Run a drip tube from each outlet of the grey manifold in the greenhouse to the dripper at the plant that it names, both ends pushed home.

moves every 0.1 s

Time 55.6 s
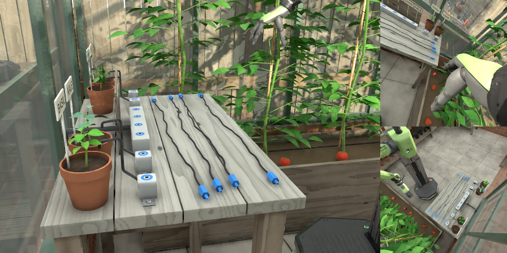C520 R576536586500600500400500507096t515488623i521606624m504606625r487607622e610425621

hold
Rm500498500
Ri498500500m500481499r500489501
Ri496500500m500456485r500458494
Ri495500500m502445462r502437467
Rm502460457r503450448
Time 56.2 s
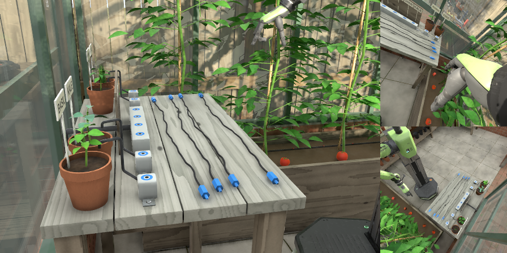C520 R576536586500600500400500507080t515488623i517606624m504560609r488562613e610425621

Ri498500500m502483470r502479458
Rm501496487r501496480
Rm500499494r500499493
Rt500501500i500499500m500500495r500500495
R494495501498500501500t500509501i500491501r500501496
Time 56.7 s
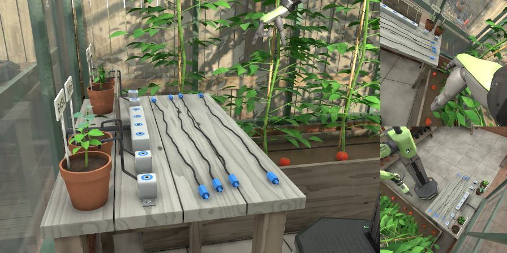C520 R575536586500600499400500507070t515489623i515604624m506544575r490540567e610425621

R484488502494501503500t500514501i500488501
R473480504493503505500t500514499i500485495
R463473505494504506500t500512493i500486489
R458469504498504507500t500513485i500486483
R456468503502504508500t501511485i501489488
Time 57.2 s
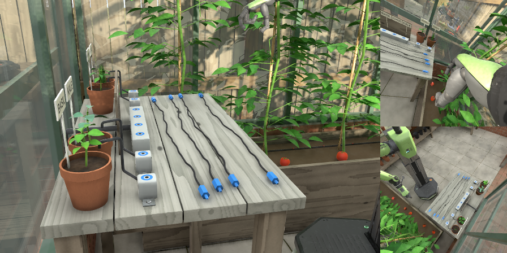C520 R557523587489599491401490513034t516512614i516578611m506544574r490540566e612416618

R459471503501506508500t501511489i501490494
R465474504497508507500t501510495i501491499
R475478505494510507500i501495500
R487482506493512509500t500503500i500496500
R490484505492512509500i500498500
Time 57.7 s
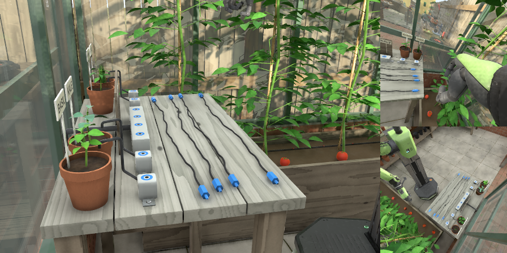C520 R542511589475596488406480529018t517523606i517569608m506544574r490540566e608408608

R486484505490512507500
R485480515492509507500t500501500
R489476530497506509500t501504498i501495498m500500499r500500499
R497476541500506511500t501503500i500500499m500500501r501500500
R506478545502507513500i500501500m500500501r500500501
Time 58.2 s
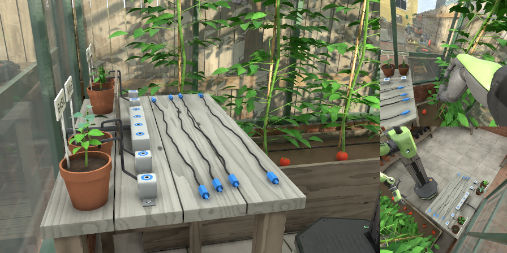C520 R536499603455588484418467547014t517526606i518566607m506543574r491540566e620410619

R511483542502507512500r500500501
R513489537502507511500
R512494532501508510500
R512499527500508509500
R512504521500507508500
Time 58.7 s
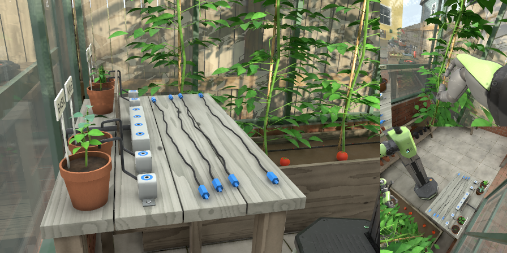C520 R542495622437578493434451557014t517527607i517567607m506544575r490540567e647436639

R511508516499507507500
R508511509498507506500
R505514502498506504500
R501516495498505504500
R497516489497504503500
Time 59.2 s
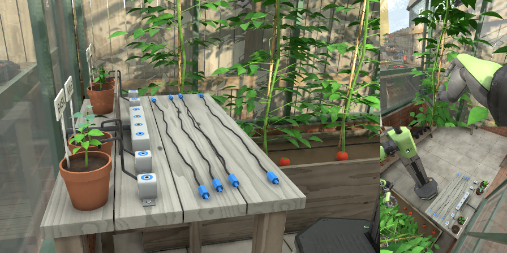C520 R544500625430572497444448565014t517527607i517567607m506544575r490540567e660476639

R494516482496502503500
R490514475495501502500
R486512468495500502500
R483509462495498501500
R484505463496497501500
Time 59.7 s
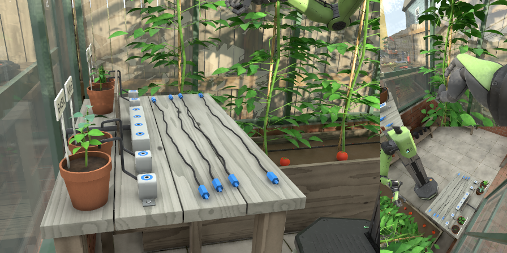C520 R538507610428569492447452570014t517527607i517567607m506544575r490540567e653514618

R487501469497497501500
R489499473497497501500
R490498473497497501500
R490497472498496501500
R490495472498496501500
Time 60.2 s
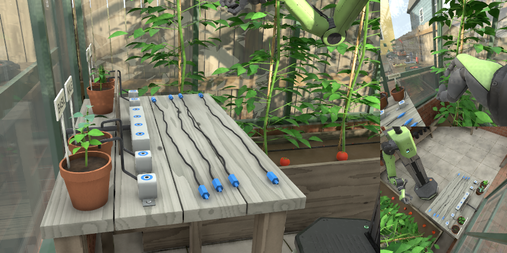C520 R531506592428567483443455568014t518527607i517567607m506544575r490540567e642527599

R492496480498497501500
R497498491
R500500498
hold
hold
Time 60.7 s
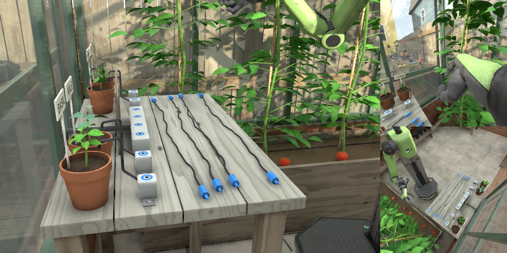C520 R530505589427566481442456568014t518527607i517567607m506544575r490540567e639529593

hold
B500500501
B500500506
B500500514
B500500525
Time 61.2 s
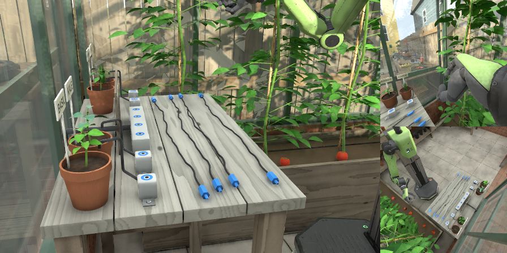C520 R528505585428566479440456566014t518527607i517567607m506544575r490540567e637529592

R499500499 B500500535
B500500544
R499499499 B500500551
B500500558
R500500499 B500500565
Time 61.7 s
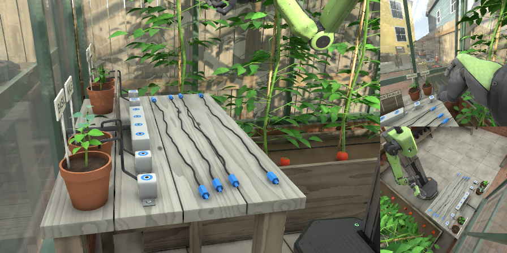C520 R517505556433566465428456554014t518527607i517567607m506544575r490540567e624529585

B500500570
R500500498 B500500575
B500500577
B500500579
B500500580
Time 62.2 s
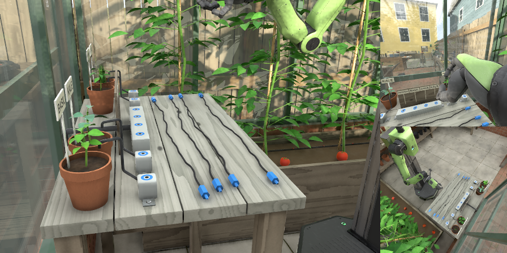C520 R512505509446566448416456531014t518527607i517567607m506544575r490540567e606529568

B500500580
B500500578
B500500575
B500500571
B500500565
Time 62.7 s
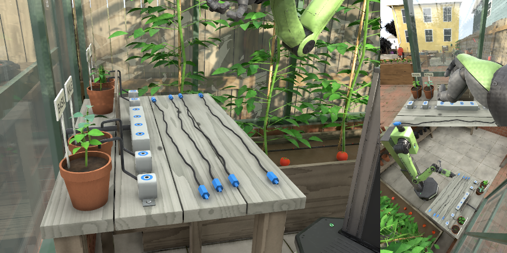C520 R519505464463566435410456506014t518527607i517567607m506544575r490540567e593529546

B500500558
R500500501 B500500551
B500500543
B500500535
B500500525
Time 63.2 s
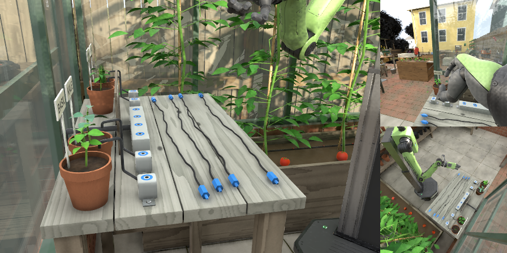C520 R530505439475566429411456491014t518527607i517567607m506544575r490540567e588529531

R500500501 B500500516
R500500502
hold
hold
hold
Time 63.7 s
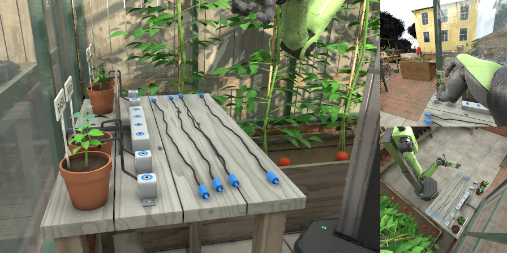C520 R531505437476566429411456489014t518527607i517567607m506544575r490540567e587529529

R500500499
hold
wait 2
R500501500
R500505500e500505500
R500510500e500511500
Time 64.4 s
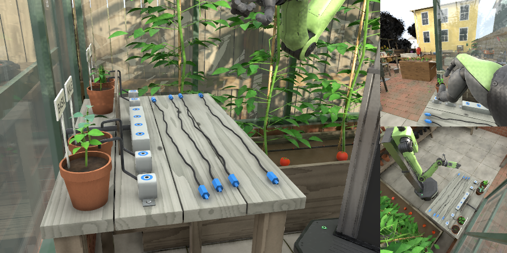C520 R531506436476566429411456489014t518527607i517567607m506544575r490540567e587530530

R500515500e500516499
R500519500e500519500
R501524500e502521501
R501527500e503522502
R500524499e501522501
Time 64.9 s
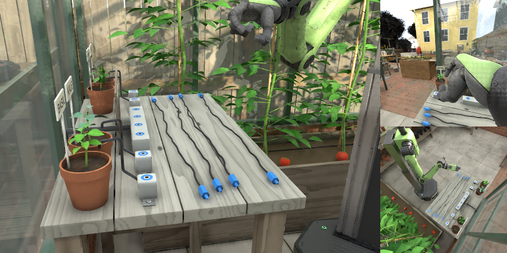C520 R531518437476566429411456489014t518527607i517567607m506544575r490540567e588541530

R500522499e500521500
R500521499e500521500
R501521500e500521500
R501521500e500521500
R500522500e500521500
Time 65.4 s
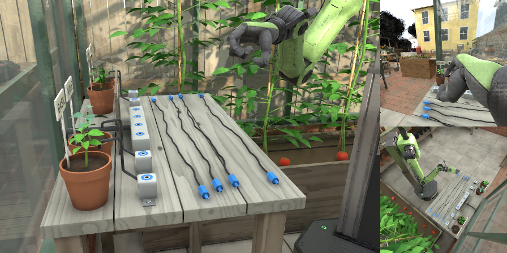C520 R531530437476566429411456489014t518527607i517567607m506544575r490540567e588553530

R500522500e500521500
R500521500e500521500
R501521500e500521499
R501522499e500522500
R500522499e501522500
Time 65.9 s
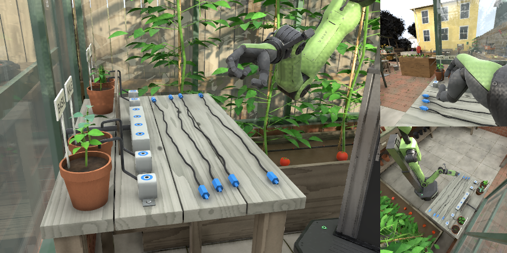C520 R531542437476566429411456489014t518527607i517567607m506544575r490540567e588565530

R500522500e500521500
R500521500e500521500
R501521500e500521500
R501521500e500521500
R500518500e499521498
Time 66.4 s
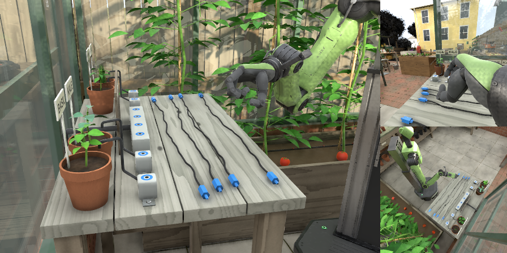C520 R531554437476566429411456489014t518527607i517567607m506544575r490540567e588577530

R500513500e498518497
R500508499e499511498
hold
hold
R493500491502501498500
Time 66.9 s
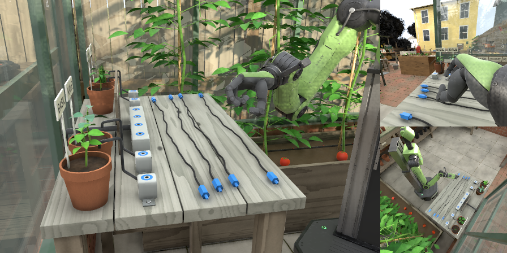C520 R531558436476566429411456489014t518527607i517567607m506544575r490540567e587582529

R483501481504503496500
R475502470508503493500
R471504465511503490500
R471504466513502489500
R474504470513501489500
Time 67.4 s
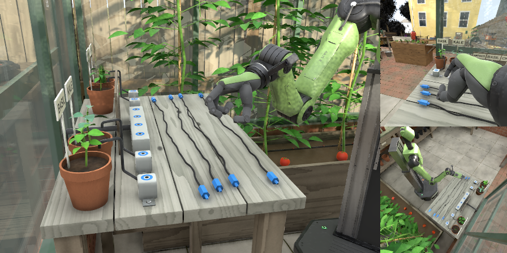C520 R519560421484580442405471487014t518527607i517567607m506544575r490540567e582575502

R477505474512500489500
R479508478512499490500
R482511481512498490500
R485513484511498491500
R487516487510498492500
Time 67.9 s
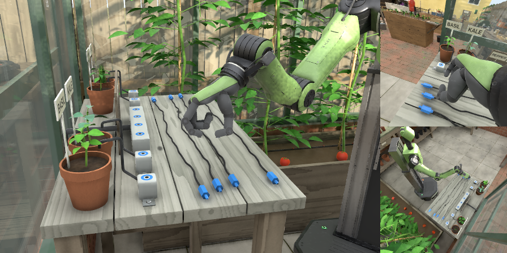C520 R509565409502592461402493480014t518527607i517567607m506544575r490540567e575558483

R489518489509498492500
R491520490509497493500
R492520492508496494500
R495517495506497496500
R497512498503498497500
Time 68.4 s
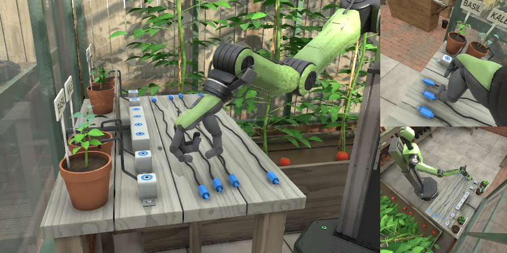C520 R505575404515596477404509474014t518527607i517567607m506544575r490540567e571545475

hold
R499501500500500500500
hold
hold
hold
R501502497501500498500
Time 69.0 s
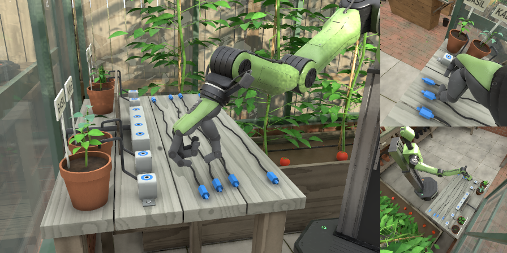C520 R505577404517596478404511474014t518527607i517567607m506544575r490540567e570544475

R502504492501501496500
R502505488500501495500
R502507487500501495500
R503508488500501496500
R503510489499501497500
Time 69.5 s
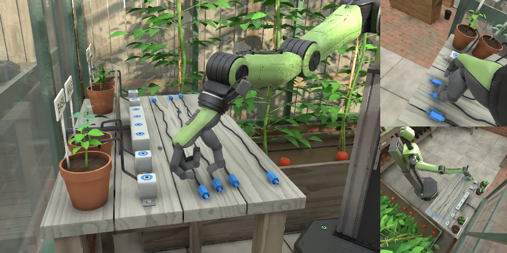C520 R507580398524595479405519476014t518527607i517567607m506544575r490540567e569532469

R502512492498501498500
R501512495498501500500
R500510497498501501500
R500507499
hold
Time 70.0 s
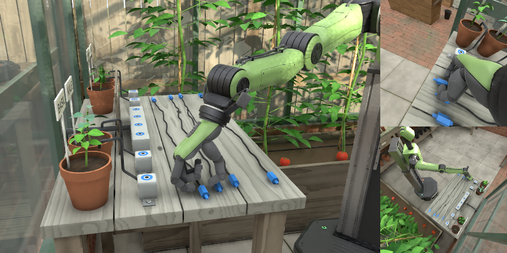C520 R507586396524594476405519477014t518527607i517567607m506544575r490540567e569527467

R501501500
hold
hold
hold
R500502500
R500504500
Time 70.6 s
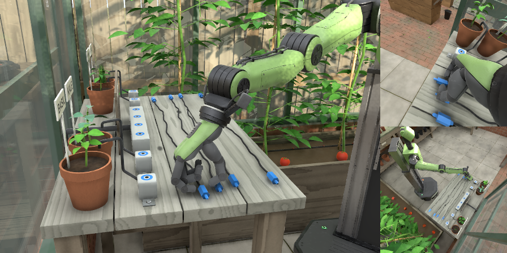C520 R507586396524594476405519477014t518527607i517567607m506544575r490540567e569528467

R500504500499500501500
R500504500
R501506500
R501506500
R501508501
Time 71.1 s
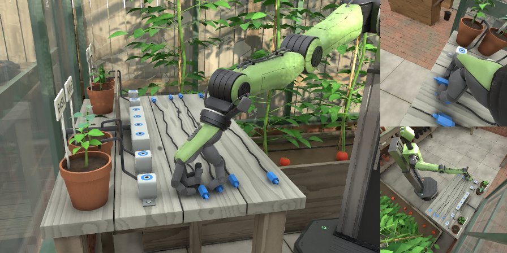C520 R507588395523594475404517477014t518527606i517567607m506544575r490540567e570529468

R500500500t499499500
hold
hold
hold
hold
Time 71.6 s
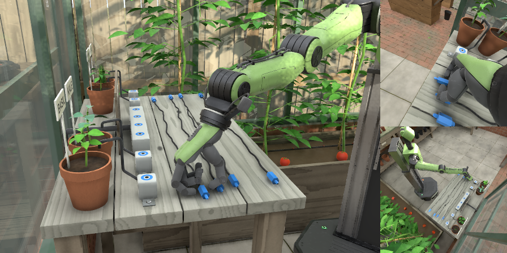C520 R507588395524594475404518477014t517526606i517567607m506544575r490540567e570529468

hold
R494500499498501502500
R489500498495501505500
R486501496494500508500
R487503496494499508500
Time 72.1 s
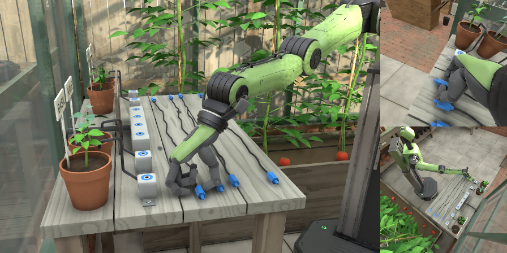C520 R503588394517594469403510476015t517526606i517567607m506544575r490540567e569531468

R491503497495499508500
R497502499495500506500
R501501500497500503500
R501500500t500501500
hold
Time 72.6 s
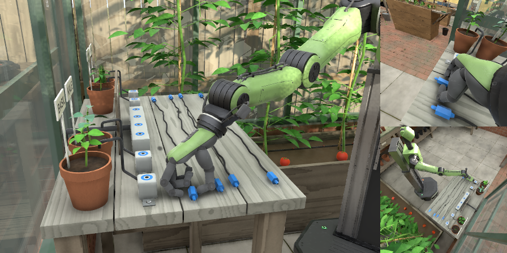C520 R501589393509593463403500475015t517526606i517567607m506544575r490540567e571540471

Rt500504500i500496500
Rt500505500i500495500
hold
R500500500i500495500
Rt500502500i500495500
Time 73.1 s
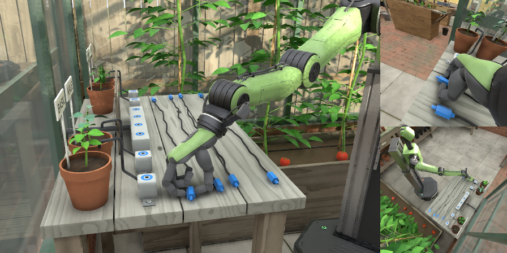C520 R501589393510593463403500475007t517531606i518562608m506543575r490540567e571539471

Rt500497500i501495500
Rt500499499i500499499
Rt500502498i500498498m500500498r500500498
Rt501506498i501497498m500500497r500500497
Rt501506498i501496498m500500497r500500497
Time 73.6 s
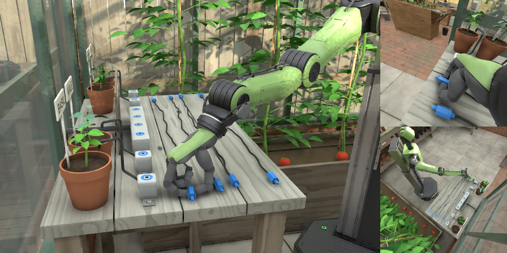C520 R501589393510593463403500475005t517531605i518559607m506544573r490540565e571539471

Rt501506498i501495498m500500497r500500497
Ri501494498m500500497r500500497
Rt500504499m500500497r500500497
Rt500502500i500496499m500500497r500500497
R500501500500500500500t500502499m500500497r500501498
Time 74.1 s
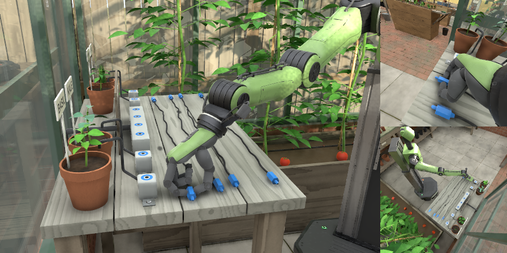C520 R501589393509593463403500475004t518533606i519559608m506544568r490540560e571539471

R500499500
R500488500501500499500m500500501r500501501
R499475501503500498500m500500503r500500502
R499460504505500496500t500504499i501494498r500500502
R501452509507499496500t500504498i501494497
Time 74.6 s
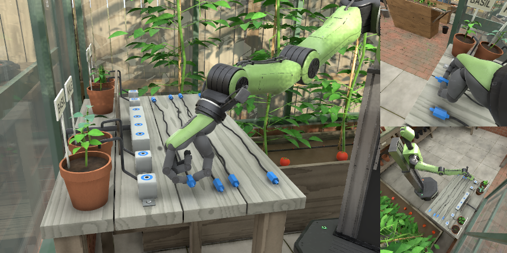C520 R501579394513594467403504475003t518533606i518559608m506543569r490541561e570535470

R502449515508495499500
R503452519509491504500t500506497i501493496
R503456521508490507500
R504459523506491508500t501507497i502492496m500500499
R505462524505491510500t501508496i502491495
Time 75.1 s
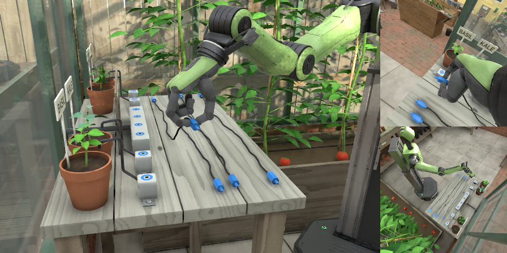C520 R502553405508598482407501463003t518533606i518558608m506544569r490541561e567535473

R505465527504491512500
R503469531504492514500t500510495i501490495r500500499
R502474534505493515500
R501481536506494515500t501511494i502489494m500500499
R500487537507495515500
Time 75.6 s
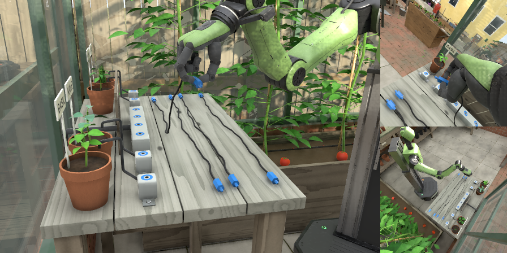C520 R502538423483598490416480450003t518533607i518558608m506543568r490541560e565545482

R499493537507495516500t501512494i503488493r500500499
R499497536508496516500
R499501535509496515500t501513493i501487492m500501499r500501499
R498503534510496514500
R498503534511497514500t502515492i496487491m500500498r500501499
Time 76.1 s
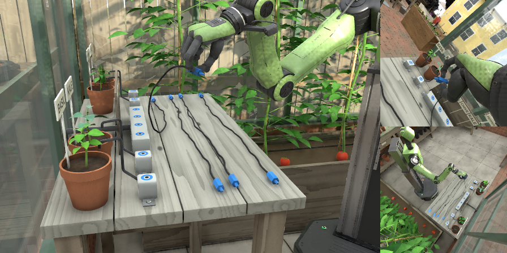C520 R501536441458591500427466440002t517533607i525557608m506544567r490542559e563556499

R498503533511497514500
R497503533512497513500t503516491i497485490m500500499r500500499
R497503532513497512500
R497504531514498511500t503517490i502484489m500501499r500500499
R496505531515498510500t503516491i501485490m500501498r500501498
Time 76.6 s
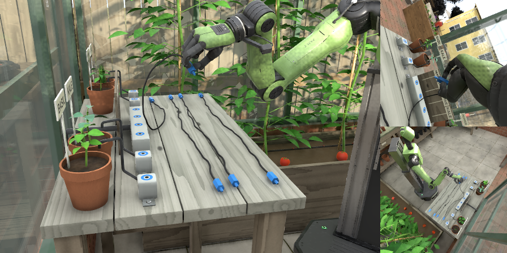C520 R498537461435574517441465427003t518533607i520558608m506544565r490542558e562561519

R494506530516499508500t502511494i500489493m500501498
R492507529517499507500t502509495i501491495m500500498
R489509528517499506500
R487511527517499505500
R483514524517499504500
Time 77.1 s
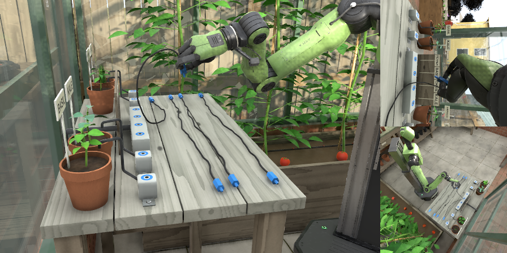C520 R492541478425555536447482417003t519533607i518558608m506545562r490543556e561559537

R479517522517498504500
R475520519517496504500
R473522517516495504500
R470522517515495503500
R467522519514497502500
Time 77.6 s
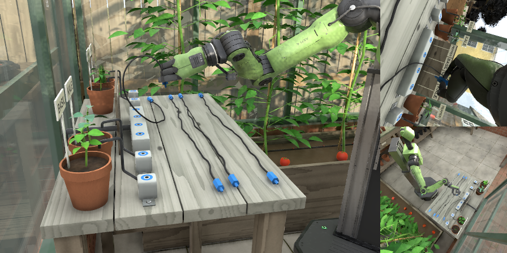C520 R478551489418536545454505412003t519533607i518558608m506545562r490543556e562556547

R464520521508500501500t500511494i502490494
R463518522503502500500t501513493i503488493
R467514520501503500500t501515492i503487492
R473510516500503500500t501516491i501485490
R480506512499502500500t502518489i499483488
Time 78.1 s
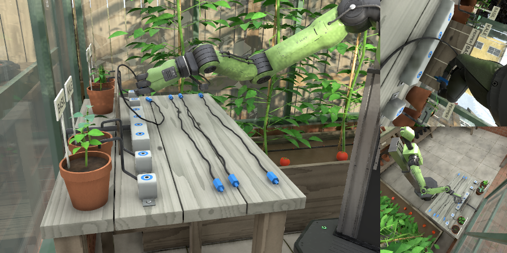C520 R459560500420532550451512414003t518533607i519558608m506545562r490543556e560554546

R485505510t503520488i504482487
R490503507499501500500t502516490i503485490r499500499
R494501505t501512494i502489494m500501499
R498500502500500500500t501509495i502491495
hold
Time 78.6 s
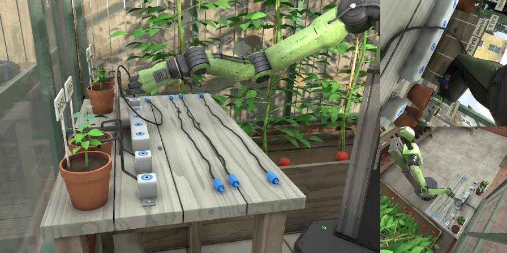C520 R454562503421532551449511415004t519533607i519558608m506546562r489543555e559553545

Rm500500501
R500500500
hold
hold
hold
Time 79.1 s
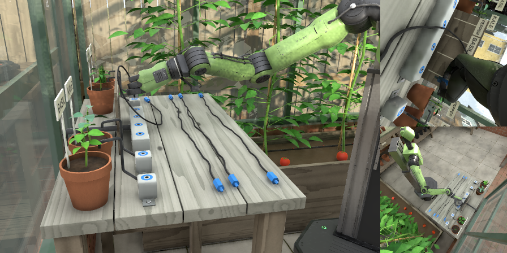C520 R454562503420532551449511415004t519533607i519558608m506546562r489543555e559553545

hold
hold
R501508499500499499500
R502516498501498499500
R501518499501498499500
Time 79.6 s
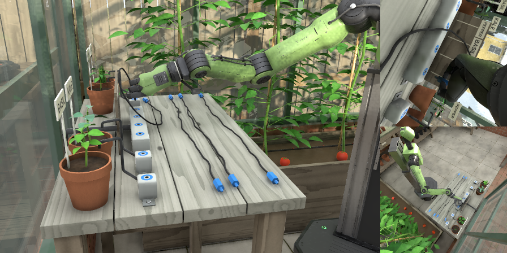C520 R454566503420533551451512414004t519533607i519558608m506546562r489543555e560554545

R500514500500498500500
R501511500500498500500
R501509500
R500506499500499500500
R500504499
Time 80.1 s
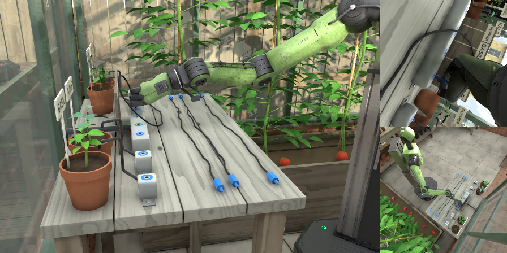C520 R454571503419533548453513413004t519533607i519558608m506546562r489543555e561556545

R500505500500499500500
R500507501
R500506501500499500500
Rt501511494i502489493m500499500
Rt501513493i502487492
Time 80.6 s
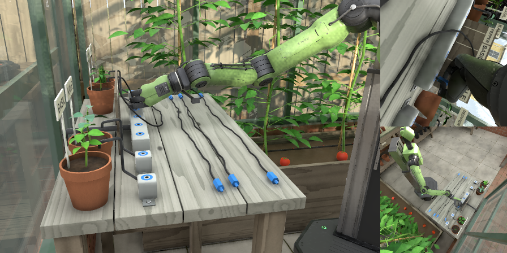C520 R454573503418532547455512412004t518533607i519558608m506545563r489543555e562556546

Rt502515492i502485491
Rt503517490i502483488
Rt503519489i501481486
hold
Rt504520488
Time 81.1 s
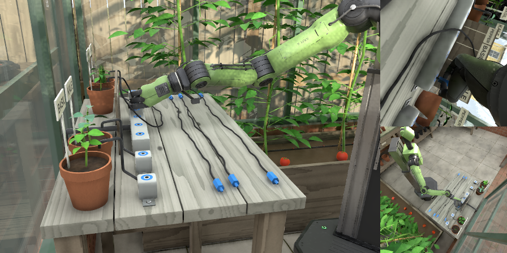C520 R455573503418533547455512412003t517533607i519558608m506545562r489543555e562556546

hold
hold
hold
hold
R499506503
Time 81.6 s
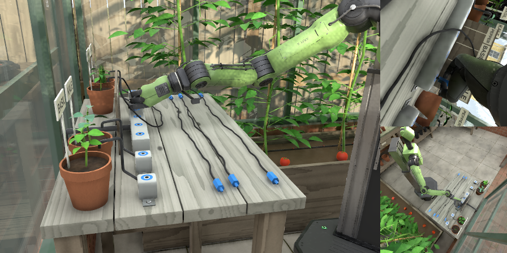C520 R454573503418533547455512412003t517534607i519558608m506545562r489543555e562556546

R498509505
hold
R498509504500500499500
hold
hold
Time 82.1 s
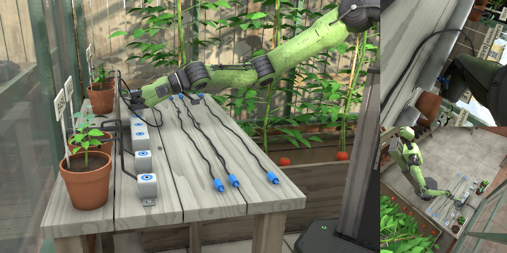C520 R454574503417533546455511411003t516534606i518558608m506545562r489543555e562556546

R498507504
hold
Rt506520488
R498510505501500499500t507525483i506476481
R497513506t507526483
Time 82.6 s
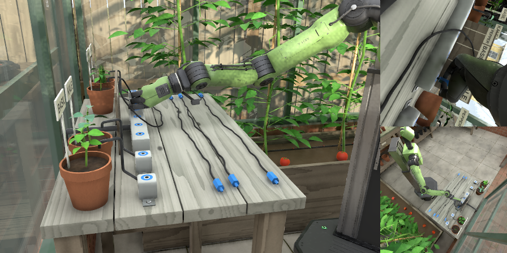C520 R454574503417532545456511411003t516534606i518558608m506545562r489543555e562556546

R496516506
R496519507501500498500t505526483
R496520507501500498500
hold
hold
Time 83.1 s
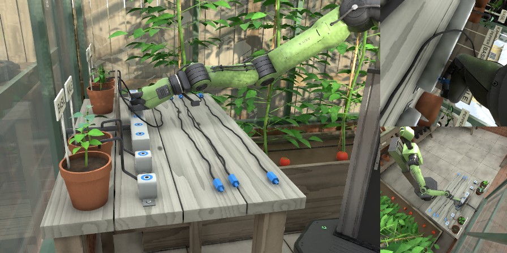C520 R455575502416532544457511410002t512535606i518559609m506545562r489543555e562557546

R496516508
hold
hold
R498507504501500499500t509523485i506476482
R500500500500500500500t507516491i504482489
R500499500t502506497i501493496
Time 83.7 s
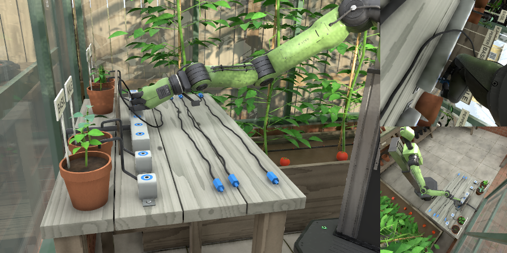C520 R455575502416532544457510410002t512535606i518558609m506545562r489543555e562557547

R500499501500500500500t499499500i500501500
Rt499498500i500502500
Rt499496501i500503499
Rt499495501i499504499
R499500500t502494500i499506499m500499505r500498504
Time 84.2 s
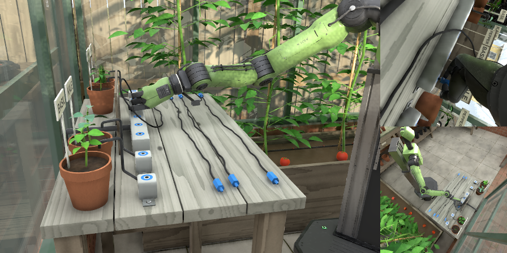C520 R455575503416532544457510410008t512531606i518562608m506545562r489543555e562556548

Rt504496500i499503500m500499506r501497506
R500498499499500500500t505500500i500501500m500500506r501498508
R500487499495499503500m500500506
R499478499491498505500m500500505r500500504
R499483499493498504500t501501500m500500504
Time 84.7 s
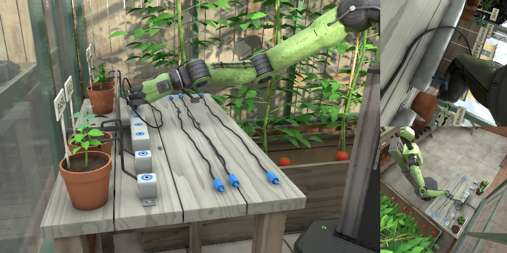C520 R454570502414532540458502409011t517528606i517565608m506544572r490540564e562554550

Rm500500502r500500502
R500500499500500500500
Rt500504500i500495500
Rt500505500
Ri501494500
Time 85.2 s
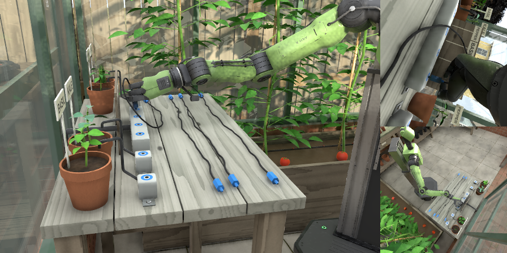C520 R454568502414532539459500409006t517532607i518562608m506544574r490540566e562554551

Ri501494500
R500500500i501494500
Rt500502500i500494500
Rt500503500i500494499
Rt500503500
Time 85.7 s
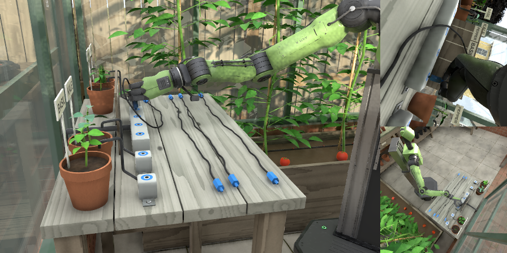C520 R454568502414532539459500409000t517535607i519554609m506544574r490540566e562554551

Rt500501499
Rt501506497i502493496m500500498r500500498
Rt501511494i502489493m500500497r500500497
Rt502512493i503488492m500500497
Rt502512493m500500497r500500497
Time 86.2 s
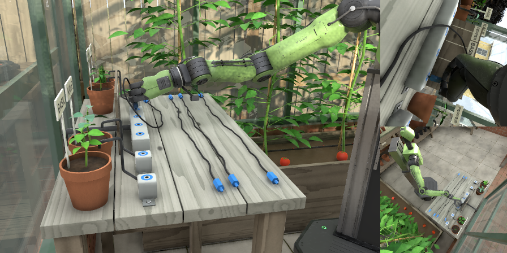C520 R454568502414532539459500409000t517536607i520552608m506544571r490541564e562554551

R499503502i502488492m500500497r500500497
R499505503500499500500t502513493m500500497
R498509503m500500497r500500497
R497512504500499499500
R497516505500499499500m500500497r500501497
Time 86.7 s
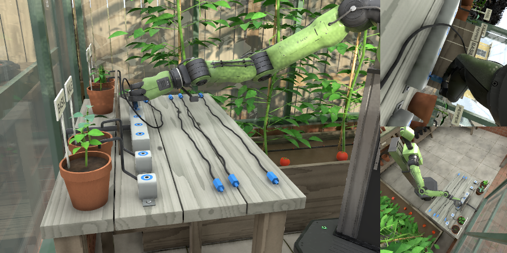C520 R454569502413532538460499408000t516536606i519552608m507544567r490541560e562553552

R497519506500499499500
R498519506
Rm500501498r500501498
R496518504
hold
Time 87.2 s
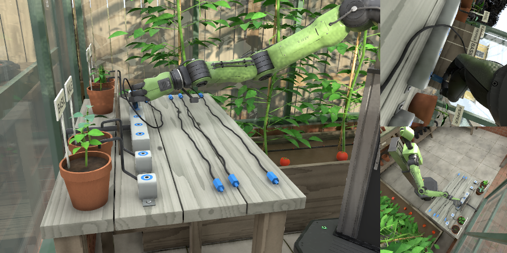C520 R454569503412531536462498408000t515537606i519552608m507545563r490542556e562553553

hold
R496517503
R496516502
hold
hold
hold
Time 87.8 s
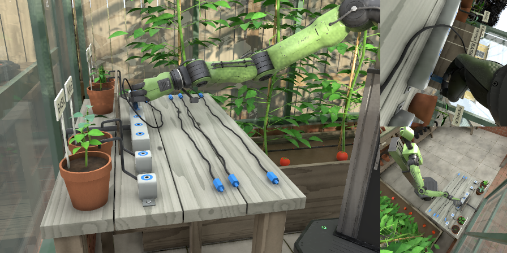C520 R454569503412531536462498408000t515537606i519552608m507545563r490542556e562554552

R498509500
R501504497501502498500
R500503497
R499504500
R498510503500499500500
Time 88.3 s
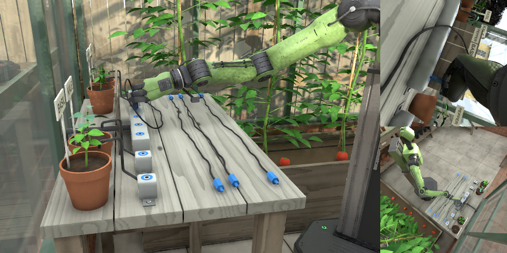C520 R455569502413532537460499408000t515537606i519552608m507545563r490542556e562554552

R496516505500498499500
R497517505
hold
hold
hold
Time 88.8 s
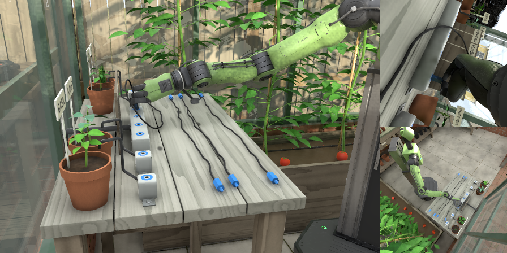C520 R455570502412531535463498407000t515537606i519552608m507545563r490542556e562554553

R498506502500500499500t503510494i502490493m500500501r500500501
R500499500t503502497i501500497m500498503r500499504
R500498499500500500500t502493500i499511499m500499507r500498508
Rt501490501i498515500r500499507
Rt501489502i497514501m500500506r500499506
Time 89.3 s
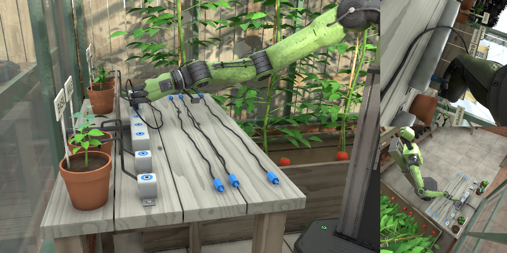C520 R455570502412532535463498407006t517531606i518562607m507543569r490541563e563553554

Rt500494500i498506500m500500505
Rt500498500
hold
R502499500t500501500
R509496497498502498500
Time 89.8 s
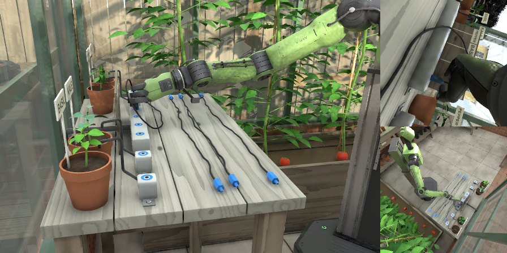C520 R455570502412532535463498407015t517526607i517568607m507543574r490540566e562553554

R518493494496504496500
R526488495496506495500
R529484498496509495500
R529482501496512495500
R528482503496513495500
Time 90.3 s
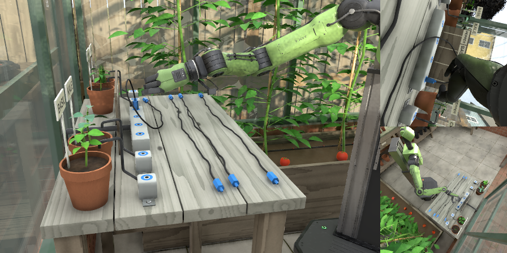C520 R467564501419540542452495412014t517526607i517568607m507543574r490540566e563550559

R528482504496514496500
R527483503494513496500
R513488495490510497500
R497494486486506498500
R483501480483504498500
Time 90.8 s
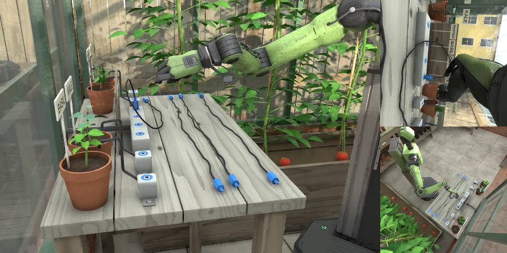C520 R478556500433555550433486427014t517526607i517568607m507543574r490540566e561551555

R476505478482503497500
R479507474483503496500
R486506469483502496500
R496504465483502495500
R505502463484503493500
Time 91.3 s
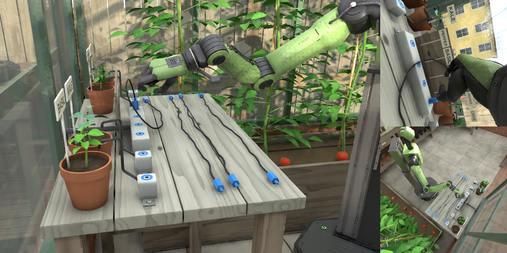C520 R470560483441574533427470438014t517526607i517568607m507543574r490540566e560557535

R513500461485504491500
R519499461485504490500
R523499461486504489500
R524499461486504488500
R523499461487504488500
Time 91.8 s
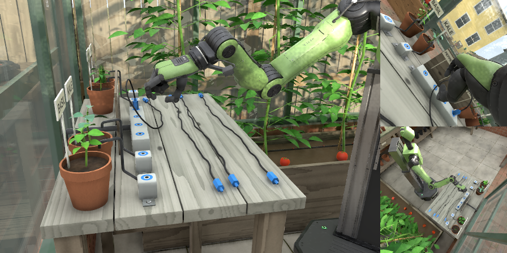C520 R481560461460591514417470453014t517526607i517568607m507543574r490540566e562559516

R523500461488504487500
R524500460488504486500
R525499459488504486500
R526501458489504486500
R526504457490504486500
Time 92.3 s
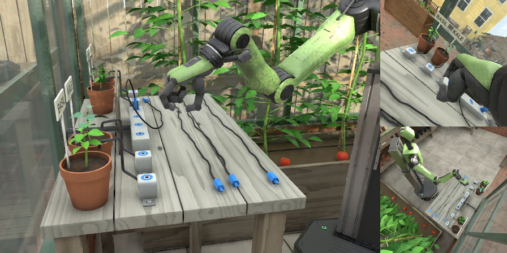C520 R494560441482598497408482464014t517526607i517568607m507543574r490540566e565557497

R525509457491504486500
R525515458492505486500
R523523461493505486500
R520529465494505487500
R515527474496505490500
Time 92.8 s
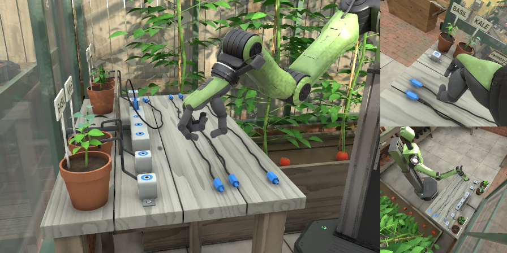C520 R510571417511598481404506474014t517526607i517568607m507543574r490540566e572555483

R510520484497503494500
R505510493
R502503498
R500500500500500500500
R500500500
hold
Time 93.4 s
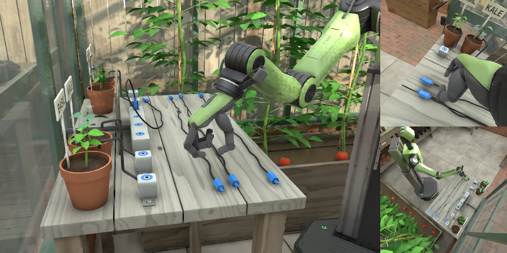C520 R512576412515596479403510477014t517526607i517568607m507543574r490540566e574555481

hold
R501503494500501498500
R502508488500501496500
R502513483501501495500
R502515482501501494500
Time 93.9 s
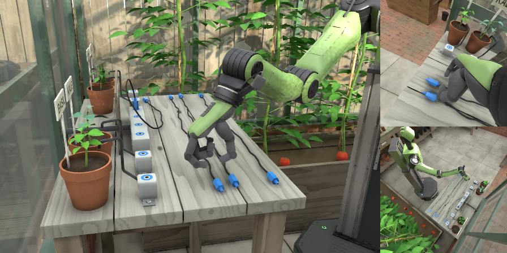C520 R513580407522595479404517478014t517526607i517568607m507543574r490540566e574552477

R502515485501501495500
R502514490500500497500
R501512494
R501511496
R501509498499500500500
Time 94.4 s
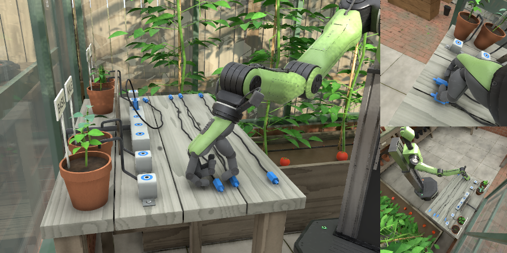C520 R514587402526594479405521478014t517526607i517568607m507543574r490540566e574547473

R499506499
R495504499497501503500
R490502498495501505500
R489503498493501508500
R490503498490501510500i500500501
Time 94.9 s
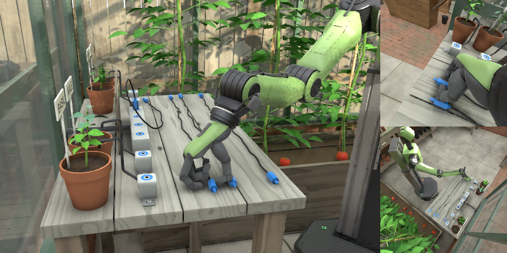C520 R510588401517594470403510478014t517526606i517568607m507543574r490540566e575550475

R494504500491500509500
R498503501493500507500
R500502500496500504500
Ri500501500
hold
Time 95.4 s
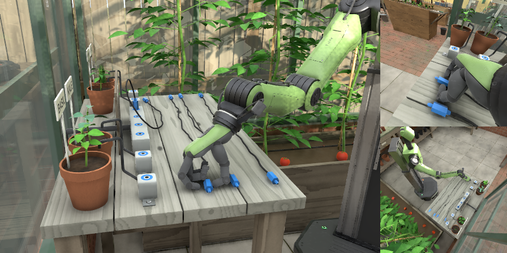C520 R509589401508592462402500478014t517526606i517567608m507543574r490540566e577558480

Rt500504500i500496500
R500501500t500505500
Ri500495500
Rt500498500i501495500
Ri501495500
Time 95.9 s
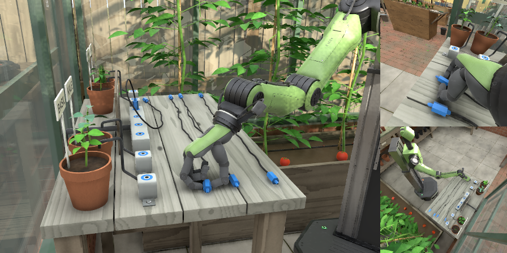C520 R509589401509592462402500478008t518529606i518561608m507543574r490540566e577558480

Ri501495500
Ri500495500
Ri500497500
Rt500502500i500499499
Rt500506499i501498498m500500498r500501498
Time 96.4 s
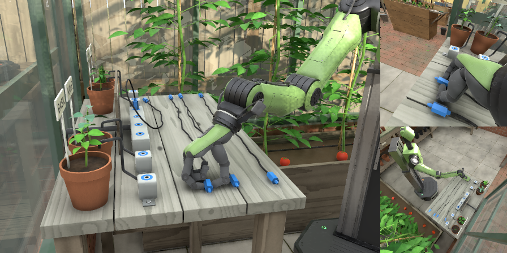C520 R509589401509592462402500478008t518528606i518557608m507543574r490540566e577558480

Rt500507498i501496497m500500497r500500497
Ri501495497m500500497r500500497
Rt500505498i501492497m500500497r500500497
Rm500500497r500500497
Rm500500497r500500497
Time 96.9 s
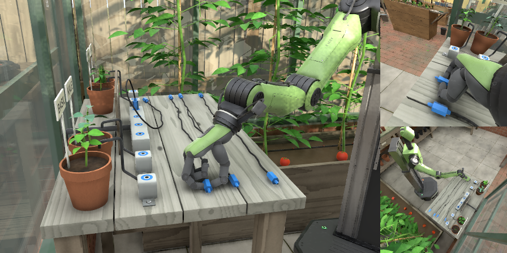C520 R509589401509592462402500478004t518532607i518558608m507544569r490540561e577558480

R499499500t500506497i502490495m500500497r500500497
R500488500t501512493i503485491m500500497r500501498
R500473501500500501500t501514491i503483489m500500497r500501498
R499459504501499503500t501510494i502487493m500500497r500501498
R498453508502496506500t501506496i501491496m500501498
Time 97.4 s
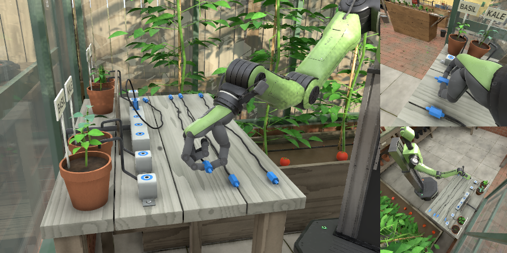C520 R509576402506593463403497477003t517532607i520557607m507544564r490542557e576556480

R498455512504493509500m500501498r500501499
R497459514506490512500m500501499
R496462516507489513500r499501499
R497465519508490514500
R497469522508491514500
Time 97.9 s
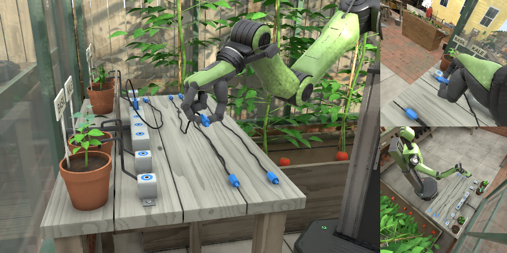C520 R506557410491596473410480460004t518532607i518557608m507545563r489543556e572555482

R497473525509492514500
R497478527510492514500
R497483530510493514500
R497489531511494514500
R497493532512494513500
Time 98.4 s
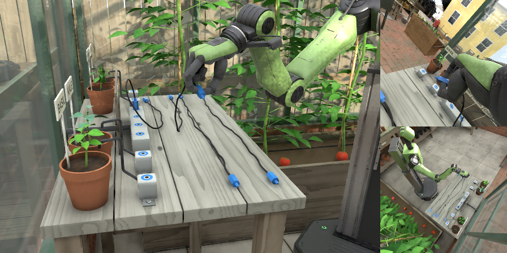C520 R503545428465593489426465442004t518532607i518557608m507545563r489543556e569558491

R498497532512495513500
R498500532512495513500
R498502531513495512500
R498503531514495512500
R499504530514496512500
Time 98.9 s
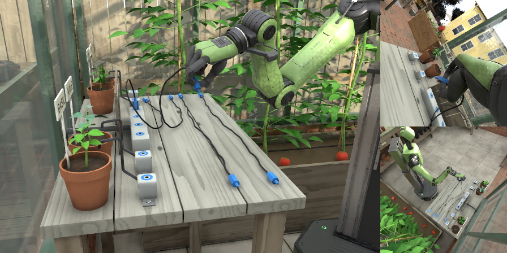C520 R501545446443582506441465427004t518532607i518557608m507545563r489543556e567563506

R498504530514496511500t501507495
R497504530515496510500
R495505529516497509500
R492505527516497509500
R490506526516497508500
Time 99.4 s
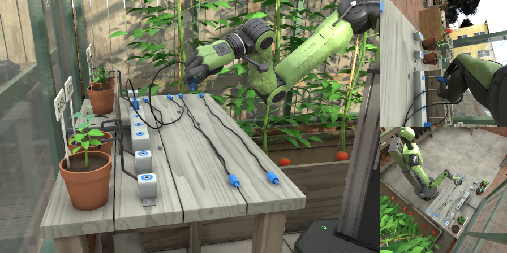C520 R497547462428565523452478415004t518532607i518557608m507545563r489543556e566565522

R487508525517497508500
R483509522517497507500
R477511518517496507500
R473513515516495507500
R470513514516495507500
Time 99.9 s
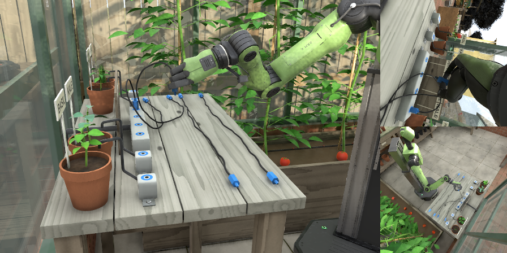C520 R487552472419547534460497408004t518532607i518557608m507545563r489543556e565563534

R469513513516495506500
R465514515512498505500t500507494i502491496
R461514518508500503500t500509493i502490495
R463512517505502501500t500508494i502490496
R469510515502503500500t501510493i502488494
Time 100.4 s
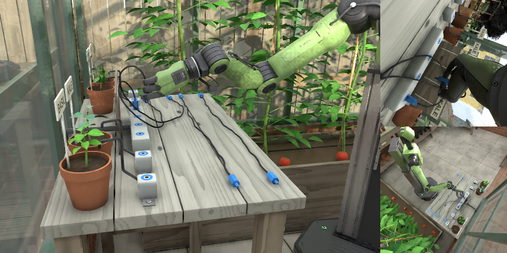C520 R465560482415533541461514409003t517533607i520557608m507545563r489543556e562560535

R477507512500503500500t501512492i502486493
R483505509t502510493i499487493
R489502506499501501500t503506495i497491495
R493502504
hold
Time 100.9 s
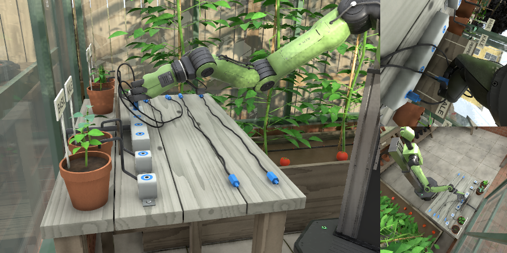C520 R458562486416533543459513410003t518533606i519558609m507545563r489543556e560558534

Rt500506496
hold
hold
hold
R501505495494501498500
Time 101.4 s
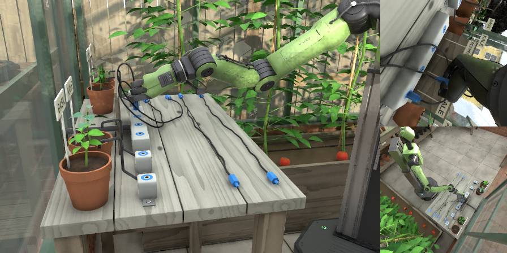C520 R458562485416534543459512410003t518533606i519558609m507545563r489543556e560558534

R502511491488502497500
R502514492491500498500
R501514495
R501514497500498500500
R500512499500498500500
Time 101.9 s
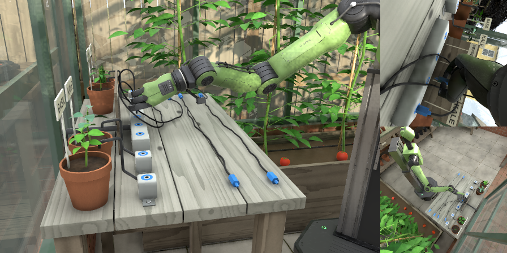C520 R459570482417540538460504409003t518533606i519558609m507545563r489543556e562560532

R500508502
R499503506500501500500t501508496i502487494
R499500508
R499500509500501500500
R499500505500501500500
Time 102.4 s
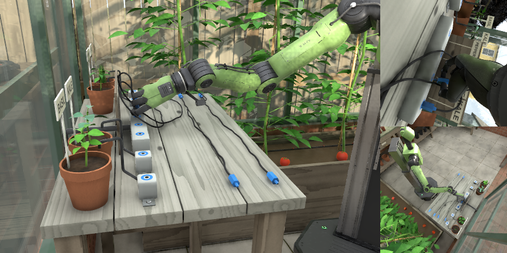C520 R458571486417540539458503409002t516533607i524556609m507545563r489543556e562560535

hold
hold
hold
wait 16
R499500501494498503500
R498500502488496506500
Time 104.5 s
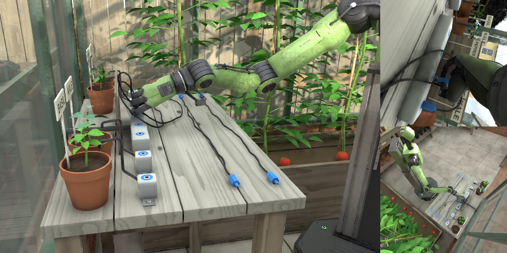C520 R458571486416540537459500409002t516533607i525556609m507545563r489543556e562560537

R500500501485494506500
R502500499486493505500
R502501499492495503500
R501503500497497501500
R500506501
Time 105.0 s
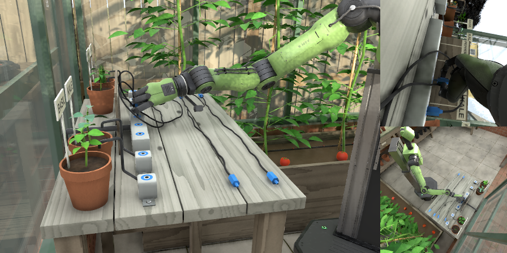C520 R458572485411540522469480407002t516533607i525556609m507545563r489543556e564559545

R499508501
hold
Rt503511494i497487493
R499504502t503513493i497485491
Rt504515491i500482489
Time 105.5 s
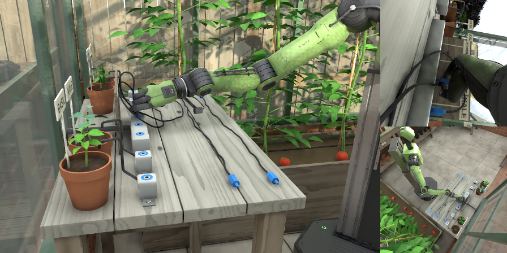C520 R458573486411540521469479407002t514534607i518557609m507545563r489543556e564560545

Rt505517490i504481488
Rt505519488i504479486
Ri504479485
hold
Rt506519488
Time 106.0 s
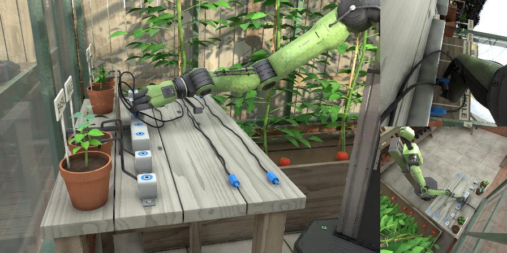C520 R458573486411540521469479407002t514534606i519556609m507545563r489543556e564560545

R500505501500499500500
R500508501
R499508501
hold
hold
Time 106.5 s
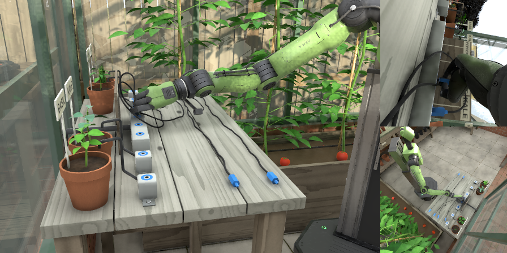C520 R458574485410539520470479407001t513534606i519557609m507545563r489543556e564560545

R499506502
hold
hold
R499503499t507522486i505476483
R500501497t507524483i506474479
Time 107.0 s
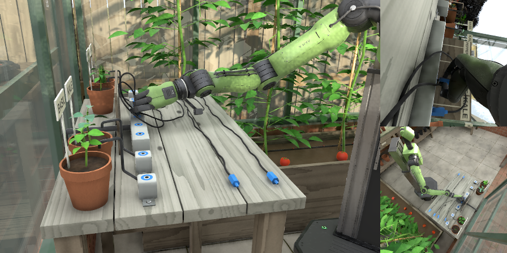C520 R458574485410540520470479407001t513534606i519557609m507545563r489543556e564560545

R500500497t507525483i506473479
R500501499t508525482
R499506501
R497512504500499500500
R497515504
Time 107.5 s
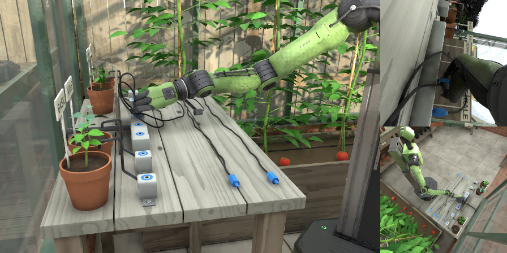C520 R458574485410539519471479407001t512535606i519557609m507545563r489543556e564560545

R497517505501500499500
hold
hold
R496515504
hold
hold
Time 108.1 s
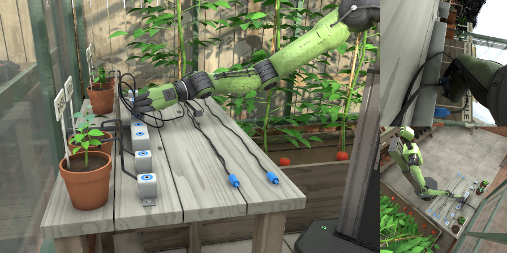C520 R458575485410539518472478406000t510537605i518557609m507545563r489543556e565560545

R498506502501500499500t510520487i506474482
R500500500500500500500t509518490i505476484
R499499500t508513493i503483489m500500502r501499502
R499500501500500500500t507503499i501497495m500499506r501499505
R499500501t506495501i499507498m500497509r501498509
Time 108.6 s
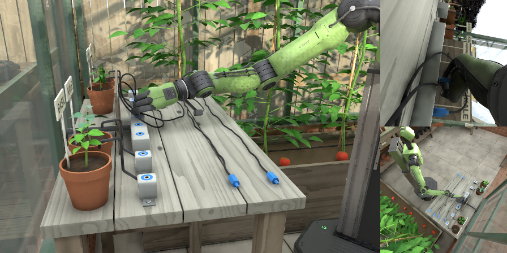C520 R458575485410539517472478407001t513535606i519558609m507544565r490542558e565560546

Rt506493502i499508499m499499508r500498508
Rt505493502i498507500m500500503
Rt503495500i499503500m500500503
Rm500501504
R499500500501501500500i500499500
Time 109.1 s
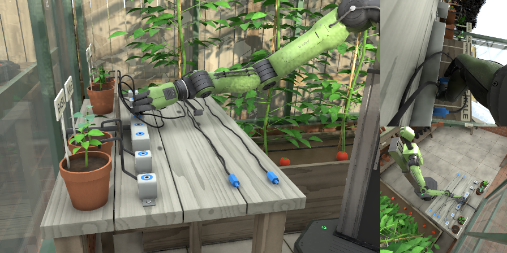C520 R458574485410539518472478406013t519527607i517566607m506543573r490540566e565560546

R497495499506505498500t500500499m499502504
R495489498511508497500
R497486497513509496500t499501500
R500486497513508495500t498502500
R501490499508505496500m500500499
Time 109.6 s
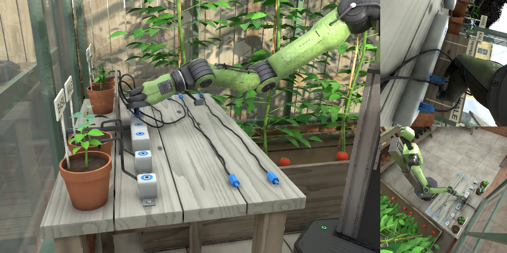C520 R457569485416539537459499409012t518528606i517566608m506544576r490540566e562559537

hold
hold
Rt500503500i500496500m500500499
R500499500t500504500i500495500
Rt500504500
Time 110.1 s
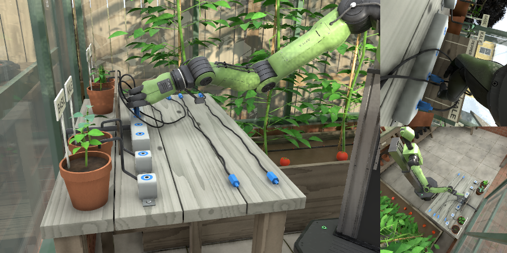C520 R457568485416539538459500409007t517531606i518562608m506544574r490540566e562559536

Rt500503500i501495500
Ri501495500
Rt500502500i500495500
Rt500502500i500495500
Rt500503500i500495500
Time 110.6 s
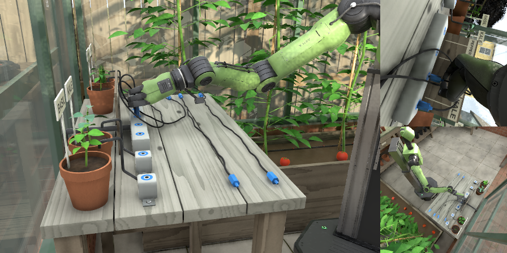C520 R457568485416539538459499409000t517535606i519556608m506544574r490540566e562559536

Rt500498500i501495499
Ri501495499
Ri501495499
Ri500495499
Rt500503499i500498499
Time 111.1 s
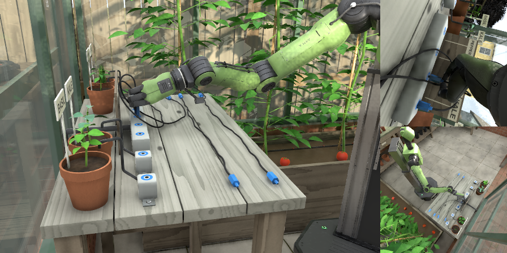C520 R457568485416539538459499409000t517532606i519550608m506544574r490540566e562559536

Rt501507498i501496497m500500497r500501498
R500501500t501507497i501495496r500500497
R500503501t501507497m500500497r500500497
R500506501i501494496m500500497r500500497
R500509503500499500500t501507497i501493496m500500497r500500497
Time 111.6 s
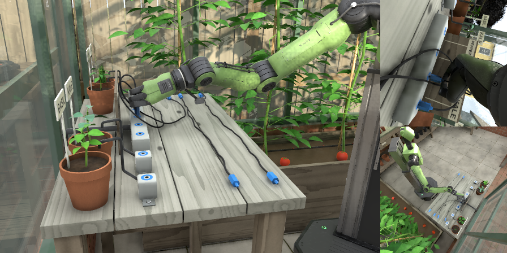C520 R458568485416539538459499409000t517535606i519551607m506544570r490540562e562559536

R499513504t502508496i502492495m500500497r500500497
R497517506t502509496i501490494m500500497r500501497
R496521506501500498500t502510496m500500497r500501497
R497520506t502511495i502489493m500500497
R497516505m500500497r500501498
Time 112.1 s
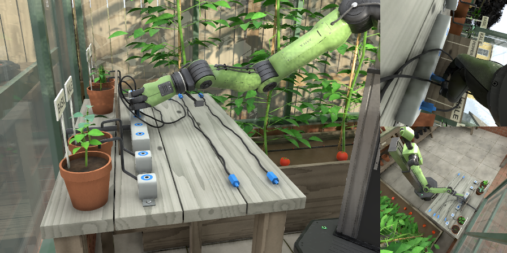C520 R457570486415538536460498408000t516536605i520551607m506544565r490541557e562560537

Rt503511495m500501498
Rm500501498r500501499
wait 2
R499507503501500499500t503509496i502491494m500500501
R500500501500500500500t502502499i500501498m500501503r500499504
R500498501t502493502i498512500m500500506r500498508
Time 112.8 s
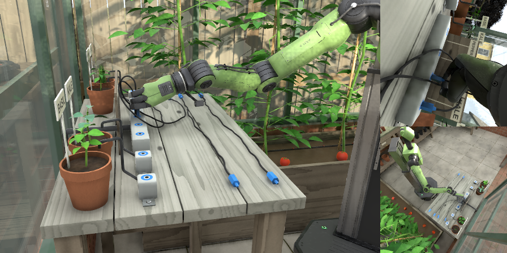C520 R457570486415539536460498408000t515536605i519552607m506545564r490542557e562560537

Rt502491501i498516500m500499506r500499507
Rt501490502i498514501m500499505r500499506
R499498500t500495500i499507500
Ri500502500m500499505
hold
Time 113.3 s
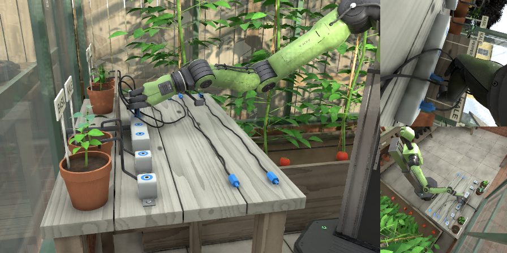C520 R457570486415538536460498408015t517526606i517568607m506544571r490540566e562559538

R502499500499500500500
R510496497497501498500
R520492495495503496500
R530485497493506495500
R535479500491508495500
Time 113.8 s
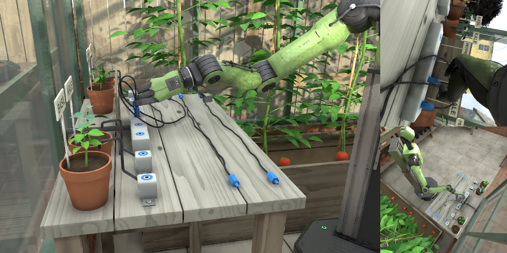C520 R465566485419545537456493411015t517526606i517568607m506543574r490540566e563560541

R536476504491510495500
R534478505492511494500
R526482500490510494500
R515487494488509495500
R495495488486507495500
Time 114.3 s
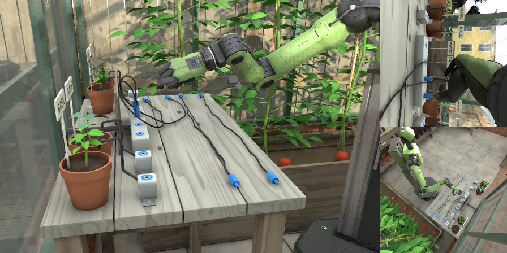C520 R481557486430558541441484421015t517526606i517568607m506543574r490540566e562558543

R478503483484506495500
R477508477483504495500
R485508472483503495500
R499505468484503494500
R511502466485503493500
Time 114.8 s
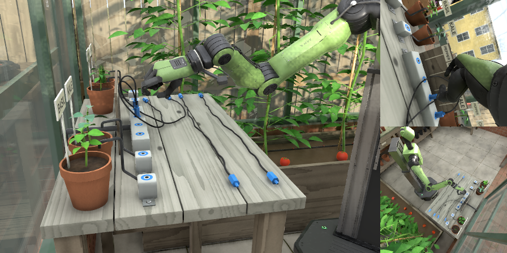C520 R474560471442577525431468435015t517526606i517568607m506543574r490540566e561560527

R519500466485503492500
R524500467485503491500
R527500468485504490500
R528499468486504490500
R528499468486503490500
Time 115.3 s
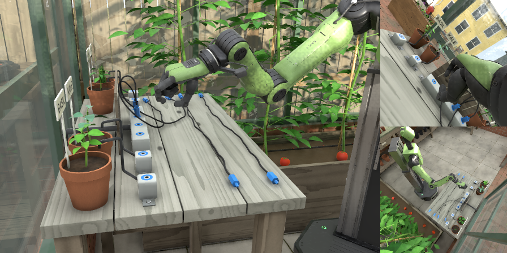C520 R486560454456590506422465449015t517526606i517568607m506543574r490540566e565563514

R528500469487504489500
R528499469487504488500
R528500468487504488500
R528503468488504488500
R527506469489504487500
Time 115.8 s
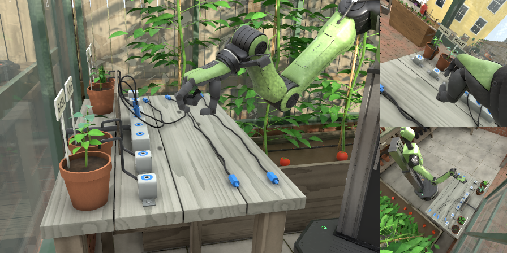C520 R504561435478596484411474464015t517526606i517568607m506543574r490540566e571565501

R526512470490504486500
R525518470490505486500
R523524473491506486500
R521528476493506486500
R515526482495505489500
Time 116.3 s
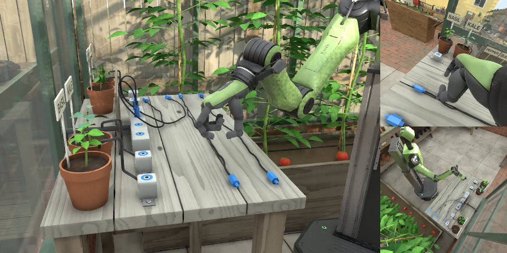C520 R518571419502595468403494476015t517526606i517568607m506543574r490540566e579567491

R509519489497504493500
R505510495
R502503499500500499500
hold
hold
R500500500
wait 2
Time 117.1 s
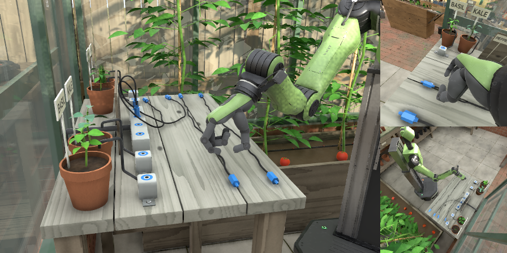C520 R521577416507594466402500479015t517526606i517568607m506543574r490540566e581568490

R502507491497500500500
R504514483494500499500
R505519479493500499500
R504519481493500500500
R503519486495500499500
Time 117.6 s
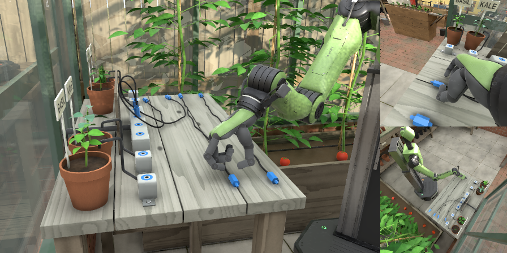C520 R523583409508591458402499479015t517526606i517568607m506543574r490540566e585570488

R502516492497500499500
R501512496
R500508498500500499500
hold
R500502500500500500500
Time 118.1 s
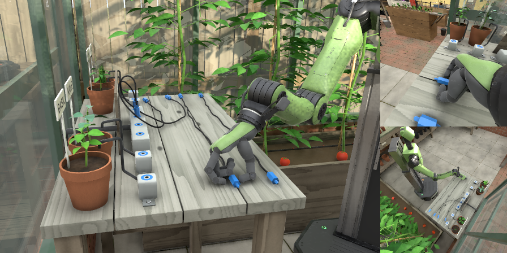C520 R523589406509589455402500480015t517526606i517568607m506543574r490540566e586571488

Rt500500501
Rt500504501i500496501
hold
R500502500t500504500i500495500
Ri501495500
Rt500502500i501495500
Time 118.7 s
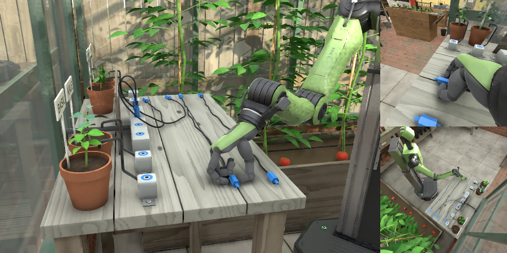C520 R523589406509589455402500480008t518530606i518563608m506543574r490540566e586571488

Rt500497500i501495500
Ri500495500
Rt499500500i500499500
Rt500504499i500498498m500500499r500500499
Rt500507498i500497497m500500497r500500497
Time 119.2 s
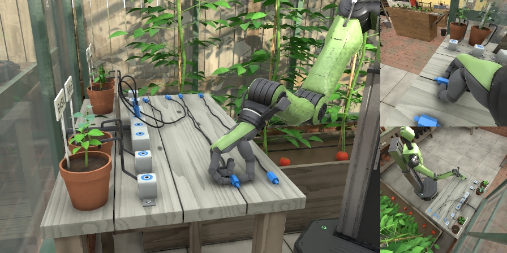C520 R523589406509589455402500480007t518530606i518559608m506543574r490540566e586571488

Ri501495497
Rt500505498i501494498m500500497r500500497
Rm500500497r500500497
Rm500500497
Rm500500497r500500497
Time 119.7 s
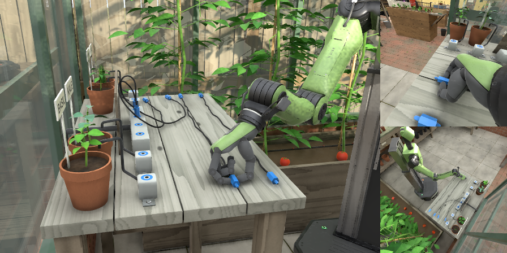C520 R524589406509589455402500480004t518533606i518559607m506543569r490540561e587571488

R499495500t500509496i502489495m500500497
R500483500499500501500t501515492i504483490m500500497r500501498
R497470505499500504500m500500497r500501498
R493463513500499507500t501511494i502489494m500500497r500501498
R488464522503498510500t500507496i501493497m500501498r500501498
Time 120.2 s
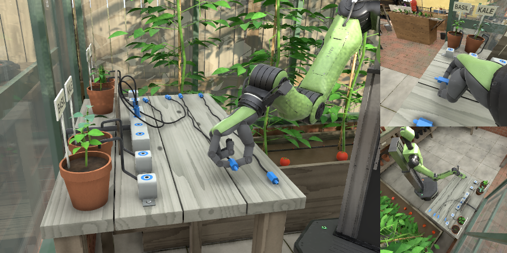C520 R522578408504589454402494479003t518533606i519557607m506543564r490541558e584570489

R483471528506497512500
R481479532509496513500m500501499r500501499
R480484534510496513500m500501499r500501499
R479487534510497513500
R479488534511497512500
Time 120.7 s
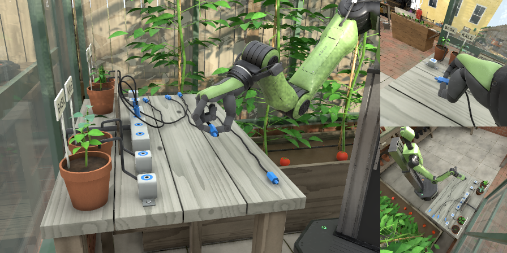C520 R512567424486593467407476472004t517533607i518558607m506545562r490543556e576569499

R480489534511498512500
R480489534512498512500
R480489533512498512500
R480489532512498511500
R480490532513498511500
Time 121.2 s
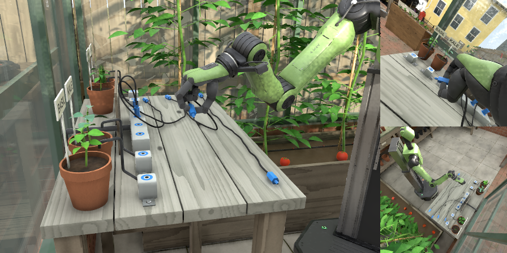C520 R498561445464593488416462460004t517533607i518558607m506545562r490543556e569567512

R480490532514498510500
R483492528512499509500
R488494521509499506500
R493496513505500504500
R497498505502500502500
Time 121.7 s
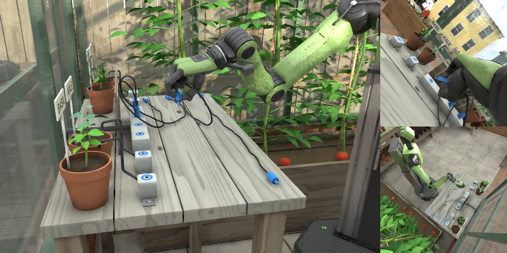C520 R490557458451587503423459451004t517533607i518558607m506545562r490543556e565564521

hold
hold
B500500501
Rt501508495i501493497 B500500510
B500500527
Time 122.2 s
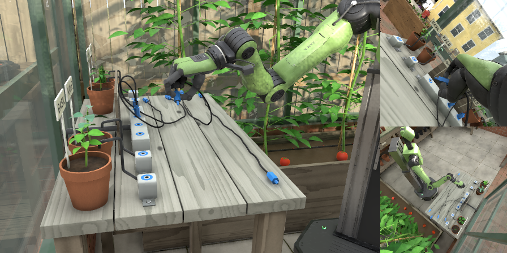C520 R490557457451587503424459450004t517533607i518558607m506545562r490543556e565564521

B500500544
R501499498 B500500553
R501499498 B500500552
R500500500500500500500 B500500541
R500500501 B500500522
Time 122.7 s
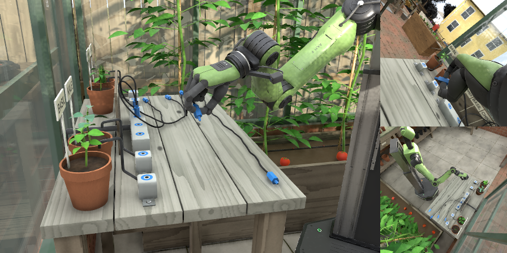C520 R503557425451587495434459437004t518533607i518558607m506545562r490543556e565564502

hold
R500500502
R500500501
hold
hold
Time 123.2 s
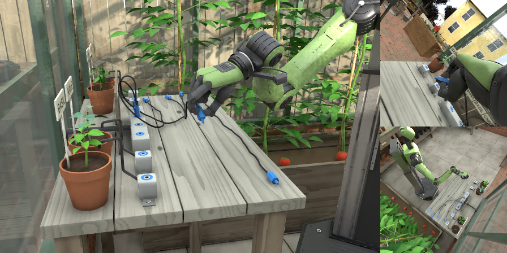C520 R504557424451587494434459437004t518533607i518558607m506545562r490543556e565564501

hold
R496500507503499503500
R492500515507498506500
R488499522511498508500
R485499526513497510500
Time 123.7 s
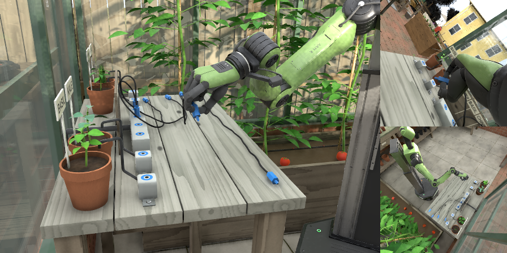C520 R500557430445583501439460432004t518533607i518558607m506545562r490543556e563563506

R483500528515497511500
R484500528516497510500
R484500527516497510500
R483500527516497509500
R482501527516498509500
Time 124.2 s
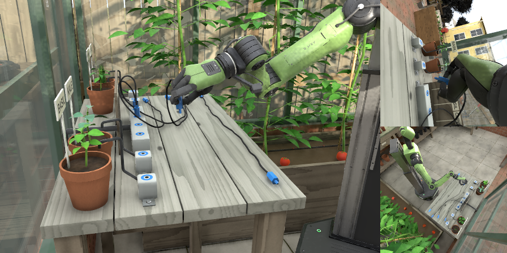C520 R490556446429567520450471418004t518533607i518558607m506545562r490543556e559558520

R480502526516497509500
R478504525516497508500
R477505524517497508500t501508494i501494498
R475506522517496508500
R473507521515496507500
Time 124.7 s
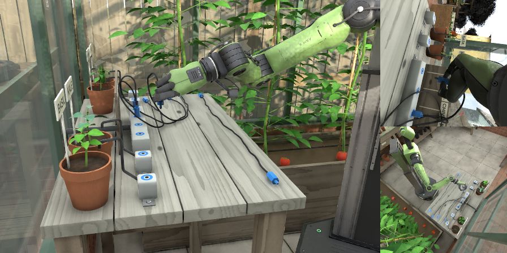C520 R479557458419549532458489410004t518533606i518559608m506545562r490543556e556552531

R472508519510498504500
R473507516504501502500i502491496
R478506511500502501500
R483504508499502500500
R489503505
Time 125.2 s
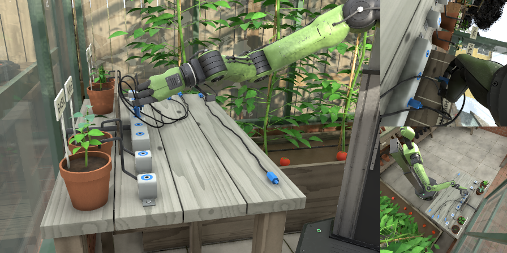C520 R464561467416540537459497409004t518534605i519560609m506545562r490543556e554550532

R493502503
R497501502
R499500501
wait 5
R501499500
Rt501506496
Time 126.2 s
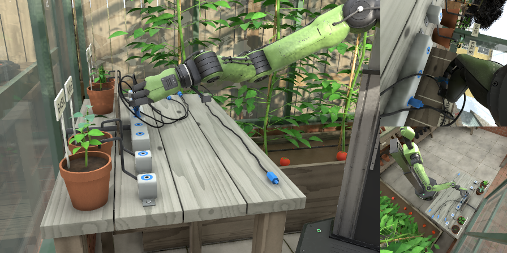C520 R462562468416540537459497409004t518534605i519560609m506545562r490543556e554549531

hold
hold
hold
R501506494498499499500
R503512489496497498500
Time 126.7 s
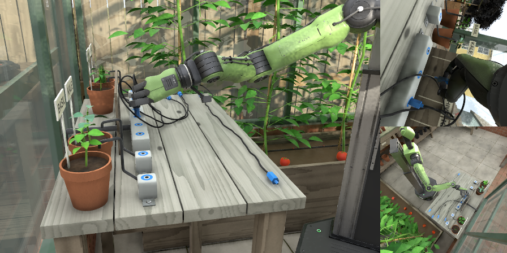C520 R462563467416541536459496409004t519534605i519560609m506545562r490543556e555550531

R503514489497496499500
R502513493499496500500
R501513497500496500500
R500512500500497500500
R499508504
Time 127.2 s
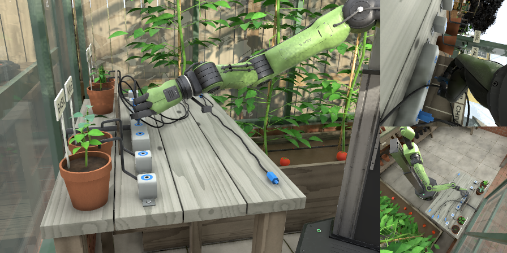C520 R463570464415543529465494407004t519534605i519560609m506545562r490543556e556553530

R499503507
R498500511500502500500
R498500512
R499500508
R500499503500501500500
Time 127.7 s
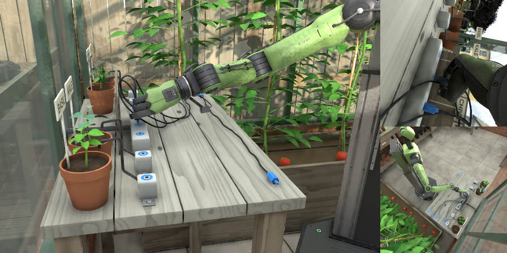C520 R462571469415543530464494407004t519534605i519560609m506545562r490543556e556551535

hold
R500500499
hold
Rt500506497i501490495
hold
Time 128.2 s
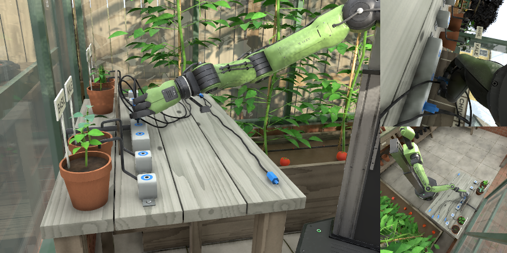C520 R462571469415543531463494407004t519534605i519559609m506545562r490543556e556551534

hold
hold
R501500500503503499500
R501501499505505497500
R501503499504503498500
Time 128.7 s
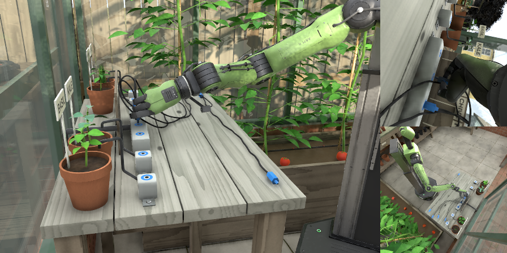C520 R462571469418544536460499409004t518533606i518559608m506545562r490543556e556552531

R500504500
R499505502
R499506501500499500500
R500505501
Rt501511495i503487493
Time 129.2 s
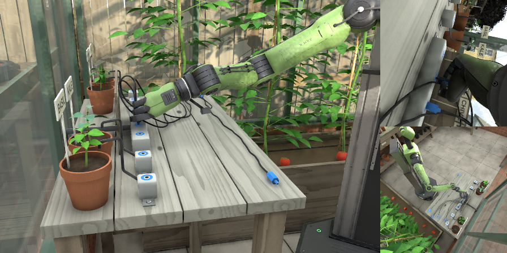C520 R462573469417544536460500408004t518534606i518559608m506545562r490543556e556553531

Rt501512494i503485492
Rt502514493i502484491
Rt502516491i500483490
Rt503518490i503482489
Rt503519489i504481488
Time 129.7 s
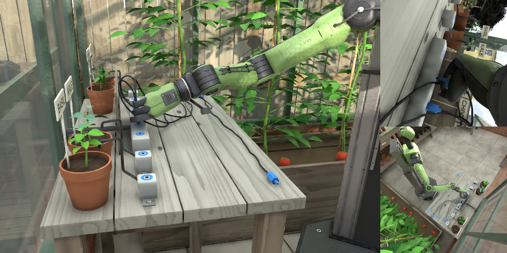C520 R462573469418544536460500408003t517534606i519558607m506545562r490543556e556553531

hold
R499503502
R499506503
R498509504500499500500
R498509504
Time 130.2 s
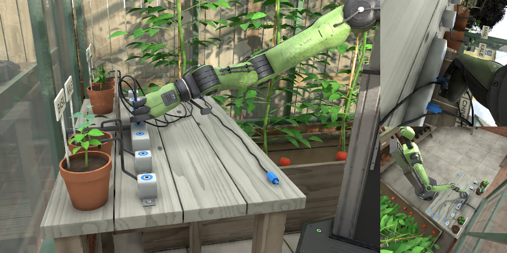C520 R462574469417544535461499408002t517534606i518558607m506545562r490543556e557553531

R498508504501500499500
hold
hold
hold
R499502502500500500500
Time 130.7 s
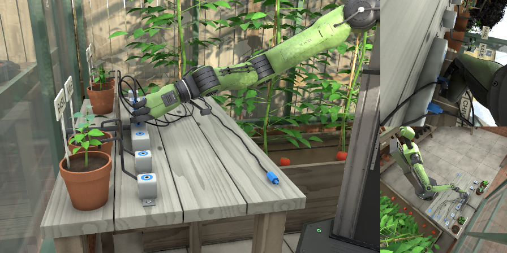C520 R462574469417544535461499408002t517534606i518558607m506545562r490543556e557553531

R500499500t503517491i504482490
R500499500t502512494i502487493m500499503r500499502
Rt501503498i500498498m500498507r500499505
R500500502500500500500t501496501i498505500m500500508r500499507
Rt500494502i494507500m500500509r500500507
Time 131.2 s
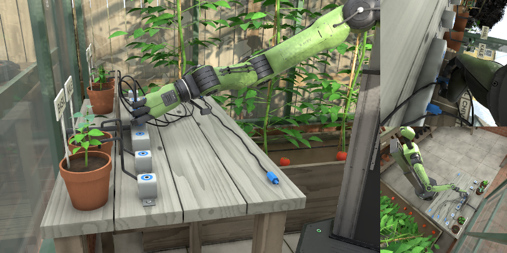C520 R462574469417544535461499408004t517533606i520560608m506544569r490542560e556553532

Rt500494502i497507500r500499505
Rt500497500i498504500r500499503
R500500499t500500499i499500500r500499502
R500499499
R499490499501502500500
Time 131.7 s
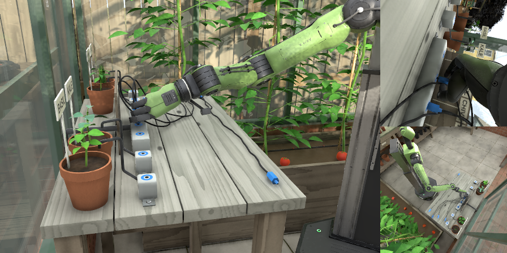C520 R462574469417544535461499408011t517528607i517566608m506544574r490540566e556553532

R498482498501503501500
R499485498
hold
hold
Rt500505500i501495500
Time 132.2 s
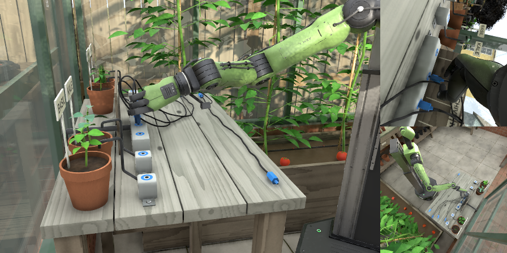C520 R461568469417543537459499409011t517529607i517565608m506544574r490540566e555552530

hold
Ri501495500
Rt500502500i500495500
Ri500495500
Rt500502500i500495500
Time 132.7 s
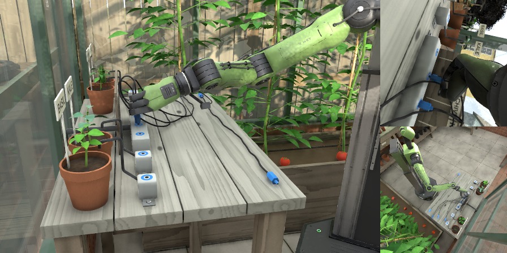C520 R461568469417543537459499409002t517534607i518558608m506544574r490540566e555552530

Rt500503500i501495500
Ri501495499
Rt500503499i500497499
Rt500502498i500496498m500500499
Rt501507495i502492495m500500497r500500497
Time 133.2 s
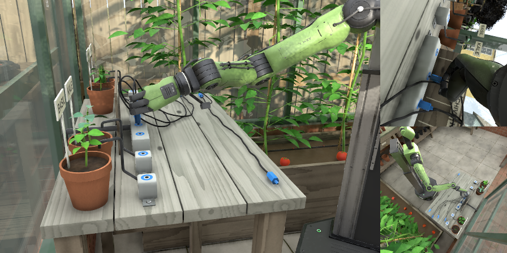C520 R461568469417543537459499409000t517536607i519554609m506544574r490540566e555552530

Rt502511493i503488492
Rt501512494m500500497r500500497
R500502500t501511494m500500497r500500497
R499505500i502489493m500500497r500500497
R499508502500499500500m500500497r500500497
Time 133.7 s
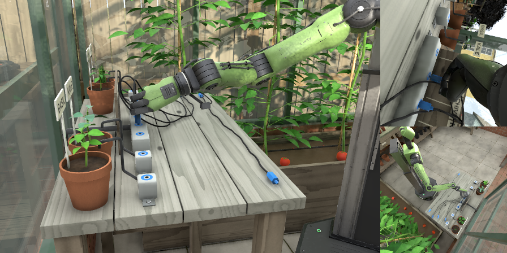C520 R461569469417543537459499409000t517537606i519552608m507544569r490541561e556552530

R498511503m500500497r500500497
R497515504501499499500
R497518505501499499500m500500497r500501497
R498518505
hold
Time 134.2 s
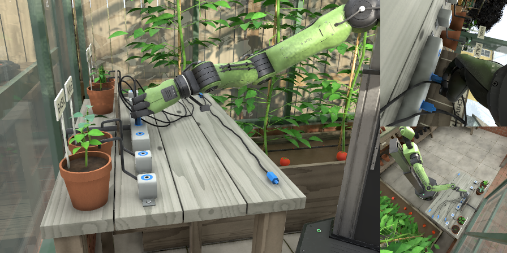C520 R461570469416542534462498408000t517537605i520553607m507544565r490541557e556552531

Rm500501498r500501499
hold
hold
R498506502500500499500t502509496i501491495r500501500
R500500500500500500500t501501499i500500498m500499505r500499504
R500498500t501493502i499511500m500498508r500497507
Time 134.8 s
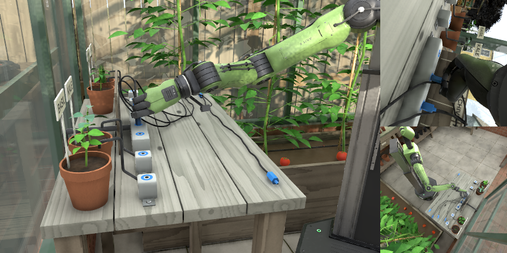C520 R462570468416542534461498408000t517537605i520553607m507544564r490542557e556552532

Rt500490501i498515500m500500506r500497507
Rt500489502i497514501m500500506r500499506
Rt500494500i498506500m500500505
Rt500498500i499501500
hold
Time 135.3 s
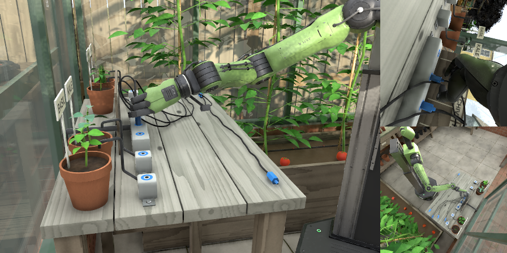C520 R462570469416542534461498408015t517526607i517568607m507543574r490540565e556552532

R502499499499500500500
R511495497497502498500
R521491495495505497500
R530484496493508496500
R535479500493510496500
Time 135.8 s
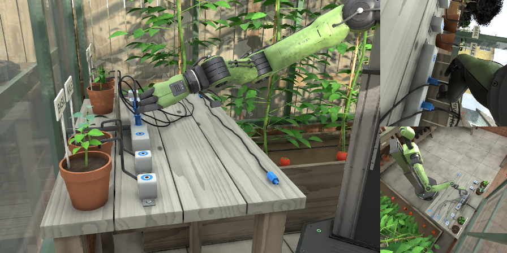C520 R470566467420548536455493411015t517526607i517568607m507543575r490540566e556551534

R537478504493512496500
R535479505492513496500
R525483500490512496500
R513488495488510496500
R495497488485507496500
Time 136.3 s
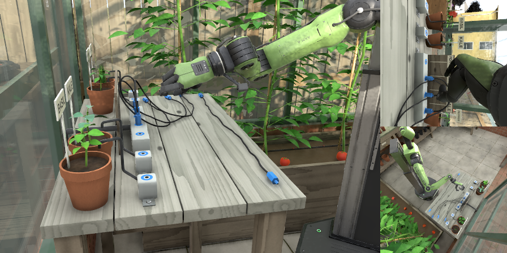C520 R485557468433561542437483424015t517526607i517568607m507543575r490540566e555549534

R483505481483504496500
R491509475482503495500
R508507471482502494500
R524503471483503493500
R533500473484504492500
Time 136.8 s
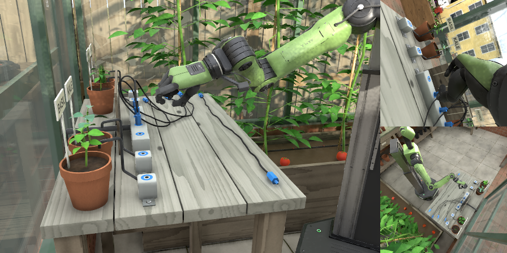C520 R485560455442577526430469436015t517526607i517568607m507543575r490540566e557556522

R537499475485504491500
R539499476485505490500
R539500477485505489500
R538500477485505489500
R537500477486504489500
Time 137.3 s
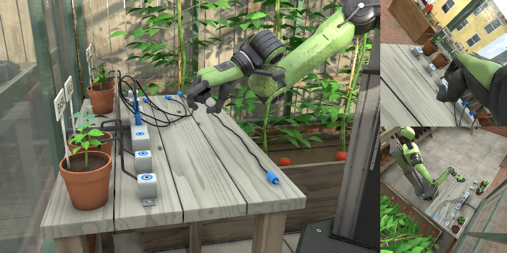C520 R508560440461592503418467454015t517526607i517568607m507543575r490540566e563563511

R537500477486504488500
R536503477487505487500
R536507478488505487500
R534512479488505486500
R532517479490505486500
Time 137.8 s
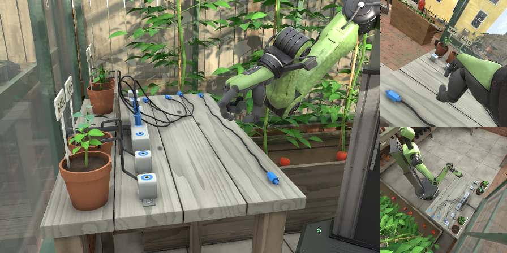C520 R529563428484597482407479469015t517526607i517568607m507543575r490540566e572570500

R529524481492506485500
R526528483493507485500
R519525488495506488500
R513519492498504492500
R506510496499502496500
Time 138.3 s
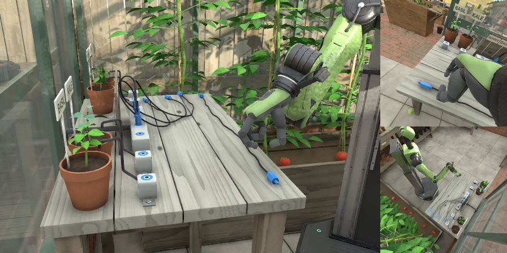C520 R542576420505596472402499480015t517526607i517568607m507543575r490540566e582576494

R502503499
hold
R500500500500500500500
hold
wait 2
R502504494497500500500
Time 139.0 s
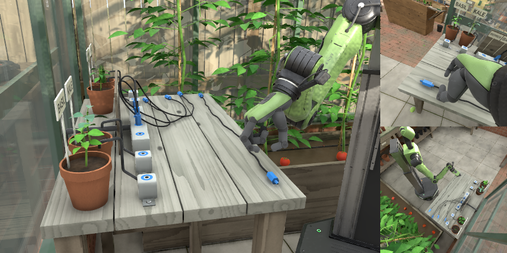C520 R542577419505596471402500481015t517526607i517568607m507543575r490540566e583576494

R503510487493500500500
R504515483491500499500
R504517482491499499500
R503516485492499500500
R503515490494500499500
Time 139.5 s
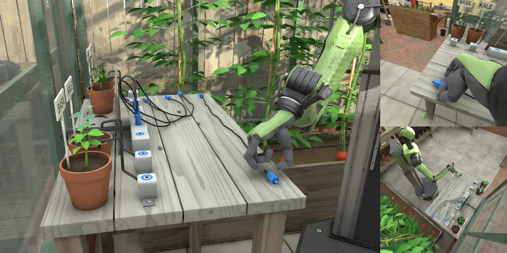C520 R544585411507590457402498480015t517526607i517568607m507543575r490540566e588580496

R502512493
R501511496499500499500
R500509497500500499500
R500506499
hold
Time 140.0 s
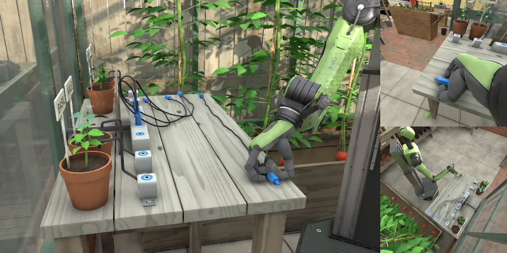C520 R545589409509589456402500480015t517526606i517568607m507543575r490540566e590581496

R500502500t500504500i500496500
Rt500505500
Ri500495500
Ri501495500
Ri501495500
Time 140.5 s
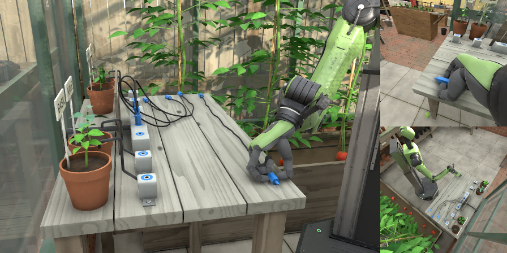C520 R545589409509589456402500480007t518530606i518561608m507543574r490540566e590581496

Rt500497500i501495500
Ri500498500
Rt500501499i500499499m500500499
Rt500505499i500497498m500500497r500501498
Rt500507498i501496497r500500497
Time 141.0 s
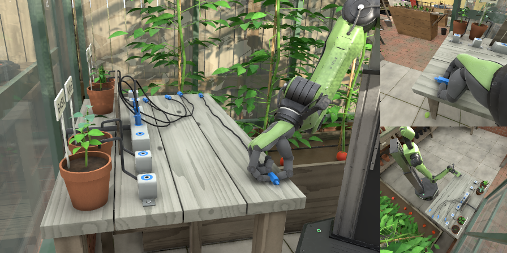C520 R545589409509589456402500480005t518531606i518559607m507543573r490540565e590581496

Rm500500497r500500497
Rt500505499i501494498m500500497r500500497
Rm500500497r500500497
Rm500500497r500500497
Rt500504498m500500497r500500497
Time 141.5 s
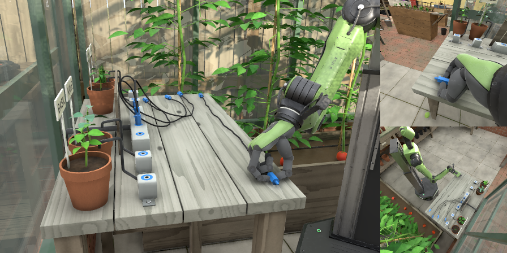C520 R545589409509589456402500480004t518532606i518559607m507543568r490540560e590581496

R500499500t500506497i502492496m500500497
R500488500499500501500t501512493i503486492m500500497r500501498
R499475500498500503500t501514492i503484490m500501498
R495467501499498506500t501512494i503487493m500501498r500501499
R492465502500495510500m500501498r500501499
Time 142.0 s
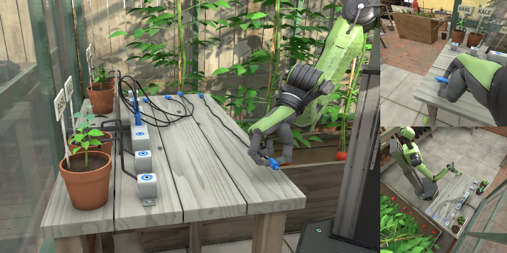C520 R544580409505589455402495479003t518533606i518558607m507544564r490541557e588580495

R489469503503493513500
R487475503505491514500r500501499
R484478503506491514500
R483481504507492514500
R481483505508492514500t501513492i503486492
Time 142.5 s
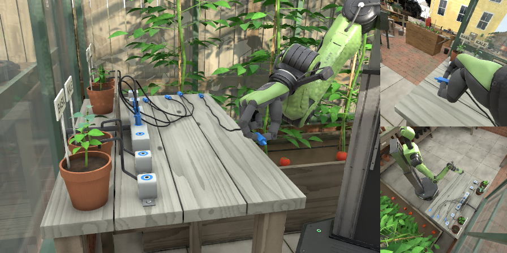C520 R535567411488592462411473463003t518533606i518558607m507545563r490543556e581575495

R480484505508493514500t501515491i503484491
R480486506509493514500
R480487508509493514500t501516491
R480489510510494514500
R480491511510494514500
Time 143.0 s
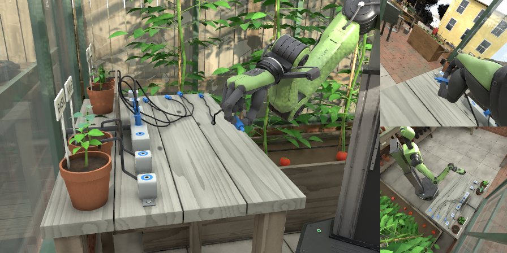C520 R523559415467591475426459446003t518533606i519558608m507545563r490543556e574571497

R480493512511495513500
R480494513512495513500
R481495513512495513500
R481497514512496512500
R481498515512496512500
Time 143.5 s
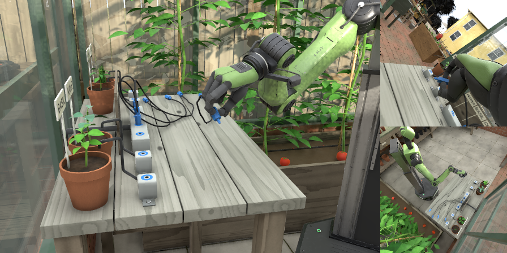C520 R511556423445583492445456429003t518533607i519558608m507545563r490543556e568567503

R482499515513496512500
R482500516514496511500
R482500516514496511500
R483501516514496510500
R483501516514497510500
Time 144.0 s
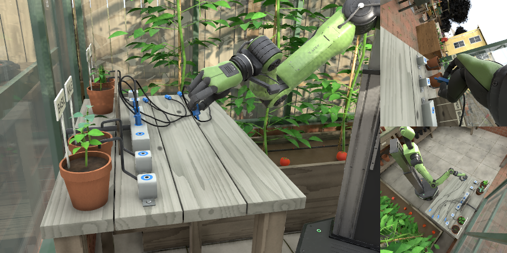C520 R500556432429570507459467415003t518533607i519558608m507545563r490543556e564564511

R481502516514496510500
R481502515514496510500
R480502515514496509500
R479503515515496509500
R479505514515496509500
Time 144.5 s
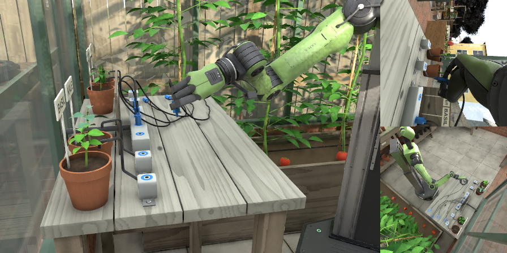C520 R488557441417552518470485406003t518533607i519558608m507545563r490543556e561561518

R478505514515496509500
R474506515513498507500
R470507515510500505500
R470507513506501503500
R472506511502502502500
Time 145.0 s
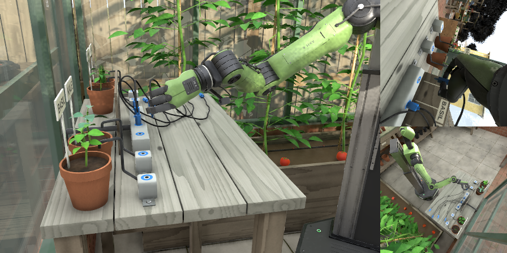C520 R473560449412539525473500404003t518533607i519558608m507545563r490543556e558558520

R477505508500502501500
R483504506500502500500t503517490
R489503504
R493502502499501500500
R496501502
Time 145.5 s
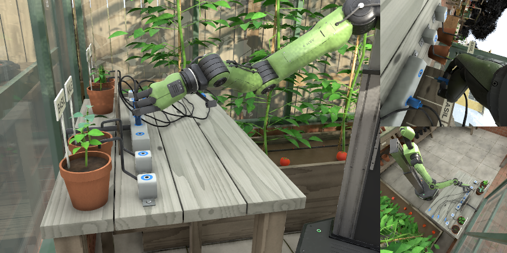C520 R465562451412540527470499405003t518533607i519558608m507545563r490543556e557556518

hold
Rt502517489i503483490
Rt502518489
hold
Rt501514492i503486492r499501499
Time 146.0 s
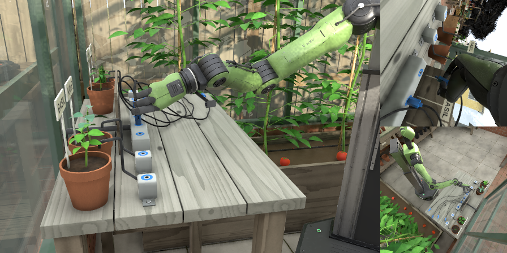C520 R465562451412539527470499405003t519534606i518558608m507545563r490543556e557556518

Rt500509495i502490495m500501499
Rt500508495i502491495
hold
hold
hold
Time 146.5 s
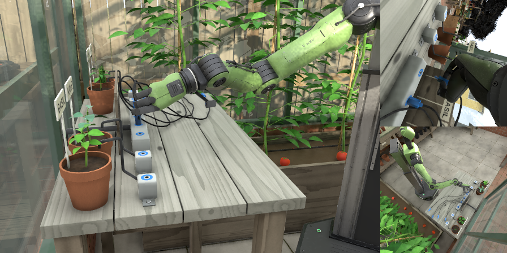C520 R465562451412539527470499405003t519534606i519558609m507546562r489544555e557556518

R501508499506498501500
R501517498512496501500
R500519499509496501500
R500515499503497501500
R501512500500498500500
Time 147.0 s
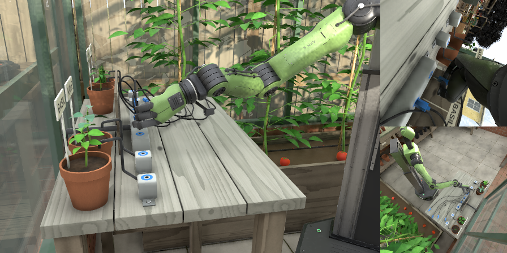C520 R465570451410535526475510404003t519534606i519558609m507546562r489544555e559558518

R501508500
R500505500500499500500
R500505500
R500506501500499500500
R499507501
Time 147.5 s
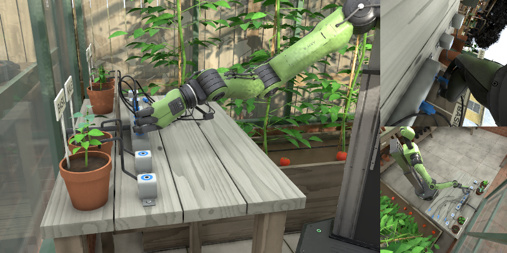C520 R465572451409535524477509403003t519534606i519558609m507546562r489544555e559559518

Rt500510495i502488493m500499501
Rt501512494i503486492
Rt501514492i503484490
Rt502516491i504483489
Rt502518489i504481487
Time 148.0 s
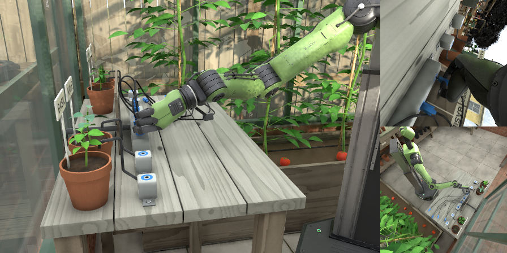C520 R465573451409535524477509403003t518534606i518558609m507545563r489544555e559559518

Ri504480486
hold
hold
hold
R499508503
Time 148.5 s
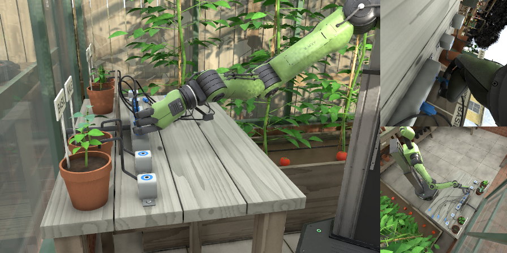C520 R465573451409535524478509403003t518534606i519558609m507545563r489544555e559559518

R499511505
R499511505501500499500
hold
hold
R499504501500500499500t503516491i503482488
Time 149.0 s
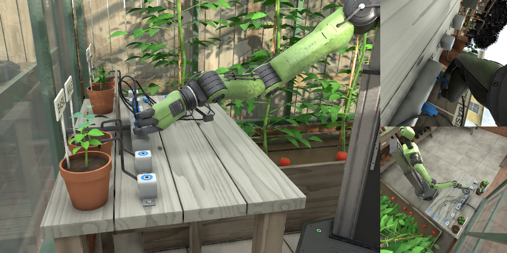C520 R465573451409535523478508403002t517534606i519558609m507545563r489544555e559559519

R500499500500500500500t502511494i502487492
R500499500t501504498i501495498
R500499500t500499500i500501500
Rt499498500i500502500
Rt499496501i499503500
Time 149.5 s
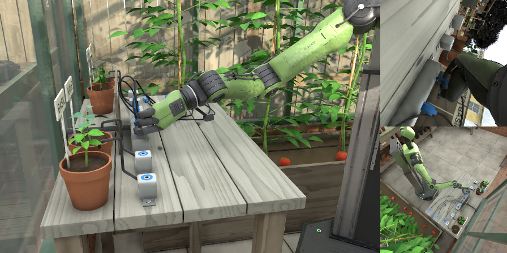C520 R465573451409535523478508403004t517533606i519560609m507545563r489544555e559559519

Rt499495501i499504500
Rt500494501i499506499m500499505r500498504
Rt501498499i500504499m500498507r500499505
Rt501501499m500498507r501497507
Rm500500506r501498507
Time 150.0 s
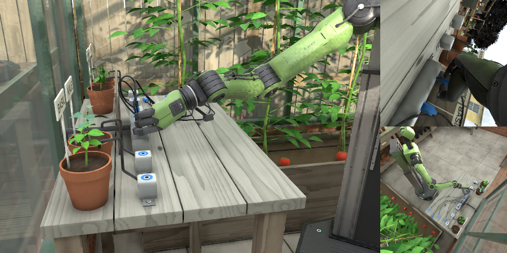C520 R465573451409535523478508403012t517528606i518566608m507543569r489542560e559559519

R500498500499500500500i499499500
R500490499495499502500m500501503r500500503
R499483498492498503500
R500488498
R500496499
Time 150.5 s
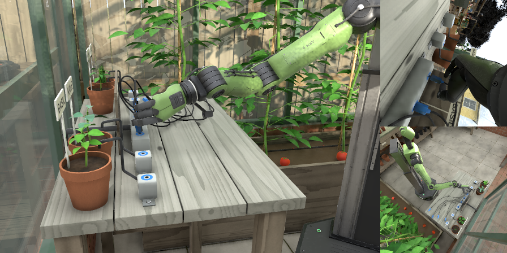C520 R465568450408534519480500402010t517529606i517565608m507543574r490540566e558558521

hold
Rt500504500i501495500
hold
Rt500504500i501495500
Ri500495500
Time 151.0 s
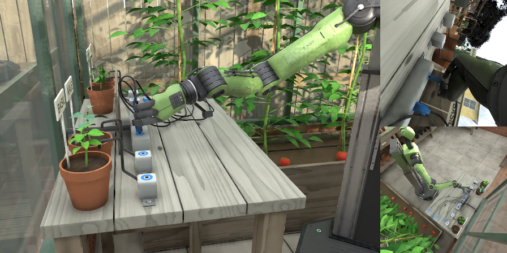C520 R465568450408534519480500402004t518533606i518560608m507543574r490540566e558558521

Rt500502500i500495500
Rt500502500i500495500
Rt500497500i501495500
Rt500499499i500499499
Rt501505498i501496497m500500499r500500499
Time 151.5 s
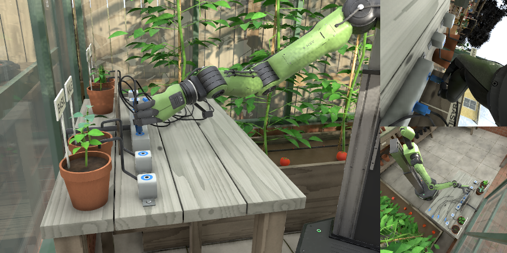C520 R465568450408534519480500402001t517533606i519554608m507544574r490540566e558558521

Rt501510496i501493495m500500497r500500497
Rt500504501i500498501m499500501r500500501
Rt500502499i500497499m499500501r500500501
Rt501506496i502493496m500500498r500500499
Rt501510493i502490492m500500497r500500497
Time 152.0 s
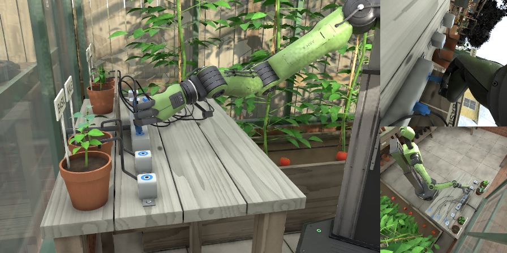C520 R465568450408534519480500402000t518537605i520551607m506544572r490540564e558558521

Ri502490493m500500497r500500497
R499503502t501508497i500493497m500500497r500500497
R499505503t501504500i500497500m500500497r500500497
R498508503500499500500m500500497
R497513504m500500497r500501497
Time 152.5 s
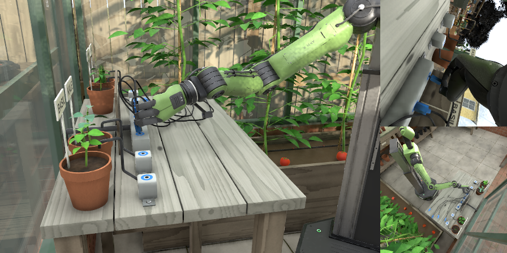C520 R465568450407533518481499402000t518539605i520549606m506544567r490540560e558558522

R496518505500499499500t500502499i500497499r500501498
R495522506m500501500r500501500
Rm500500502
R494522504r500500502
Rm500500502r500500502
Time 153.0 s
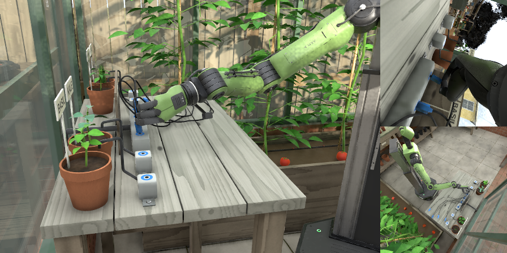C520 R466569451407532516482498402000t517539605i520550606m506544567r490542559e559558523

R493521504
hold
Rm500500501
hold
R494520503
R494520501
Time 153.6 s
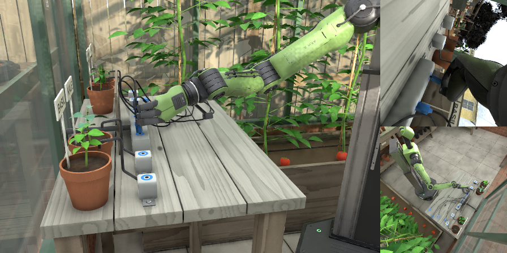C520 R466569451407533516483498402000t517539605i520550606m506543569r490542561e559558523

R494520501r500499501
R493519503502501498500
hold
hold
R496511502
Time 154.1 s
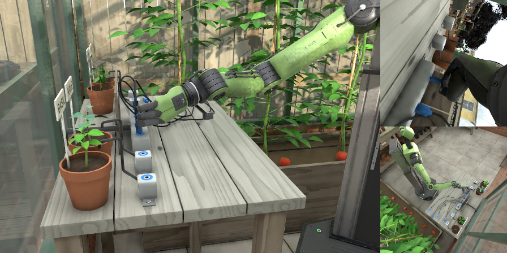C520 R466569450407533516482499402000t517539605i519550606m506543569r490541562e559558522

R499504500501502498500
R498503500
R497504501t501504499r500501499
R496511504i501496498m500500499
R494518506500499499500t501505498r500501499
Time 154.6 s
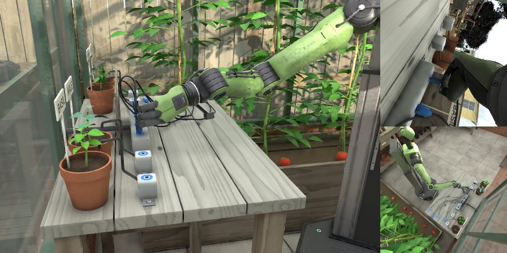C520 R466569450407534517482499402000t517539605i520550607m506544569r490541561e559558522

R494520506501499499500t501505498i501494497r500500499
Rt501502500i500496499
hold
hold
hold
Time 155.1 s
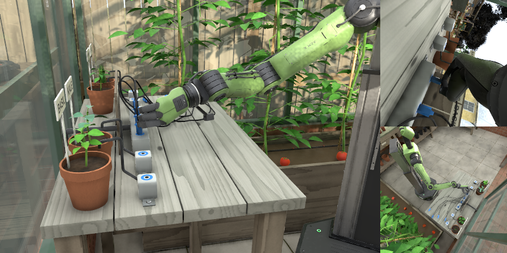C520 R467570450407533515483498401000t517539605i520550606m506543568r490541560e559558523

Rt501503499i501496499
hold
R494513503t501505498i501495498
R496507501501502498500t501503499
R497504500t501502500i500496499
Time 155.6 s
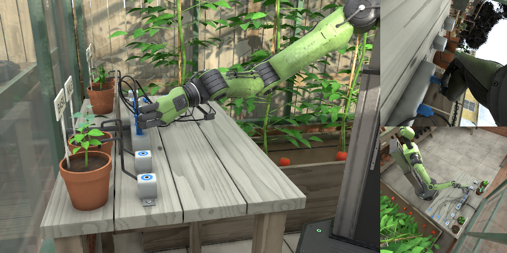C520 R467570450407534517482499402000t517539605i520550607m506543568r490541560e559559523

R497503500
R497506502t501504499m500500501r500500501
R495510504i501497498
R494513505t501505498i501496498m500501500r499500500
R494513505501500499500t501506498r500500499
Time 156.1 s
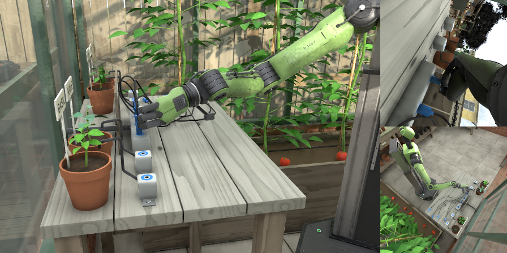C520 R467570450407533516483499402000t517539605i520550607m506544568r490541561e559558523

Rt501503499i500496498
hold
Ri500496499m500499501r500500501
hold
hold
R497505501500500499500t501502499i500498499
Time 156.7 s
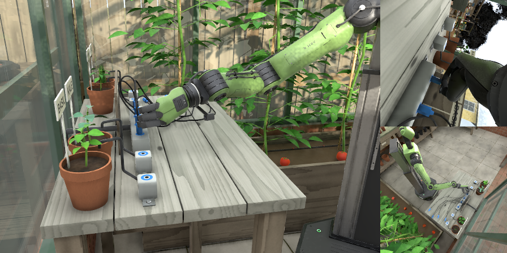C520 R467570450407533516483499402000t517539605i519550607m507543569r490541561e559558523

R500499500500500500500t500496501i499506501m500500502r500499502
R500498499t500490501i498514501m500500505r500499504
Rt500488502i498516501r500499505
Rt500488503
Rt500495500
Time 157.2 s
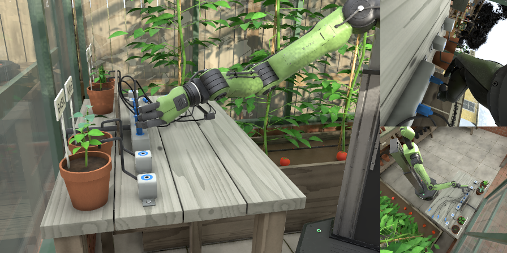C520 R467570450407533516483499402012t517527607i517566607m507543573r490540566e559558524

Rm500500501
Ri500501500
R502499499
R509496499500501499500
R518494498500502497500
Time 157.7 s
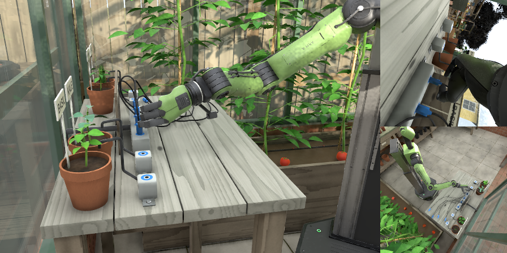C520 R470569450408535517482499402015t517526606i517568608m507543574r490540566e559558525

R526489499500503496500
R531484501500505496500
R532481503501506496500
R532481504501506496500
R533481505500506496500
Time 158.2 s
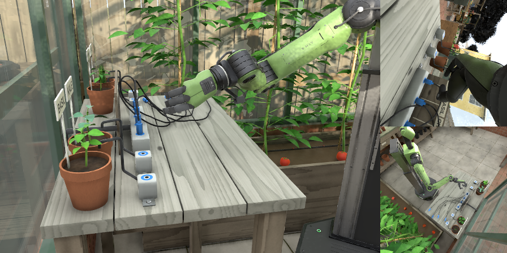C520 R487560451412541525473501404015t517526606i517568608m507543574r490540566e559558528

R535481503499506496500
R535486492496504494500
R532492480493501493500
R523498477493499493500
R512502481495499495500
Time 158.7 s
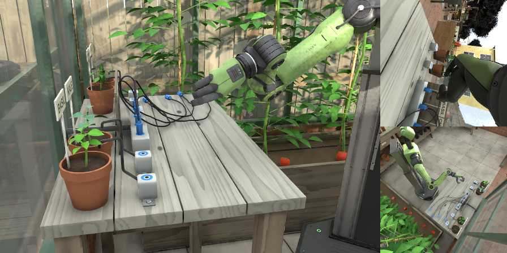C520 R502555446418552524469497405015t517526606i517568608m507543574r490540566e562562520

R505502490497500497500
hold
R500500499
hold
hold
B500500495
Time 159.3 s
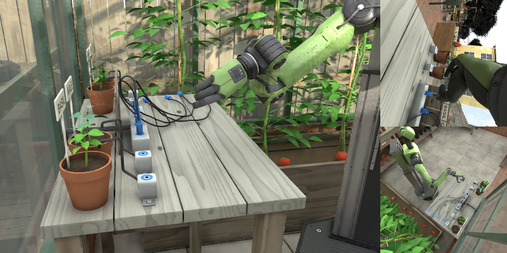C520 R503556443420555523469495405015t517526606i517568608m507543574r490540566e563564517

B500500485
B500500472
R500500502 B500500461
B500500452
B500500444
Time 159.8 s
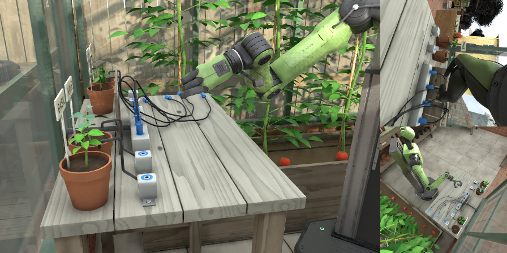C520 R496556463423555532459495409015t517526606i517568608m507543574r490540566e564564530

R500500500 B500500437
B500500431
R500500501 B500500426
B500500424
B500500422
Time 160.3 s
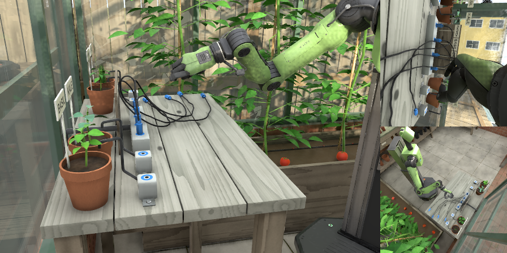C520 R489556517435555553434495425015t517526606i517568608m507543574r490540566e572564558

B500500422
B500500424
B500500428
B500500432
B500500439
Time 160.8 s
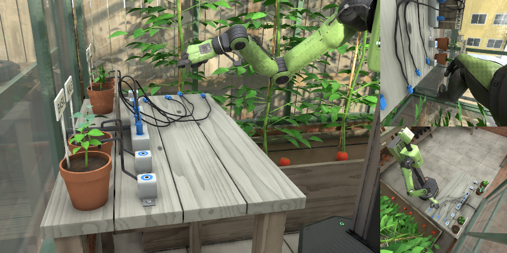C520 R497556567452555569416495446015t517526606i517568608m507543574r490540566e589564584

B500500448
R500499499 B500500456
B500500466
B500500477
B500500488
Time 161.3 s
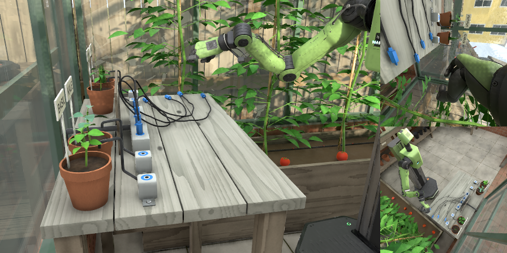C520 R505556589462555574410495457015t517526606i517568608m507543574r490540566e600564596

R499500499
hold
hold
hold
hold
R494505496496501499500
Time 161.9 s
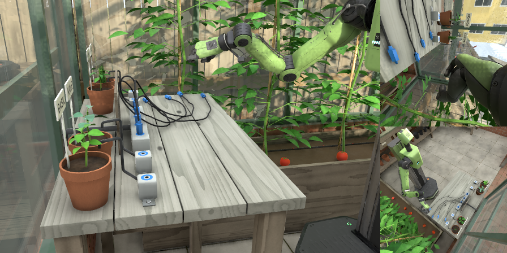C520 R506556590462555574410495458015t517526606i517568608m507543574r490540566e601564596

R488510492492503498500
R482517488489504496500
R477521486488505494500
R474523483487505492500
R474523482487505492500
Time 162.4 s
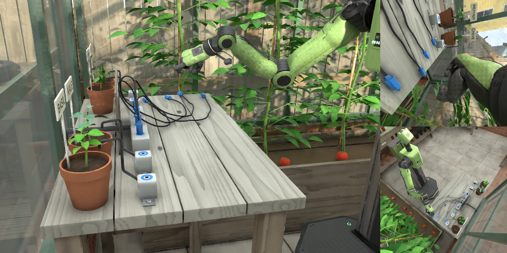C520 R496566583474572564406496466015t517526606i517568608m507543574r490540566e591565581

R480519485490504494500
R487513490494502496500
R494506495497501498500
R498502498
hold
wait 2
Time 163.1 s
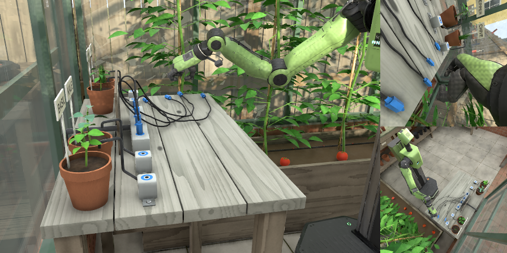C520 R490572578482580557405500470015t517526606i517568608m507543574r490540566e585563574

hold
hold
R500500501
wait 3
R500510501502497501500
R499520502504495502500
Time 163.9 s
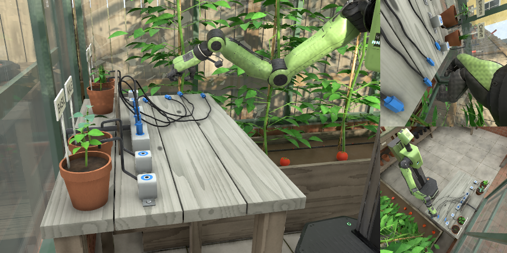C520 R489574578480579558405499469015t517526606i517568608m507543574r490540566e586564574

R498526503505493502500
R498527503505493502500
R499524502504495501500
R499518502
R499512501500499500500
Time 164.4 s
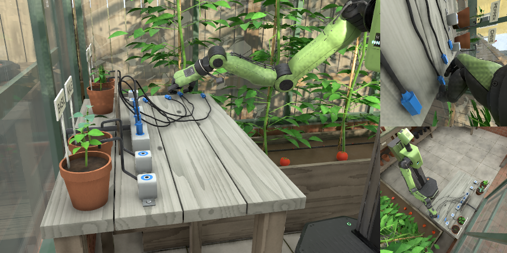C520 R488587580473575561408500460015t517526606i517568608m507543574r490540566e591569576

R500508501
hold
R500501500
Rt500504501i500496501
hold
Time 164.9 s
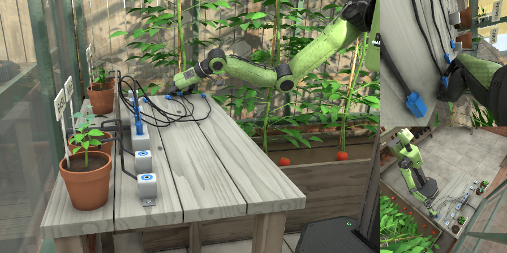C520 R488588580472575560409499459012t517528606i517566608m507543574r490540566e592569576

Rt501504500i501495500
Ri501495500
Rt501502500i501495500
Rt500502500i500495500
Rt500503500i501495500
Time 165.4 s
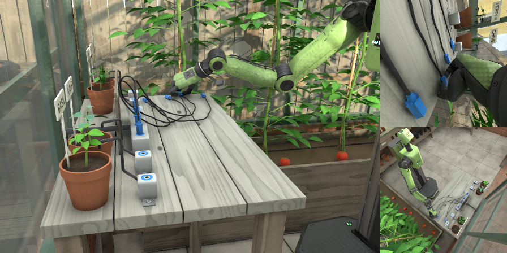C520 R488588580472575560409499459006t517531607i518561608m507543574r490540566e592569576

Rt500499499i500499499
Rt501501498i501497498m500500498r500500498
Rt501504498i501495497m500500497r500500497
Rt501505498m500500497r500500497
Rt500505498i501494498m500500497r500500497
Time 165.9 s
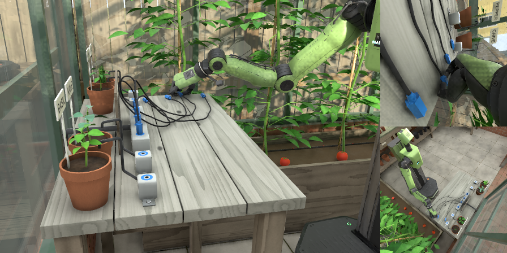C520 R488588580472575560409499459004t518532605i518560607m507543572r490540564e592569576

Rt500505498m500500497r500500497
Rm500500497r500500497
Rm500500497r500500497
R500500501t500506497i501492496m500500497r500501497
R500490501500501501500t501512494i502486493m500500497
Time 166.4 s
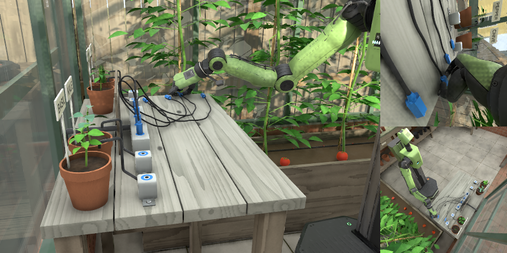C520 R488588580473575560409499460004t518533606i518560607m507543566r490541558e592569576

R501480501499502503500t502518490i504482489
R501477501495505505500t501514493i503486492m500501498r500501498
R501481501491509506500t501509496i502491496m500501498
R501483502489510507500t500507497i501492497m500501498r500501498
R502485503488510507500i501492496m500501498r500501499
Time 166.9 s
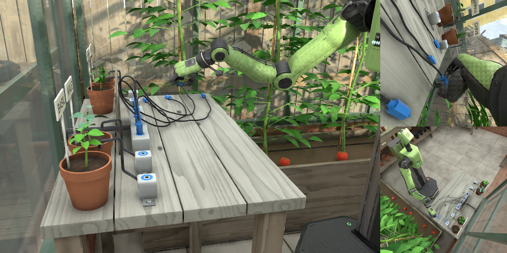C520 R489577581472580553405485473003t518533606i518559608m507545563r490542556e591567578

R502485504488511507500
R503484504489510507500
R503484505489510507500
R504486506489510507500
R504486506489510507500
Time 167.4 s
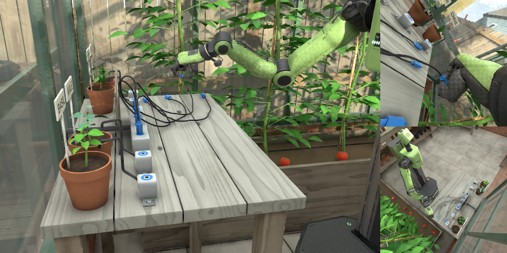C520 R490570583471587540405469497004t518533606i518559608m507545562r490543556e592565583

R505485506489510507500
R505486506489510507500
R506486507489510508500
R506486508489511508500
R506486508489511507500
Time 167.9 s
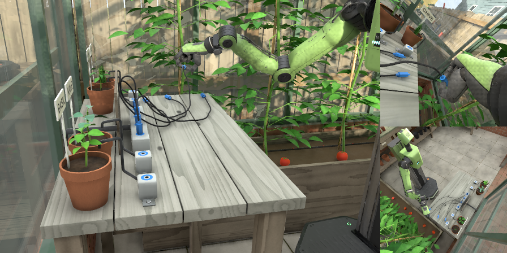C520 R493562586465590527412458523004t518533606i518559608m507545562r490543556e594563589

R507487508489510507500
R507488508490510508500
R506490506492508506500
R504493504495505504500
R501497502497503502500
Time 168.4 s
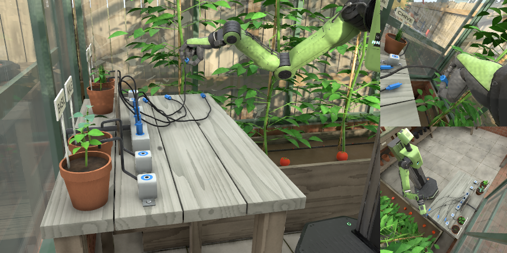C520 R496557589459589519421454542004t518533606i518559608m507545562r490543556e596561595

R500499501
R500500500500500500500
hold
hold
B500500505
B500500513
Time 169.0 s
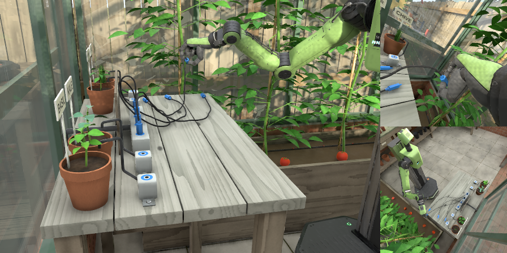C520 R495557589458589519421455542004t518533606i518559608m507545562r490543556e596561595

B500500524
B500500534
R499499498 B500500544
B500500552
R500500499 B500500558
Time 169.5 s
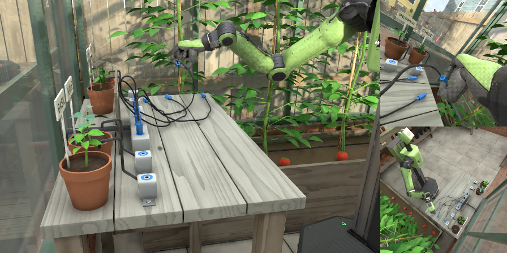C520 R486557563456589512416455531004t518533606i518559608m507545562r490543556e585561583

B500500564
B500500570
R500499499 B500500575
B500500578
B500500579
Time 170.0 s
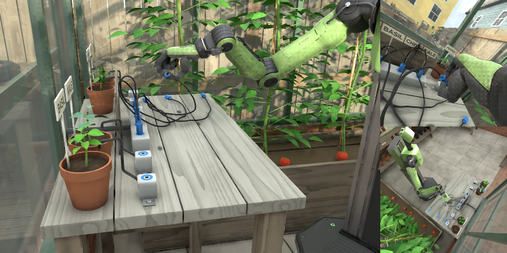C520 R480557517455589502411455510004t518533606i518559608m507545562r490543556e569561557

R501500499 B500500580
B500500579
B500500577
B500500574
R500500500 B500500570
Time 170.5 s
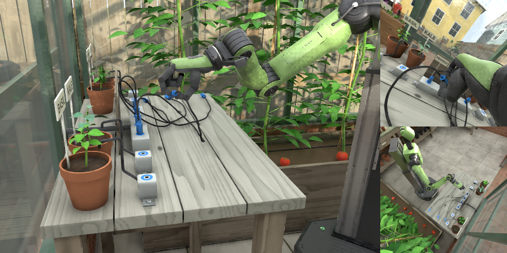C520 R489557454457589487413455481004t518533606i518559608m507545562r490543556e561561524

B500500565
B500500558
B500500550
R500500501 B500500542
B500500533
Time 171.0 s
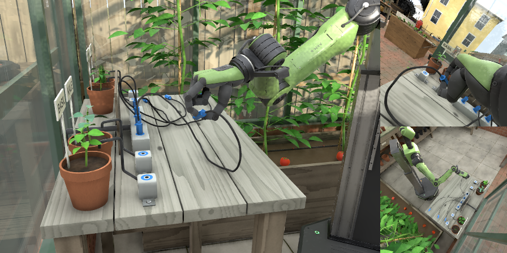C520 R505557417460589478419455463004t518533606i518559608m507545562r490543556e561561501

B500500524
B500500514
R500500501
hold
hold
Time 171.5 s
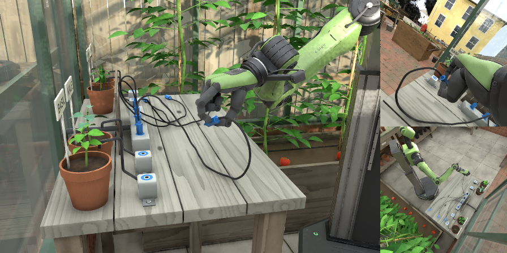C520 R510557410461589476421455459004t518533606i518559608m507545562r490543556e562561496

hold
hold
R497500501497503498500
R493501503493505497500
R490501504490508496500
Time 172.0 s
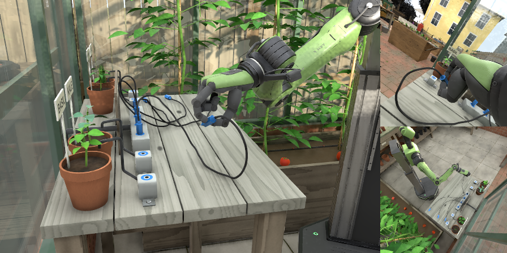C520 R508557411463589472417455466004t518533606i518559608m507545562r490543556e561560497

R487502505488509494500
R486502505487510494500
R486502505487510494500
R486502504486510494500
R486503504486510494500
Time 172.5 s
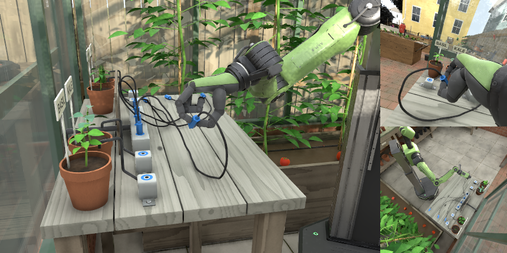C520 R501559412467584457408461494004t518533606i518559608m507545562r490543556e559558500

R487503504486509494500
R487503503486509495500
R487504502486509495500
R486504502486509494500
R487504501485508494500
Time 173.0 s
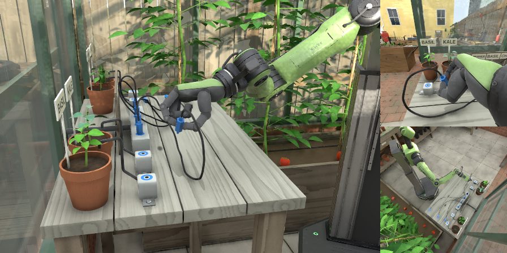C520 R493561413467574442405473519004t518533606i518559608m507545562r490543556e558557502

R488504500485508495500
R488505499485507494500
R489506497485507494500
R490507495486506494500
R490507493488505494500
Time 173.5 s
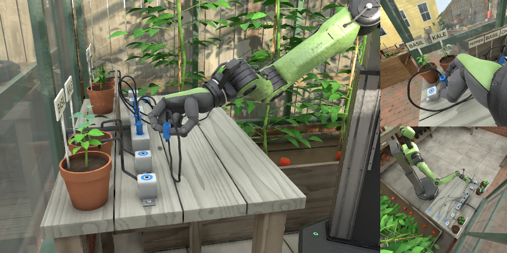C520 R487563410467560427407492536004t518533606i518559608m507545562r490543556e559558501

R491508491492503496500
R492508489495500497500
R495505491
R498504494
R499501498500500500500
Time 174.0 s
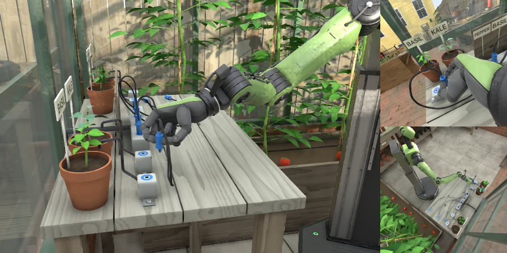C520 R484567405469556423407499536004t518533606i518559608m507545562r490543556e560558495

hold
hold
R500500500500500500500
hold
Rt499507496
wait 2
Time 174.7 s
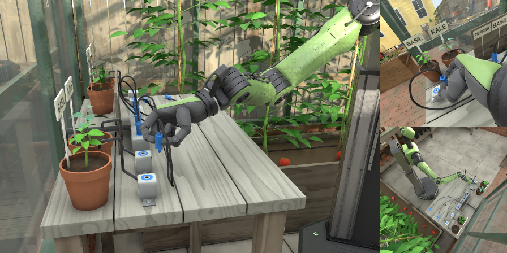C520 R484567405469556423407499537004t518533606i518559608m507545562r490543556e560558495

hold
hold
R501499499
hold
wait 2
R495502488497498500500
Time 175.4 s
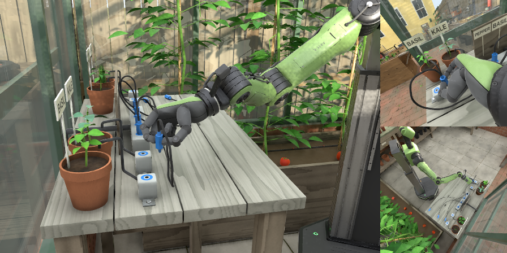C520 R484567405469556423407499536004t517533606i518559608m507545562r490543556e560558494

R490505477496495501500
R489507473497495501500t500508495i502491495
R490508477499496500500t500510494i502489494
R493508485500497500500t501512493i503487493
R497508492t501514492i503486491
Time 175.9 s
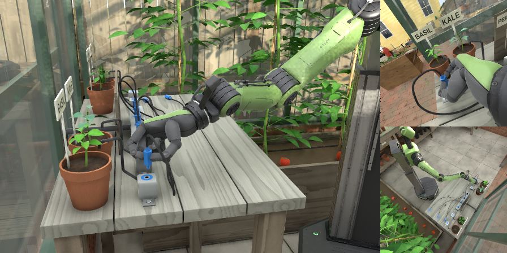C520 R480570393475553419404500529003t517534606i520559608m507545562r490543556e562555481

Rt501513493i501487492
R500501500t501508496i497491495r500501499
Rt501506497i499492496r500501500
R500500500
hold
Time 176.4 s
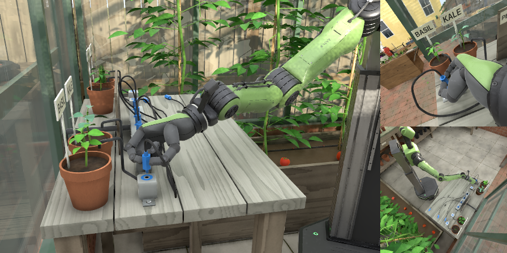C520 R479571392476553419404500528003t517534606i518559608m507545562r490544555e563555480

hold
R500502500497500500500
R500505500495500500500
R500506500
R500505500
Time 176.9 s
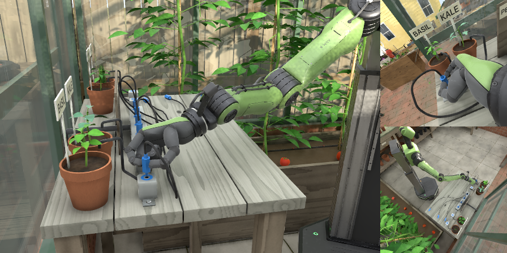C520 R479573392476550417404501528003t517534606i518559608m507545562r490544555e563556481

R500506500500500500500
R500508500500499500500
R500507500
Rt501509495i502490494
Rt501511494i503488493
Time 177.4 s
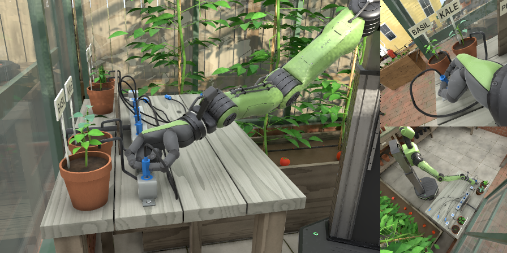C520 R479575392477549416404501527003t518534605i518559608m507545562r490544555e563556481

Rt501513493i503486492
Rt501514492i502485491
Rt501516491i501484490
Rt501517491i503482489
hold
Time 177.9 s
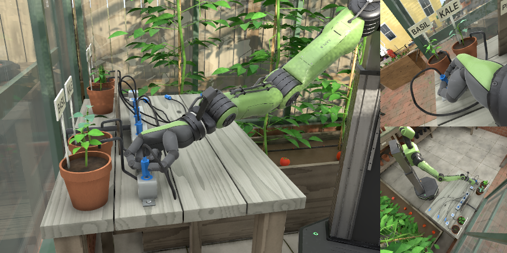C520 R479575392477549416404501527003t519534605i518559607m507545562r490544555e563556481

hold
hold
hold
R500508500
R500512500
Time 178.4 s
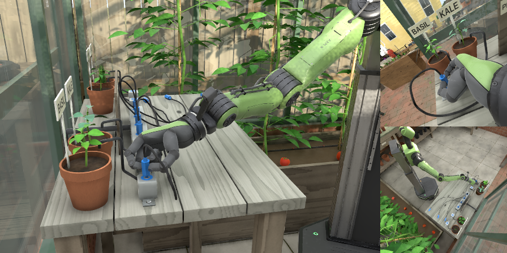C520 R479575392477549416404501527002t519535605i519559608m507545562r490544555e563556481

R501512500
R500510501501500499500
R500510501
R500510501501500499500
hold
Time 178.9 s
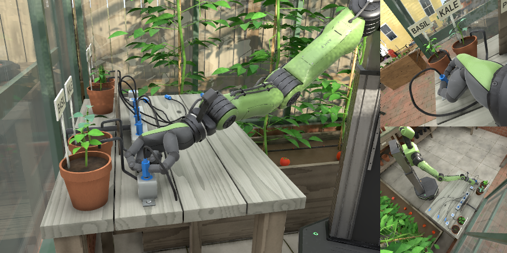C520 R479576392477549416404501527002t519535605i520559608m507545562r490544555e563556480

hold
R500504500t500514493i502484490
R500499500500500500500t500510495i501488493
R500498500t500503499i500496498
Rt501499500i501500500
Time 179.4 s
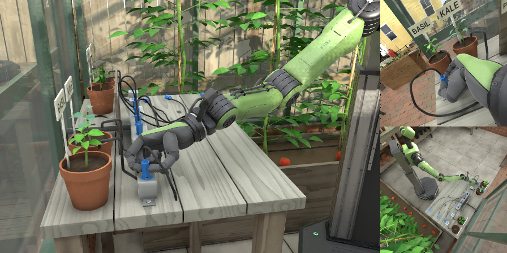C520 R479575392477549416404501527003t518534605i518559608m507545562r490544555e563556481

Rt501498500i501502500
Rt501496501i501502500
Rt500496500i500503499
hold
Ri499503500m500499503r500499502
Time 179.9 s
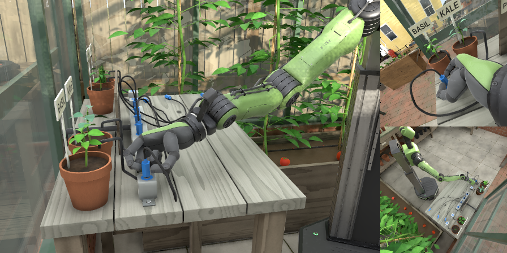C520 R479575392477549416404501527010t519529606i519563607m507545562r490544555e563556481

R500498500t499500500m500499506r500498505
R498490500499501500500
R497482500498501501500r500499503
R498485500
hold
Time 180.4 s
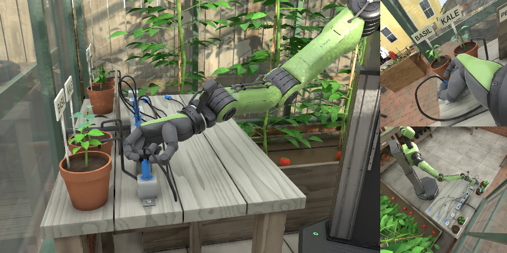C520 R478570392476547415404500528010t518529606i518564608m507544568r490542560e562555482

R500499498
Rt500504501i500497501m499499506r500499506
Ri500495501
Rt499504500i500495500m500500505r500499504
Ri500494499
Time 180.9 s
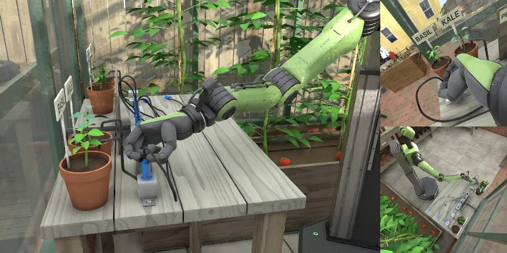C520 R478569392475547415404500528004t518533607i518560609m506543574r490540566e562555482

R501501499t500502500i501494500
Rt500502500i501495500
Rt500498500i501495500
Rt500499499i500499498
Rt501505498i501495497m500500498r500500498
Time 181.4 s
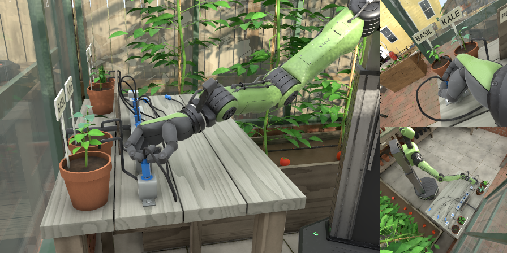C520 R478570392476547415404500528000t517533606i519553608m506544574r490540566e562555481

Rt501511496i501492495m500500497r500500497
Rt501512494i502490494m500500497r500500497
R500503501m500500497r500500497
R500507501t501511494i502490494m500500497r500500497
R500512502t501510495m500500497r500500497
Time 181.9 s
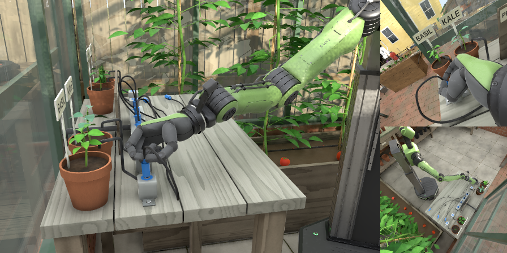C520 R478570392476546415404500527000t518537605i519552607m507544569r490540561e562555481

R500517502501499499500t501511495m500500497r500500497
R499522502m500500497r500501497
R498526503m500500497
R497525503m500500497r500501498
R497524503502500498500
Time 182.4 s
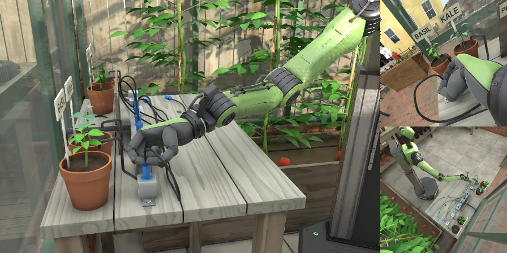C520 R479572392477545414403499526000t520537604i520553607m507544565r490541557e563556481

Rm500501498r500501499
hold
hold
R499509501501500499500t499508497i501491495r500501500
R500500500500500499500t498501500i500501498m500499504r500499504
R499498499t498492501i499511500m500500506r500499505
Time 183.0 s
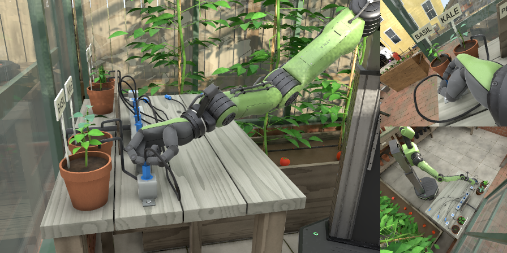C520 R479572392477545414403499526000t520537605i520553607m507545564r490542557e563556482

R500499500500500500500t498490502i498515500m500498508r500499505
Rt498489503i497513501m500499507r500499506
Rt499495501i498506501m500500505r500499505
Ri499502501
hold
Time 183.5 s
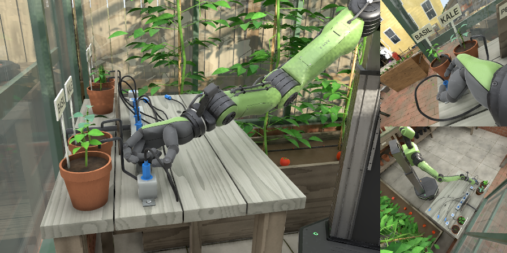C520 R479572392476545414403499526015t517526607i517568608m507544574r490540566e563556483

R500500500
R502498505504500502500
R504497511508499503500
R506494516512499505500
R507491519515499506500
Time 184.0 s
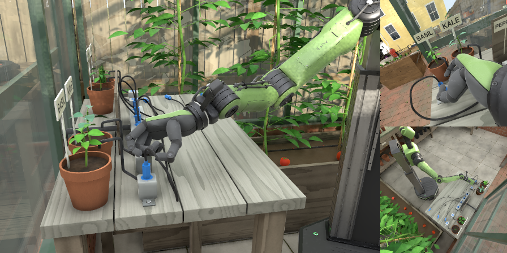C520 R480570398474555421404490524015t517526607i517568608m507544574r490540566e562557488

R507488520517499506500i500499500
R507486519517499506500
R508483518517499506500
R509482517517499506500
R512483516517499505500
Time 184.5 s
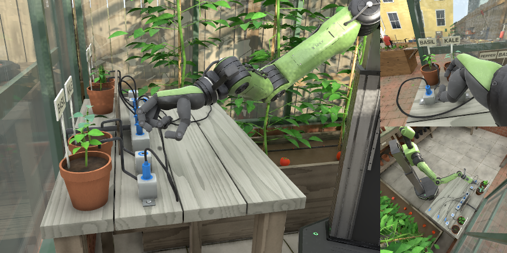C520 R483563409468572439405473518015t517526607i517567608m507544574r490540566e558556496

R516486515518498505500
R519490515518497504500
R521492514517497503500
R523494514517496503500
R524496514518496502500
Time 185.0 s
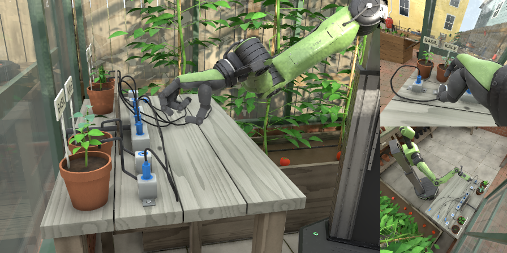C520 R495558419463587466408461500015t517526607i517567608m507544574r490540566e557555501

R525498513518495502500
R525499513517495502500
R525499513517494501500
R525499513516494501500
R521500510513495501500
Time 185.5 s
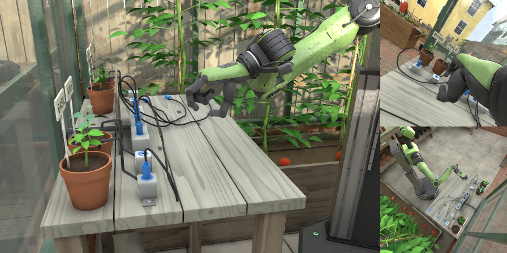C520 R508557428462592490411461478015t517526607i517567608m507544574r490540566e557556504

R514500507509497500500
R507500503505498500500
hold
hold
hold
R501500500
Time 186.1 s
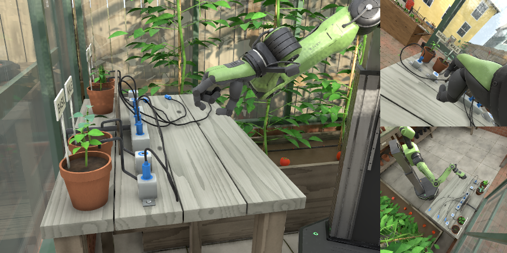C520 R511557430462592495411462473015t517526607i517567608m507544574r490540566e557556505

B500500497
B500500488
B500500473
R499500501 B500500459
R499500502500501500500 B500500448
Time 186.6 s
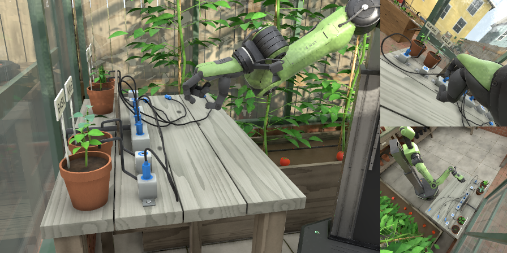C520 R504557445462592499409462482015t517526607i517567608m507544574r490540566e557556513

B500500439
B500500432
B500500427
B500500426
B500500427
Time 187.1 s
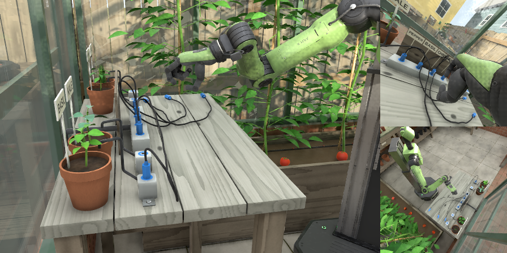C520 R492557487463593508407462504015t517526607i517567608m507544574r490540566e561556543

B500500432
B500500439
B500500448
B500500459
R500500499500500500500 B500500472
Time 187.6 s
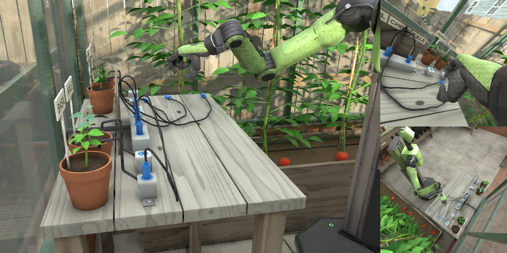C520 R491557527465593515411462524015t517526607i517567608m507544574r490540566e570556566

B500500486
R500499498
R500499499
hold
hold
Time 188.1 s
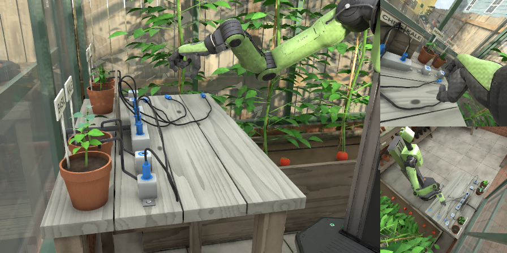C520 R491557531466593516411463526015t517526607i517567608m507544574r490540566e571556569

R493500503503499498500
R485500507507497496500
R478501511511494494500
R473503514514492493500
R471504515514491492500
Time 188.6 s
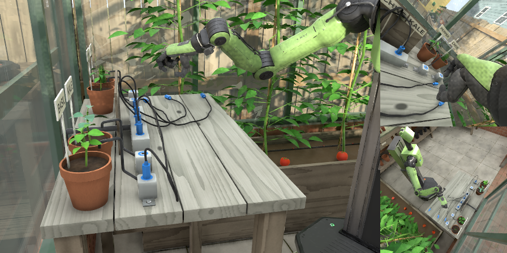C520 R481558537473591530406468511015t517526607i517567608m507544574r490540566e568555564

R471504516514491492500
R471505516513491492500
R471507515513490492500
R473511515513489492500
R476516513512489492500
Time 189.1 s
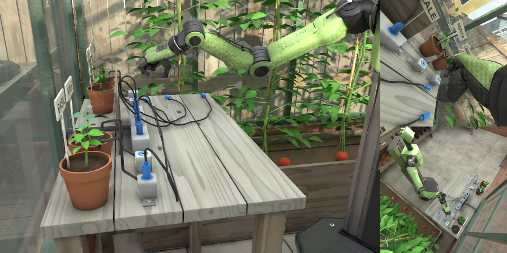C520 R465562546480585548402484487015t517526607i517567608m507544574r490540566e562550556

R480520510511489491500
R484523508511489491500
R490520505509491493500
R495514503506494496500
R498507501503497498500
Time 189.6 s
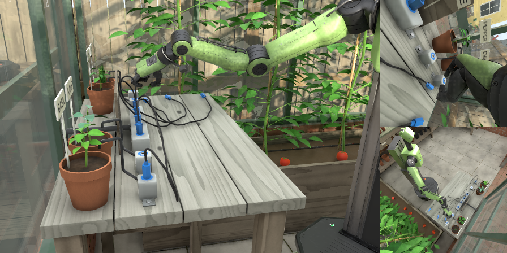C520 R459572549482580558405500470015t517526607i517567608m507544574r490540566e559548550

hold
hold
hold
hold
R507495492501499499500
R514490483502498497500
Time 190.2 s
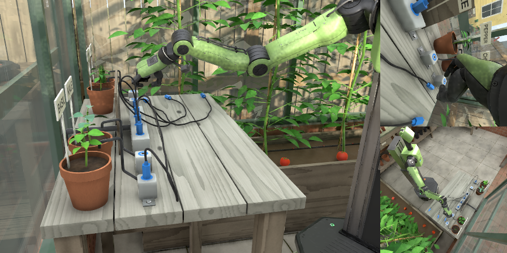C520 R461571547482579558405502468015t517526607i517567608m507544574r490540566e559548550

R522486475502496496500
R527484471503495496500
R530483468502494497500
R530483468501494497500
R530483468501493497500
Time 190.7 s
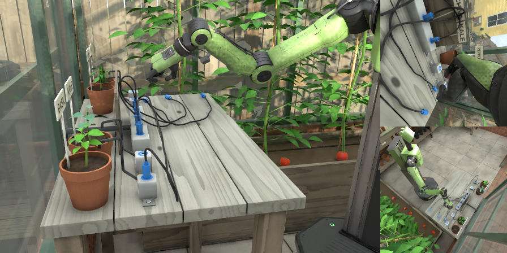C520 R474563533481578560409508460015t517526607i517567608m507544574r490540566e562553548

R529483469501493498500
R523487475500494498500
R516491483500496498500
R508495492
R502498497
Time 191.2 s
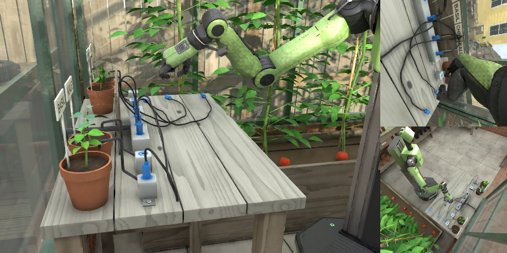C520 R485557521477578558413510452015t517526607i517567608m507544574r490540566e563556543

hold
hold
B500500498
B500500489
B500500473
R500500501 B500500455
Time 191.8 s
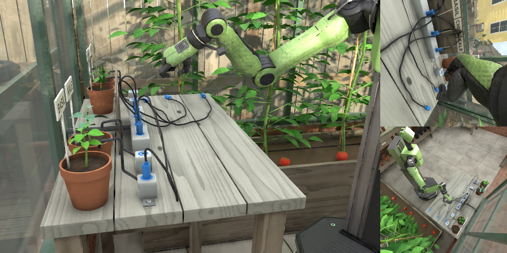C520 R485557525479578559412511454015t517526607i517567608m507544574r490540566e564556547

R500500502 B500500443
B500500440
B500500444
B500500455
B500500472
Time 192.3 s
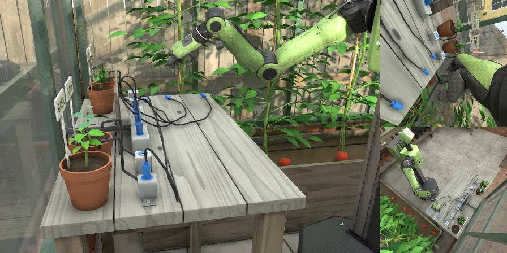C520 R493557566492578562404511474015t517526607i517567608m507544574r490540566e573556569

hold
R500500498
hold
hold
hold
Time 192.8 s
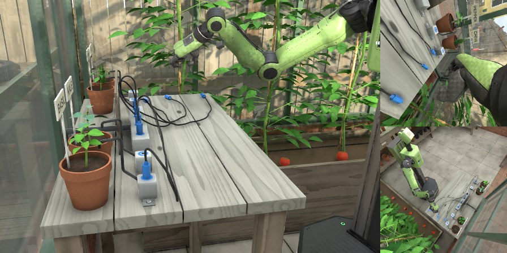C520 R493557569493578562404511476015t517526607i517567608m507544574r490540566e574556570

R489500495499498501500
R477501490498495503500
R465504485498492505500
R457506482498490507500
R455508480498490508500
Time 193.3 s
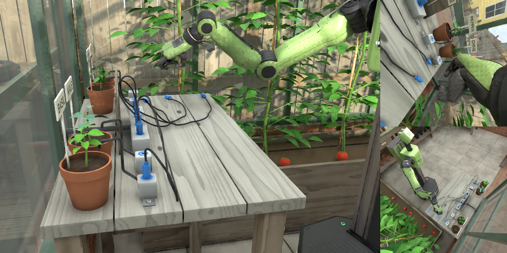C520 R479558563481579558406504465015t517526607i517567608m507544574r490540566e570554563

R456512480498490508500
R460519482499491507500
R466526485499492506500
R477526489500494505500
R487522493501496504500
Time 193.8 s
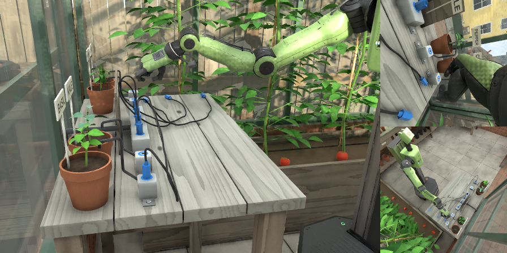C520 R459569554465578552413493452015t517526607i517567608m507544574r490540566e566550554

R495513496
R499504498500499501500
R500500499500500500500
hold
hold
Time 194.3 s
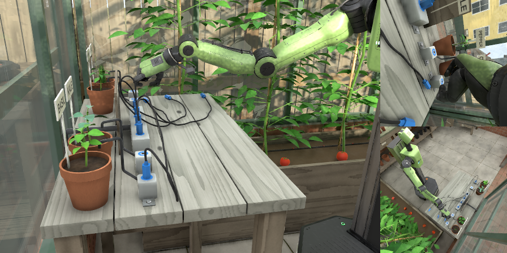C520 R458572553463577552414492450015t517526607i517567608m507544574r490540566e566550553

R499510502499501500500
R498520505
R497526506498501499500
R497526506498502499500
R498522504498501500500
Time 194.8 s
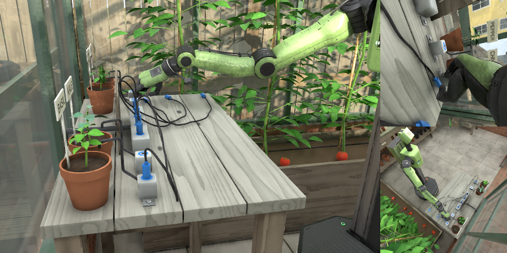C520 R457582556465579550413491452015t517526607i517567608m507544574r490540566e566551553

R499517503499500501500
R499512502
R500508501
R503504502501500499500
R506503503502500498500
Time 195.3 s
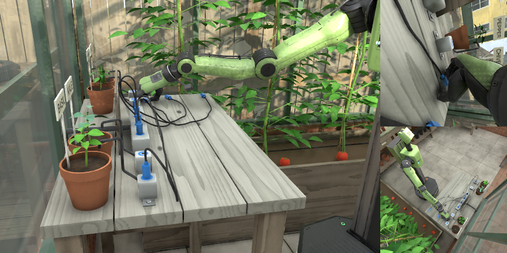C520 R457588557464579550413491452014t516527606i517567608m507544574r490540566e567551553

R507503504503500496500
R506503504503500494500
R504502503502500494500t501499501
R502501501501500496500t501499501
Rt501499500
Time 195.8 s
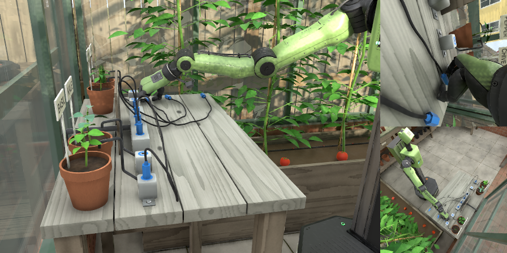C520 R459588558470579553412499452014t517527607i517568608m507544574r490540566e566550553

Rt501499500i500500499
R500502500500500499500t501504500i501495500
hold
hold
Rt500503500i501495500
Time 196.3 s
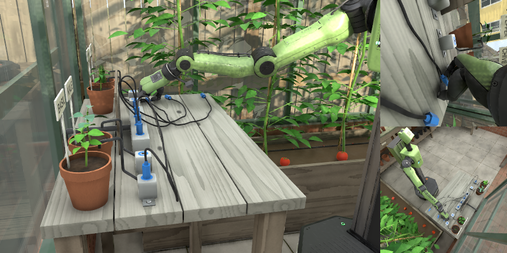C520 R459588558471580553412500452009t518530607i518564608m507544574r490540566e566550553

R501502501i501495500
Rt500502500i501495500
Rt500499500i500499500
Rt500501499i500498499m500500499r500500499
Rt500503498i500496498m500500497r500500497
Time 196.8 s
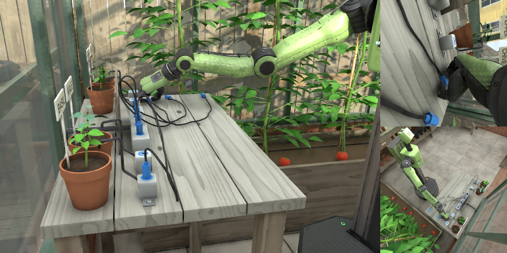C520 R459588558471580553412500452006t517531606i518560608m507544573r490540565e566550553

Rt501505497i501495497
Rm500500497r500500497
Rt501505498i501494498m500500497r500500497
Rm500500497
Rm500500497r500500497
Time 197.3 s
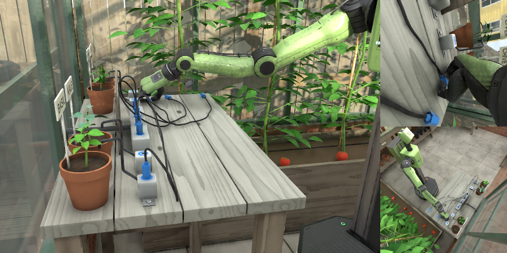C520 R459588558471580553412500452004t518533606i518559607m507544568r490540561e566550553

Rm500500497
R500500500t500506497i501492497m500500497r500501497
R500489500t501513494i502487493
R500477499499502500500t502518490i504482489m500501498
R502469496496505502500t501514492i503486492m500501498r500501499
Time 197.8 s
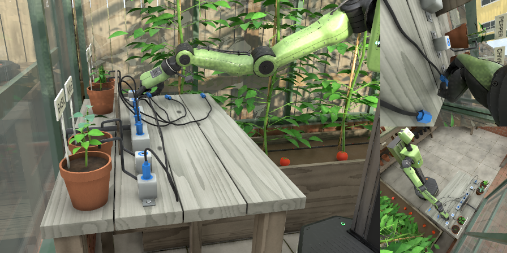C520 R459582558472580553411499454003t518533606i518558607m507545564r490541557e565549553

R506469492492507505500t501509495i502491495m500501497r500501498
R509473489490508506500t500507496i501493496
R511477487488509507500t500508496i501492496m500500499r500501499
R512480485487508507500
R513483484487508507500
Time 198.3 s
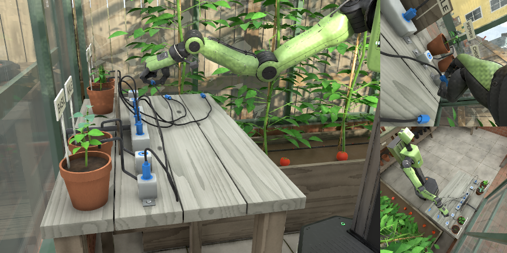C520 R465569550469587539407480470004t518533606i518559607m507545562r490543556e569554556

R514485483486507507500
R515487482486507507500
R515488481486506506500
R515489481486506505500
R515490481485505505500
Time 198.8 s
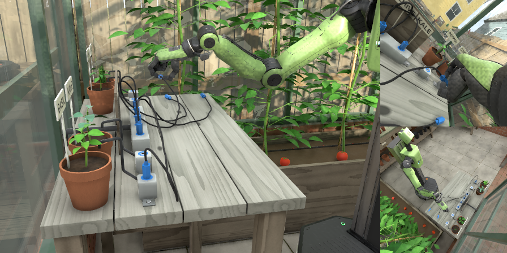C520 R473562540462591519407464489004t518533606i518559607m507545562r490543556e574561557

R515490481485505505500
R514490481485505505500
R514491482485505504500
R511493486488504503500
R508495491492502502500
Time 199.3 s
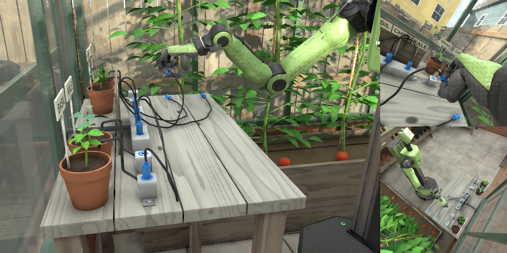C520 R480557531456590498410457507004t518533606i518559607m507545562r490543556e578565558

R504497495496501501500
hold
hold
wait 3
R500501500
hold
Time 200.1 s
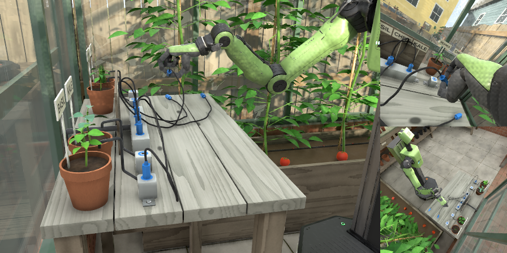C520 R481557530456590497410456508004t518533606i518559607m507545562r490543556e579566558

hold
hold
B500500501
B500500509
B500500525
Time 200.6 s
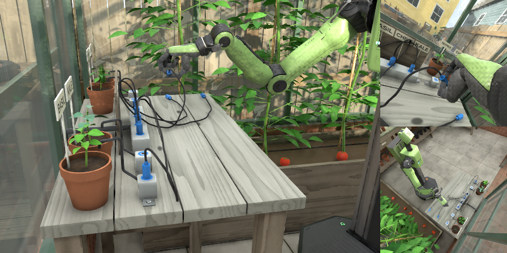C520 R480557527456590496410456507004t518533606i518559607m507545562r490543556e579566557

R500499499 B500500542
R500499498 B500500556
R500500498 B500500563
R500500499 B500500565
B500500561
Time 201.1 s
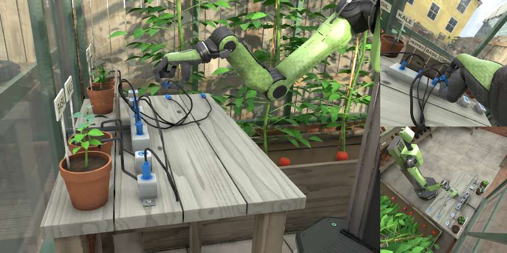C520 R481557488458590487411457489004t518533606i518559607m507545562r490543556e572566536

B500500553
B500500541
B500500524
R500500501
R500500502
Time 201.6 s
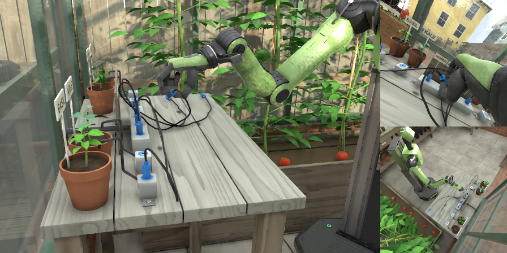C520 R486557464460590482413457478004t518533606i518559607m507545562r490543556e569566523

hold
hold
hold
R499501497496501499500
R498501494492503498500
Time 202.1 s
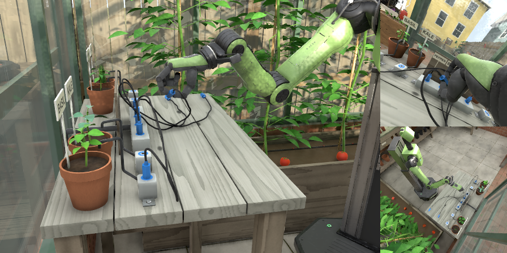C520 R486558464460589480412457481004t518533606i518559607m507545562r490543556e570566524

R497502490487505497500
R497502486484506496500
R496503485483506496500
R496503486483506496500
R496504486483506496500
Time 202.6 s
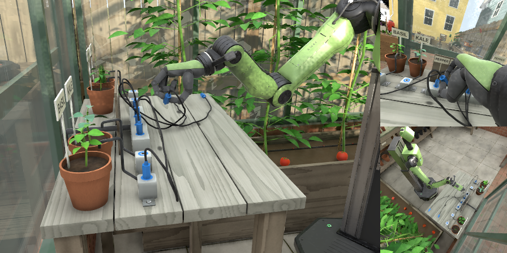C520 R484559456464583457408462503004t518533606i518559607m507545562r490543556e570566521

R497504486482506495500
R497504486482506495500
R496504486483505495500
R496505487483505495500
R496506487483505495500
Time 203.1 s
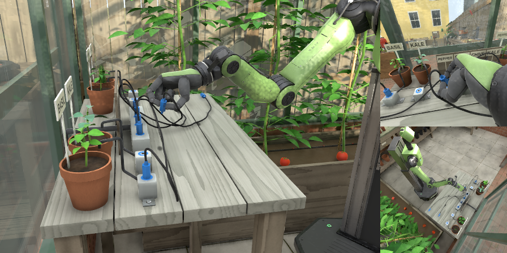C520 R482561447467569435406476523004t518533606i518559607m507545562r490543556e572567517

R495507487483505494500
R495506486483505494500
R495507486484504494500
R495508486487504495500
R495508485492502496500
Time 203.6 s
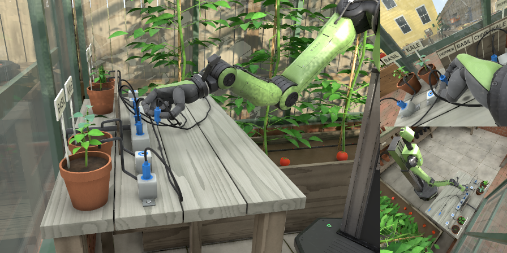C520 R480564440468553422406493534004t518533606i518559607m507545562r490543556e573567513

R495507485497500497500
R495505489499500498500
R497503493
R499501497
hold
R500500500
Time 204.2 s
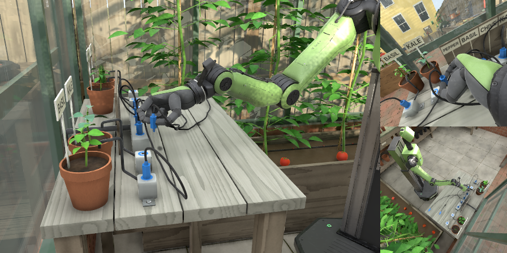C520 R478567434470551420406498534004t518533606i518559607m507545562r490543556e572565508

R500500500500500500500
hold
hold
hold
hold
hold
R500500499
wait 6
R496501486499498501500
R491503472498496502500
R490506468498496501500t501510495i502490495
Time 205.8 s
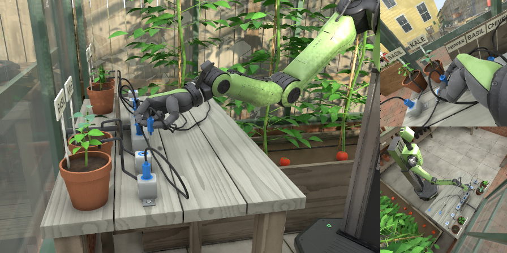C520 R476567428471550418405497531004t518533606i518559607m507545562r490543556e571561503

R491508473499497500500
R494508483500498500500t501512494i503488494
R497508491t501514493i503486493
R499505496t500510495i500490495
R500501499500500500500t501509496i499491496
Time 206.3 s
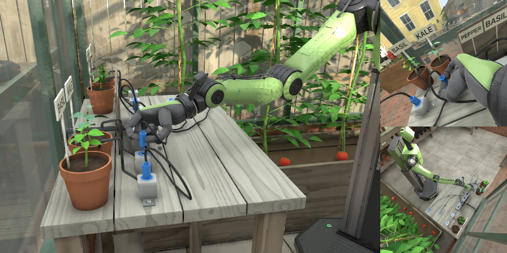C520 R474571419474549417404497528003t518533606i518558608m507545562r490543556e569554496

R500500500
hold
hold
hold
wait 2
R500503501500501498500
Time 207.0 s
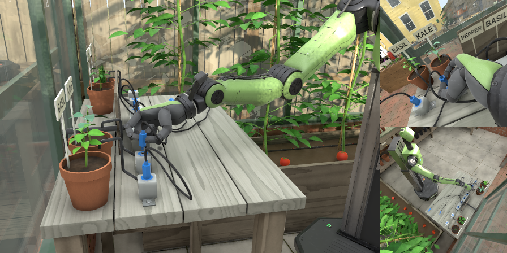C520 R474571419474549417404497528004t518533607i520558608m507545562r490543556e569554496

R499506502500502495500
R499506501
R500505500
R500507500
R500509500
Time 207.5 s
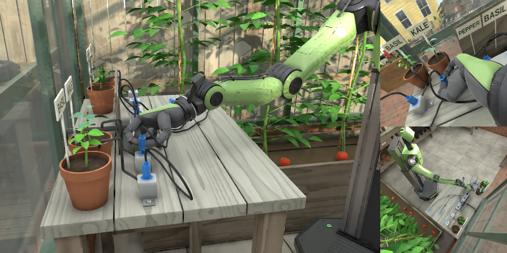C520 R473574420475550417404501529004t518533607i520558608m507545562r490543556e569553496

R500507500t501511494i501489494
Rt500513493i501488493
R500506499t500515492i501486492
Rt500517491i501484491
Rt501518490i502483490
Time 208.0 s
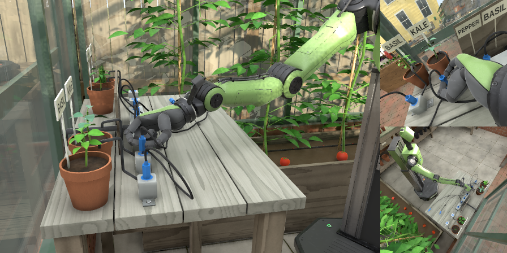C520 R473575420475550417404501529003t519533606i520558608m507545562r490543556e569553495

Rt502520488i503481488
hold
hold
Rt501520488
R502509500
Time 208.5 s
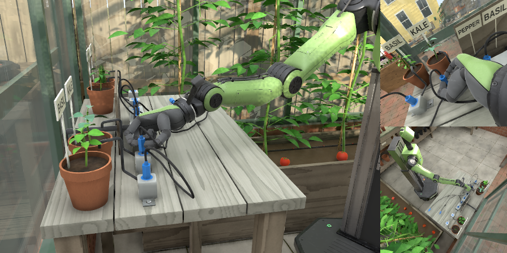C520 R473575420475550417404501529003t519534606i518558608m507545562r490543556e569553495

R503513499
R504516499
hold
R503512500501500498500
hold
hold
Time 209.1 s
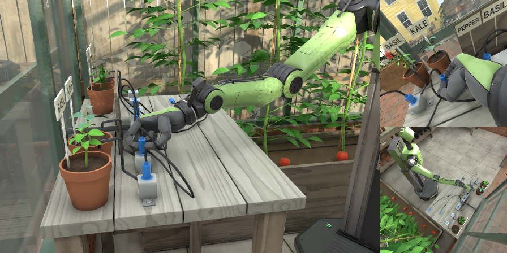C520 R473576419475549416404500529002t520535605i518559608m507545562r490543556e569553495

R501505500501500499500t500518490i504481488
R500500500500500500500t500516491i504482489
R500499500t500512494i503487492m500499503r500499502
R500499500t499502500i501498497m500498507r500499505
Rt499495501i499506499m500499507r500498509
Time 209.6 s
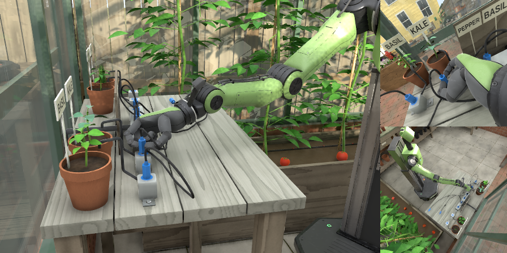C520 R473575419475549417404500529002t519534606i520559608m507544565r490542558e569554496

Rt498494501i497507499m499499508r500498508
Rt499494501i498506500m499500506
Rt499496500i499502500r500500503
Rr500500501
R500498500i500499500
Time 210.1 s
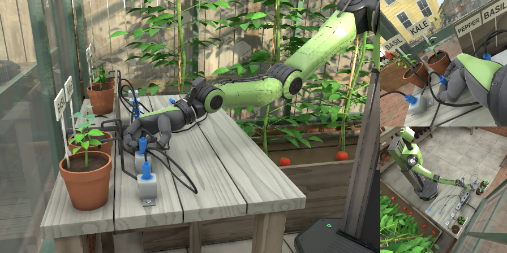C520 R473575419475549417404500529013t517527607i517566608m506543574r490540566e569554496

R499490500499500501500t499500500
R498482500498501501500t500501500
R498486500
Rt501502500
hold
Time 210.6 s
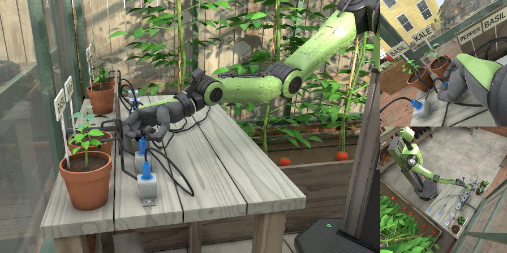C520 R472570419474547416405500530011t517528607i517565608m506543574r490540566e569553496

Rt500504500i500496500
Rt500504500i501495500
Rt500504500i501495500
Ri500495500
Rt500502500i500495500
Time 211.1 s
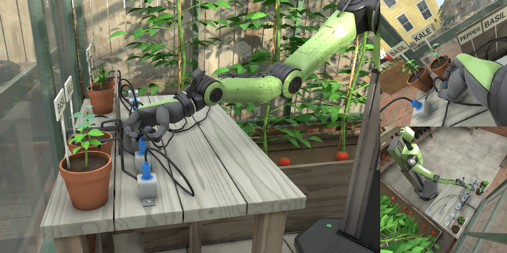C520 R472570419474547416405500530004t517533607i518560608m506543574r490540566e569553496

Rt500502500i500495500
Rt500503500i501495500
Rt500503500i501495500
Rt500503499i501495499
Rt500498499i500497499
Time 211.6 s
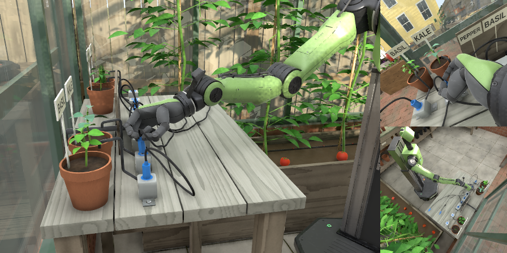C520 R472570419474547416405500530000t518535607i519554609m506543574r490540566e569553496

Rt500503497i500496497r500500499
Rt500508496i501493496m500500497r500500497
Rt501512495i502490494
R501504500m500500497r500500497
R502508499t501512494i502490493m500500497r500500497
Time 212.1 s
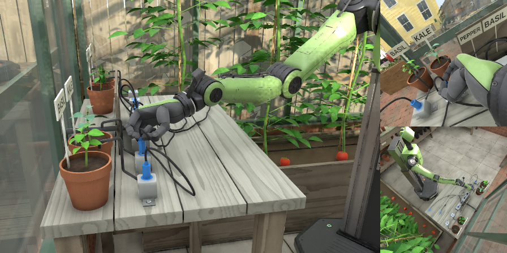C520 R472570419474547416405500530000t518536607i520552608m506543571r490540563e569553496

R502513499500499500500i502489493m500500497r500500497
R501519500t501512494m500500497r500500497
R501524501t501512494m500500497r500500497
R501529501m500500497
R501529501m500500497r500501497
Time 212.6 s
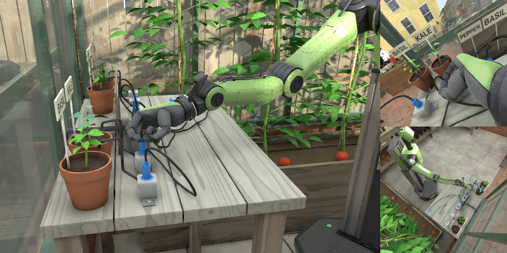C520 R473571419473545415404498529000t518537605i519552607m506543566r490540559e569553495

R501526501
Rm500501498
Rr500501499
hold
hold
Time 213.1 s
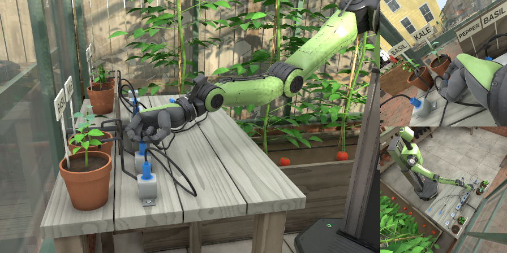C520 R473572419473545415404498529000t519537605i519553607m506544563r490542556e569553495

R500512500501500498500t500509496i502491495m500501500r500501500
R500501500500500500500t499502499i500500498m500499503r500499504
R499498500t499493502i499511500m500499506r500497507
Rt499491501i498514500m500499510r500497507
Rt499489502i498514501r500499507
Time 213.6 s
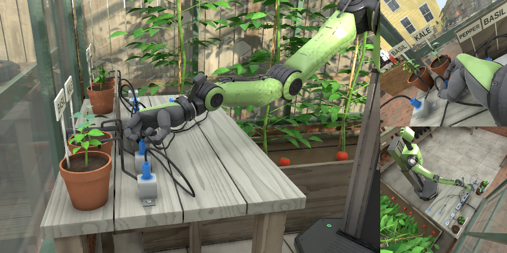C520 R473571419473545415404498529009t518530606i518564607m506543571r490539563e569554496

Rt499494501i499506501r500501505
Rt500498500m500501502
hold
Rr500500499
R501500501501500500500
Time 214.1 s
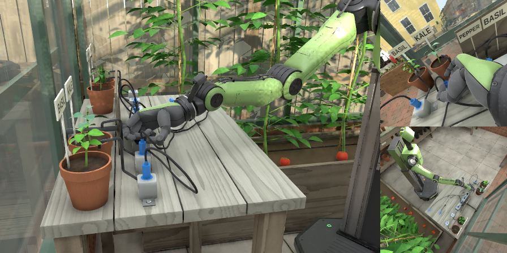C520 R473571419473545415404498529015t517526606i517568608m506544574r490540566e569554496

R502498506503499502500
R504496512507499504500
R507493519511498506500
R509489524514497507500
R510484524515497508500
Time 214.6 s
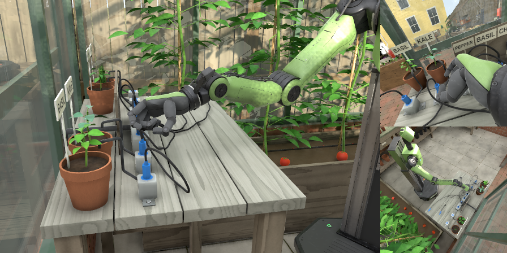C520 R475568428471555422404485525015t517526606i517568608m506544574r490540566e571561503

R509481523516497508500
R510480522516496508500
R512481521516496508500
R515486522516496507500
R516490523516496506500
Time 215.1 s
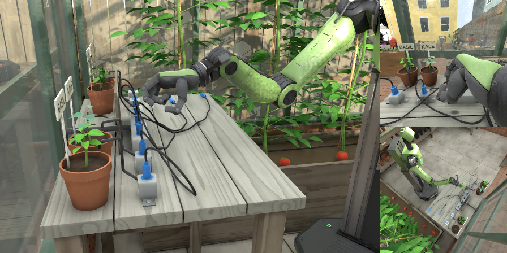C520 R482559443466573441407464509015t517526606i517568608m506544574r490540566e572565512

R517493522516496505500
R518495522517496505500
R519497522517496505500
R519498522517496505500
R519499521517496504500
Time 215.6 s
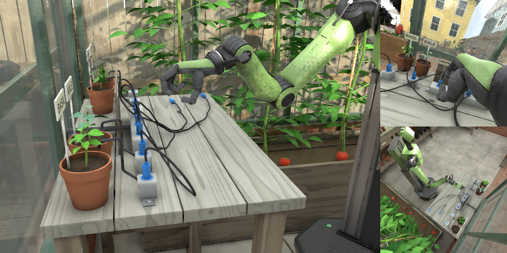C520 R491557456461584463412454489015t517526606i517568608m506544574r490540566e573569521

R518500520516496504500
R514500516513496503500
R510501511509497502500
R505500505
R501500501501500500500
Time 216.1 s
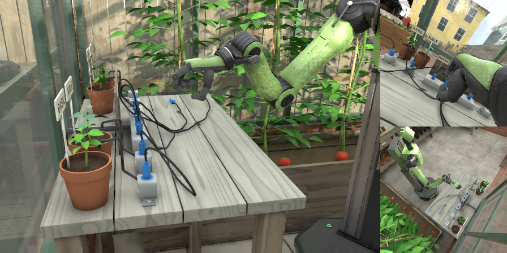C520 R497557463458588476415453477015t517526606i517568608m506544574r490540566e575571527

hold
hold
B500500499
B500500491
B500500475
R500500501 B500500458
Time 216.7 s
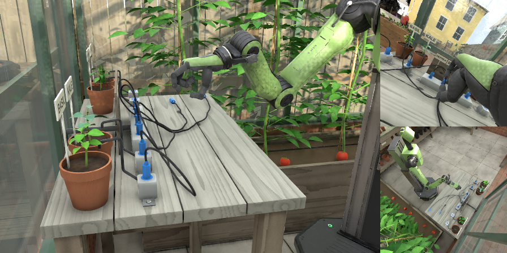C520 R496557466458588477414453479015t518526606i517568608m506544574r490540566e575571530

R500500503 B500500445
B500500437
B500500434
B500500437
B500500446
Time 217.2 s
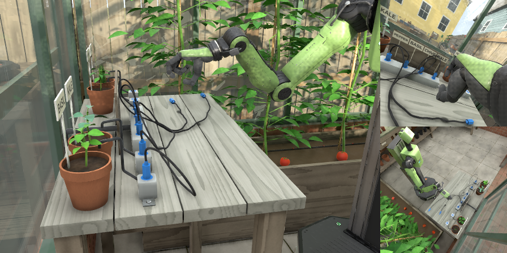C520 R490557511454588488412453501015t517526606i517568608m506544574r490540566e581571553

B500500459
R500500499 B500500475
hold
R500500498
hold
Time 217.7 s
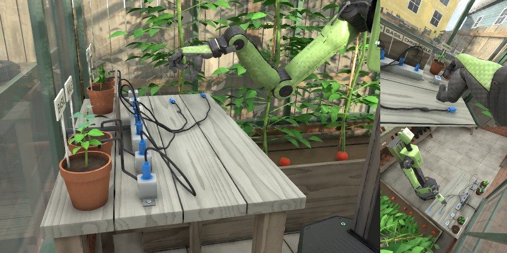C520 R490557527453588492412453508015t517526606i517568608m506544574r490540566e585571560

hold
hold
R498500505504500500500
R496500510508499499500
R495501515512498498500
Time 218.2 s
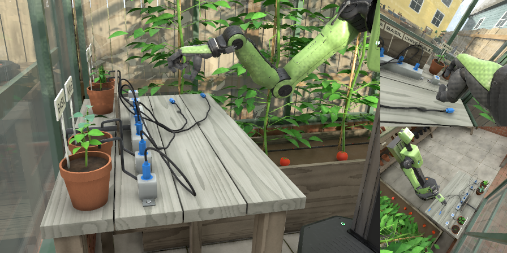C520 R490557527453588495412453505015t517526606i517568608m506544574r490540566e584570560

R493502519515498497500
R492501522516498497500
R492501522516497497500
R493503522516497496500
R493503523516497496500
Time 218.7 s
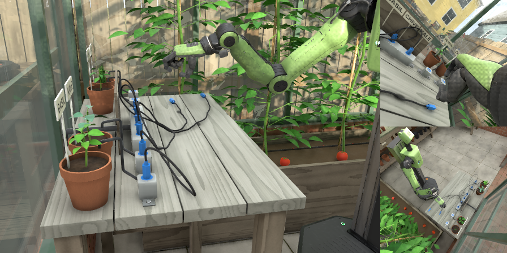C520 R485559540458589520409460487015t517526606i517568608m506544574r490540566e581567564

R492503523516497496500
R492504522516497495500
R493506522515496494500
R493508522515496494500
R493511521514496493500
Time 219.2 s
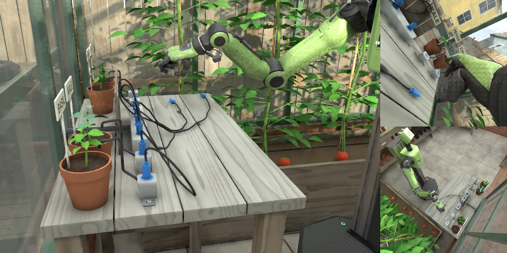C520 R481561553464583543408475470015t517526606i517568608m506544574r490540566e579563566

R493514520514495492500
R494518517514494492500
R495520513512494492500
R497518509509495493500
R499512505506496496500
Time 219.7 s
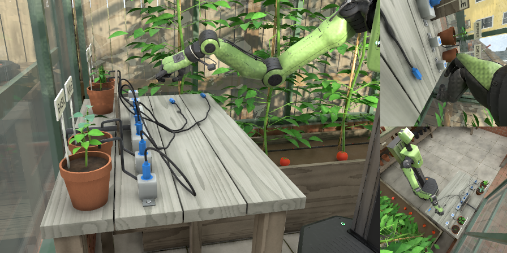C520 R478571562470575559409497458015t517526606i517568608m506544574r490540566e577562566

R500506502503498498500
hold
hold
R500500499500500500500
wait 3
R501499496497502499500
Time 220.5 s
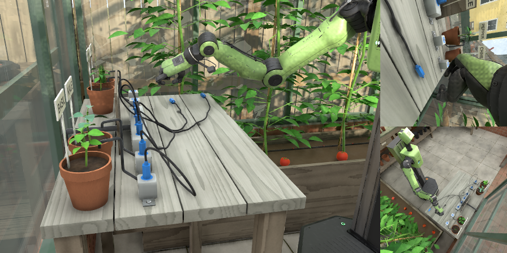C520 R478572563471574560410500456015t517526606i517568608m506544574r490540566e578562566

R503499491494505498500
R504499486491507497500
R505500483489509496500
R505500482488510496500
R505500483489510496500
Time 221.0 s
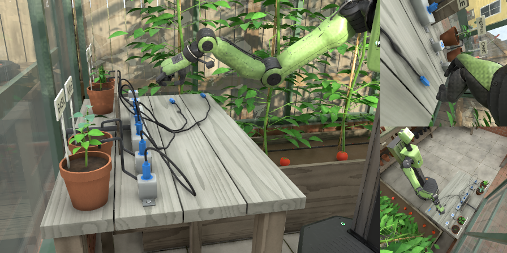C520 R481572555483585549405499469015t517526606i517568608m506544574r490540566e575560561

R504499486491507497500
R503499490494505498500
R502500495497503499500
hold
R500500499
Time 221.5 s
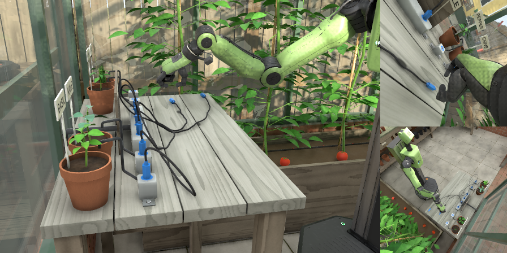C520 R483573550490590541403500477015t517526606i517568608m506544574r490540566e573559558

hold
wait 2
R500509502503497501500
R500519505506493502500
R500526506507491502500
R500528506507491503500
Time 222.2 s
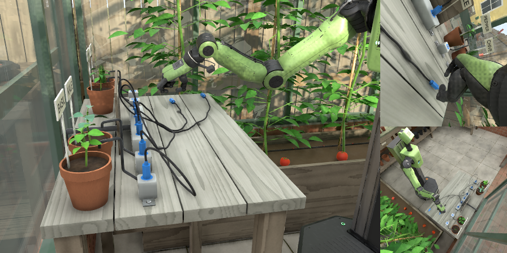C520 R482579552484587547405499469015t517526606i517568608m506544574r490540566e577563560

R500525505505493502500
R499518504503496501500
R499512502
R499508501500500499500
R500504500500500499500
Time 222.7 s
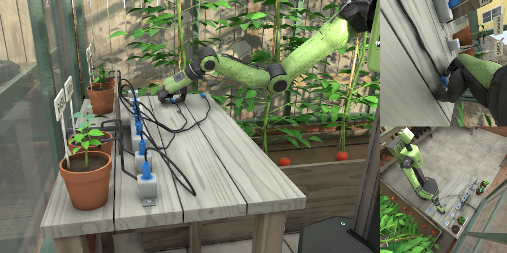C520 R482588554479584550407500462015t517526606i517567608m506544574r490540566e580566561

hold
Rt500504500i500496500
Rt500505500i501495500
hold
Ri500495500
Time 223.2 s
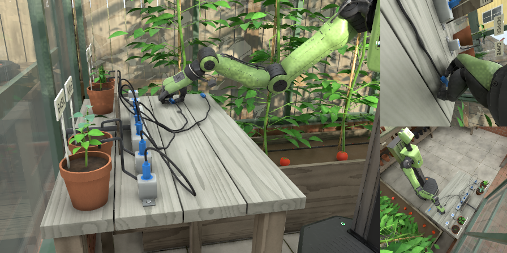C520 R482588554479584550407500462010t517530606i518564607m506544574r490540566e580566561

Ri500495500
Rt500502500
Ri500500501
Rt500500499i500499499
Rt501502498i501496498m500500497r500500497
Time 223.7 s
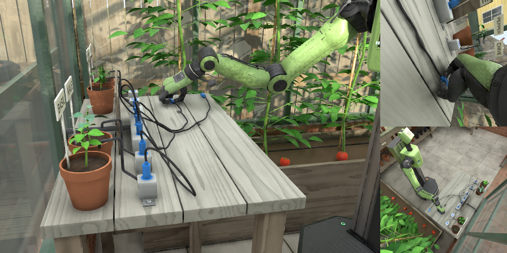C520 R482588554479584550407500462006t517532607i518561608m506544574r490540566e580566561

Rt501504497i501494497
Ri501495498m500500497r500500497
Rt500505499i501494499m500500497r500500497
Rm500500497
Ri501494498m500500497r500500497
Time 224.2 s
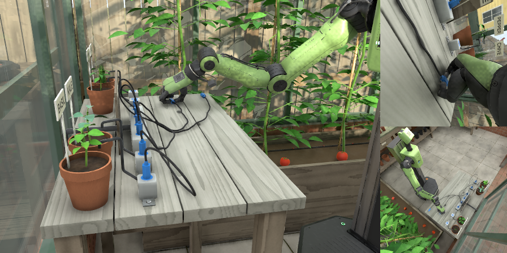C520 R482588554479584550407500462004t518533606i518560607m506544569r490540561e580566561

Rt500505498m500500497r500500497
R500500501t500507497i501492497m500500497
R500491501499501501500t501513493i502487493m500500497r500501498
R500480501498503503500t502519489i504482489
R499479501494507505500t502515492i503486492m500501498r500501499
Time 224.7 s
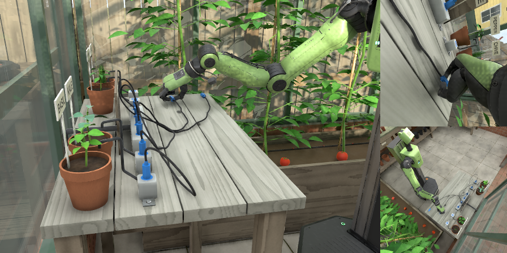C520 R482586554479584550407499463003t518533606i518559607m506544565r490541558e580566562

R499484502490510506500t501509496i502491495m500501498r500501498
R499487502488512507500t500507497i501492496m500501498
R499488503488512507500r499501499
R499488504488511507500t500508496
R499489505488511508500
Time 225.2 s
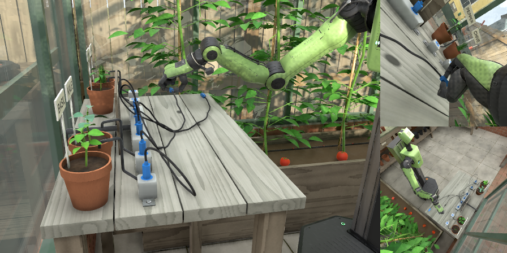C520 R481578555478590536403482484004t518533606i518559607m506545562r490543556e580565566

R498489505488511508500
R498490506488511507500
R498490506487511507500
R498490506487511508500
R497490508487510508500
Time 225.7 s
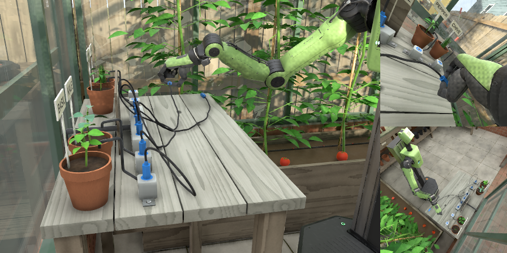C520 R480572557469594518407467513004t518533606i518559607m506545562r489543556e581564571

R497491509487510508500
R497492508487510508500
R497493509487509508500
R497493509487509509500
R497494510486509508500
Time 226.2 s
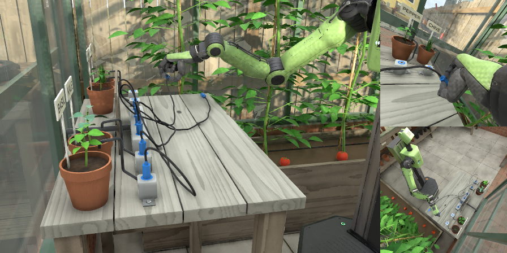C520 R477568561457590501417460539004t518533606i518559607m506545562r489543556e583563576

R496494510486509508500
R496495510486508508500
R496495510486508508500
R495496509486508508500
R494496509485507508500
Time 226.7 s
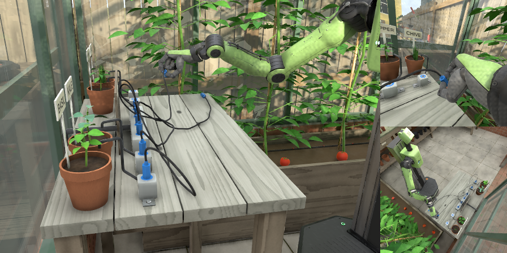C520 R475565566445582487430462560004t518533606i518559607m506545562r489543556e585561582

R494496508485507508500
R494497508485506508500
R493498507485506508500
R492499506484505507500
R491500504484505507500
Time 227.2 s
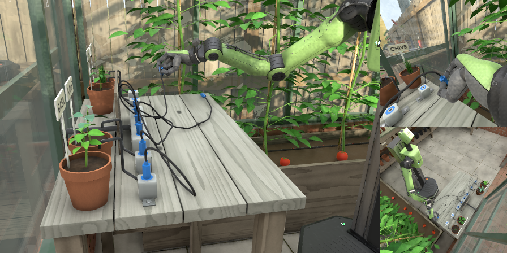C520 R470563569431567472443473577004t518533606i518559607m506545562r489543556e586560584

R491501503484505507500
R491502502484504506500
R489504499485504505500
R487505497487503504500
R486506495491502502500
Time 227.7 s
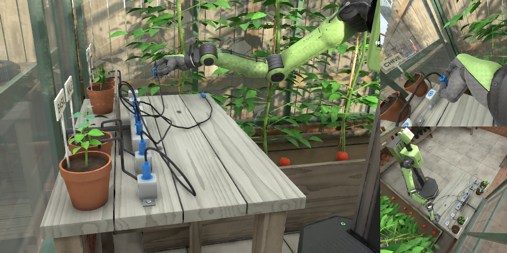C520 R463564569422548460451494587004t518533606i518559607m506545562r489543556e584561581

R486506494495501500500
R489504495
R494503497499500499500
R498502499
hold
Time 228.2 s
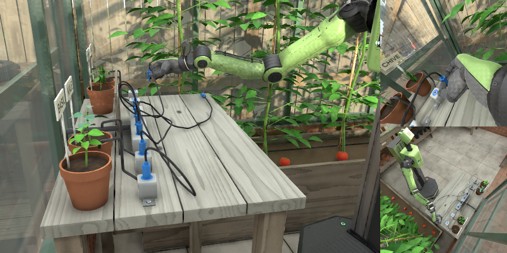C520 R458566567422546458452499588004t518533606i518559607m506545562r489543556e580560575

hold
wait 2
R485501492498499501500
R471503484497497501500
R468506480499496500500t500509495i502491495
R473508483500496500500t500511494i502489494
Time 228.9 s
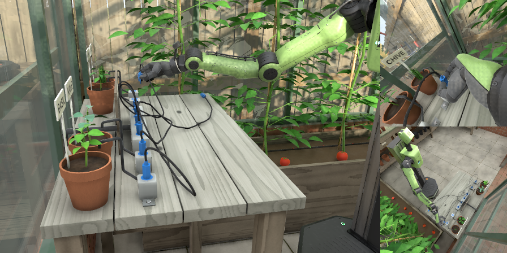C520 R449568561423545454449501586004t518533606i518559607m506545562r489543556e572555566

R483508490t500513493i502488493
R491507495500499500500t501515492i503486492
R496504498t501514492i503487492
R499501499500500500500t500509495i502491495r500501499
Rt500507496i502492496
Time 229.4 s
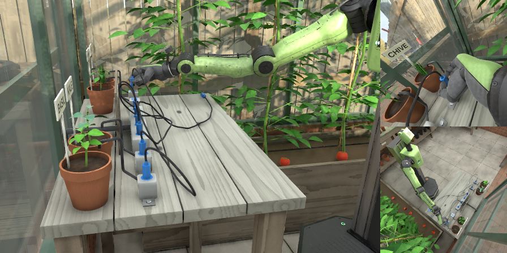C520 R444571557425545451446501584003t518534606i518559607m506545562r489543556e567550560

hold
hold
hold
R501504499499501497500
R501507499498502495500
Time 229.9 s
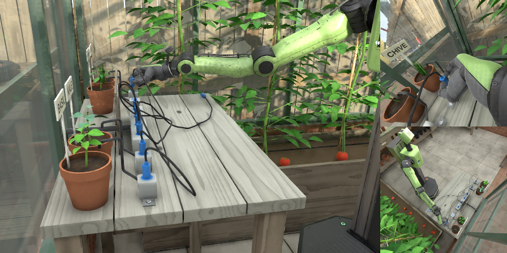C520 R444572557425546452447502585004t518534606i519559608m506545562r489544555e567550560

R500506499
R500505500
R500506500
R501508500
R500508500t501508496i501491495r500500501
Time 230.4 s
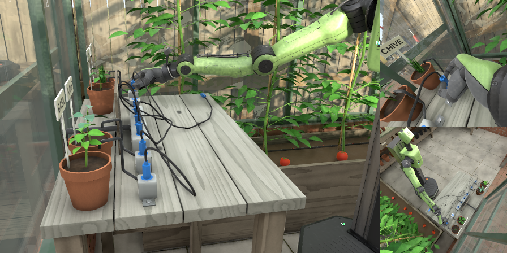C520 R444574557426547452447505585003t518534606i519559607m506545562r489544555e566549559

R500507500500500499500t501510495i501489494
Rt500512494i501487493
Rt500514493i502486492
Rt501516491i504484490
Rt501518490i504482489
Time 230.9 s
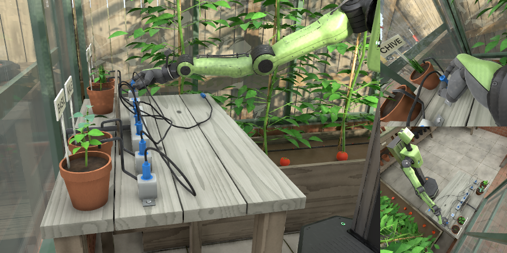C520 R444575557426547452447505585003t518534606i519559607m506545562r489544556e566549559

hold
hold
hold
R501509499
R501514498500499499500
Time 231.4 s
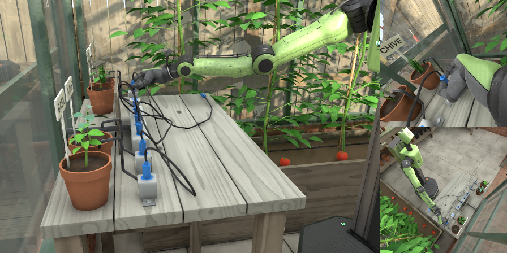C520 R444575557426546451447504585003t518534605i518559608m506545562r489544556e566549558

hold
Rt501516492i504482488
hold
hold
R501505500500500499500t500514493
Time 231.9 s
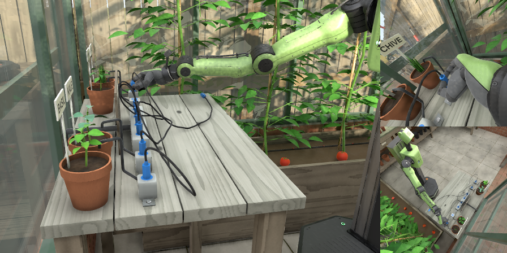C520 R444576557426546451447504585002t519535605i518559608m506545562r489544556e566548558

R500500500500500500500t499510495i502487492
R500499500t500504499i501495498
Rt500499500i500501500
Rt501498500i500502500
Rt501497500i500503500
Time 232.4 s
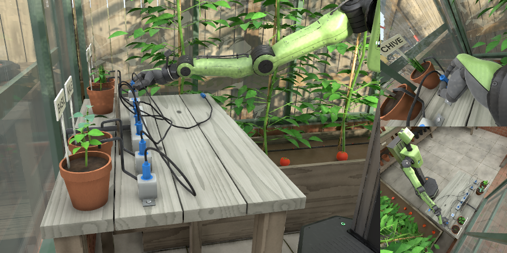C520 R444575557426546451447504585005t519533605i518561608m506545562r489544556e566549558

Rt500496501i500503499
Ri500503500
Rt499499500m500499503r500499503
R500498500t499500500m500498507r500499505
R499489501502500501500t499500500m500499508r500499505
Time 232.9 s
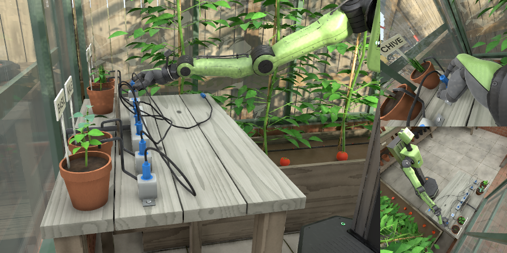C520 R444575557426546451447504585009t518530606i518565608m506543567r489543559e566549558

R499482502504499502500m500499507r501499505
R499486501t499499501m500500505r501499504
Rr500498504
Rt500499500
Rt500504500i500495500m500500501r500499502
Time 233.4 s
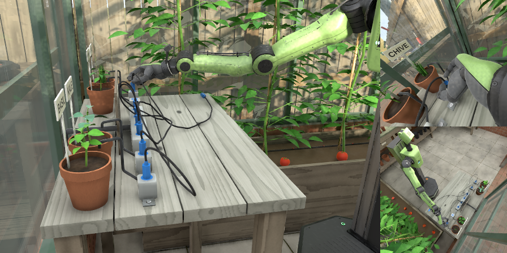C520 R443570558426547452446500584010t517529606i518565608m506543574r490540565e566549559

Rt500505500
Ri500494500
Ri501494500
Rt500502500i501494500
Ri501494500
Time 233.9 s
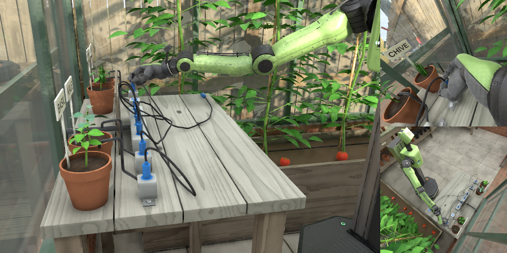C520 R443570558426547452446500584000t517534607i519556609m506543574r490540566e566549559

Rt500503500i500495499
Rt500501498i500497498
Rt501506497i501493496m500500497r500500497
Rt501509495i502491494
Rm500500497r500500497
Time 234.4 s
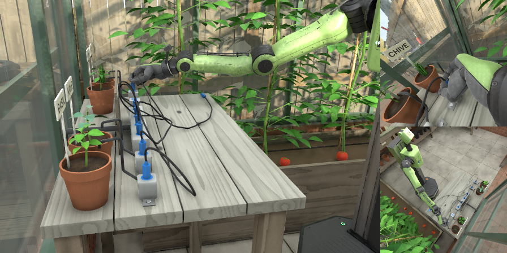C520 R443570557426547452446500584000t518536606i519552608m506543571r490540564e566549559

R501503500i502492495m500500497r500500497
R501507500m500500497r500500497
R501511500t501509496i502491495m500500497r500500497
R501517500500499499500t501510496i502490495m500500497r500501497
R501523501t501511495i502489494m500500497
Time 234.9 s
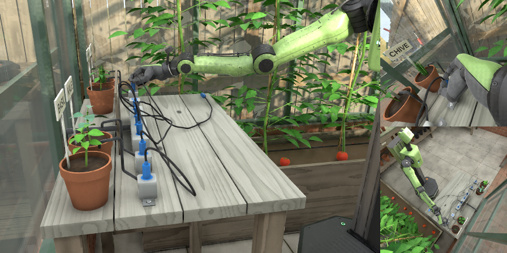C520 R443571557425545451445499584000t518536605i519552607m507543567r490541559e566548559

R501528501m500500497r500501497
Rm500500497r500501498
R502524502m500501498r500501498
hold
hold
R501511501500500498500t500509496i501492495m500501500r500501500
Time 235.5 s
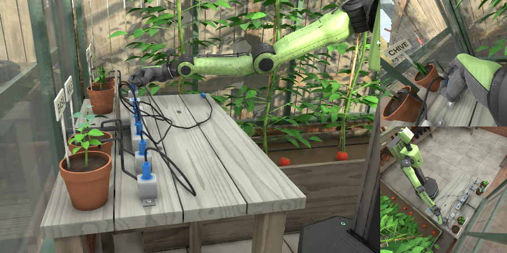C520 R443572557425544451445499583000t519537605i520552607m507544563r490542556e566548559

R500501500500500500500t499501501i500501499m500500504r500499504
R500499500t498493501i498512501m500498508r500497507
Rt499490502i498515501m500500507r500498507
Rt499489503i498513501m500500506r500499506
Rt500494501i499506500m500500504
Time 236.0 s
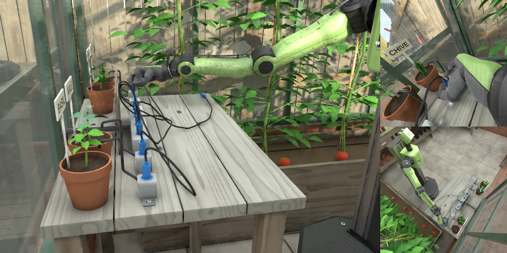C520 R443572557425545451445499583012t518528607i518566608m507544571r490540564e567550559

Rt499498500
hold
R501499501t500501499
R505498503504499500500
R509497505508498499500
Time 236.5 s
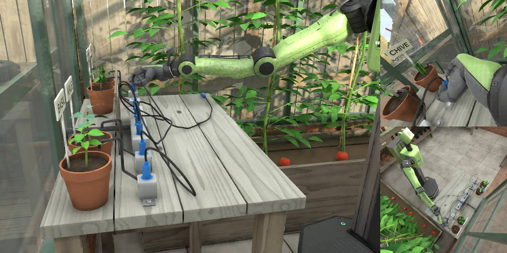C520 R445571558425547452444495583014t517526606i517568608m507543574r490540566e568551561

R514494508512498497500
R518492510516497496500
R519489511517497495500
R518486510517498495500
R517483508517497494500
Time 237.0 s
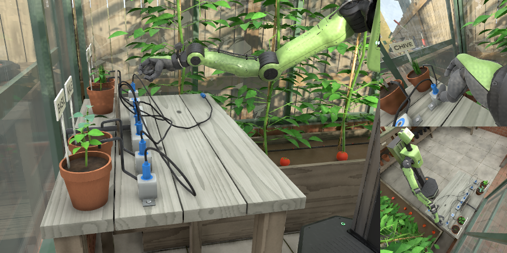C520 R454567564431563464440478577014t517526606i517568608m507543574r490540566e574556570

R515482505517497494500
R507482497516496494500
R500485489514494494500
R505493486514493493500
R515500488515493492500
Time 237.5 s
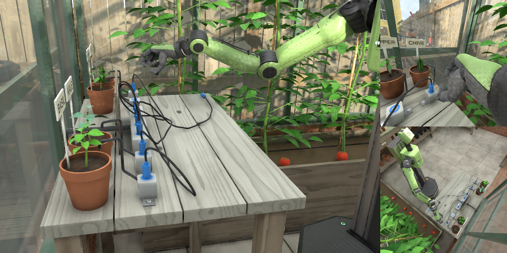C520 R460560562443580481429463560014t517526606i517568608m507543574r490540566e574555570

R522502494515494492500
R524501498515495492500
R524501500515495492500
R524500501515495492500
R525499502515495492500
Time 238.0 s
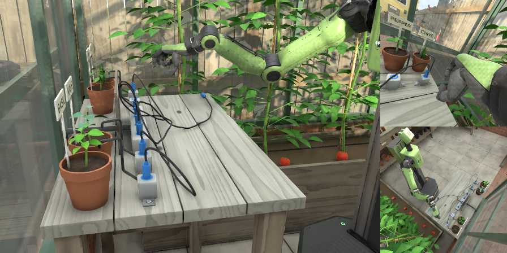C520 R474561563456590502418460541014t517526606i517568608m507543574r490540566e578559574

R525499503515495491500
R525500502515495491500
R525500502515494491500
R525501502515494491500
R525501503514494491500
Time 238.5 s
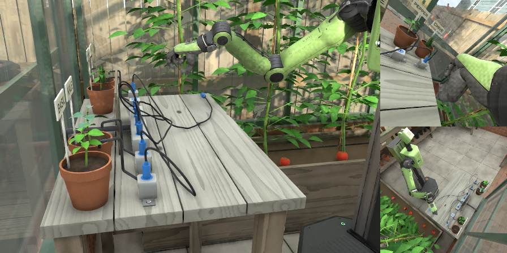C520 R488561566469592524409464521014t517526606i517568608m507543574r490540566e582561579

R525502502514494491500
R525504502514494490500
R525506503513494490500
R524507503513494490500
R523510503513493489500
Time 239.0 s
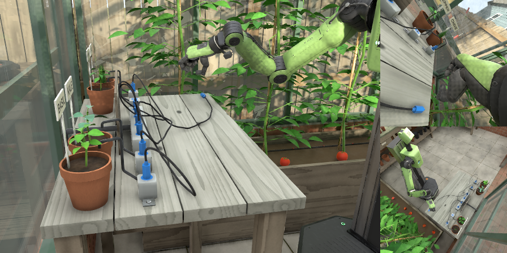C520 R502563568481587545402478501014t517526606i517568608m507543574r490540566e587563583

R522513502512493489500
R520516502511492489500
R518518502511492489500
R513515501508494490500
R508511500505496493500
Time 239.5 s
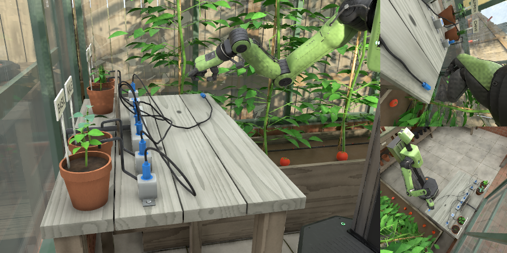C520 R512571570490580559401498486014t517526606i517568608m507543574r490540566e592566585

R504506500
R501502500501499499500
hold
hold
hold
R500509502502497501500
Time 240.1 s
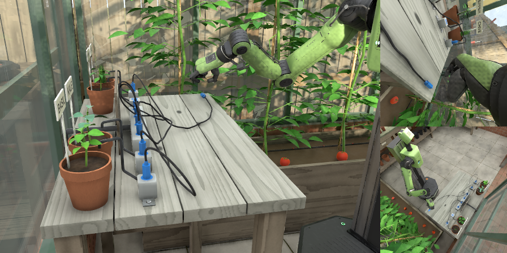C520 R512573570491579560401500484014t517526606i517568608m507543574r490540566e593566585

R500519506504493502500
R501525508506490502500
R501527508506489502500
R500524506503492501500
R499519503501496500500
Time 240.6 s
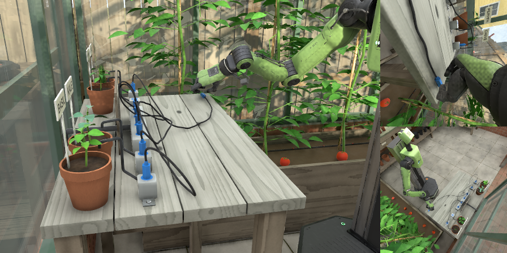C520 R512585574479574564405499469014t517526606i517568608m507543574r490540566e602567593

R499512501
R499508501
R500504500500500499500
hold
Ri500499500
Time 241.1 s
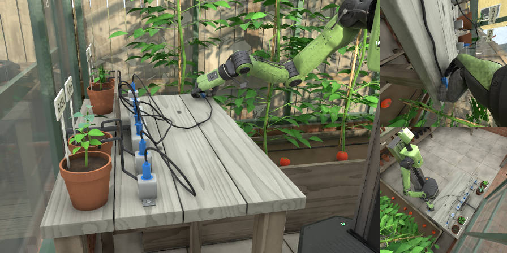C520 R512588575478574564405500468014t517526606i517568607m507543574r490540566e604568593

Rt500504500i500496500
Ri500495500
Rt500504500
Ri500495500
Rt500502500
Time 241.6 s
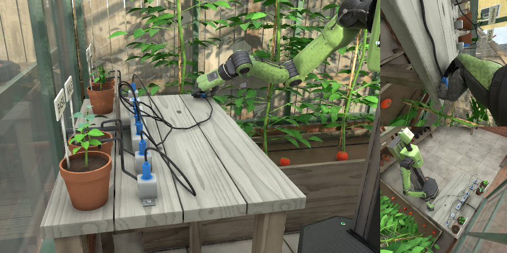C520 R512588575478574564405500468008t517531606i518563608m507543574r490540566e604568592

Rt500502500i500495500
R500501501t500503500i500495500
Rt500499499i500499499
R500501501500500500500t501502498i501497498m500500498r500501499
Rt501504497i501495497m500500497r500500497
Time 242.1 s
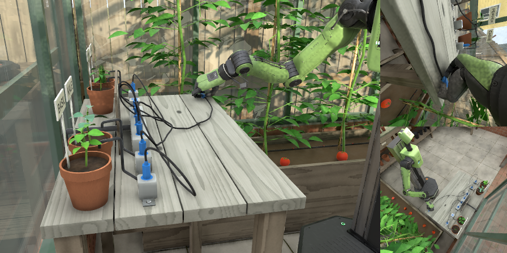C520 R512588575478574564405500468006t517531606i518561607m507543574r490540565e604568592

Rt501505498m500500497
Rt501505498i501494498m500500497r500500497
Rm500500497r500500497
Rt500504499m500500497
Rt500505498m500500497r500500497
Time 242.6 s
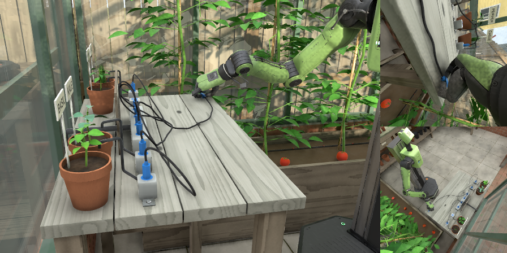C520 R512588575478574564405500468004t518533606i518560607m507543569r490540561e604568593

R500499500t500507497i501492497m500500497
R500488499501500502500t501513494i502487493r500501498
R499475498501501504500t502515492i503485491m500501498
R496472497496504506500t501511494i502489494m500501498r500501498
R493476497491507508500t501508496i502493496m500501498r500501498
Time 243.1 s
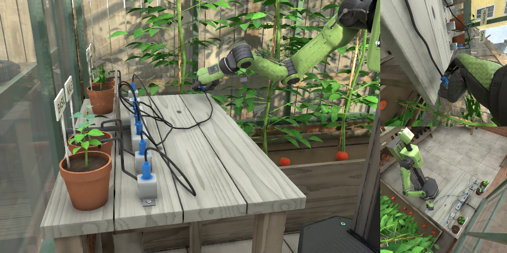C520 R511580574476574563405494470003t518534606i519559607m507544565r490541558e601566593

R492480496488509509500i501493497m500501498
R491483496487509509500r500501499
R490485495487509509500r500501499
R489487494486508509500
R488489493486508509500
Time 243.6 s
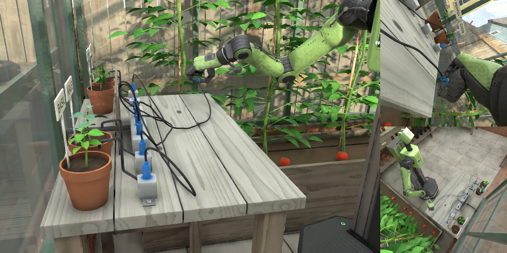C520 R505572570472583548404474490004t518533606i518559607m507545563r490543556e597564592

R487490493485507508500
R487491493485507508500
R487492493485507508500
R487493493485507508500
R487493493485507508500
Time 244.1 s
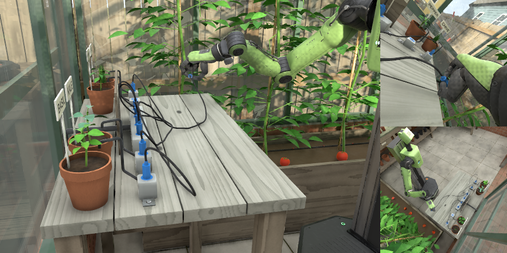C520 R498567566465590527409460513004t518533606i518559607m507545563r490543555e593564589

R487494493485506507500
R487495492484506507500
R486496492484506507500
R486496492484506507500
R486496493484506506500
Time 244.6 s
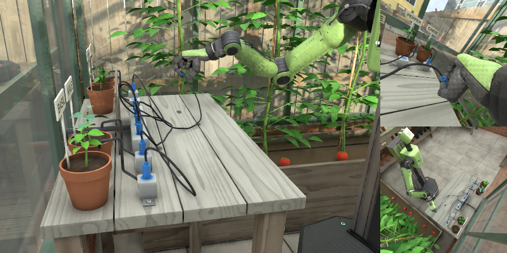C520 R490565560455589504417457537004t518533606i518559607m507545563r490543555e590564585

R487497492484506506500
R487498492484506506500
R486498492484505506500
R486499492483505506500
R486499492483506505500
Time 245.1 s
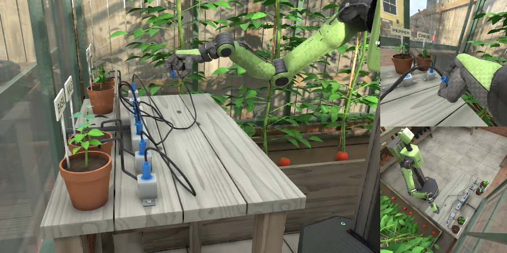C520 R482563555446582482427464558004t518533606i518559607m507545563r490543555e587565580

R487500492483505505500
R487501491483505505500
R486501492483505505500
R486502492483505504500
R486503491483505504500
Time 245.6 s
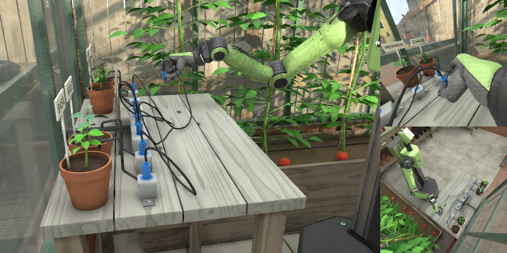C520 R474564549437568463436480574004t518533606i518559607m507545563r490543555e585566574

R486503490484504503500
R483505488487503502500
R480505486491501501500
R481505487495500500500
R485504490497499499500
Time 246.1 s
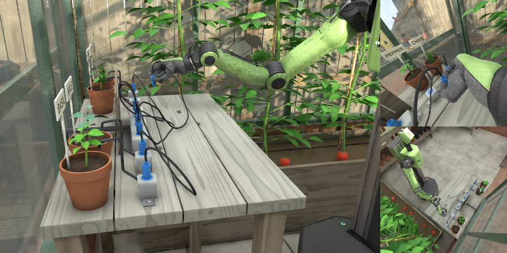C520 R464566542434557452439495579004t518533606i518559607m507545563r490543555e579565565

R490503493
R494502496499500500500
R497501498
R499500499500500500500
hold
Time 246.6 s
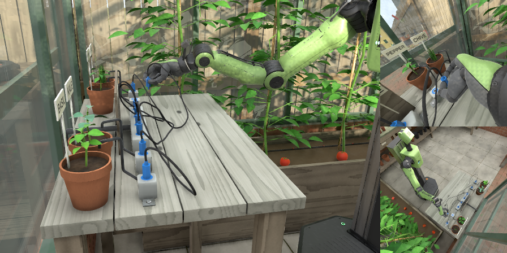C520 R461567540434557450438497578004t518533606i518559607m507545563r490543555e577563561

R501500500
hold
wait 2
R489499492498499501500
R478500483496498502500
R475503480497497502500t499508496i501492496
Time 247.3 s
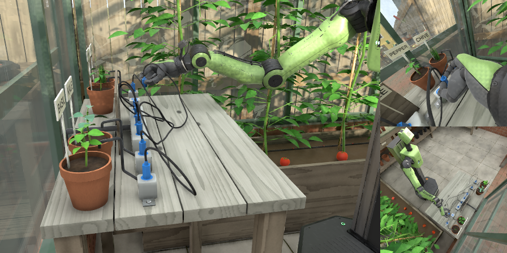C520 R457567536435554447437499578004t518533606i518559607m507545563r490543555e574561557

R479507482499497501500t501512494i502488494
R486508489500497500500t501514493i503486493
R493508495t502516492i503485492
R498505498t501512494i502488494m500500499r500501500
Rt501510496i502491496
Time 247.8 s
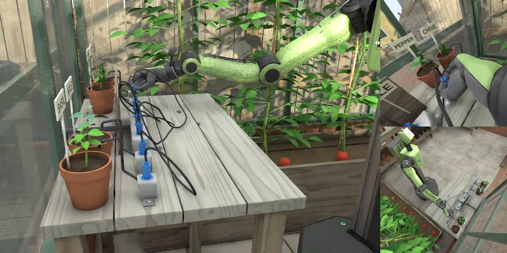C520 R450570530437554444434499575003t518534606i518559608m507545563r490543555e570556550

hold
R500500500
Rm500500501
hold
hold
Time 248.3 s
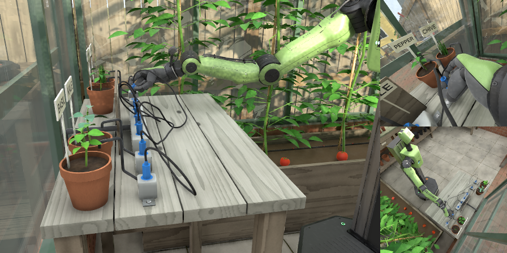C520 R450571530436554444434499575003t518534607i519559608m507545563r490544555e570556550

R500502499503499497500
R500504499505499494500
R500505499504499495500
R500505500
R500507501
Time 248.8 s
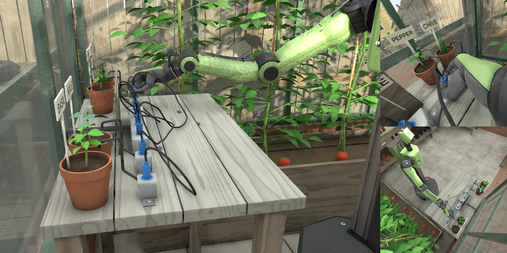C520 R450573530440560447433499574003t518534607i519559608m507545563r490544555e568554549

R500508501
R500507500
Rt500512494i501488494
Rt501514493i502487493
Rt501516491i503485491
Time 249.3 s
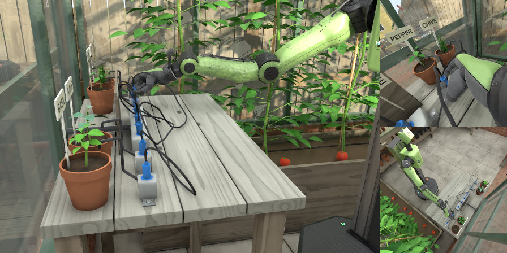C520 R450574530440560446433499574003t519534607i522558608m507545563r490544555e568554549

Rt501517490i503483490
Rt501519489i500483489
Rt501520488i502481488
Ri504481487
hold
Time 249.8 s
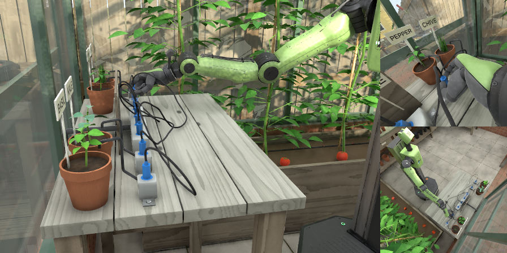C520 R450574530440560446433499574003t519534606i519558608m507545563r490544555e568554549

hold
hold
R502508499
R503513499500499500500
R503513499
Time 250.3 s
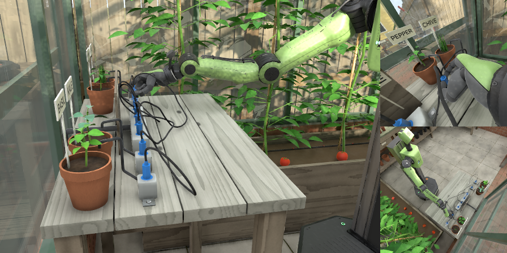C520 R450575530440559446432498573002t519535606i519559608m507545563r490544555e569555549

R502512499500500498500
hold
hold
hold
R501504500500500499500t500517491i503481488
R500499500500500500500t500513494i502486492
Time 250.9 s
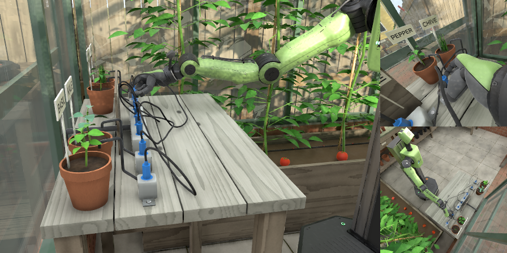C520 R450575530440559446432498573002t519535606i519559609m507545563r490544555e569555549

R499498500t500504498i500495498
Rt500499500i500501500
Rt501498500i501502500
Rt501497500i501503500
Rt501496501i500504499
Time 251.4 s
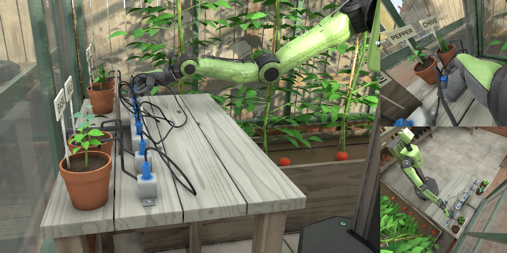C520 R450575530440559446432498573006t519532606i519561609m507545563r490544555e569555549

Rt499495500i499504499m500499505r500498504
Rt499498500m500499506r500499505
R500498500499500501500m500500506r500499505
R499492500494502505500t499501500m499500506r500499505
R499486501489503509500m499499505r500499505
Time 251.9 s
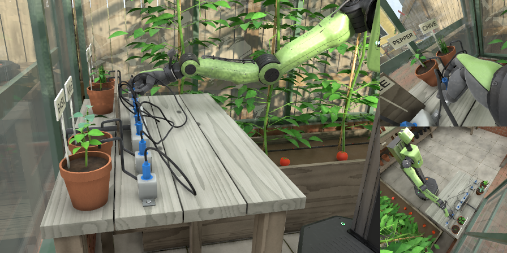C520 R449572530436552444433499575011t518529606i518565608m506544571r490542563e569555550

R499489501492502507500t499500500r500498504
Rm500500502
R500500500
hold
Rt500505500i500495500
hold
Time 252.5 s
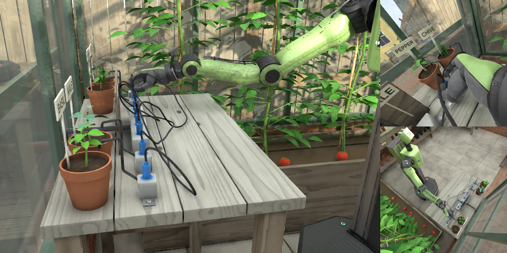C520 R449570530433547442434500575009t517530606i518565608m506544574r490540566e570557551

Ri500495500
Ri500495500
Ri501495500
Rt500501500i501494500
Rt500503500i501494499
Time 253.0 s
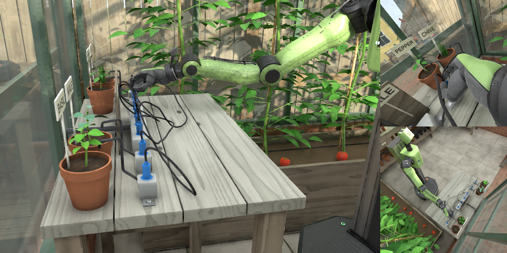C520 R449570530433547442434500575001t517534606i519557608m506544574r490540566e570557551

Ri500494499
Rt500501500i500495499
Rt500499499i500499499
Rt501505497i501495497m500500499
Rt501508496i502493496m500500497r500500497
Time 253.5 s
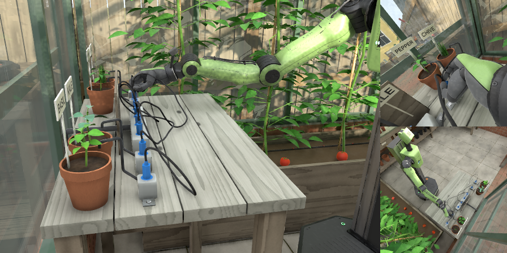C520 R449570530433547442434500575000t517534606i519553608m506544574r490540566e570557551

R500501500t501507497i501494497
R501505500m500500497r500500497
R501509500t501507497i501494497m500500497r500500497
R501515500t501508496i502493496m500500497
R501520500500499499500t500509496i501492496m500500497r500500497
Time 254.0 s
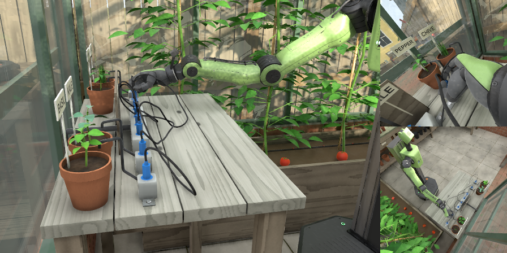C520 R449571530433546442434499575000t519536606i522552607m506544569r490540561e570557551

R500525501t499510496i499491495m500500497r500501497
R500526502t499511495m500500497
R499522502i499489494m500500497r500501498
Rr500501498
R500523502m500501498
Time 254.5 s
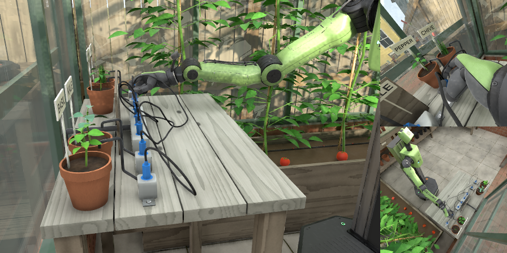C520 R449572530433545441433498575000t520537605i520553607m506544564r490541557e570557550

Rr500501499
hold
hold
R501511501500500498500t499509496i501491495
R500500500500500500500t499501501i500500499m500499504r500499504
R499498500t498493501i499511500m500500506r500498508
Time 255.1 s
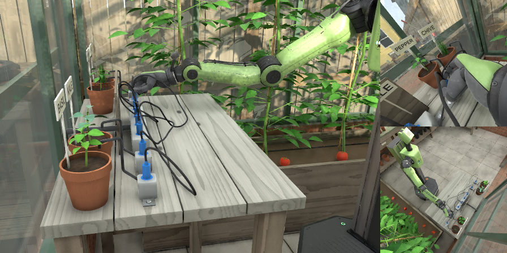C520 R449572530433545441433498574000t520537605i520553607m506544564r490542557e571557551

Rt498490503i498514501m500498508r500499507
R500498500t498488503i497514501m500499507r500499506
Rt499494500i498506500m500500505
hold
Ri500499500
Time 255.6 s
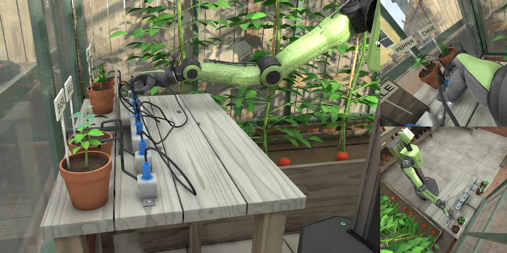C520 R449571530433545441433498574015t517526606i517568608m506544574r490540566e571557551

hold
hold
R506498505500500501500t499492501i499509500
R513496511501500502500t498487503i498513503
R520491517502500504500t498489503
R525485521503500505500
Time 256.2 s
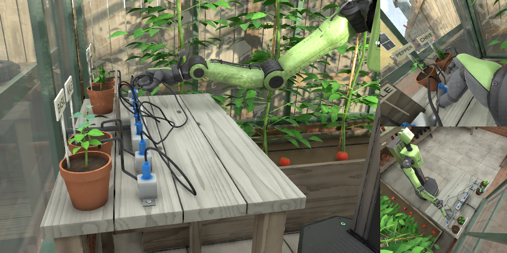C520 R454569534431543442434495575032t516515609i515579610m506544574r490540566e575562557

R528477520504500506500i500501500
R530470516504499507500
R532467508504498507500
R535467501504497507500
R538468495504496507500
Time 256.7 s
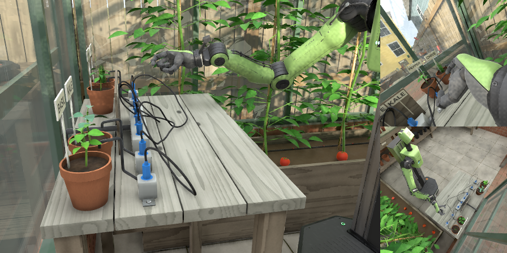C520 R473552542427538443434480572034t515513609i515580610m506544574r490540566e587567576

R538470492503495506500
R531477492503496505500
R521485494502497503500
R510493496
R503499498
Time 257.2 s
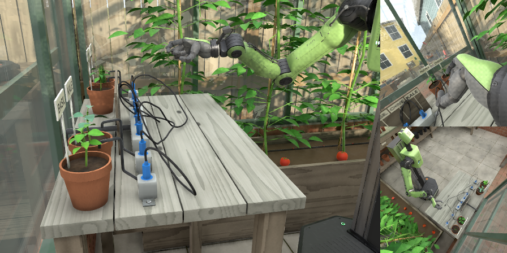C520 R485542539428536441432473568034t515513609i515580610m506544574r490540566e593565586

hold
hold
hold
hold
hold
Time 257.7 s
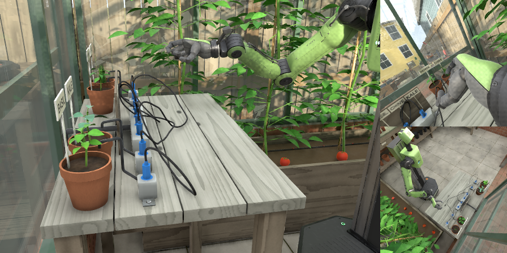C520 R485542539428536441431473568034t515513609i515580610m506544574r490540566e593565586

hold
hold
hold
hold
hold
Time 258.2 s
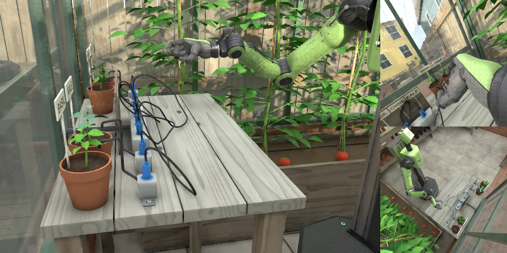C520 R485542539428536441431473568034t515513609i515580610m506544574r490540566e593565586

done
